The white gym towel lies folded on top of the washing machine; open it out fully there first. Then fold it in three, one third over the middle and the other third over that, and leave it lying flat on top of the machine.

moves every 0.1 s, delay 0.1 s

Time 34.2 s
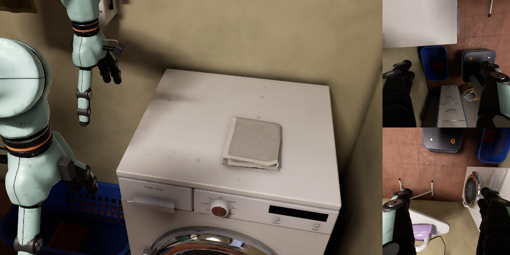C540 R445630347500600500520500598152t500408677i515590678m485590678e371542301 L439643455500600500480500402152t500592677i515409678m485409678e360535444

hold
L507502499t500496500i500504500m500504500
L518504497500500499500t500493500i500508500m500508500
L530507496501500498500t500490500i500510500m500510500
L537509495501500497500t500489500i500510500m500510500
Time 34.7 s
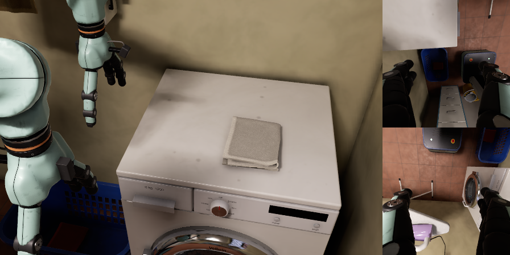C540 R445630347500600500520500598152t500408677i515590678m485590678e371542301 L444644455501600500480500402149t500587677i515416678m485416678e363536445

L540511495501500497500t500491500i500510500m500510500
L542511495501501496500t500492500i500511500m500511500
L542510494501501496500t500494500i500511500m500511500
L541510494501500496500t500494500i500511500m500511500
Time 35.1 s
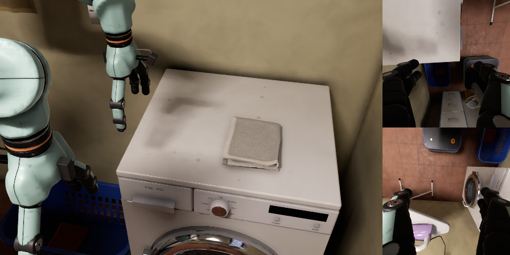C540 R445630347500600500520500598152t500408677i515590678m485590678e371542301 L461649453505600502479502402124t500575677i515428678m485428678e376541445

L541510495501500496500t500494500i500511500m500511500
L541510495501500496500t500493500i500511500m500511500
L541510495500500496500t500492500i500511500m500511500
L541510495500500496500t500492500i500511500m500511500
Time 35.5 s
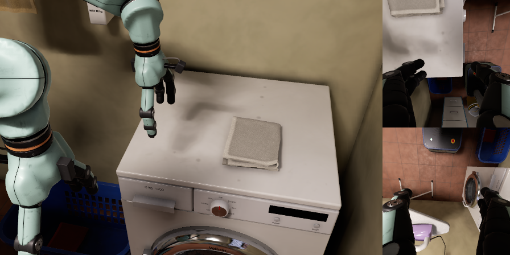C540 R445630347500600500520500598152t500408677i515590678m485590678e371542301 L479653451509600503480504402104t500568677i515441678m485441678e389547445

L541511495501501496500t500491500i500512500m500512500
L542511495501501496500t500491500i500512500m500512500
L542511494501500496500t500491500i500512500m500512500
L541511494501500496500t500491500i500512500m500512500
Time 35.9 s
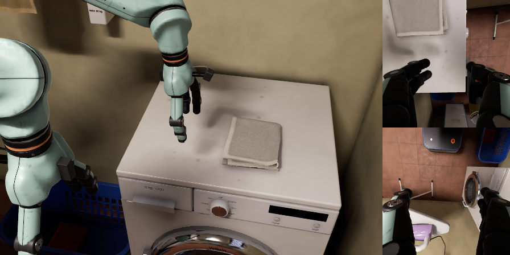C540 R445630347500600500520500598152t500408677i515590678m485590678e371542301 L497658449513599503479506402080t500557677i515455678m485455678e402557443

L540511495501500496500t500491500i500512500m500512500
L540512495501500495500t500490500i500512500m500512500e525528495
L541513495501500495500t500489500i500511500m500511500e524530494
L541513495502501495500t500489500i500506500m500506500e524531492
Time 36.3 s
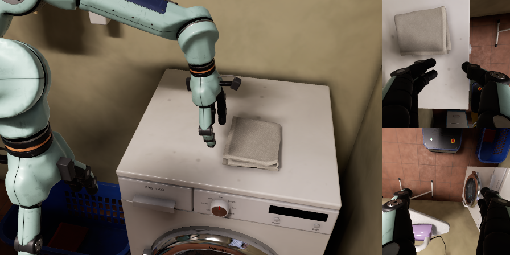C540 R445630347500600500520500598152t500408677i515590678m485590678e371542301 L514663447518598504480508402055t500546677i515469678m485469678e415568439

L541513495502501494500t500489500i500504500m500504500e524532490
L540515495501500494500t500489500
L539515496501500494500t500498499
L537514496502500494500t500493497i500506498m500506498
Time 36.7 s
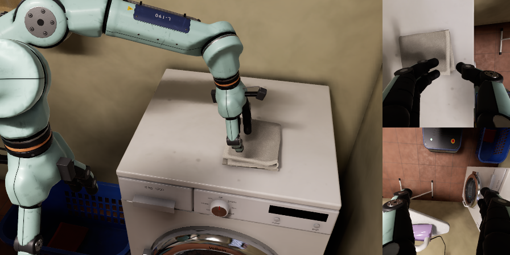C540 R445630347500600500520500598152t500408677i515590678m485590678e371542301 L531669445525597506480511403036t500533677i515474678m485474678e426583435

L533513495502500494500t500497500i500501500m500501500
L528510496501501495500t500496500
L520507498500501496500t500497501
L510503499t500496499i500502499m500502499
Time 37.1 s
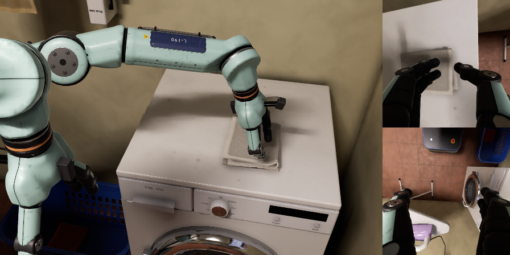C540 R445630347500600500520500598152t500408677i515590678m485590678e371542301 L544674444531595508480514403031t500529676i515476678m485476678e434601429

L503500500t500498500i500499500m500499500
hold
hold
L501509500
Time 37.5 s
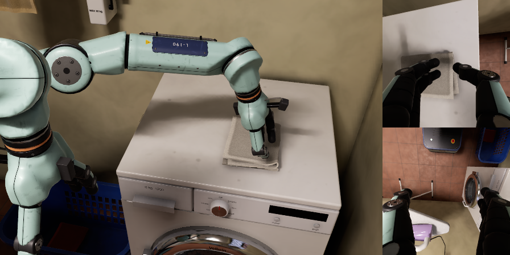C540 R445630347500600500520500598152t500408677i515590678m485590678e371542301 L546674444532594507480515403028t500527676i515476678m485476678e435605428

L502517500501499499500
L503521500
L503517500
L501510501
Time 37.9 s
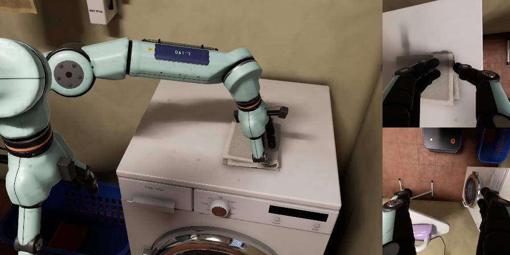C540 R445630347500600500520500598152t500408677i515590678m485590678e371542301 L547681444533594509481516403029t500527676i515475678m485475678e436607428

hold
hold
hold
L501500500
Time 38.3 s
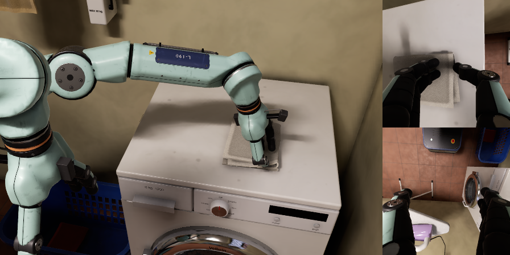C540 R445630347500600500520500598152t500408677i515590678m485590678e371542301 L547682444533594509481516403029t500527676i515475678m485475678e436609428

L500502500
L500504499
L500505500
L500505500
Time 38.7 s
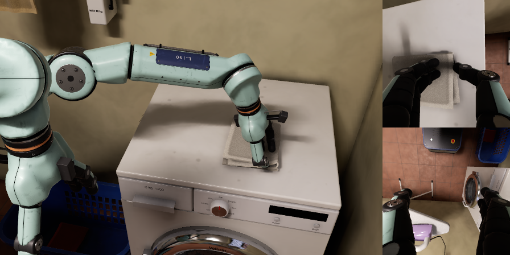C540 R445630347500600500520500598152t500408677i515590678m485590678e371542301 L547683444533594509481516403029t500527676i515475678m485475678e436609428

L500506500
L500505500
L500505500
L499505500
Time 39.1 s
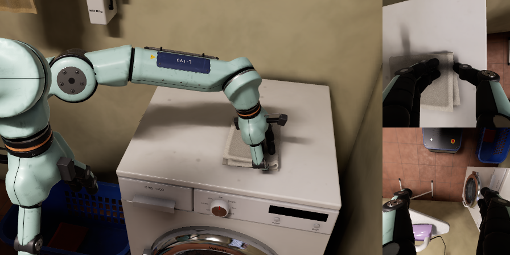C540 R445630347500600500520500598152t500408677i515590678m485590678e371542301 L547686444533594509481516403029t500527676i515475678m485475678e436611428

L499506500
L500505500
L500507500
L500499500m500499500
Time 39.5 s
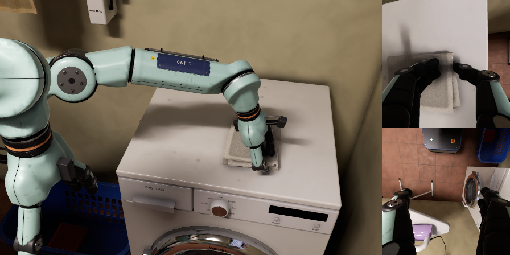C540 R445630347500600500520500598152t500408677i515590678m485590678e371542301 L547687444533594509481516403029t500527676i515475678m485475678e436611428

hold
hold
hold
hold
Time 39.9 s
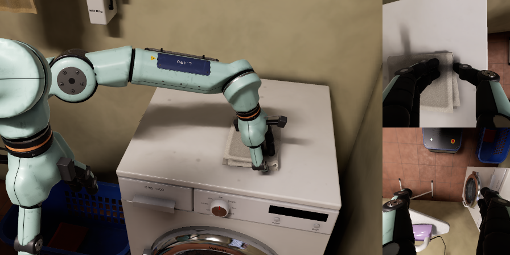C540 R445630347500600500520500598152t500408677i515590678m485590678e371542301 L547687444533594509481516403030t500527676i515475678m485474678e436611428

hold
L491501500498498503500m500500501
L481502500496495506500
L472502501495493509500
L467502501494492512500
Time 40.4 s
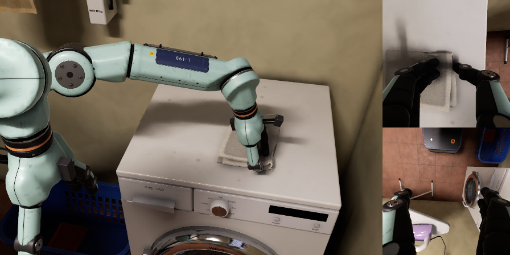C540 R445630347500600500520500598152t500408677i515590678m485590678e371542301 L543687444529595507483513402030t500527676i515475678m485474678e435608429

L464502500493491513500
L463502499492490513500
L462502500493491512500
L462503500494492511500i500499500
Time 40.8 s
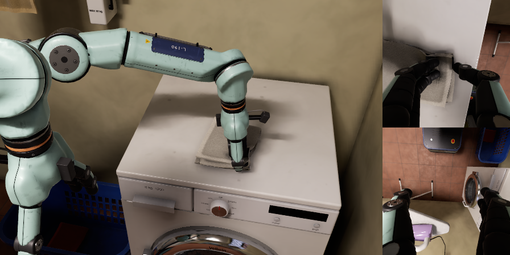C540 R445630347500600500520500598152t500408677i515590678m485590678e371542301 L527687444511599500496501400030t500527676i515475678m485474678e433601433

L461503500495494509500
L460503500496496507500
L460503500
L461503499i500497501m500499500
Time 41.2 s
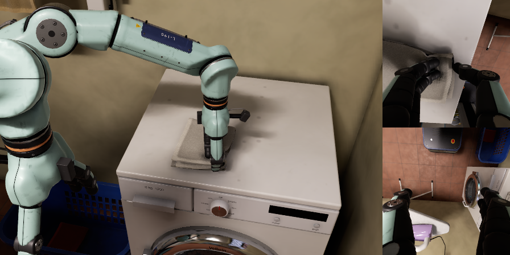C540 R445630347500600500520500598152t500408677i515590678m485590678e371542301 L513687444502600495503495400029t500527676i515476677m485475678e428590438

L459503499e477467515
L456503500
L455503500i500496501
L456503500
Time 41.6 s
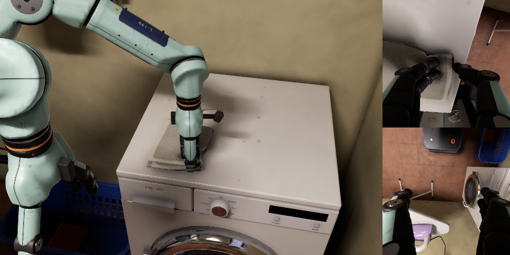C540 R445630347500600500520500598152t500408677i515590678m485590678e371542301 L497687443501600495504495400029t500527676i515476677m485475678e418575443

L464503499i500496502m500498501
L474503499i500496502
L484503500
hold
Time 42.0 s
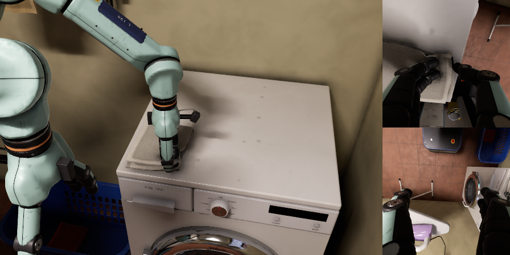C540 R445630347500600500520500598152t500408677i515590678m485590678e371542301 L481687443501600495504495400030t500527676i515475678m485474678e409565445

hold
hold
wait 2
L499502501i500499501m500500501
L499501502t500496500i500504500m500504500
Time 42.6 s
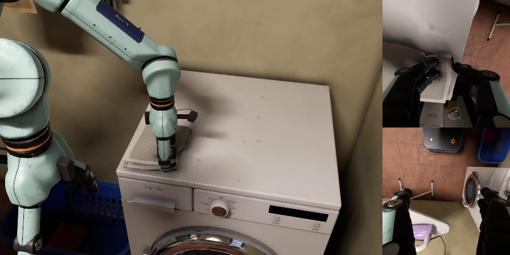C540 R445630347500600500520500598152t500408677i515590678m485590678e371542301 L480687443501600495504495400030t500527676i515475678m485474678e408564446

L499502503i500505500m500505500
L500502503t500496500i500505500m500505500
L500502503t500496500i500504500m500505500
L500502502t500496500i500504500m500504500
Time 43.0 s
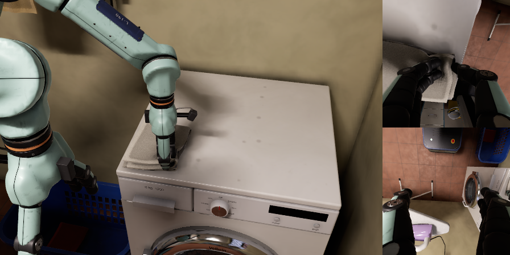C540 R445630347500600500520500598152t500408677i515590678m485590678e371542301 L480686445501600495504495400020t500523676i515481678m485480678e408564446

L500502502t500496500i500504500m500504500
L500501503t500496500m500504500
L500501503t500496501i500503501m500504501
L500501503t500496500i500503501m500504501
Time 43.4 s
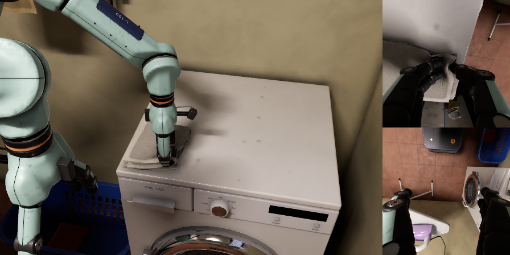C540 R445630347500600500520500598152t500408677i515590678m485590678e371542301 L480686446501600495504495400011t500519676i515486677m485485677e408564447

Lt500495500i500503501m500504501
L500502501t500494499i500504500m500505500
Lt500494500i500504501m500506500
L500500501t500494499i500505500m500506499
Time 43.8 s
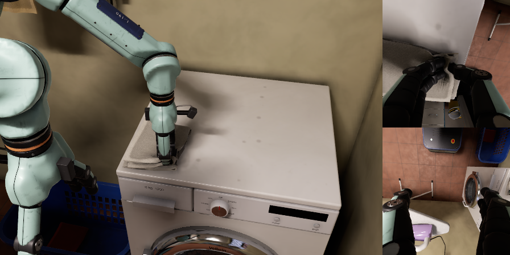C540 R445630347500600500520500598152t500408677i515590678m485590678e371542301 L480686447501600494504494400004t500515677i515489678m485488679e408564447

L501493502t500499499i500505500m500502499
L501486504i500506500
L502479506500502500500t500492497i500504498m500506498
L503477507501505500500t500482492i500511494m500514494
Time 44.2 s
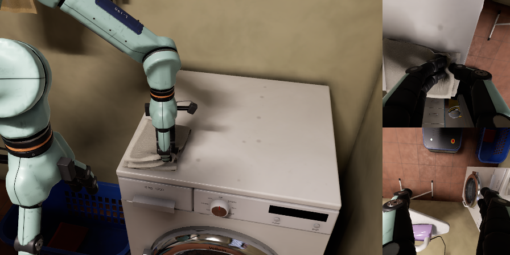C540 R445630347500600500520500598152t500408677i515590678m485590678e371542301 L480683448500600494504494400003t500516678i515493679m485489679e407563447

L503480506502510500500t500473487i500517490m500521491
L502486505503513500500t500471485i500520489m500523489
L501489504503514500500t500473486
L501491504503512500500
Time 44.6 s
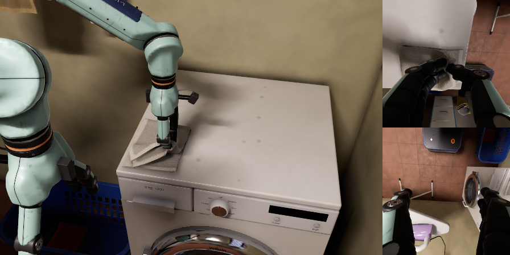C540 R445630347500600500520500598152t500408677i515590678m485590678e371542301 L481675451500600497489497401000t500511676i515493678m485492678e404561447

L501494502502507500500
L500498501501503500500
hold
hold
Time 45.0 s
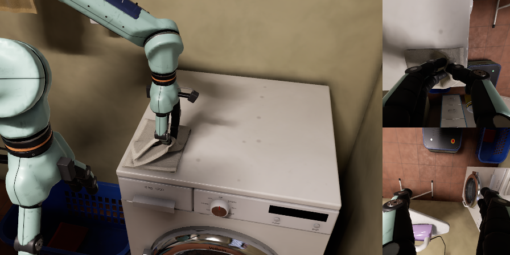C540 R445630347500600500520500598152t500408677i515590678m485590678e371542301 L481673452500600500480500402000t500511676i515493678m485492678e404560446

hold
L503492510
L506482521500501500500
L508474532500502499500e495502511
L509472537500503500500e497504512
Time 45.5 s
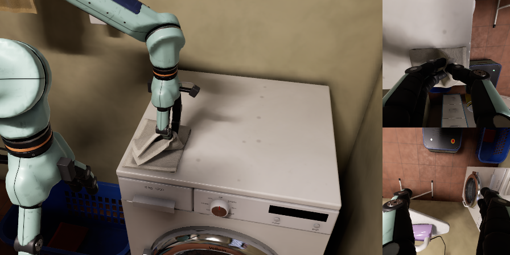C540 R445630347500600500520500598152t500408677i515590678m485590678e371542301 L482669456500600500479500402000t500511676i515493678m485492678e403560447

L510474541500503500500e501508512
L512479543500503500500
L512488546500503500500
L512496549500503500500
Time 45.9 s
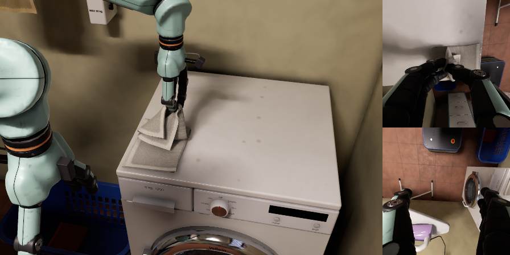C540 R445630347500600500520500598152t500408677i515590678m485590678e371542301 L486659473500600500475500403000t500511676i515493678m485492678e403563452

L512505549500503500500
L512512547501503500500
L512517544502503499500
L511519541502502498500
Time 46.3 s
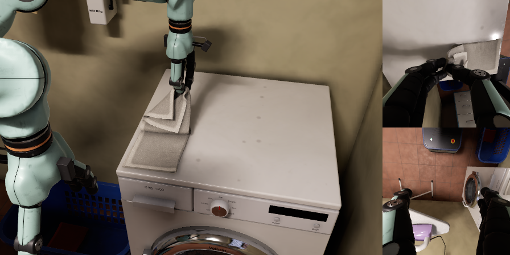C540 R445630347500600500520500598152t500408677i515590678m485590678e371542301 L490659491500600499471499404000t500511676i515493678m485492678e410577458

L509520536503502496500
L508521533504502494500
L508522530505502493500
L508524529505502493500
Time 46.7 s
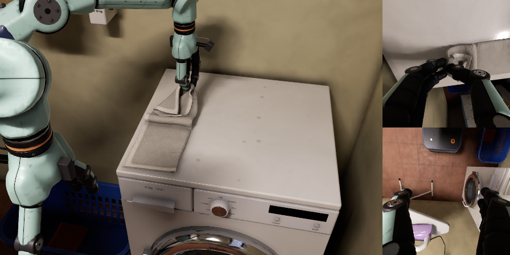C540 R445630347500600500520500598152t500408677i515590678m485590678e371542301 L494669509504600503468504405000t500511676i515492678m485492678e414590464

L507526528505502494500
L507525527505502494500
L506522523504502494500
L506517519504501495500
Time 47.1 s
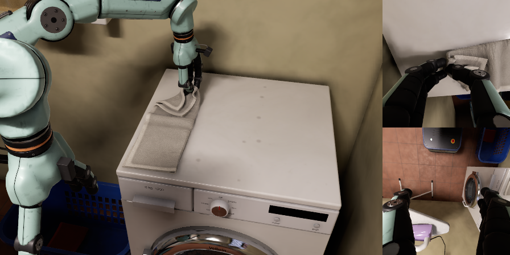C540 R445630347500600500520500598152t500408677i515590678m485590678e371542301 L497678520511599509466512407000t500511676i515492678m485492678e414597468

L503510511
hold
hold
L500499500500500499500
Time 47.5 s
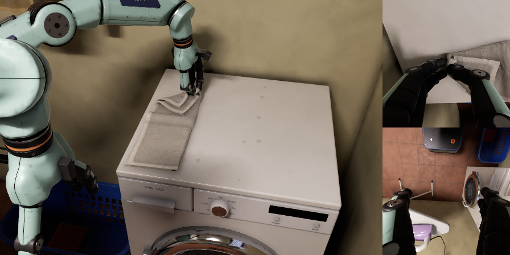C540 R445630347500600500520500598152t500408677i515590678m485590678e371542301 L499684527516598512465517408000t500511676i515492678m485492678e414601470

hold
hold
L500499501t500475486
L501498502501500499500t500483491i500513493m500513493
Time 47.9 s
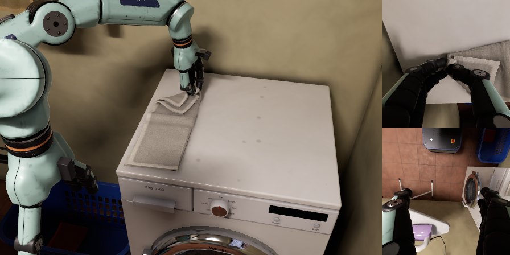C540 R445630347500600500520500598152t500408677i515590678m485590678e371542301 L499684527517598512465518408000t500511676i515492678m485492678e413600470

L501499503t500500497i500497498m500497498
L501499505501500499500t500514500i500484500m500484500
L501500508501500499500t500517501i500482500m500482500
L502500511502500498500t500518502i500482501m500482501
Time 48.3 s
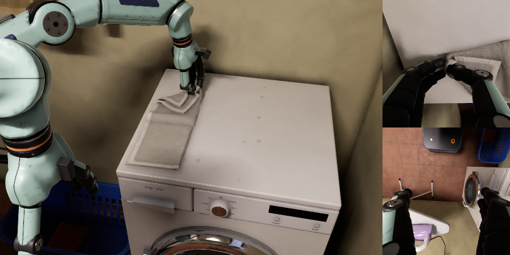C540 R445630347500600500520500598152t500408677i515590678m485590678e371542301 L499684528518597514466519408009t500517675i515485677m485485677e413601470

L503500514503500496500t500508501i500492501m500492501
L503499516504500495500t500502501i500498501m500498501
L503498516504500495500t500498500i500501500m500502500
L503497514504501496500m500502500
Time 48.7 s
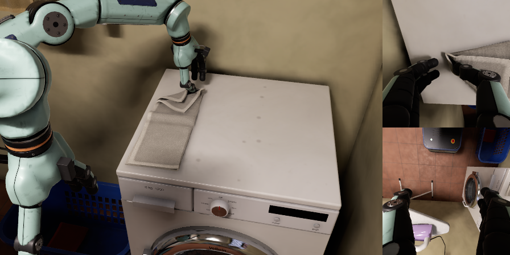C540 R445630347500600500520500598152t500408677i515590678m485590678e371542301 L500683535523596518467525409033t500529677i515473678m485473678e412602472

L501494509503504498500
L498491503503508501500
L496487499503512503500
L496484498504516504500
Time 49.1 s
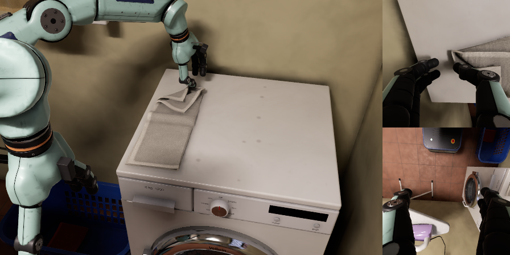C540 R445630347500600500520500598152t500408677i515590678m485590678e371542301 L500681538526594520460530413030t500527676i515474678m485474678e411600473

L494485498504517505500
L492486497504517505500
L490489496503517505500
L488492496502518506500
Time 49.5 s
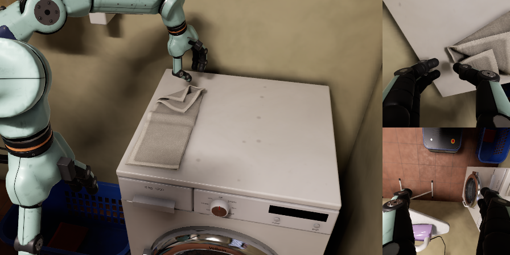C540 R445630347500600500520500598152t500408677i515590678m485590678e371542301 L498675537525595520438531428030t500527676i515474678m485474678e409595473

L488495497500517506500
L489497498499517506500
L489499497499517507500
L489500496499517507500
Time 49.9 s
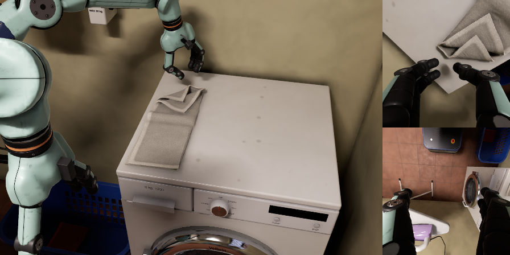C540 R445630347500600500520500598152t500408677i515590678m485590678e371542301 L493673535521597514419525446030t500527676i515474678m485474678e406593474

L488501496498517507500
L487502496498517507500
L486503496498517507500
L486502496499517507500
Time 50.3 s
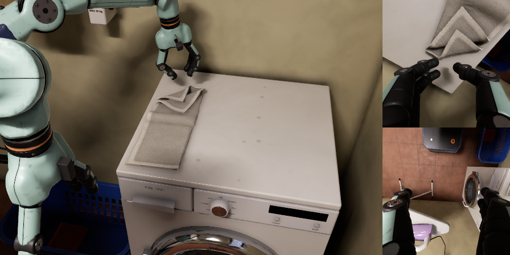C540 R445630347500600500520500598152t500408677i515590678m485590678e371542301 L487673533514599507406515468030t500527676i515474678m485474678e407596475

L485502496499517507500
L486502495499517506500
L486502495499517507500
L486502495498517507500
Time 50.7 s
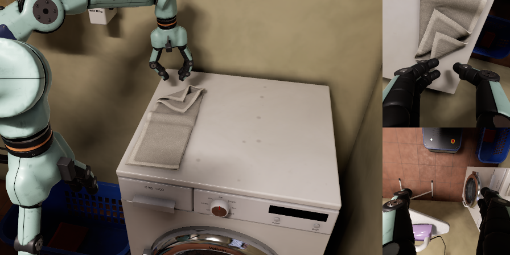C540 R445630347500600500520500598152t500408677i515590678m485590678e371542301 L481674532506600504400506493030t500527676i515474678m485474678e407596476

L487503495498516507500
L487503496499515506500
L490501497499511504500e498500502
L494500498499507503500e498502501
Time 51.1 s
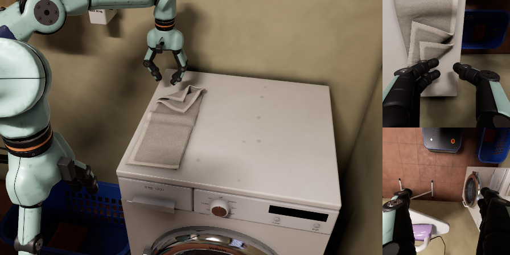C540 R445630347500600500520500598152t500408677i515590678m485590678e371542301 L476676530497600501401497516030t500527676i515474678m485474678e407597476

L497501499500503502500e500502501
hold
L500500499500500500500
L500499500
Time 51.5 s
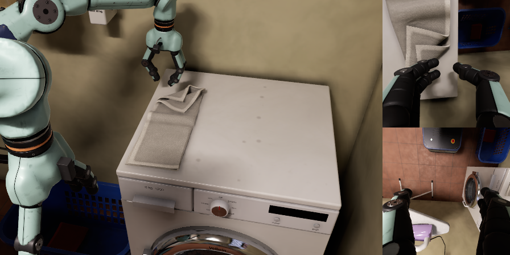C540 R445630347500600500520500598152t500408677i515590678m485590678e371542301 L475676529495600501402495520030t500527676i515474678m485474678e406597476

hold
hold
L501499498500496500500
L502499496500492500500
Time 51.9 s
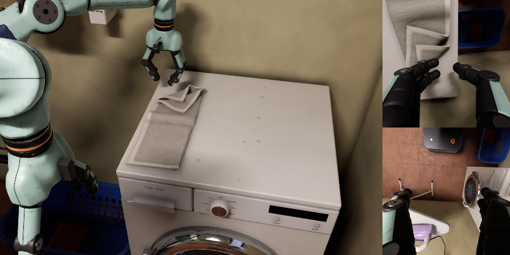C540 R445630347500600500520500598152t500408677i515590678m485590678e371542301 L475676529496600501402496520030t500527676i515474678m485474678e406597476

L503498495500488499500
L503497494500485499500
L504496493501483499500
L504497493501482499500
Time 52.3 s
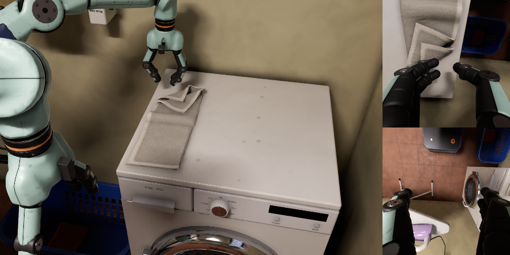C540 R445630347500600500520500598152t500408677i515590678m485590678e371542301 L476675527496600500400496504030t500527676i515474678m485474678e407596475

L504497493500482499500
L504497493500482499500
L504497493500482500500
L504497492500482500500
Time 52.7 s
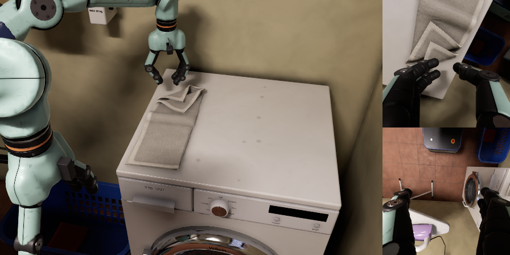C540 R445630347500600500520500598152t500408677i515590678m485590678e371542301 L478674524498600500403498474030t500527676i515474678m485474678e407593474

L504498492500482499500
L504498493500482499500
L504497493500482499500
L505498493501482499500
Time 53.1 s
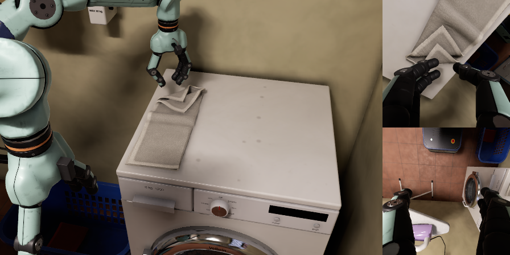C540 R445630347500600500520500598152t500408677i515590678m485590678e371542301 L480673521498600499414498449030t500527676i515474678m485474678e408591472

L504498493501482499500
L504499493500483499500
L504499493500483499500
L504500492500482500500
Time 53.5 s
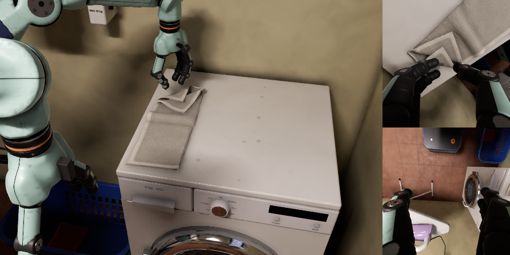C540 R445630347500600500520500598152t500408677i515590678m485590678e371542301 L482672518500600500430500429030t500527676i515474678m485474678e408589471

L504499492499482500500
L505499493499482500500
L505500494499482500500
L504501493499482500500
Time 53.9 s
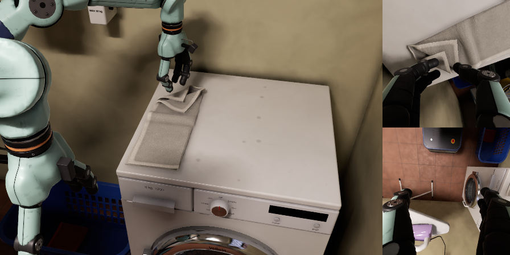C540 R445630347500600500520500598152t500408677i515590678m485590678e371542301 L484672515500600499451499413030t500527676i515474678m485474678e409589469

L504501492499482500500
L504501492499482500500
L504502493499483500500
L505502493499483500500
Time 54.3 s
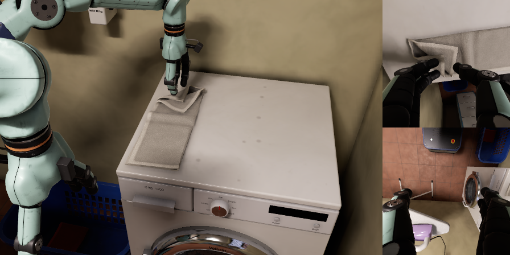C540 R445630347500600500520500598152t500408677i515590678m485590678e371542301 L486673512500600498476498403030t500527676i515474678m485474678e411589467

L505502492499482501500
L504501493499482501500
L504501493499482500500
L504501493500482500500
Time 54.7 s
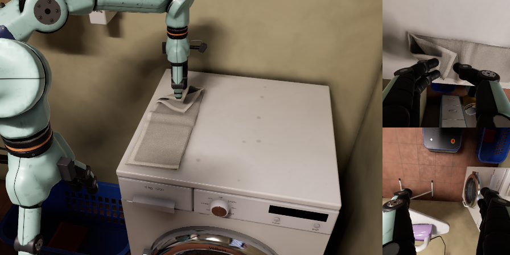C540 R445630347500600500520500598152t500408677i515590678m485590678e371542301 L488673509500600496502496400030t500527676i515474678m485474678e413590466

L504501493500483500500e500499499
L504501494499485500500
L502501496499489500500
L502501497500493500500
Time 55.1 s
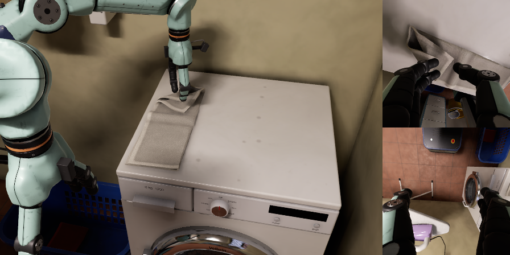C540 R445630347500600500520500598152t500408677i515590678m485590678e371542301 L489674507501600496523496403030t500527676i515474678m485474678e413590465

L501500498
L500500499500499500500
hold
hold
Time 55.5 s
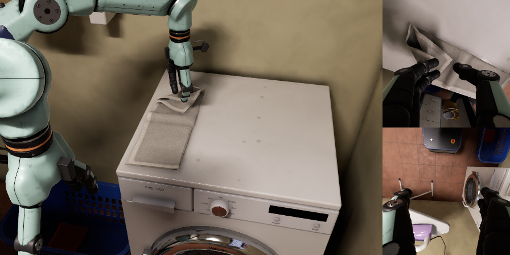C540 R445630347500600500520500598152t500408677i515590678m485590678e371542301 L490674506501600496530495405030t500527676i515474678m485474678e413589465

L500511500500499500500
L500521499
L499526499499499500500
L500522499500499499500
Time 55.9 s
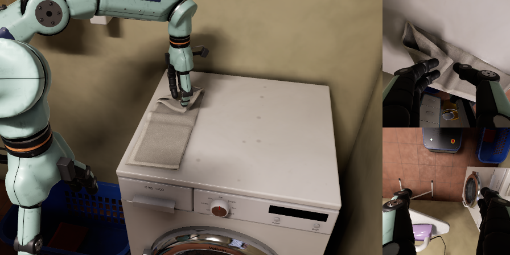C540 R445630347500600500520500598152t500408677i515590678m485590678e371542301 L490680506501600495531495405030t500527676i515474678m485474678e414591465

L500517499
L500511499
L500506500
hold
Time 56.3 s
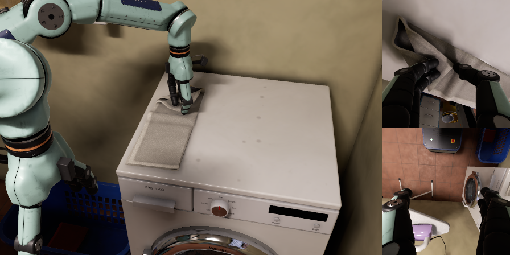C540 R445630347500600500520500598152t500408677i515590678m485590678e371542301 L490686505502600495532495405030t500527676i515474678m485474678e414593466

hold
L500501501t500499500i500501500m500502500
L499501502t500495500i500504500m500505500
L499501503
L499500504t500495500i500504500m500505500
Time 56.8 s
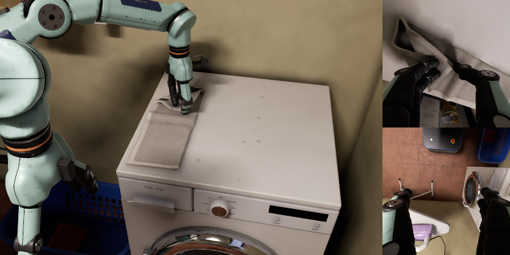C540 R445630347500600500520500598152t500408677i515590678m485590678e371542301 L489687506502600496532495405027t500526676i515476678m485476678e414593466

L499501503t500495500i500504501m500505500
L499501503t500495500m500505500
L499500503t500495500i500504501m500505500
L499500503t500495500i500505500m500505500
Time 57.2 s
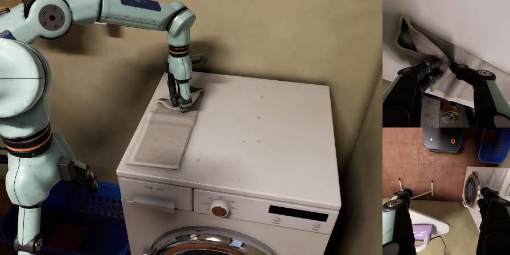C540 R445630347500600500520500598152t500408677i515590678m485590678e371542301 L489687507502600496532495405017t500520676i515481678m485481678e414594467

L499501504t500495500i500505500m500505500
L499501503t500495500i500505500m500505500
L499501502t500495500i500504500m500505500
L499500501t500495500i500504500m500505500
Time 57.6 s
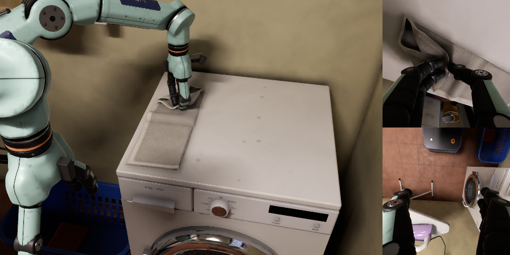C540 R445630347500600500520500598152t500408677i515590678m485590678e371542301 L489687509502600496532495405005t500515677i515487678m485487678e414595467

L500500501t500495500i500505500m500505500
L500499501t500495500m500505500
L498491504t500494500i500505500m500506500
L496481508t500498499i500506499m500507499
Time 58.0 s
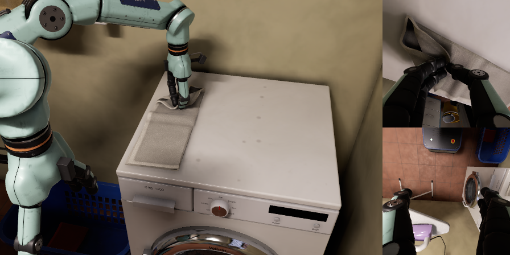C540 R445630347500600500520500598152t500408677i515590678m485590678e371542301 L488687509502600496532495405000t500510678i515490679m485491679e414595467

L494474512502500501500i500507500
L493475513504500502500t500486494i500510496m500511495
L495484509504500501500t500476488i500516492m500517491
L498494504t500468483i500521488m500523488
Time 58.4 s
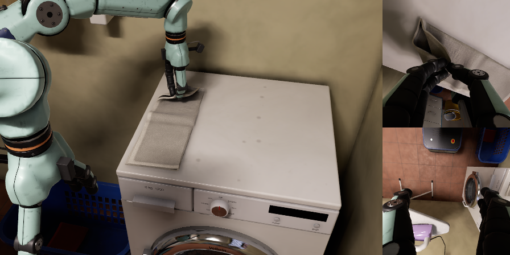C540 R445630347500600500520500598152t500408677i515590678m485590678e371542301 L486678514501600498532498405000t500511678i515493680m485494679e412592467

hold
hold
hold
hold
L494500510500503501500
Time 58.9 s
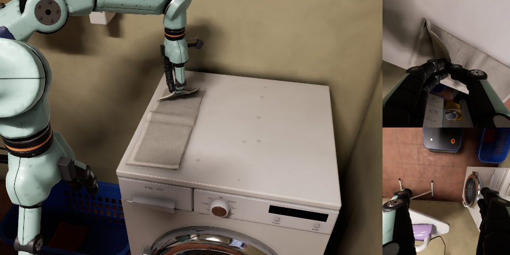C540 R445630347500600500520500598152t500408677i515590678m485590678e371542301 L486676515501600500532500405000t500509677i515493679m485494679e412591467

L489502522500505501500
L486508530500507500500
L485515530500508500500
L487517525500507500500
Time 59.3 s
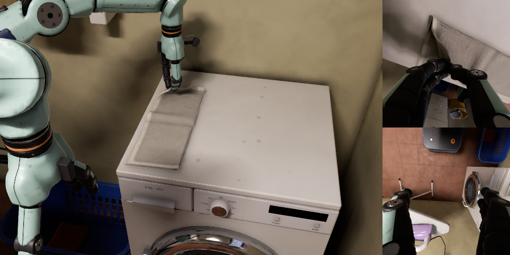C540 R445630347500600500520500598152t500408677i515590678m485590678e371542301 L483677521500600500527500404000t500508677i515493679m485494679e411595470

L491515518500505500500
L496508509
L499503503
hold
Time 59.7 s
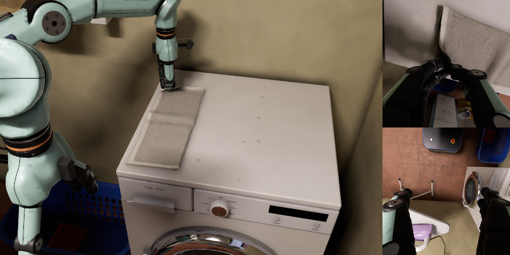C540 R445630347500600500520500598152t500408677i515590678m485590678e371542301 L477683530500600500518500402000t500508677i515493679m485494679e410601474

hold
L499499501t500472484m500522488
L498499502501501499500t500482489i500512492m500513492
L498500503t500502496i500495497m500495497
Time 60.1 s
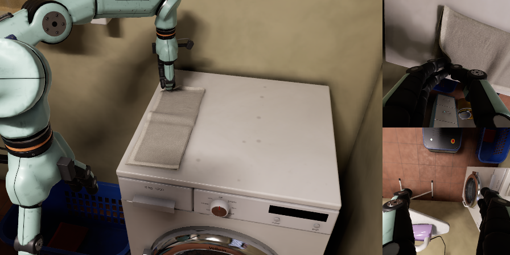C540 R445630347500600500520500598152t500408677i515590678m485590678e371542301 L477683531500600500518500402000t500508677i515493679m485494679e410601474

L498501505t500517499i500483499m500483499
L496503508t500520500i500481500m500480500
L494503512501499499500t500519502i500483502m500482501
L493501515502500498500t500507501i500493501m500492501
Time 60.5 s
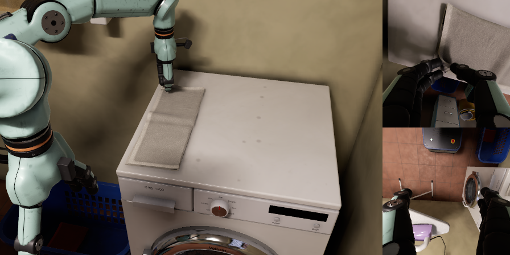C540 R445630347500600500520500598152t500408677i515590678m485590678e371542301 L476684533501600501517501402023t500524676i515478677m485478678e409601475

L493499516502500498500m500498500
L493499517502500498500m500501500
L493498515i500501500
L496495509501504499500
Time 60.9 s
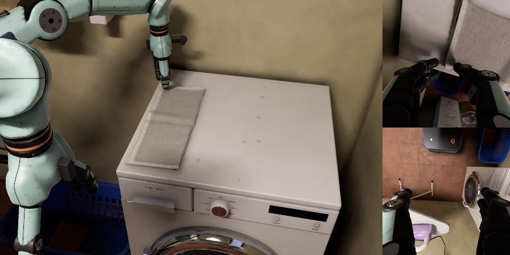C540 R445630347500600500520500598152t500408677i515590678m485590678e371542301 L473684540503600504518503402031t500528677i515474678m485474678e406601478

L499495502501508500500
L500494498501512500500
L500493498501516500500
L500492499501518501500
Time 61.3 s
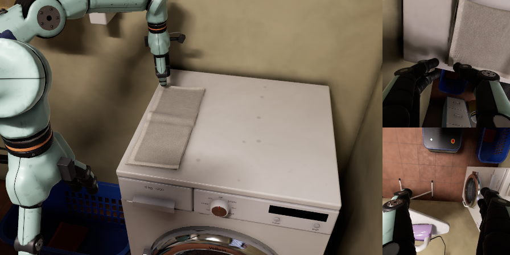C540 R445630347500600500520500598152t500408677i515590678m485590678e371542301 L472682541504600504507504400031t500527677i515474678m485474678e405600479

L500493498500518501500
L501493497500518501500
L500492498501518501500
L500492497501518501500
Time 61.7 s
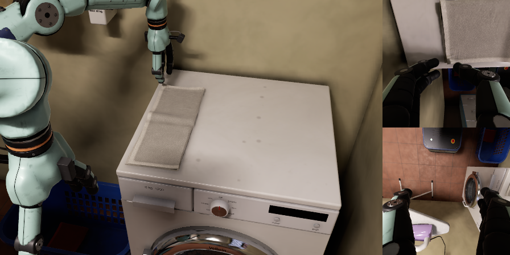C540 R445630347500600500520500598152t500408677i515590678m485590678e371542301 L473679541504600504478505403031t500527677i515474678m485474678e405598478

L500493497500518501500
L501493498500518501500
L500494498501518501500
L500494497501518501500
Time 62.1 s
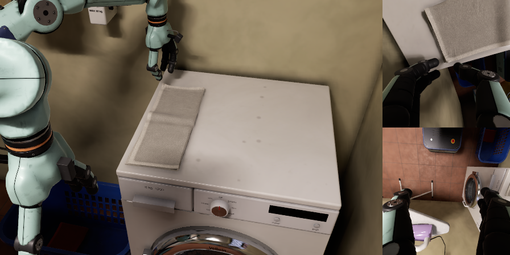C540 R445630347500600500520500598152t500408677i515590678m485590678e371542301 L473676540504600504453505412031t500527677i515474678m485474678e404597478

L500494496500518501500
L501496496500517501500
L501497497501517501500
L501497496500518501500
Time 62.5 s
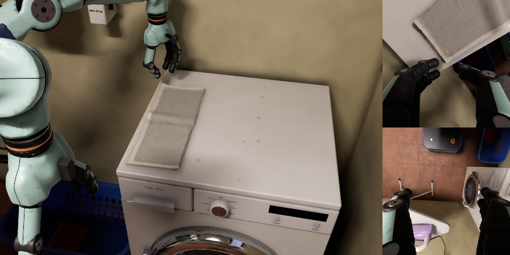C540 R445630347500600500520500598152t500408677i515590678m485590678e371542301 L473674538503600504432505427031t500527677i515475678m485474678e404595478

L501496495500518501500
L501498495500518501500
L501499495499518502500
L501499495499518502500
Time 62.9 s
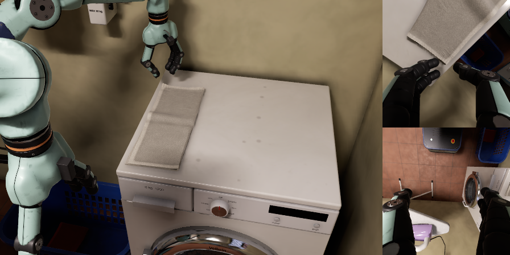C540 R445630347500600500520500598152t500408677i515590678m485590678e371542301 L473673536503600503415504448031t500527677i515475678m485474678e404594477

L501501494499518502500
L501501493500518502500
L501502493500518502500
L502502493499518502500
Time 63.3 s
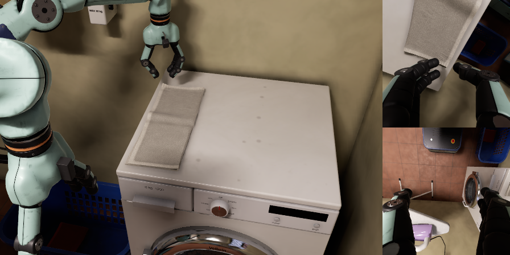C540 R445630347500600500520500598152t500408677i515590678m485590678e371542301 L474673534500600502404501473031t500527677i515475678m485474678e405595477

L501503493499517502500
L501502493500517502500
L501502493500518502500
L501502493499517502500e502504500
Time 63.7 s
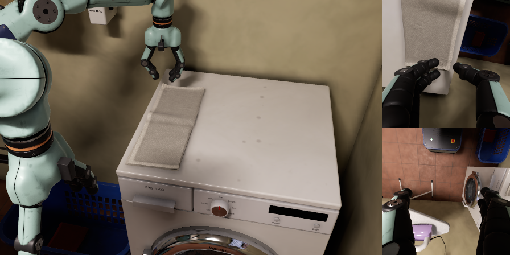C540 R445630347500600500520500598152t500408677i515590678m485590678e371542301 L474674531498600501400498498031t500527677i515475678m485474678e406596476

L501503494499515502500e501504501
L501502496500512502500
L501501496500508501500
hold
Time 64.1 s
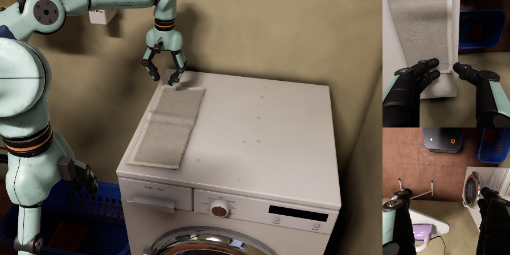C540 R445630347500600500520500598152t500408677i515590678m485590678e371542301 L475675529495600501402495517031t500527677i515475678m485474678e407597476

hold
L499500500500500500500
hold
hold
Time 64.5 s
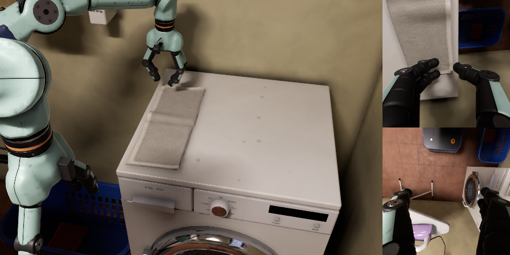C540 R445630347500600500520500598152t500408677i515590678m485590678e371542301 L475676529495600501402495521031t500527677i515475678m485474678e407597475

L498510501
L496521502
L496526502
L498523501
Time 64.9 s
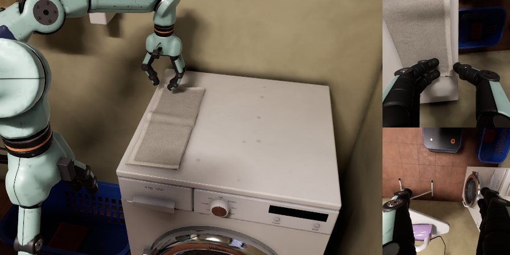C540 R445630347500600500520500598152t500408677i515590678m485590678e371542301 L474681529495600501402495520031t500527677i515475678m485474678e406597476

L500517500
L500511500
L500505500
hold
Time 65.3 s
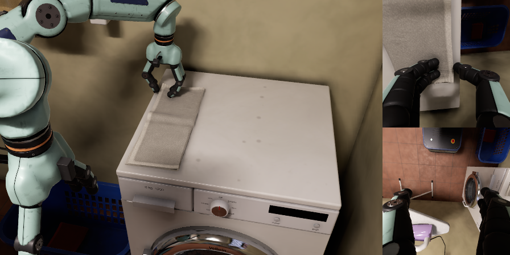C540 R445630347500600500520500598152t500408677i515590678m485590678e371542301 L474688529495600501402495520030t500527677i515475678m485474678e407600477

L499501500500499500500
hold
hold
L501501500t500498500i500501500m500501500
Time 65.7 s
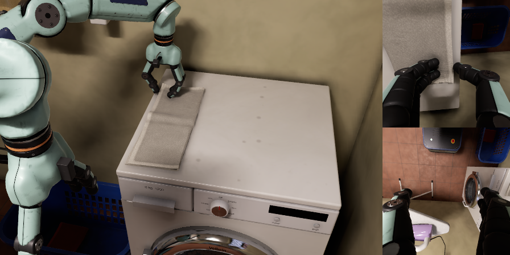C540 R445630347500600500520500598152t500408677i515590678m485590678e371542301 L474688529495600501402495520030t500527677i515475678m485474678e406600478

L503501499t500495500i500505500m500504500
L503501499t500495500m500504500
L503501499t500495500i500504500m500504500
L503501499t500495500i500504500m500504500
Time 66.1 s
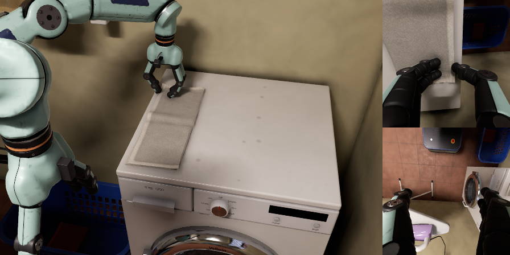C540 R445630347500600500520500598152t500408677i515590678m485590678e371542301 L475688529495600501402495520022t500523677i515479678m485478678e407601477

L503501499t500495500i500504500m500504500
L503500499t500495500i500504501m500504501
L503500499t500495500i500504501m500503501
L504500499t500495500i500504501m500504501
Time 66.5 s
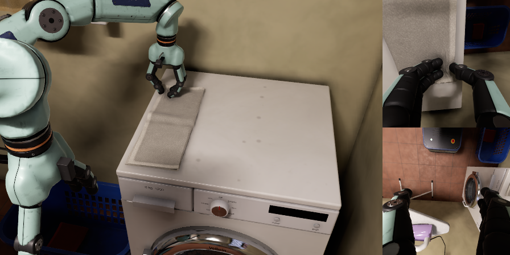C540 R445630347500600500520500598152t500408677i515590678m485590678e371542301 L476688529495600501402495520012t500517677i515483678m485483678e408602477

L504501499t500495500i500505500m500505500
L503501499t500495500i500506500m500505500
L502501499t500495500i500505500m500505500
Lt500494500i500505500m500505500
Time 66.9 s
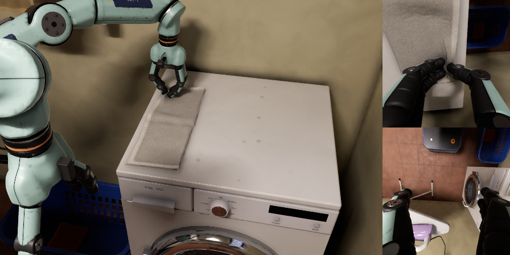C540 R445630347500600500520500598152t500408677i515590678m485590678e371542301 L477688528495600501402495520001t500512677i515489678m485488678e409604476

L501499500t500494500i500506500m500505500
L504493499t500498499i500507499m500506500
L507486498m500507500
L511478497500500499500t500495498i500504498m500503499
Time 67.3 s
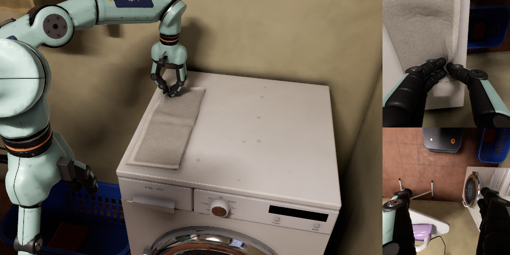C540 R445630347500600500520500598152t500408677i515590678m485590678e371542301 L478687528495600501402495520000t500511679i515491680m485490679e410605475

L514475497500500498500t500484493i500510495m500509495
L515476497501500495500t500474488i500517491m500515491
L514480496502500493500t500468483i500524488m500522488
L508486497502500494500
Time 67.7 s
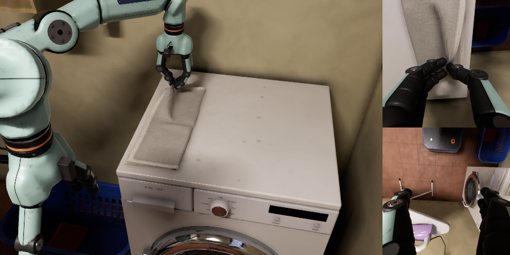C540 R445630347500600500520500598152t500408677i515590678m485590678e371542301 L484677527500600502402500520000t500510678i515492679m485491679e413607473

Li500523488
Lt500471483
hold
hold
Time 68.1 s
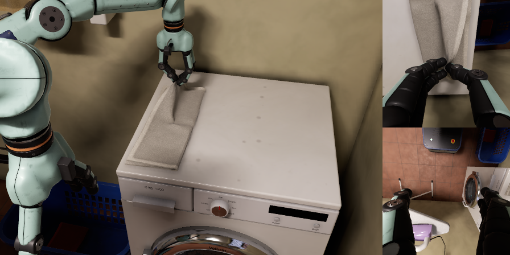C540 R445630347500600500520500598152t500408677i515590678m485590678e371542301 L486675527504600503402503520000t500509677i515492679m485491679e411600473

hold
hold
L510491497502500497500
L520482494504500494500
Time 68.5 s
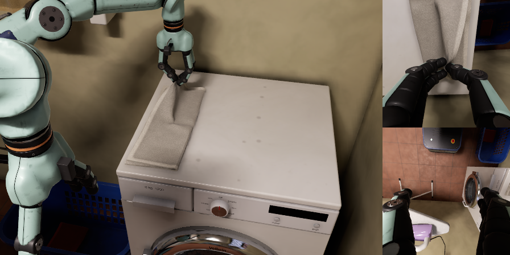C540 R445630347500600500520500598152t500408677i515590678m485590678e371542301 L486674527504600504402503520000t500509677i515492679m485491679e411600473

L530475491506501491500
L536477490507501489500
L541487490507500487500
L544498489507500487500
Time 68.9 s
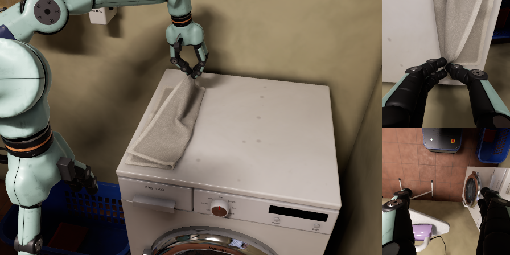C540 R445630347500600500520500598152t500408677i515590678m485590678e371542301 L500665523518598512403515521000t500509677i515492679m485491679e411594470

L543510489506500488500
L541518489505500488500
L535523492505500489500
L531524493504500491500
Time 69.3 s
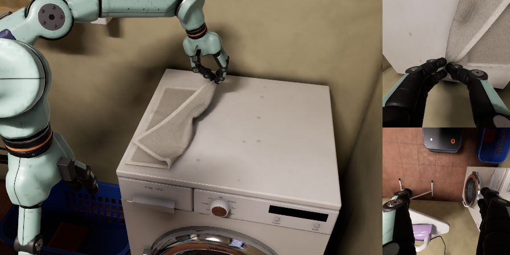C540 R445630347500600500520500598152t500408677i515590678m485590678e371542301 L516669520531593519406527522000t500509677i515492679m485491679e415596466

L528526493503501492500
L525528494503501492500
L521525496503500493500
L516520496502500494500
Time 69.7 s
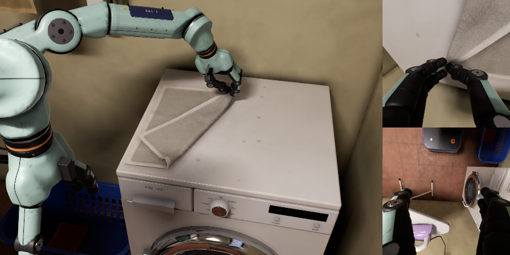C540 R445630347500600500520500598152t500408677i515590678m485590678e371542301 L529680517543587524411537525000t500509677i515492679m485491679e419604464

L510511498
L503504500
L500500500501500499500
hold
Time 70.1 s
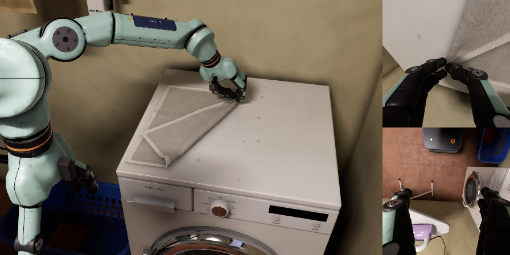C540 R445630347500600500520500598152t500408677i515590678m485590678e371542301 L533684516546585525412540525000t500509677i515492679m485491679e421608463

hold
L501498500t500472484m500521489
L502497500t500482490i500514493m500513493
L504498499501500499500t500502496i500496497m500496497
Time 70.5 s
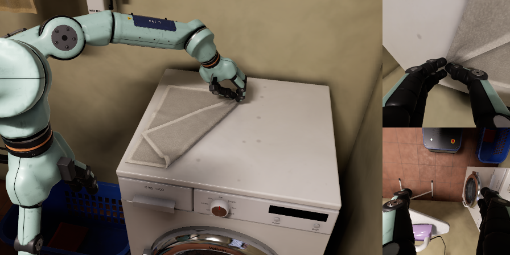C540 R445630347500600500520500598152t500408677i515590678m485590678e371542301 L533684516547585526412541526000t500509677i515492679m485491679e420607463

L505499498501500498500t500516499i500484499m500485499
L508499498501500496500t500519500i500482500m500482500e500501502
L511499497501500495500t500518501i500482501m500484501e500504502
L514500496502500495500t500507501i500492501m500493501
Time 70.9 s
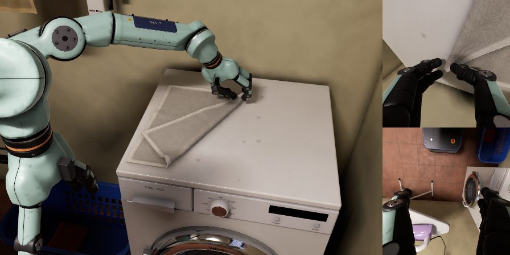C540 R445630347500600500520500598152t500408677i515590678m485590678e371542301 L535683516549583527414543526017t500520676i515481677m485481677e421608463

L516500496503500494500i500498500
L517498496503501493500m500501500
L514494496503501493500t500499500i500502500m500501500
L506486496502503498500
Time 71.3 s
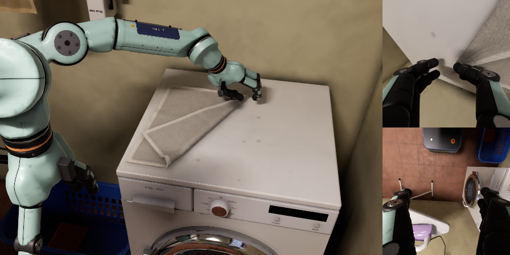C540 R445630347500600500520500598152t500408677i515590678m485590678e371542301 L543683514557577530418550528032t500528677i515473678m485474678e422610462

L496478495502506504500i500501500
L485473493502507509500
L477476489500506512500
L472483486496504514500
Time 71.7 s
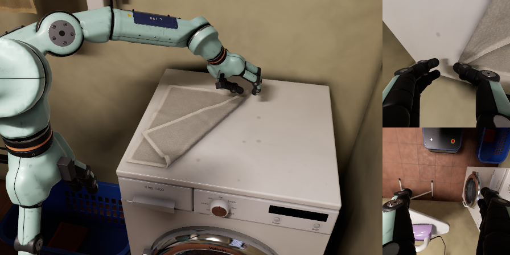C540 R445630347500600500520500598152t500408677i515590678m485590678e371542301 L540674512554580528417543536030t500527677i515474678m485474678e421604462

L468491484493501516500
L465496482492499517500
L464498481491499517500
L463498480491499517500
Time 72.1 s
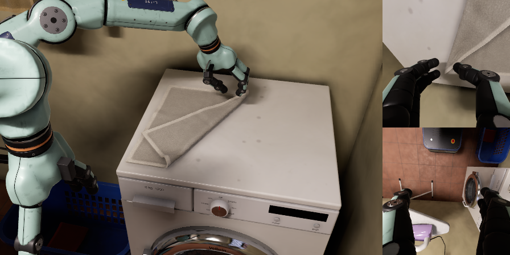C540 R445630347500600500520500598152t500408677i515590678m485590678e371542301 L528671506538590520411530535030t500527677i515474678m485474678e419596461

L463499481491499517500
L463499481491499518500
L463500481491499517500
L464501481493499514500
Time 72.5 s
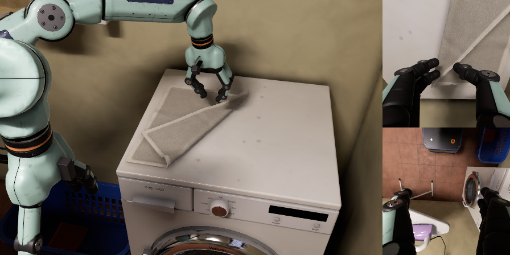C540 R445630347500600500520500598152t500408677i515590678m485590678e371542301 L511670496514599507405511531030t500527677i515474678m485474678e419593459

L464501482495498510500
L465502482497498507500
L466504483
L467505483499499503500
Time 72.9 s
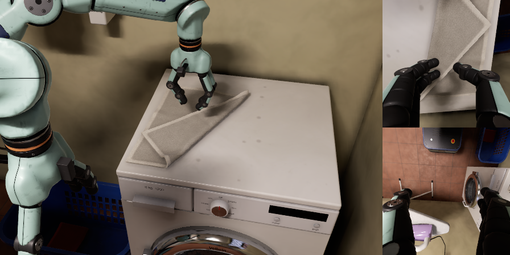C540 R445630347500600500520500598152t500408677i515590678m485590678e371542301 L496671488502600501404501528030t500527677i515474678m485474678e414584460

L464504482500499503500e476470505
L461505480500499503500
L458505478500499502500
L457506478500499502500
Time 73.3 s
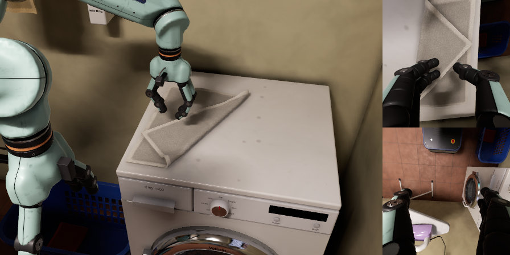C540 R445630347500600500520500598152t500408677i515590678m485590678e371542301 L483673481499600501404498527030t500527677i515474678m485474678e403571462

L461504480499499503500
L470504485
L482503490500499502500
L492501495500499501500
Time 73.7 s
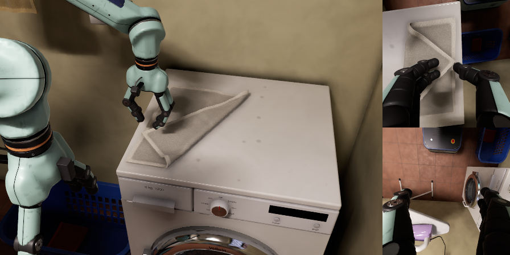C540 R445630347500600500520500598152t500408677i515590678m485590678e371542301 L467675473496600501404496526030t500527677i515474678m485474678e394560460

hold
hold
hold
L500511505500501500500
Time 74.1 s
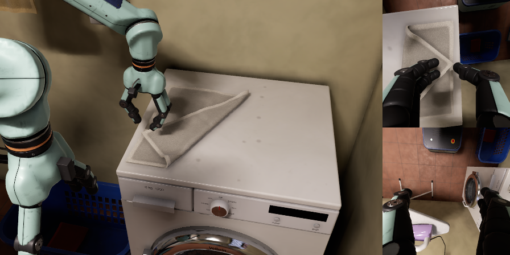C540 R445630347500600500520500598152t500408677i515590678m485590678e371542301 L465675472496600501403495525030t500527677i515474678m485474678e393559460

L500521509
L500526509500501501500
L501524507500501500500
L500519503
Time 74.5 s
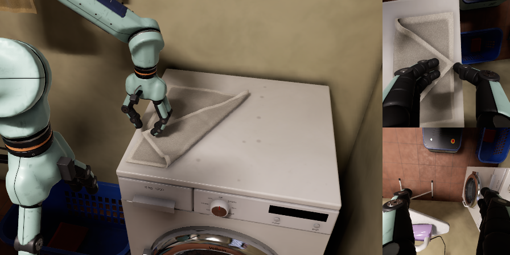C540 R445630347500600500520500598152t500408677i515590678m485590678e371542301 L465684475495600501404495527030t500527677i515474678m485474678e396563462

L499512501
L500506500
hold
hold
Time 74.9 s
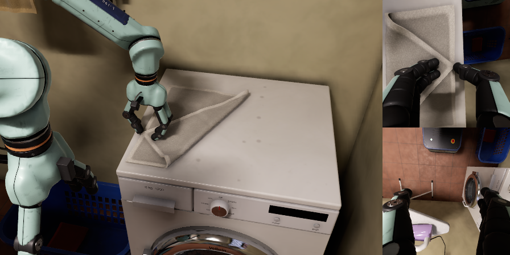C540 R445630347500600500520500598152t500408677i515590678m485590678e371542301 L465688475496600501404495527030t500527677i515475678m485475678e397566463

hold
L501501499t500497500i500503500m500503500
L502501499t500495500i500504500m500504500
L503501499m500504500
L503501499t500495500i500504501m500504501
L503501499t500495500i500503501m500504501
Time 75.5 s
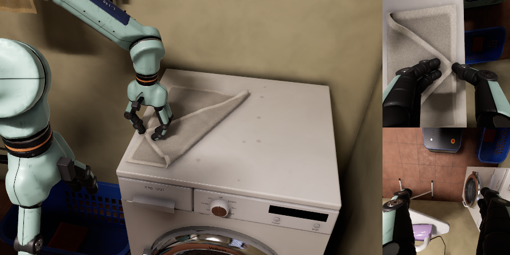C540 R445630347500600500520500598152t500408677i515590678m485590678e371542301 L466688475496600501404496527022t500523677i515478677m485478677e398566463

L503501499t500495500i500503501m500504501
L503501499t500495500i500504500m500505500
L503501499t500495500i500504500m500505500
L503501499t500495500i500504500m500505500
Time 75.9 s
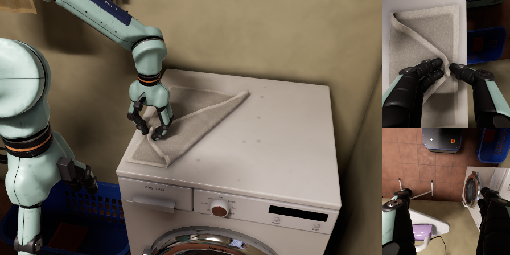C540 R445630347500600500520500598152t500408677i515590678m485590678e371542301 L467688475496600501404496527013t500519677i515483678m485483678e399567463

L503501499t500495500i500504500m500505500
L502501499t500495500i500504501m500505500
L501501499t500495500i500503501m500505500
Lt500494500i500504501m500505500
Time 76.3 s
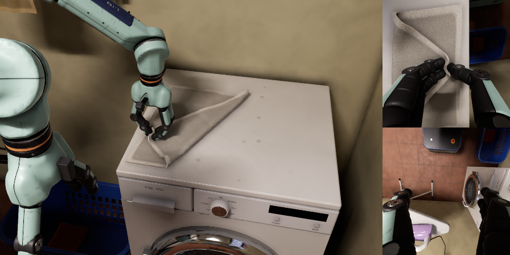C540 R445630347500600500520500598152t500408677i515590678m485590678e371542301 L469688474496600501404495527002t500513677i515489678m485489678e400568462

L501500499t500498499i500505500m500506500
L503494497i500506500m500507500
L505486495i500507499m500502499
L509478492t500490496i500505497m500506497
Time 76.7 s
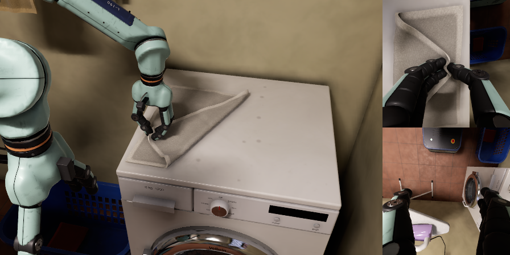C540 R445630347500600500520500598152t500408677i515590678m485590678e371542301 L469688474496600501404495527000t500513678i515491679m485491679e400567462

L511474490500500499500t500479491i500512493m500513493
L512476490499500497500t500471486i500519490m500520490
L511480490498500496500t500470484i500521489m500522489
L507488494
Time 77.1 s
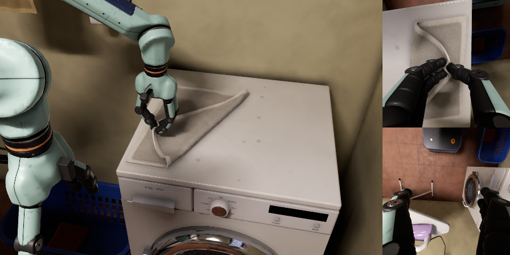C540 R445630347500600500520500598152t500408677i515590678m485590678e371542301 L474678470497600501404497527000t500511677i515492678m485492679e399564459

hold
hold
hold
hold
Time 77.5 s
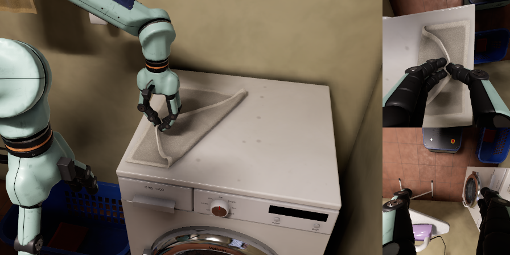C540 R445630347500600500520500598152t500408677i515590678m485590678e371542301 L476675469500600500404500527000t500511677i515492678m485492679e398563459

L507491494500501500500
L514482488500502500500
L521475481501502500500
L525473477501503500500
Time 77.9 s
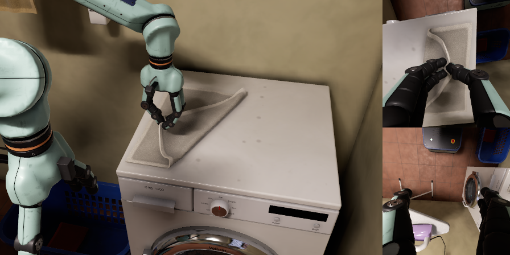C540 R445630347500600500520500598152t500408677i515590678m485590678e371542301 L479670466500600500404500529000t500511677i515492678m485492679e399563457

L530479474500503500500e517509488
L533488472500503500500
L535501471500503500500
L534510470500503499500
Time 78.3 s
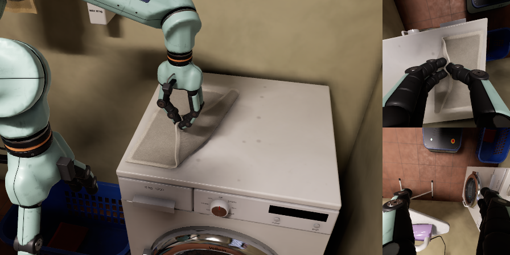C540 R445630347500600500520500598152t500408677i515590678m485590678e371542301 L491662457500600500405500532000t500511677i515492678m485492679e406566452

L530518474500503499500
L526521477
L523523480500502500500
L521524482500503500500
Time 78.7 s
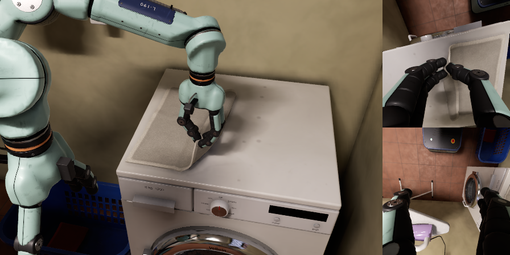C540 R445630347500600500520500598152t500408677i515590678m485590678e371542301 L505670444500600500407500536000t500511677i515492678m485492679e418576445

L520526483500503499500
L518526485500502499500
L516523487
L513518489500501499500
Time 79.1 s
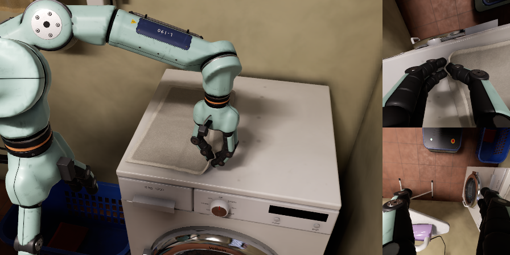C540 R445630347500600500520500598152t500408677i515590678m485590678e371542301 L513681438499600500408500539000t500511677i515492678m485492679e426588439

L507510494
hold
hold
hold
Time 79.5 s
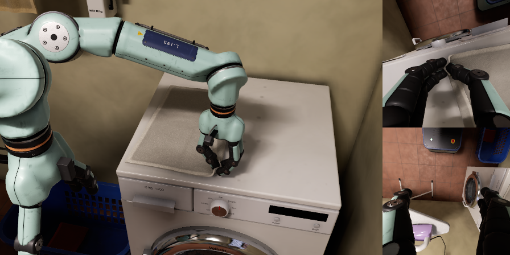C540 R445630347500600500520500598152t500408677i515590678m485590678e371542301 L516684436500600500408500540000t500511677i515492678m485492679e430593436

L501500499
L502500498t500480489i500513493m500514492
L504501497t500499496i500497497m500497497
L505502496t500514499i500484499m500484499
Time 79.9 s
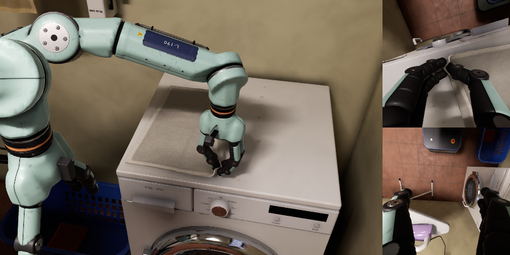C540 R445630347500600500520500598152t500408677i515590678m485590678e371542301 L516684435500600500408500540000t500511677i515492678m485492678e430594436

L508503493t500517500i500482500m500482500
L512503491t500519501i500483501m500482501
L515503488501501499500t500508501i500492501m500492501
L517502487501501497500t500502501i500498501m500498501
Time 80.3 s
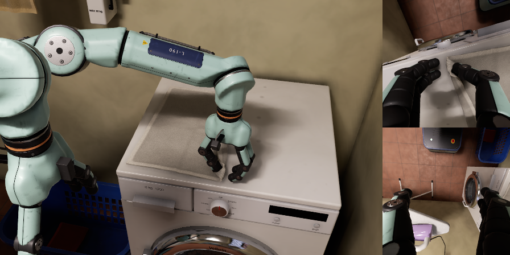C540 R445630347500600500520500598152t500408677i515590678m485590678e371542301 L521686432500600500408500540031t500528676i515474677m485474678e432599433

L516497487500500495500t500498500
L514494489500499494500m500502500
L509493494500496496500i500501500
L503494498500492499500
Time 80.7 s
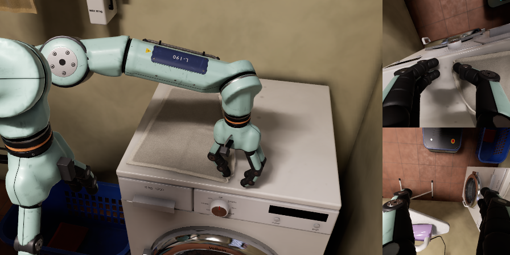C540 R445630347500600500520500598152t500408677i515590678m485590678e371542301 L527685427507600501408506539031t500527676i515474678m485474678e435602428

L499493501500487500500
L497491501499484500500
L497489502499482500500
L498489502499481501500
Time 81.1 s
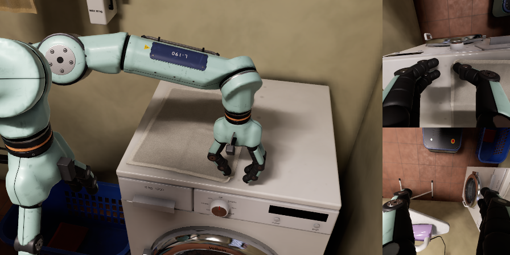C540 R445630347500600500520500598152t500408677i515590678m485590678e371542301 L527682428507600501403506524031t500527676i515474678m485474678e434600427

L498491501499481501500
L498491501499481500500
L497491502499482500500
L497491502499482500500
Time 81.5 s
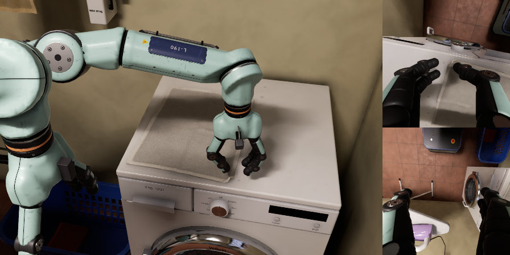C540 R445630347500600500520500598152t500408677i515590678m485590678e371542301 L526677428506600501400506493030t500527676i515474678m485474678e434598427

L497493502499482501500
L496494503499481501500
L495495503499481500500e497493507
L495495503499482500500
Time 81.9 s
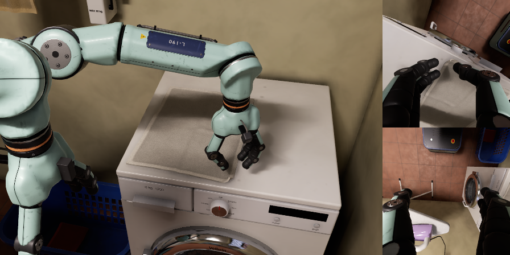C540 R445630347500600500520500598152t500408677i515590678m485590678e371542301 L524674429505600501406505466030t500527676i515474678m485474678e433596427

L495496504499482500500
L495498504500482500500
L494500504500481501500
L493500504500481501500
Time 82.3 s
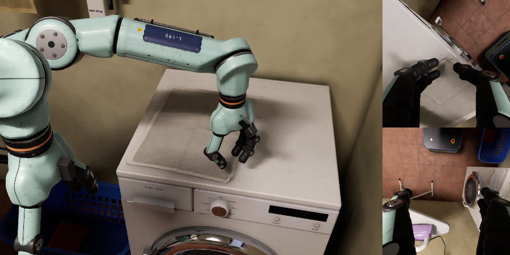C540 R445630347500600500520500598152t500408677i515590678m485590678e371542301 L522673431504600502419505442030t500527676i515474678m485474678e431592429

L493501505500482500500
L493502505500482500500
L492503505500482500500
L492503505500481500500
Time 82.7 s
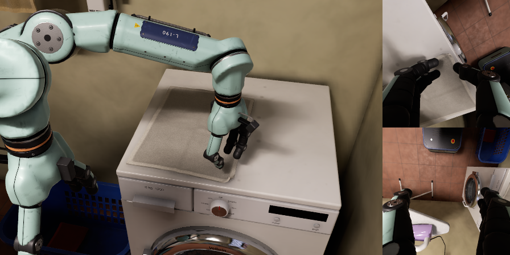C540 R445630347500600500520500598152t500408677i515590678m485590678e371542301 L519674433503600503437504422030t500527676i515474678m485474678e430589430

L493503505500481500500
L493503505500482501500
L493504505500483501500
L493503505500484500500
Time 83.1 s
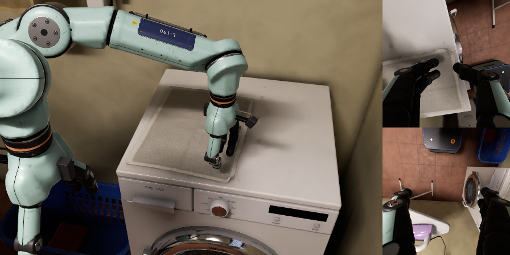C540 R445630347500600500520500598152t500408677i515590678m485590678e371542301 L516675435502600503461504408030t500527676i515474678m485474678e428586431

L494502504500488500500
L496501502500492500500
L499501501500496500500
L500500500
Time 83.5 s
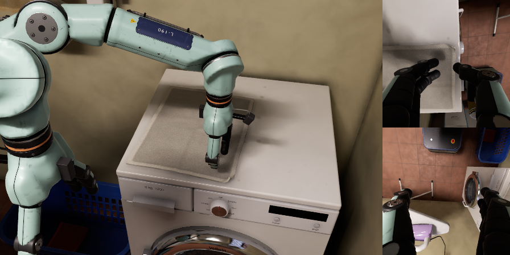C540 R445630347500600500520500598152t500408677i515590678m485590678e371542301 L514677437501600503476504403030t500527676i515474678m485474678e427584432

hold
hold
L500510496500501501500
L500521492501502501500
L500526492
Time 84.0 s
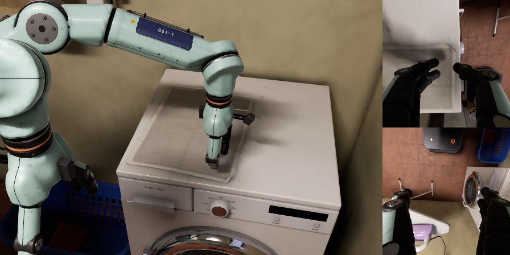C540 R445630347500600500520500598152t500408677i515590678m485590678e371542301 L514678436501600503476504403030t500527676i515474678m485474678e428585431

L499523495500501500500
L499517499
L500512500t500499500i500502500m500502500
L501507501t500496500i500505500m500505500
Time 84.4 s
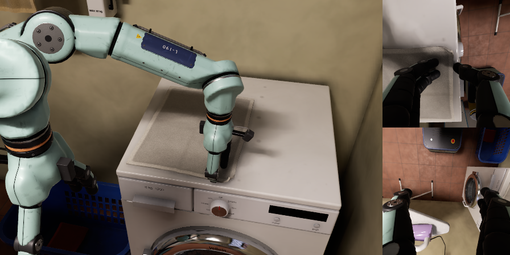C540 R445630347500600500520500598152t500408677i515590678m485590678e371542301 L514687434500600504474504403030t500527676i515474678m485474678e430589431

L501502503i500505500m500505500
L500501503t500496500i500505500m500505500
L500501503t500496500i500505500m500505500
L500501503t500496500i500505500m500505500
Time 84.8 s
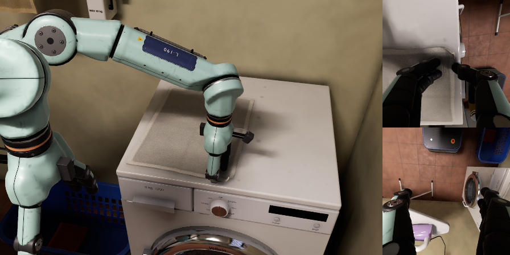C540 R445630347500600500520500598152t500408677i515590678m485590678e371542301 L514689435501600504474504403022t500523676i515479678m485479678e430590431

L501501504t500496500i500505500m500505500
L501501504t500496500i500505500m500505500
L501501503t500496500i500505500m500505500
L501501503t500496500i500504500m500505500
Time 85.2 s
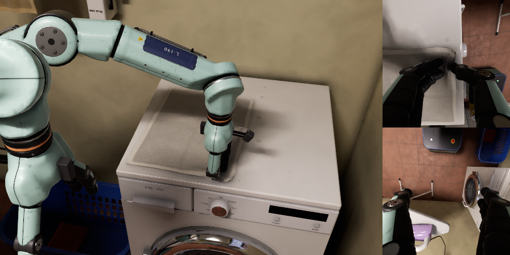C540 R445630347500600500520500598152t500408677i515590678m485590678e371542301 L515689436501600504474504403012t500519676i515484678m485485678e430591431

L501501503t500496500i500505500m500505500
L500501503t500496500i500504500m500505500
L500501502t500496500i500504500m500505500
Lt500495500i500504500m500505500
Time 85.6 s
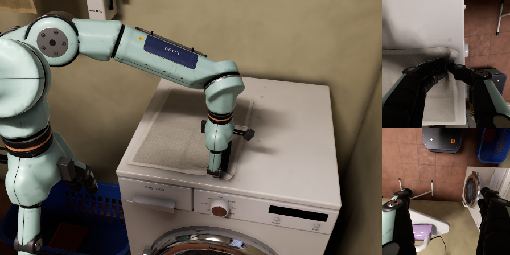C540 R445630347500600500520500598152t500408677i515590678m485590678e371542301 L515689437501600504474504403002t500514676i515489678m485490678e430591432

Lt500495500i500504500m500505500
Lt500494500i500505500m500506500
Lt500499499i500506500m500502499
L500500501t500496498i500502499m500504498
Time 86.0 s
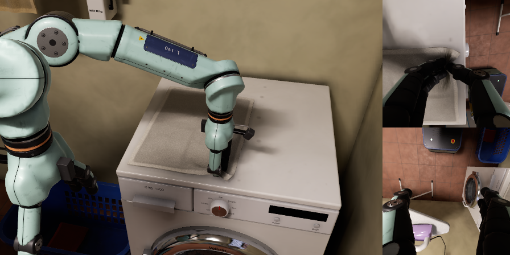C540 R445630347500600500520500598152t500408677i515590678m485590678e371542301 L515689438501600504474504403000t500513678i515491679m485492679e430591432

L501490506499500500500t500485494i500510496m500512495
L503479513498500500500t500475488i500516491m500519491
L506469518497500500500t500470484i500522489m500524488
L507467521
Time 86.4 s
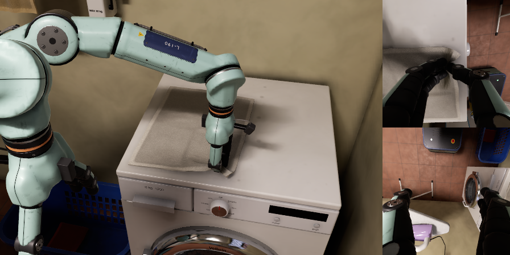C540 R445630347500600500520500598152t500408677i515590678m485590678e371542301 L516685440501600503474503403000t500512678i515493679m485493679e430591433

L508467527499500498500
L509469534500500496500
L510479541502500493500
L512494545503500492500
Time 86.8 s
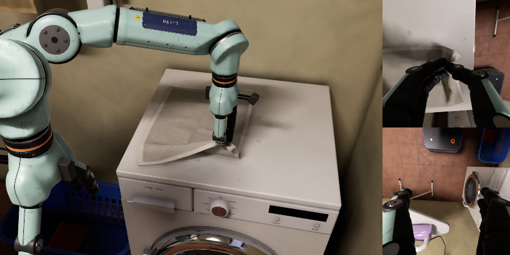C540 R445630347500600500520500598152t500408677i515590678m485590678e371542301 L519671452504600501474502403000t500511677i515493678m485493679e429592436

L512509544503500492500
L511519539503500492500
L510525533503500493500
L509526528503500494500
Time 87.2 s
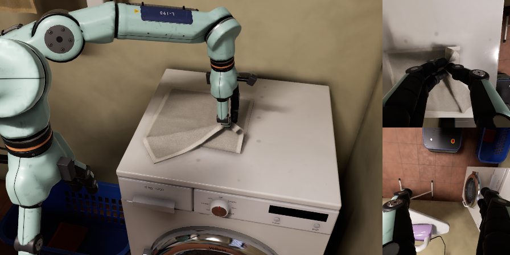C540 R445630347500600500520500598152t500408677i515590678m485590678e371542301 L523671468513599504474508404000t500511677i515493678m485493679e428596444

L507525523502500495500e498514514
L506520518502500495500e497509513
L503512510
hold
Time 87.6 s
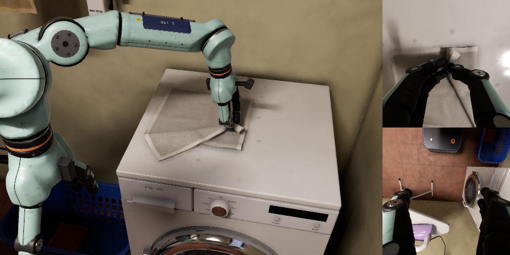C540 R445630347500600500520500598152t500408677i515590678m485590678e371542301 L526682479521598508475513404000t500511677i515493678m485493679e427602449

hold
L500499500
Li500521489m500523488
L500500501t500482490i500512493m500513493
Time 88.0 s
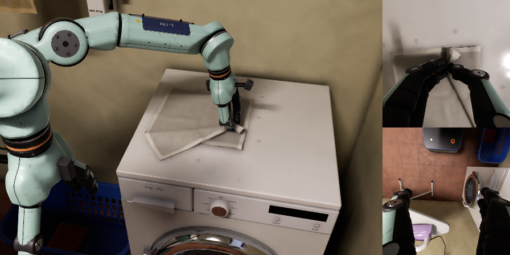C540 R445630347500600500520500598152t500408677i515590678m485590678e371542301 L527684481522597509475514404000t500511677i515493678m485493679e427602449

L500499502t500501497i500495498m500495498
L501499504t500514499i500483499m500483499
L502500505501500499500t500517500i500481500m500481500
L502501508502500498500t500517501i500483501m500482501
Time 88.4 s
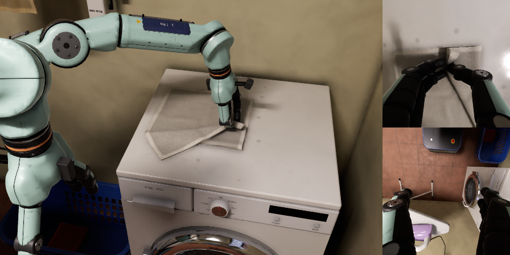C540 R445630347500600500520500598152t500408677i515590678m485590678e371542301 L527683482523597509475514404010t500517676i515485677m485485677e427603449

L503501511502500497500t500507501i500492501m500492501
L504501515502500496500t500501500i500498500m500498500
L505500517502500496500i500501500m500501500
L504498516502500496500
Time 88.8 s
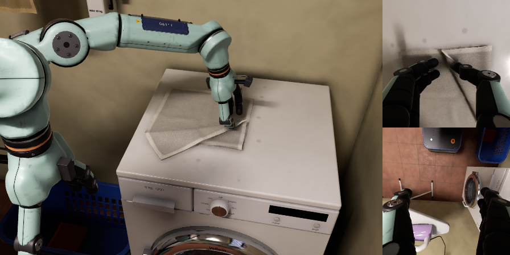C540 R445630347500600500520500598152t500408677i515590678m485590678e371542301 L528684487526596511476518405033t500528677i515473678m485473678e427604451

L503494513502500496500
L499486507501499497500
L494478499499498500500
L486474490497497504500
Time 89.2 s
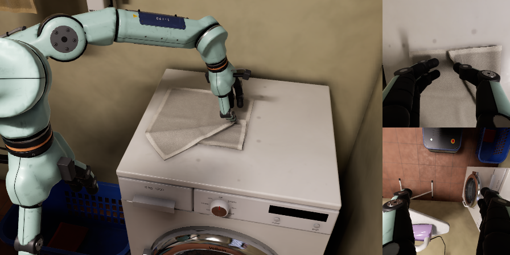C540 R445630347500600500520500598152t500408677i515590678m485590678e371542301 L529680492531594514478521405031t500527676i515474678m485474678e425602453

L478474483496497507500
L469482478495498511500
L463490474494498514500
L460497472494499515500
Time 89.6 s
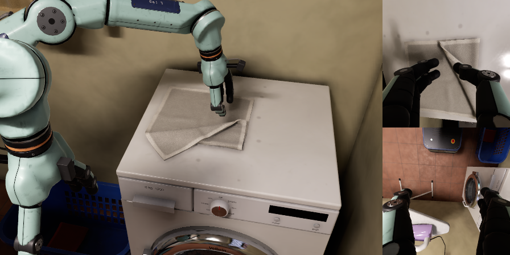C540 R445630347500600500520500598152t500408677i515590678m485590678e371542301 L518671484520598509480513403031t500527676i515474678m485474678e422590452

L460499472494499514500
L461501473496499511500
L462503474497499508500
L464505474499499505500e481471501
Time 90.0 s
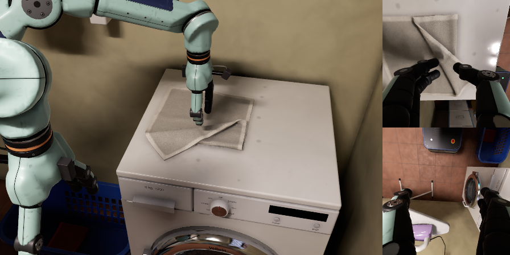C540 R445630347500600500520500598152t500408677i515590678m485590678e371542301 L504671474505600502480503402031t500527676i515474678m485474678e417580450

L465507476
L465508477501499501500
L465509476501499500500
L468508477501499500500
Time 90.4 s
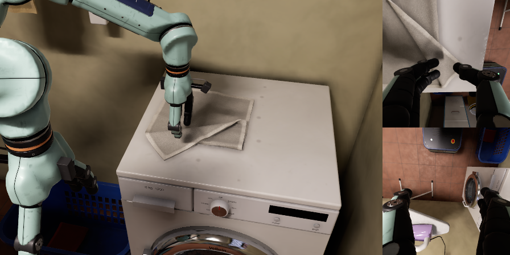C540 R445630347500600500520500598152t500408677i515590678m485590678e371542301 L489674464501600502481502402031t500527676i515474678m485474678e409567450

L475506482
L484504489
L492502495500499501500
hold
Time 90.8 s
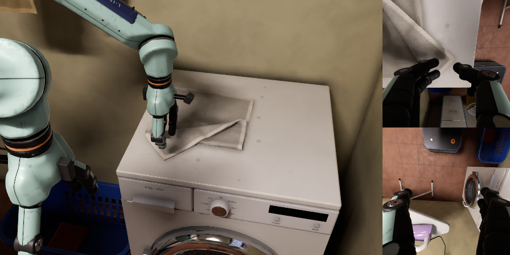C540 R445630347500600500520500598152t500408677i515590678m485590678e371542301 L479677456501600504482504402031t500527676i515474678m485474678e403560448

hold
hold
L502510499500501500500
L504521498
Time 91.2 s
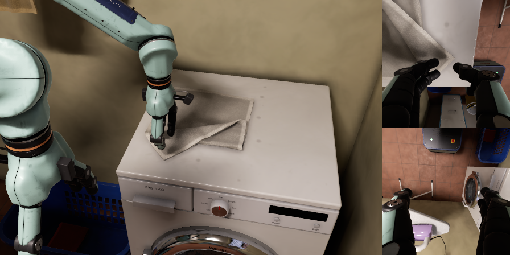C540 R445630347500600500520500598152t500408677i515590678m485590678e371542301 L478677455501600504483504402031t500527676i515474678m485474678e403560448

L503526498500501500500
L502522499
L500516499
L500511500t500499500i500501500m500502500
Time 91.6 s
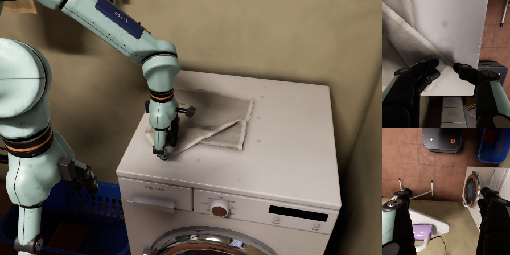C540 R445630347500600500520500598152t500408677i515590678m485590678e371542301 L479687455500600504481504402031t500527676i515474678m485474678e407564448

L500506501t500496500i500504500m500505500
L500502502
L500500503t500496500i500504500m500505500
L501501503t500496500i500504500m500505500
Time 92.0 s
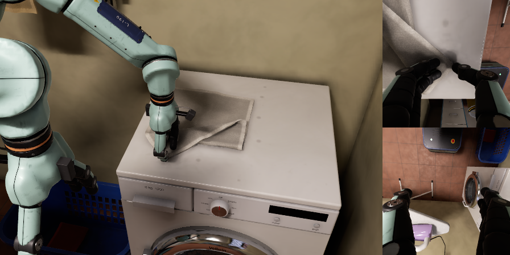C540 R445630347500600500520500598152t500408677i515590678m485590678e371542301 L479689455501600504482504402025t500525676i515477678m485477678e408566448

L501501503t500496500i500504500m500505500
L501500503t500496500m500504500
L501500503t500496500i500503500m500504500
L501501503t500496500i500503501m500504500
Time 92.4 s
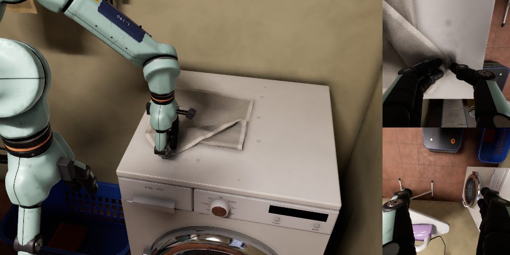C540 R445630347500600500520500598152t500408677i515590678m485590678e371542301 L480689457501600504482504402014t500520676i515482677m485483678e408566449

L501500503t500496501i500503501m500504501
L500500503t500496501i500503501m500504501
L500501503t500495500i500504500m500504500
L500501502t500494499i500504500m500505500
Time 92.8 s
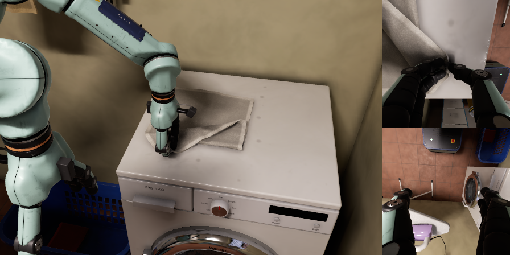C540 R445630347500600500520500598152t500408677i515590678m485590678e371542301 L480689458501600504481504402005t500515677i515487678m485489678e408567449

Lt500494499i500504500m500505500
Lt500495500i500504500
Lt500495500i500504500m500505500
Lt500494499i500505500m500506499
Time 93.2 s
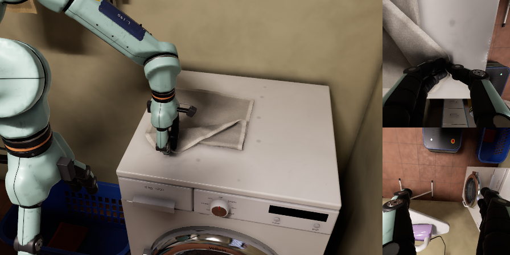C540 R445630347500600500520500598152t500408677i515590678m485590678e371542301 L480689458501600504481504402000t500511677i515490678m485491679e408567450

Lt500498499i500505500m500502499
L500501500i500506500
L499494504t500494497i500504498m500505498
L498484509499498500500t500483493i500510495m500513495
L497475515498497500500t500474487i500517491m500520491
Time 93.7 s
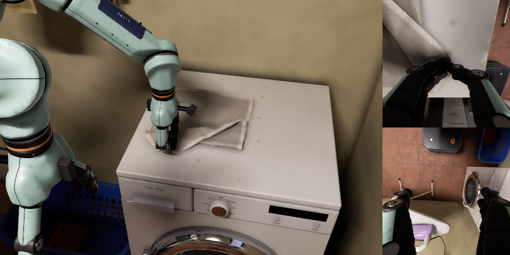C540 R445630347500600500520500598152t500408677i515590678m485590678e371542301 L480687460501600504482504402000t500511677i515493679m485492679e408566450

L497471518497497501500t500471484i500521489m500523489
L497471523498497501500m500523488
L496474527499496500500
L494482535500495500500
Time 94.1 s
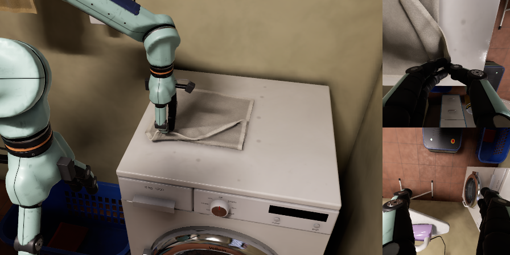C540 R445630347500600500520500598152t500408677i515590678m485590678e371542301 L479677466500600501486501401000t500508677i515493678m485493679e403563452

L493492540500496500500e493505516
L493505541500496501500
L493513538500496500500
L495518532500496500500
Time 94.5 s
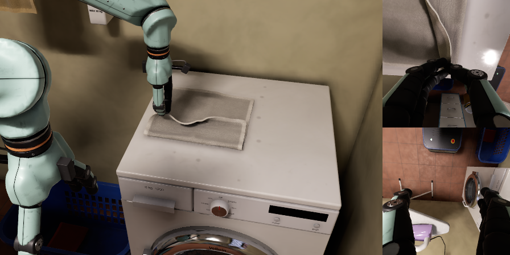C540 R445630347500600500520500598152t500408677i515590678m485590678e371542301 L476673482500600500492500400000t500508677i515493678m485493679e400564458

L495520528500496500500
L496521523500497500500
L497517519
L498510511500499500500
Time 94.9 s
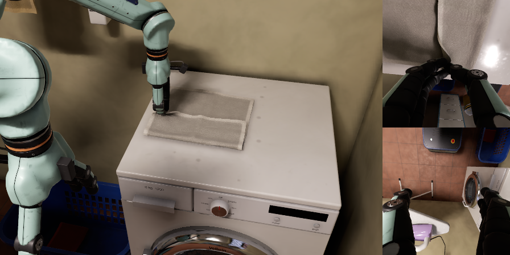C540 R445630347500600500520500598152t500408677i515590678m485590678e371542301 L473682495500600500498500400000t500508677i515493678m485493679e401570463

hold
hold
hold
L499500501
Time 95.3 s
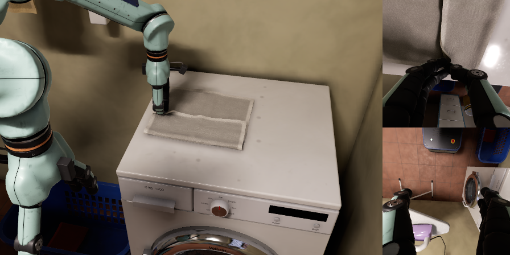C540 R445630347500600500520500598152t500408677i515590678m485590678e371542301 L473683497500600500498500400000t500508677i515493678m485493679e402572465

L499500503t500480488i500513492m500515491
L499501504t500499496i500497497m500499497
L499502506t500516499i500484499m500484499
L498503510t500520501i500481501m500481501
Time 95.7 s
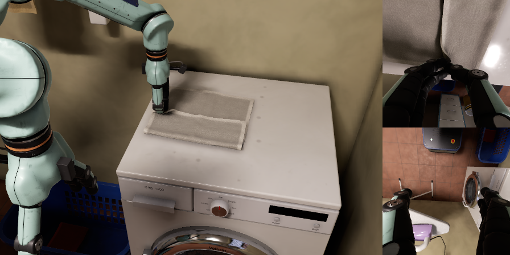C540 R445630347500600500520500598152t500408677i515590678m485590678e371542301 L473684499500600500498500400000t500508675i515492677m485492677e402573465

L497504515t500521502i500482502m500481501
L496503519t500509501i500491501m500491501
L496501521t500502500i500498500m500498500
L496498521
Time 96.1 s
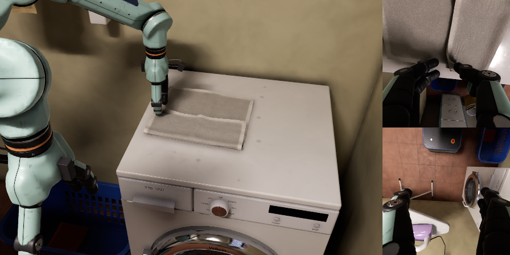C540 R445630347500600500520500598152t500408677i515590678m485590678e371542301 L471685505499600500498500400033t500529677i515474678m485473678e402575467

L496495518i500501500
L499487513501502500500t500499500
L504479509501504499500
L510474511500506499500
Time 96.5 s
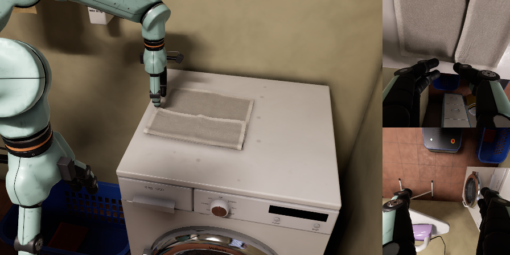C540 R445630347500600500520500598152t500408677i515590678m485590678e371542301 L470681512500600500496500400030t500527677i515474678m485474678e401577469

L515475517500508498500
L521486525499509494500
L525497531499509491500
L525505531499508490500
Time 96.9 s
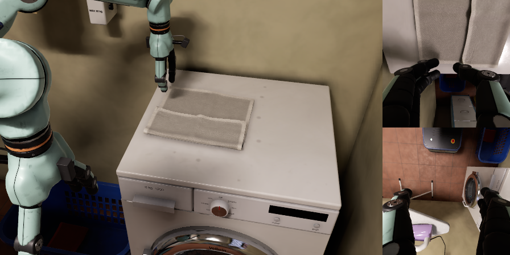C540 R445630347500600500520500598152t500408677i515590678m485590678e371542301 L477673521506600499485500401030t500527677i515474678m485474678e402580471

L524507528499507491500
L519506523499505493500
L513505517500504494500
L508503510
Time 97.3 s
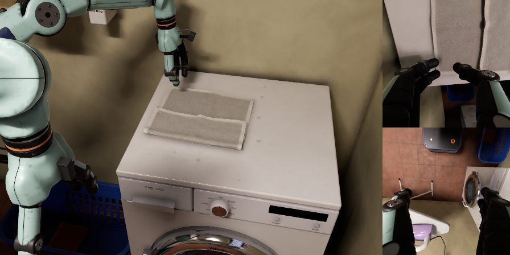C540 R445630347500600500520500598152t500408677i515590678m485590678e371542301 L486676532516599497476501403030t500527677i515474678m485474678e406598477

hold
hold
L500499500
L500500500
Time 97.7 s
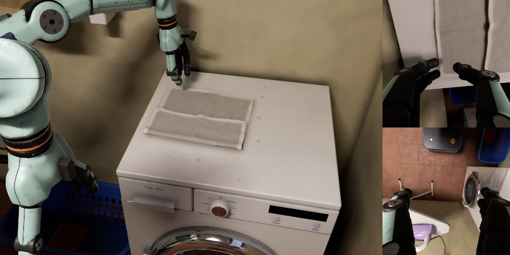C540 R445630347500600500520500598152t500408677i515590678m485590678e371542301 L488676533519598497475502403030t500527677i515474678m485474678e407603477

L500508502500500499500
L501519504499500498500
L500524505
L500524504500500499500
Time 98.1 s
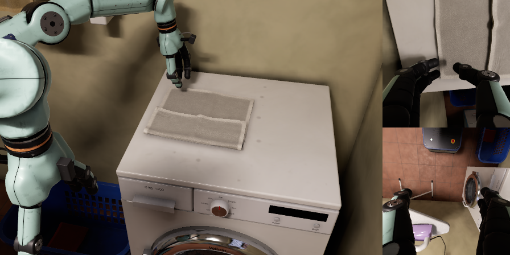C540 R445630347500600500520500598152t500408677i515590678m485590678e371542301 L488680534520598497475502403030t500527677i515474678m485474678e407605478

L501518501
L500513500t500499500m500501500
L500507499t500496500i500504500m500505500
L499502498t500495500
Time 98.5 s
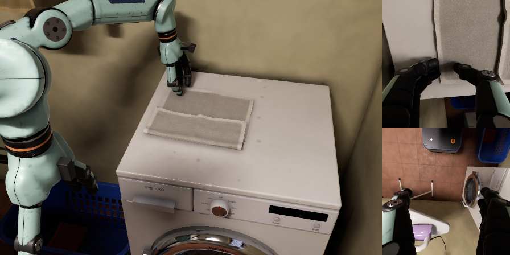C540 R445630347500600500520500598152t500408677i515590678m485590678e371542301 L488688535521598496475502403030t500527677i515474678m485474678e407609479

L499501496t500495500i500505500m500505500
L499501496t500495500i500505500m500505500
L499501497t500495500m500505500
L499501496t500495500i500505500m500505500
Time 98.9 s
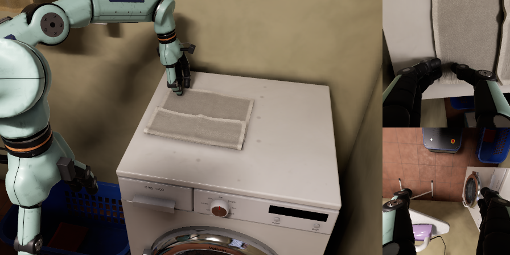C540 R445630347500600500520500598152t500408677i515590678m485590678e371542301 L488688534521598497475502403018t500521677i515480678m485480678e406606479

L499501496t500495500i500505500m500505500
L499501496t500495500m500505500
L499501496t500495500i500505500m500505500
L499501496t500495500i500505500m500505500
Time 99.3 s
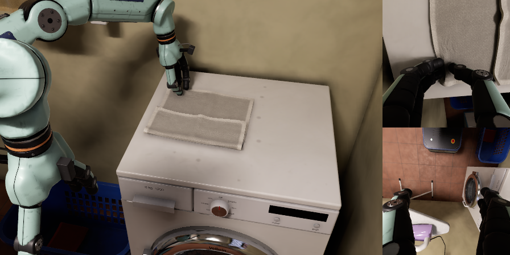C540 R445630347500600500520500598152t500408677i515590678m485590678e371542301 L487688532521598497475502403008t500515677i515485678m485484678e406603479

Lt500495500i500505500m500505500
L500501497t500495500i500505500m500505500
L500501498t500495500i500505500m500505500
Lt500494500i500505500m500506500
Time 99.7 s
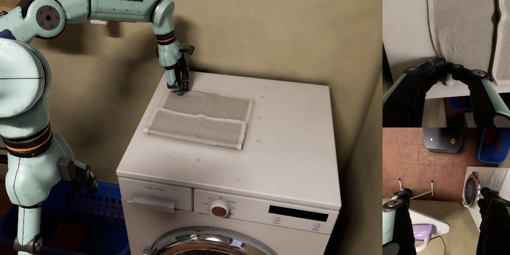C540 R445630347500600500520500598152t500408677i515590678m485590678e371542301 L487688532521598497475502403000t500511677i515490678m485488678e405601479

Lt500494499i500506499m500507499
Lt500498499i500507499m500508499
Lt500495498i500503499m500504498
Lt500487494i500508496m500510496
L499495495500500503500t500476488i500515492m500517492
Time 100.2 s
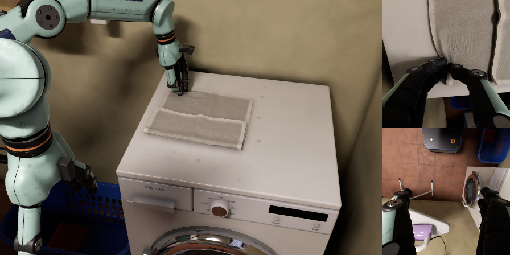C540 R445630347500600500520500598152t500408677i515590678m485590678e371542301 L487688531521598497475502403000t500511678i515493679m485490679e405601479

L498485489502500506500t500469482i500522488m500524488
L497474485503500509500t500473485i500520490m500521490
L496469482504500511500t500479489i500515493m500517492
L495469478503500510500t500482492i500512495m500514494
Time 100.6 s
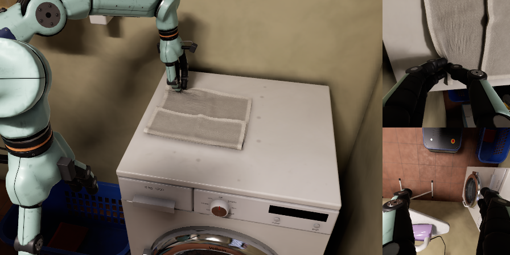C540 R445630347500600500520500598152t500408677i515590678m485590678e371542301 L486683528513599499474502403000t500509678i515493678m485490679e407597475

L494469474501500508500t500480490i500514494m500516493e501476486
L490472469499499506500t500477488i500516493m500518492
L489477464498500504500t500474486i500518491m500520490
L488490460t500476487i500517492m500518491
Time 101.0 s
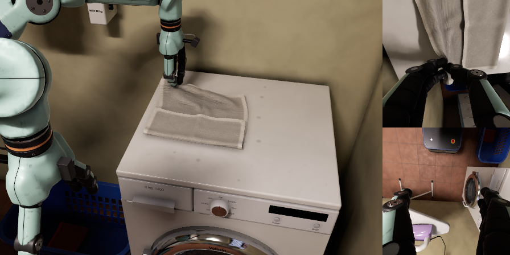C540 R445630347500600500520500598152t500408677i515590678m485590678e371542301 L483669515502600501475501403000t500509678i515493678m485490679e408587469

L488502459499500501500t500474486i500518491m500520490
L488512462t500480490i500514494m500516493
L490517466t500479489i500515493
L492520470t500480490i500513494m500515493
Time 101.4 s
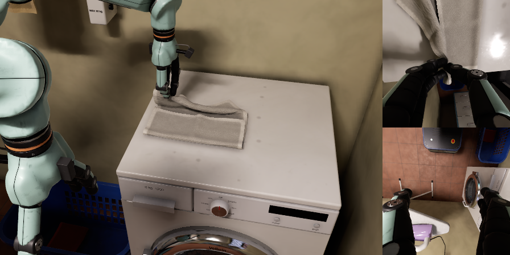C540 R445630347500600500520500598152t500408677i515590678m485590678e371542301 L478671499501600500475500403000t500509678i515493678m485490679e402572464

L493522473t500484493i500510496m500512495
L493521477
L494519480
L496512487
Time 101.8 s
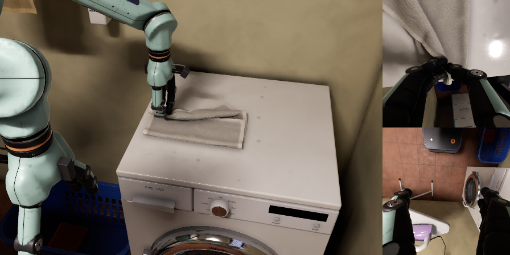C540 R445630347500600500520500598152t500408677i515590678m485590678e371542301 L476680488500600500474500403000t500509678i515493678m485490679e401569461

hold
Li500511495
L500500500
hold
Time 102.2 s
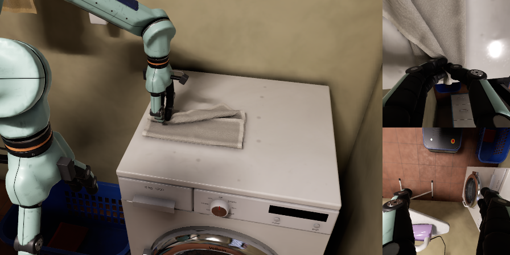C540 R445630347500600500520500598152t500408677i515590678m485590678e371542301 L475682486500600499475500403000t500509678i515493678m485490679e402568461

L500500499t500488493i500507496m500509495
L499500498t500501497i500496499m500499498
L499500497t500514499i500485500m500488499
L499500496t500518499i500482500m500485499
L498500493t500518500i500484500m500485500
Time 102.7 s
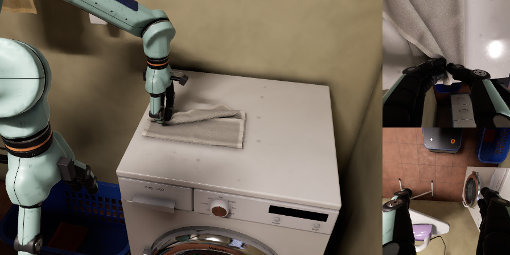C540 R445630347500600500520500598152t500408677i515590678m485590678e371542301 L475682485500600499475499403007t500515676i515486678m485485678e402568461

L497500490t500509500i500492500m500492500
L496500486
L495500483
L495500483t500499500
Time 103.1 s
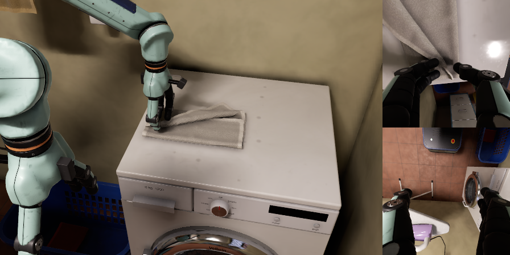C540 R445630347500600500520500598152t500408677i515590678m485590678e371542301 L474682480501600499474500403031t500528676i515475678m485474678e401566459

L496499484
L499491490500497500500
L503481498500494500500
L512476509500489501500e501501500
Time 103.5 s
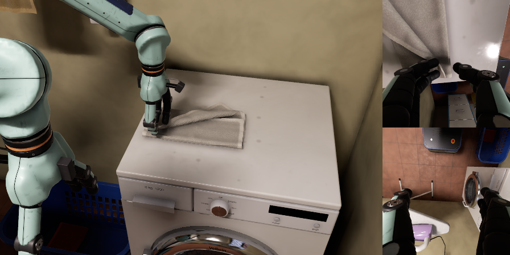C540 R445630347500600500520500598152t500408677i515590678m485590678e371542301 L473680475501600500477500403030t500527676i515475678m485474678e400563457

L523476516500485501500
L530483521500484500500
L534491523500485500500
L533497524500485500500
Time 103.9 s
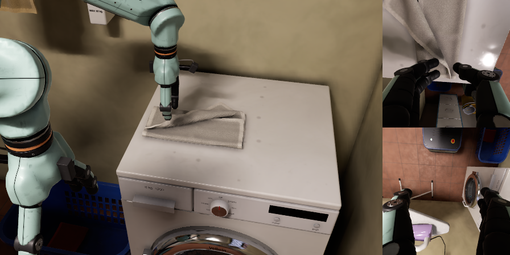C540 R445630347500600500520500598152t500408677i515590678m485590678e371542301 L482671482500600500498500400030t500527676i515475678m485474678e403566457

L530500521500487500500
L527501519500489499500
L526501519501490498500
L527502520503489495500
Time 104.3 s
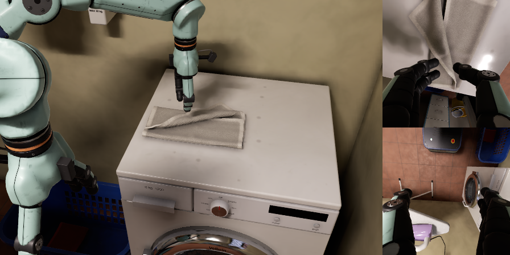C540 R445630347500600500520500598152t500408677i515590678m485590678e371542301 L495671491500600499516499401030t500527676i515475678m485474678e414581457

L529505521505487492500
L531506521506487489500
L531507521506487488500
L530507521506487488500
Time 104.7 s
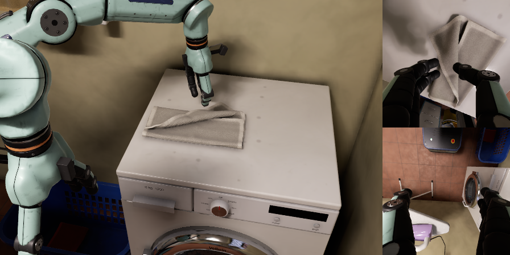C540 R445630347500600500520500598152t500408677i515590678m485590678e371542301 L505673499509599505532502405030t500527676i515475678m485474678e420592457

L528507520505488489500
L523506516504491491500
L516504512504493494500
L509501507502496496500
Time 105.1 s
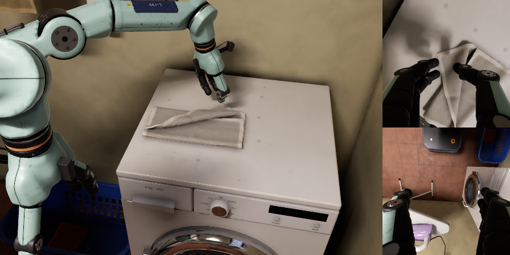C540 R445630347500600500520500598152t500408677i515590678m485590678e371542301 L517676508522596515548503413030t500527676i515475678m485474678e423601457

L504500502501499498500
hold
hold
L498510501499497501500
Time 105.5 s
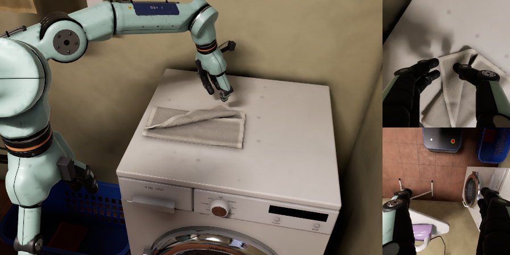C540 R445630347500600500520500598152t500408677i515590678m485590678e371542301 L519676509524596517550503414030t500527676i515475678m485474678e424603457

L496520502499494502500
L497526503499494502500
L499521502
L499516501
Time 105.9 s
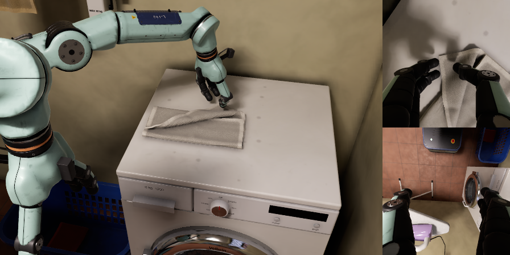C540 R445630347500600500520500598152t500408677i515590678m485590678e371542301 L518685510520596517556503417030t500527676i515475678m485474678e425609457

L500511500t500499500i500501500m500501500
L501506499500500500500t500496500i500504500m500504500
L502502497
L502501496t500496500i500504500m500504500
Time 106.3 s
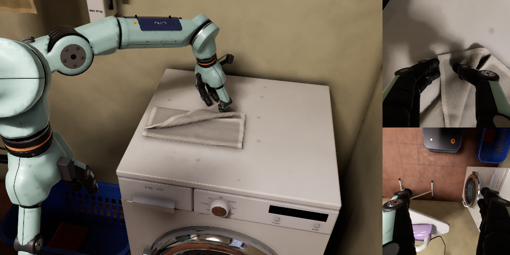C540 R445630347500600500520500598152t500408677i515590678m485590678e371542301 L518688510520596517556503417026t500525676i515476678m485475678e425612457

L502501497t500496500i500504500m500504500
L502501497t500496500i500504500m500504500
L502501497t500496500i500504500m500504500
L502501496t500496500i500504500m500504500
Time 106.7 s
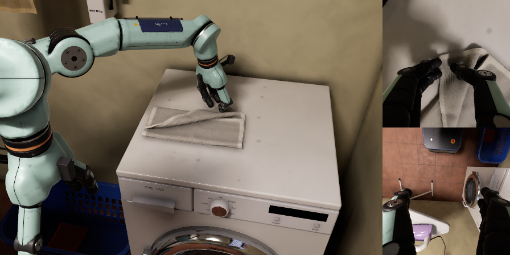C540 R445630347500600500520500598152t500408677i515590678m485590678e371542301 L519688509520596517556503417017t500520676i515481678m485479678e426613456

L502501497t500496500i500504500m500504500
L502501497t500496500i500504500m500504500
L502501497t500496500i500505500m500504500
L502501497t500496500m500504500
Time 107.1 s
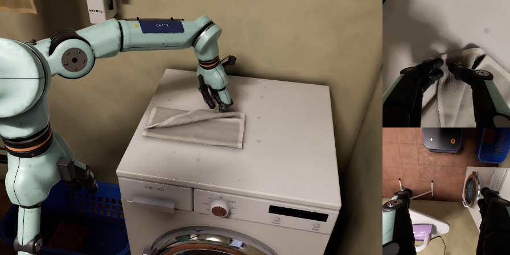C540 R445630347500600500520500598152t500408677i515590678m485590678e371542301 L519688508520596517556503417010t500516676i515485678m485482678e426613456

Lt500496500i500505500m500504500
L501501499t500496500i500505500m500504500
Lt500496500i500505500m500504500
Lt500496500i500505500m500505500
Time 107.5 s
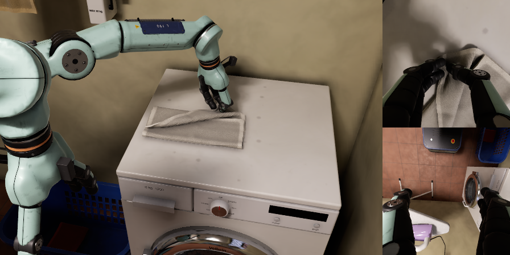C540 R445630347500600500520500598152t500408677i515590678m485590678e371542301 L520688507520596517556503417000t500511676i515491678m485486678e427614455

Lt500496500i500505500
Lt500496500i500505500m500505500
Lt500496500m500505500
L500501499m500505500
L501492494500503499500m500506500
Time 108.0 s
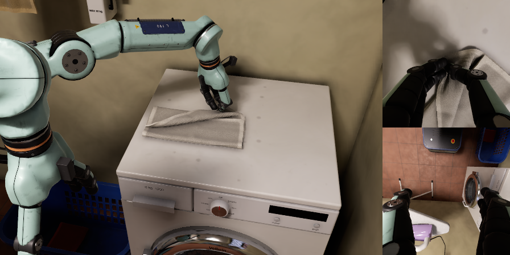C540 R445630347500600500520500598152t500408677i515590678m485590678e371542301 L520688507520596517556503417000t500507677i515495679m485490678e427614455

L502481488500508499500m500506499
L503470483500513498500t500496498i500504498m500503498
L502466480500515498500t500486493i500512494m500509495
L503468474500516500500t500477487i500520490m500516491
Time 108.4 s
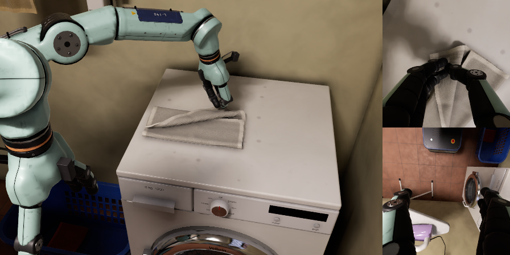C540 R445630347500600500520500598152t500408677i515590678m485590678e371542301 L521682502523596515547503412000t500507677i515494679m485494678e425603455

L505472466501517502500t500473484i500523488m500520490
L507486460501518504500
L507501459501517506500t500504501i500497500m500498501
L507516462501517506500
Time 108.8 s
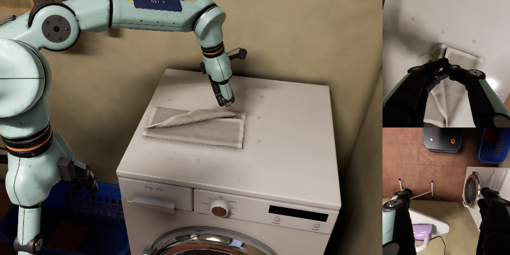C540 R445630347500600500520500598152t500408677i515590678m485590678e371542301 L523671487524597510521505402000t500504676i515496678m485496677e423593451

L507522467501516505500m500498501
L505522473501513504500t500500499i500501499m500501500
L503519478501511502500t500497498i500503498m500503499
L502513487500507501500t500498499i500503499m500502499
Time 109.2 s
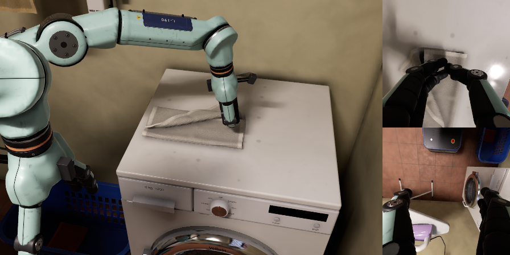C540 R445630347500600500520500598152t500408677i515590678m485590678e371542301 L526679473519598507499507400000t500507676i515494678m485494678e428599445

Lt500499500i500501500m500501500
L500501500m500500501
Lt500499500m500499500
Lt500501500i500500499
Lt500503500i500498500m500497500
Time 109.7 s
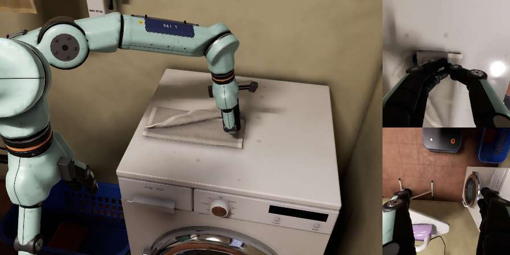C540 R445630347500600500520500598152t500408677i515590678m485590678e371542301 L527682471518598506495507400000t500507676i515494678m485494678e429600444

L500500499500500501500t500510501i500490501m500490501
L499500497t500517501i500485501m500484501
L499501495t500517500i500483500m500483500
L499501493
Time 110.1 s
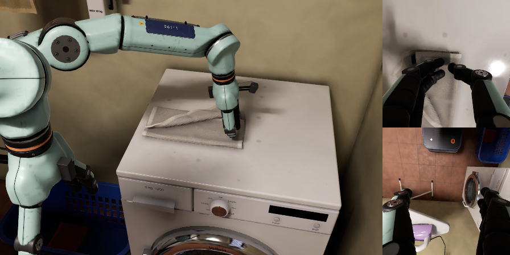C540 R445630347500600500520500598152t500408677i515590678m485590678e371542301 L526682471517598506495507400006t500515677i515487679m485486678e429600443

L499502489499500502500
L499502485499500503500i500497500
L499502483499500503500
L498500482499500503500
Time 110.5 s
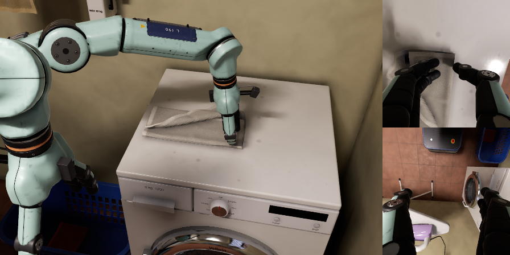C540 R445630347500600500520500598152t500408677i515590678m485590678e371542301 L526683465515599505495506400029t500527676i515475678m485475678e430600441

L498498483499500503500t500501500i500499500
L499491487t500504500i500496500m500496500
L499481494499500500500t500507500i500492500m500493500e496489502
L496470496500500499500t500510500i500490500m500490500e491477504
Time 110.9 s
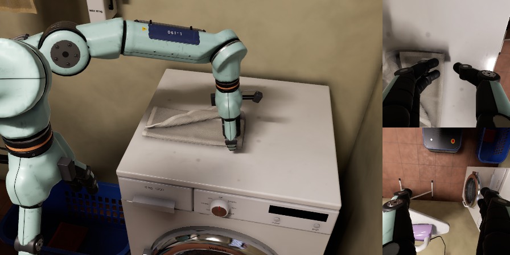C540 R445630347500600500520500598152t500408677i515590678m485590678e371542301 L526682460512599504494504400031t500528676i515474678m485474678e431600438

L493462492500500498500t500511500i500489500m500489500
L487464480500500500500t500512500i500488500m500488500
L480471470499500503500t500512500i500488500m500488500
L475479464499500505500t500512500i500488500m500488500
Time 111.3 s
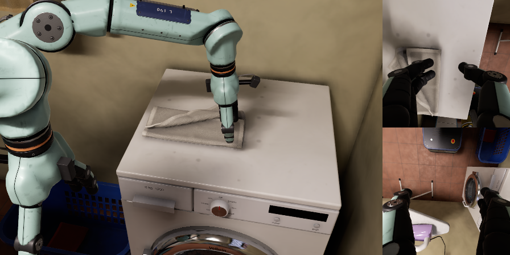C540 R445630347500600500520500598152t500408677i515590678m485590678e371542301 L522666454513599503495504400059t500542676i515460678m485460678e426587438

L473484462499500505500m500491500
L473486461499500505500
L473486460498500505500
L474486462498500505500
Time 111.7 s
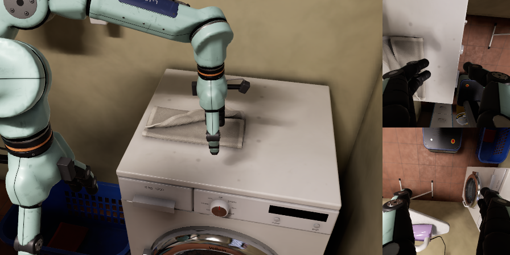C540 R445630347500600500520500598152t500408677i515590678m485590678e371542301 L512660439508600502494503400078t500551676i515451678m485450678e420572434

L476487465499500505500
L480489471499500504500
L486493479499500503500
L492496489
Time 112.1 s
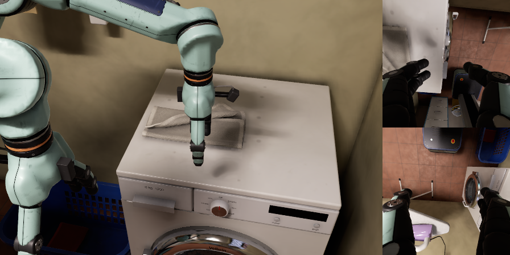C540 R445630347500600500520500598152t500408677i515590678m485590678e371542301 L502654423502600500494500400079t500552676i515450678m485450678e415563429

L497499495
L499500499500500501500
hold
Lt500499500m500501500
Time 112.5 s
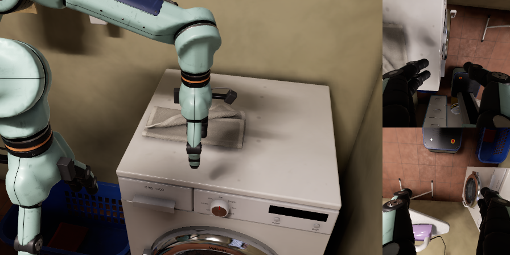C540 R445630347500600500520500598152t500408677i515590678m485590678e371542301 L500654421500600500494500400079t500552676i515450678m485450678e414562428

L500503507499501500500t500496500i500504500m500504500
L500508518499502500500t500493500i500507500m500507500
L500514530499503500500t500490500i500510500m500510500
L499518539499504501500t500489500i500512500m500511500
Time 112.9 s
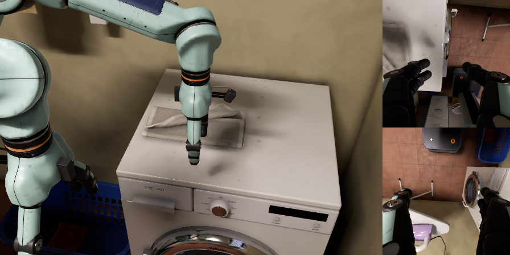C540 R445630347500600500520500598152t500408677i515590678m485590678e371542301 L500656426500600499492499400070t500547676i515454678m485454678e414563430

L499520544498504501500t500488500i500512500m500512500
L500520546498504500500t500488500i500512500m500512500
L500520546499504500500t500488500i500511500m500512500e502516525
L499521545499505500500t500496499i500504499m500503499
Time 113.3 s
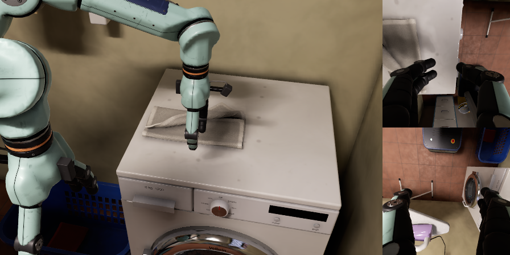C540 R445630347500600500520500598152t500408677i515590678m485590678e371542301 L500665445499600497487497401043t500533677i515468678m485468678e415568438

L499522542499505500500t500487496i500511497m500510497
L500522537499504500500t500499500i500503500m500502500
L501524529499503500500t500497500i500503500m500503500
L502525522t500490497i500508498m500508498
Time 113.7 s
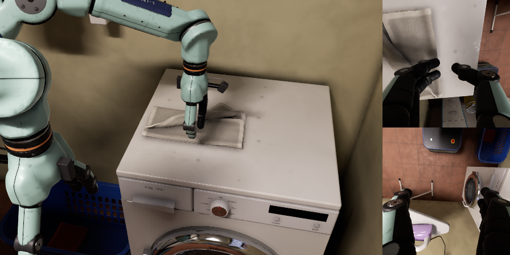C540 R445630347500600500520500598152t500408677i515590678m485590678e371542301 L499674462498600495480495402026t500524675i515476677m485475677e417576447

L502526517t500501500i500500501m500499500
L502525513t500504502i500498501m500499501
L501522508
L500517503
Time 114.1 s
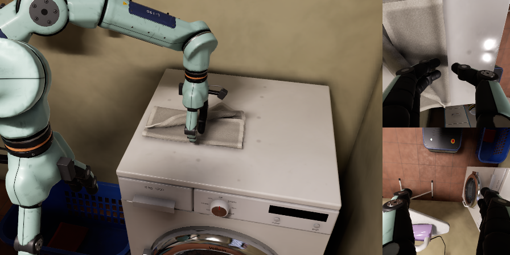C540 R445630347500600500520500598152t500408677i515590678m485590678e371542301 L500685468498600495479494402026t500525676i515477678m485476677e420584451

L499510495t500501500
L497504485i500499500
L494502474i500499500
L492502467i500499500m500499500
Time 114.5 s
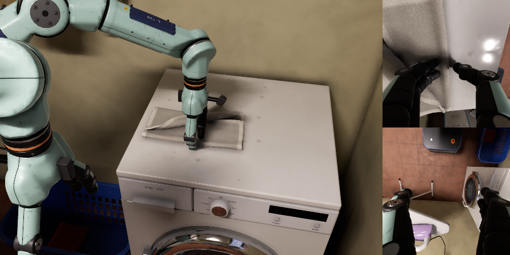C540 R445630347500600500520500598152t500408677i515590678m485590678e371542301 L499688465499600495480495402030t500527676i515475678m485475678e420585451

L491502463
L491501463
L493501467m500500501
L494501475i500500501
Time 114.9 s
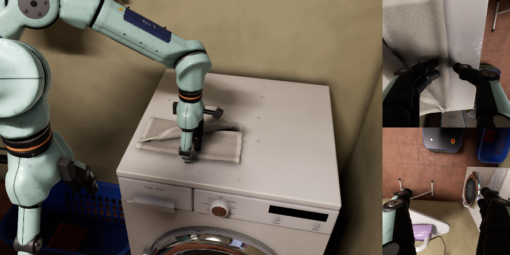C540 R445630347500600500520500598152t500408677i515590678m485590678e371542301 L496688451499600496479496402031t500527676i515474678m485474678e419578446

L496502484m500501501e499498499
hold
hold
Lm500501500
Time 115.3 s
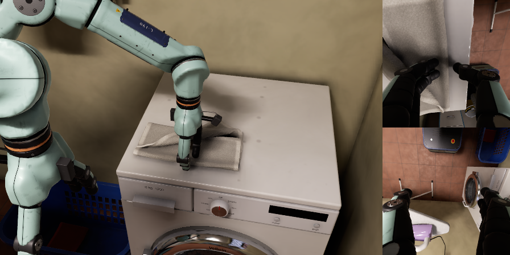C540 R445630347500600500520500598152t500408677i515590678m485590678e371542301 L495688446499600496479496402031t500527676i515474678m485474679e418576444

Lm500501500
L499496499
L499486499
L502475504
L507468513
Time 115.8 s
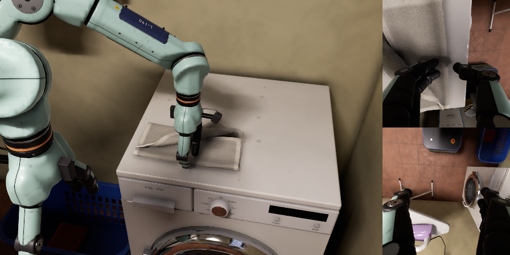C540 R445630347500600500520500598152t500408677i515590678m485590678e371542301 L495684446499600495479495402030t500527676i515474679m485475679e417575444

L513470523
L518476531
L520485533i500500499
L521493532
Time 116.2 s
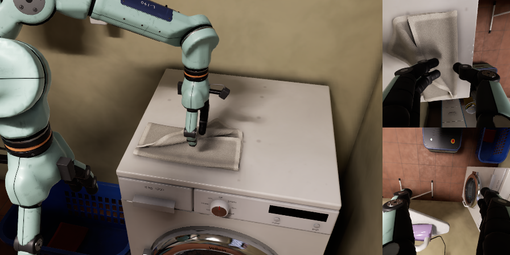C540 R445630347500600500520500598152t500408677i515590678m485590678e371542301 L501672456499600495479495402030t500527676i515474679m485475679e417576445

L520500529
L516502524
L512503519
L510502516501499499500
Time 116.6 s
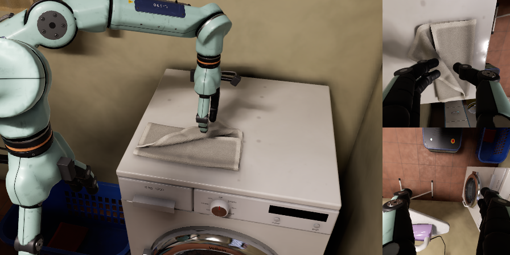C540 R445630347500600500520500598152t500408677i515590678m485590678e371542301 L508672468498600495479494402030t500527676i515474678m485475679e424589447

L511502515
L511503518500499498500
L513507525501497494500
L514509532502494490500
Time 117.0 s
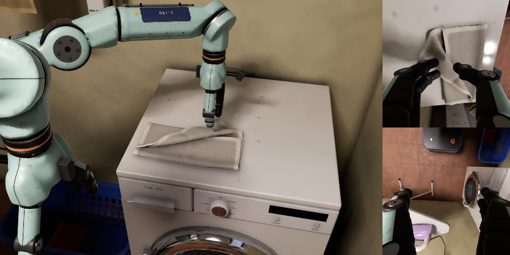C540 R445630347500600500520500598152t500408677i515590678m485590678e371542301 L512673474500600495481495402030t500527676i515474678m485475679e428602447

L512507528502494490500
L509505519501495492500
L506503508
hold
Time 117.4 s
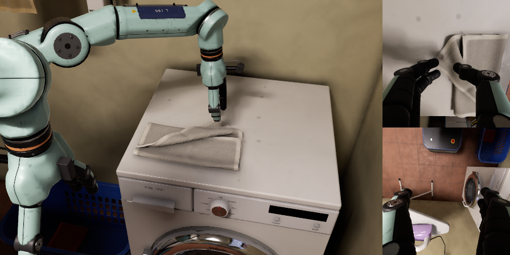C540 R445630347500600500520500598152t500408677i515590678m485590678e371542301 L517677485513599498488499401030t500527676i515474678m485475679e426604452

L501499500
hold
hold
L499510505501498499500
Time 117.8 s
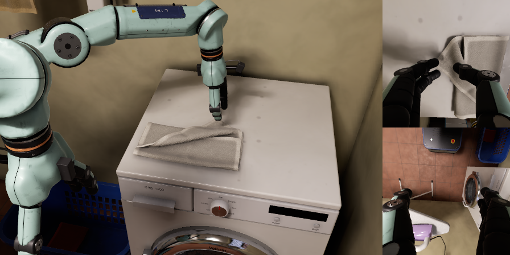C540 R445630347500600500520500598152t500408677i515590678m485590678e371542301 L517676486513599498488499401030t500527676i515474678m485475679e426604452

L499520510501496499500
L499525511500496500500
L500524508500497500500
L500519503
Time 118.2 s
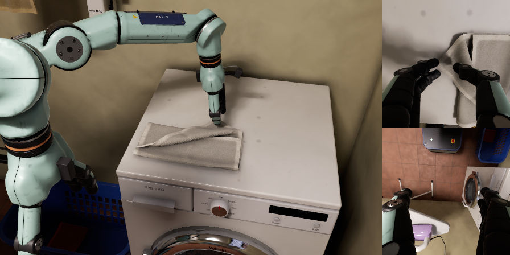C540 R445630347500600500520500598152t500408677i515590678m485590678e371542301 L517683489514599499492500400030t500527676i515474678m485475679e426607454

L500511500
L500506500
hold
hold
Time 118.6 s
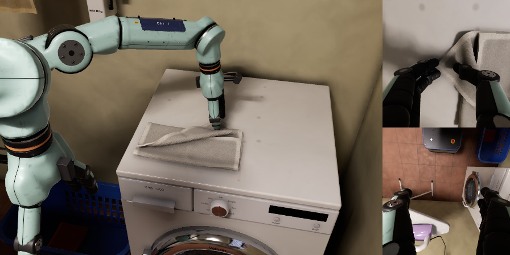C540 R445630347500600500520500598152t500408677i515590678m485590678e371542301 L517689490514599499494500400030t500527676i515474678m485475678e426609454

Lm500499500
L500501499t500499500i500501500m500502500
L500501498t500496500i500504500m500505500
L499501497
L499501496t500496500i500504500m500505500
L500501496t500496500i500504500m500505500
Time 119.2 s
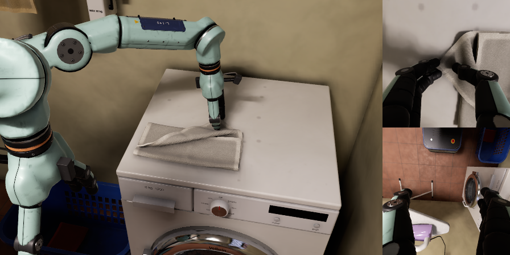C540 R445630347500600500520500598152t500408677i515590678m485590678e371542301 L517689489514599500494500400023t500524676i515477678m485479678e426608454

L500501496t500496500i500504500m500505500
L500501495t500496500i500504500m500505500
L500501495t500496500i500504500m500505500
L500501496t500496500i500504500m500505500
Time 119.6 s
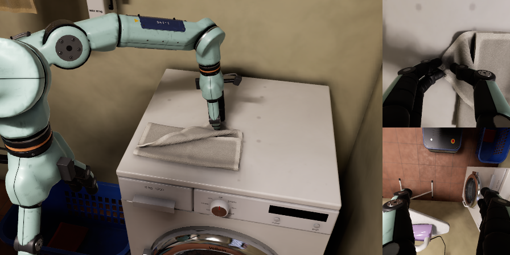C540 R445630347500600500520500598152t500408677i515590678m485590678e371542301 L517689488514599500494501400015t500520676i515481678m485483678e426606454

L500501496t500496500i500504500m500505500
L500501496t500496500i500504500m500505500
L500501496t500496500i500504500m500505500
Lt500496501i500504500m500505500
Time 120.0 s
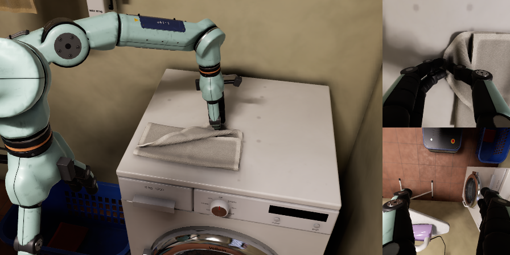C540 R445630347500600500520500598152t500408677i515590678m485590678e371542301 L517689486514599500494500400004t500514676i515486678m485489678e426605454

L499501498t500496501i500504500m500505500
L499500498t500496500i500504500m500506500
L500495496t500494499i500505500m500506499
L501488494t500493499i500505500m500507499
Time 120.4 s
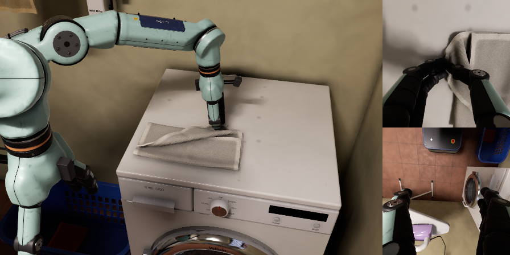C540 R445630347500600500520500598152t500408677i515590678m485590678e371542301 L516688485514599499494500400000t500512677i515489678m485491679e425604454

L502479491t500498499i500506500m500504499
L502475488501500501500i500506499m500504498
L503475485503500502500t500491496i500506497m500509496
L503480485505500504500t500480492i500512494m500516493
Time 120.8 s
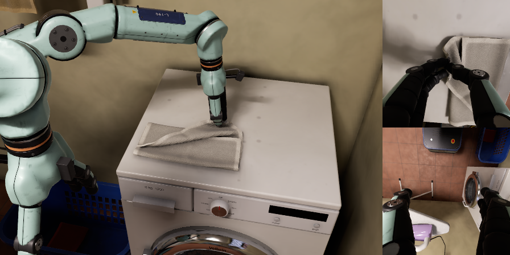C540 R445630347500600500520500598152t500408677i515590678m485590678e371542301 L517680481513599500494501400000t500512678i515493679m485492680e425599451

L502488490t500472486i500518490m500523489
Lt500470483i500520489m500525487
hold
hold
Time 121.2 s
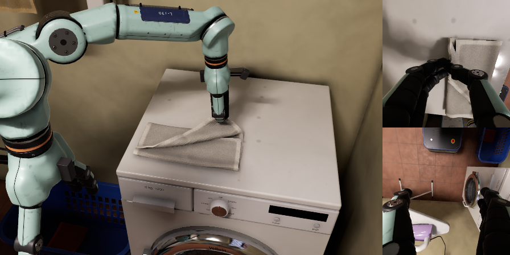C540 R445630347500600500520500598152t500408677i515590678m485590678e371542301 L518676478510599504493505400000t500509677i515494678m485492680e427598447

hold
hold
hold
hold
hold
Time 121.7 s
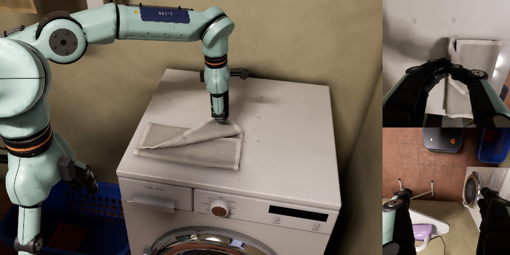C540 R445630347500600500520500598152t500408677i515590678m485590678e371542301 L518676478510599504493505400000t500509677i515494677m485492680e427598447

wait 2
L502493491500498500500
L503487480499497500500
L505486469499496500500
L506492462499496500500
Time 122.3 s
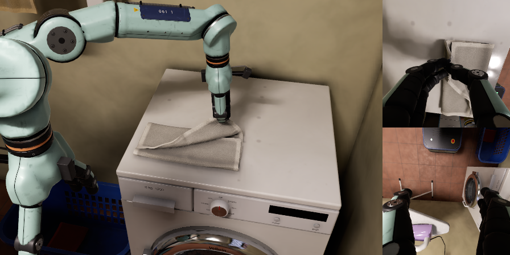C540 R445630347500600500520500598152t500408677i515590678m485590678e371542301 L519672473510599504496504400000t500509677i515494677m485492680e427596445

L508503461499496501500
L507512463498496502500
L506518467498496502500
L505519472499497501500t500472484e508510490
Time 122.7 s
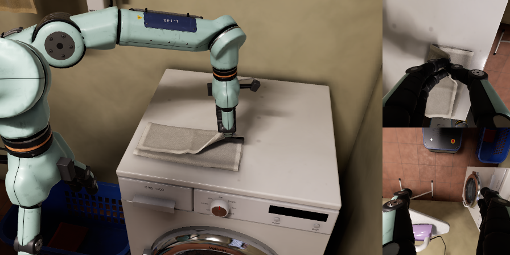C540 R445630347500600500520500598152t500408677i515590678m485590678e371542301 L522674457508600502502502400000t500509677i515494677m485492680e430595438

L504518478499497501500e505511493
L503515482
L502508490
hold
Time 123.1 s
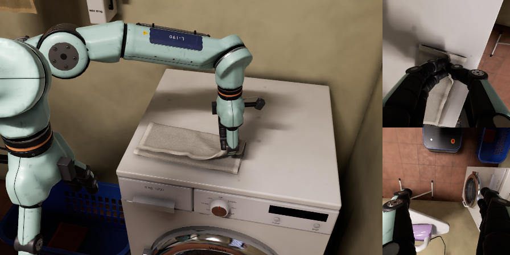C540 R445630347500600500520500598152t500408677i515590678m485590678e371542301 L524681449507600501506501400000t500509677i515494677m485492680e432599434

hold
hold
L500501499500499500500
L501500498t500482489i500510494m500515491
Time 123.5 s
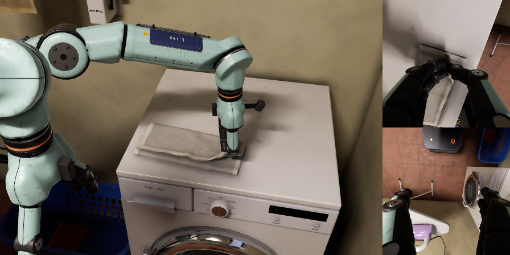C540 R445630347500600500520500598152t500408677i515590678m485590678e371542301 L524682448507600501506501400000t500509677i515494677m485492680e432599433

L501500496t500502497i500493499m500497497
L501501495t500516499i500482500m500484498
L501502491t500519500i500479501m500482499
L502503488t500518502i500483502m500483501
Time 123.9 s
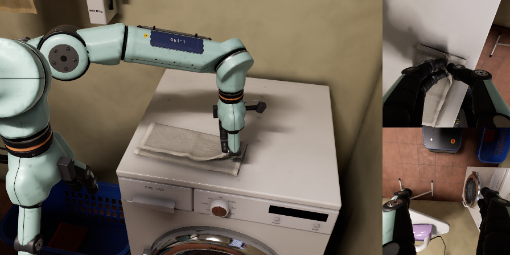C540 R445630347500600500520500598152t500408677i515590678m485590678e371542301 L525682447507600501507501400001t500512675i515489676m485488677e433600433

L503502485t500507501i500493501m500493501
L504501483
L504498483t500499500
L503495485500500499500t500501500i500498500m500498500
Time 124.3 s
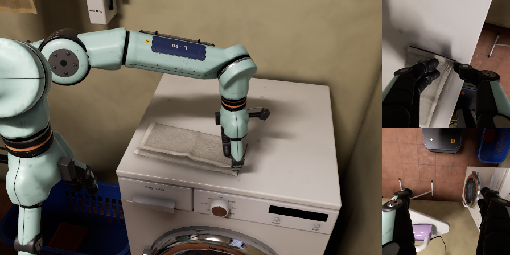C540 R445630347500600500520500598152t500408677i515590678m485590678e371542301 L526683440507600501507501400032t500528677i515474678m485474678e434600429

L501486491t500505500i500494500m500495500
L499475495500501499500t500509500i500491500m500491500
L495465493t500511500i500489500m500489500
L490461486t500512500i500489500m500488500
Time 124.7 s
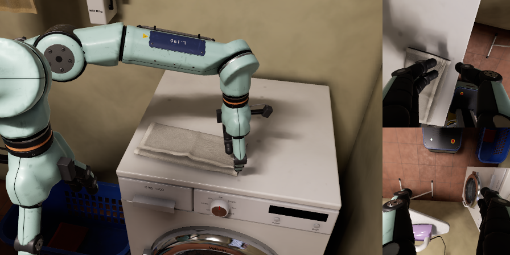C540 R445630347500600500520500598152t500408677i515590678m485590678e371542301 L527675436508600501506501400043t500534677i515468678m485468678e433597427

L483465474500499501500t500512500i500488500m500488500
L478473465500499503500t500512500i500488500m500488500
L475479460499500504500t500509500i500490500m500490500
L474482460499500504500
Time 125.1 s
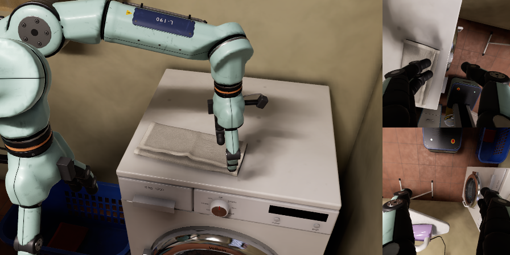C540 R445630347500600500520500598152t500408677i515590678m485590678e371542301 L520663427507600501507501400068t500546677i515456678m485456678e428582424

L474483461499500504500e487476491
L476485464500500504500
L482489472500500503500
L488492481499500503500
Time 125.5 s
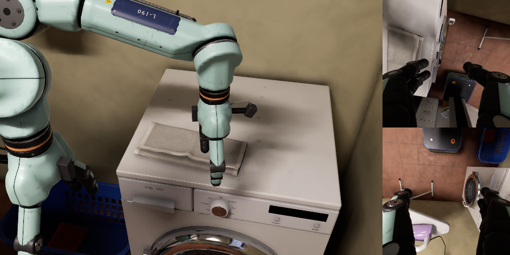C540 R445630347500600500520500598152t500408677i515590678m485590678e371542301 L509655409502600501507501400079t500551677i515450678m485450678e422570419

L494496491
L498499497
hold
hold
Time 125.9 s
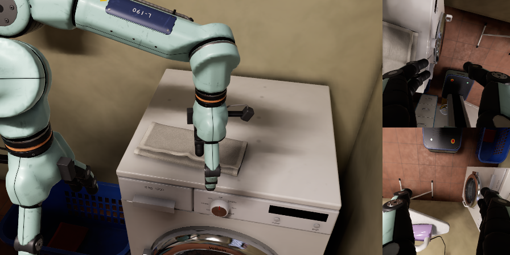C540 R445630347500600500520500598152t500408677i515590678m485590678e371542301 L507654405500600500507500400079t500551677i515450678m485450678e420568418

hold
hold
hold
hold
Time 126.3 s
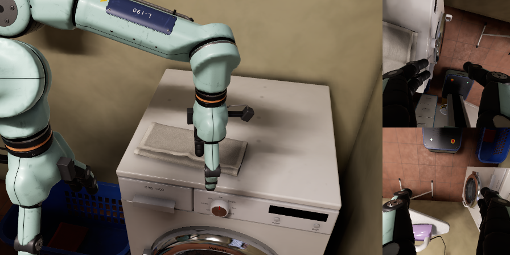C540 R445630347500600500520500598152t500408677i515590678m485590678e371542301 L507654405500600500507500400079t500551677i515450678m485450678e421568418

hold
hold
hold
hold
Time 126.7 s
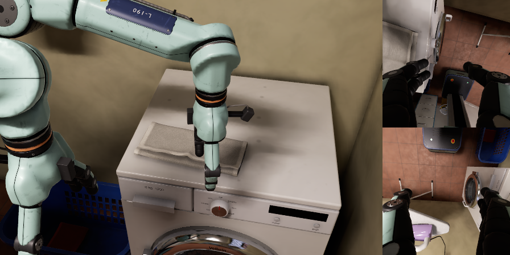C540 R445630347500600500520500598152t500408677i515590678m485590678e371542301 L507654405500600500507500400079t500551677i515450678m485450678e421568418

done
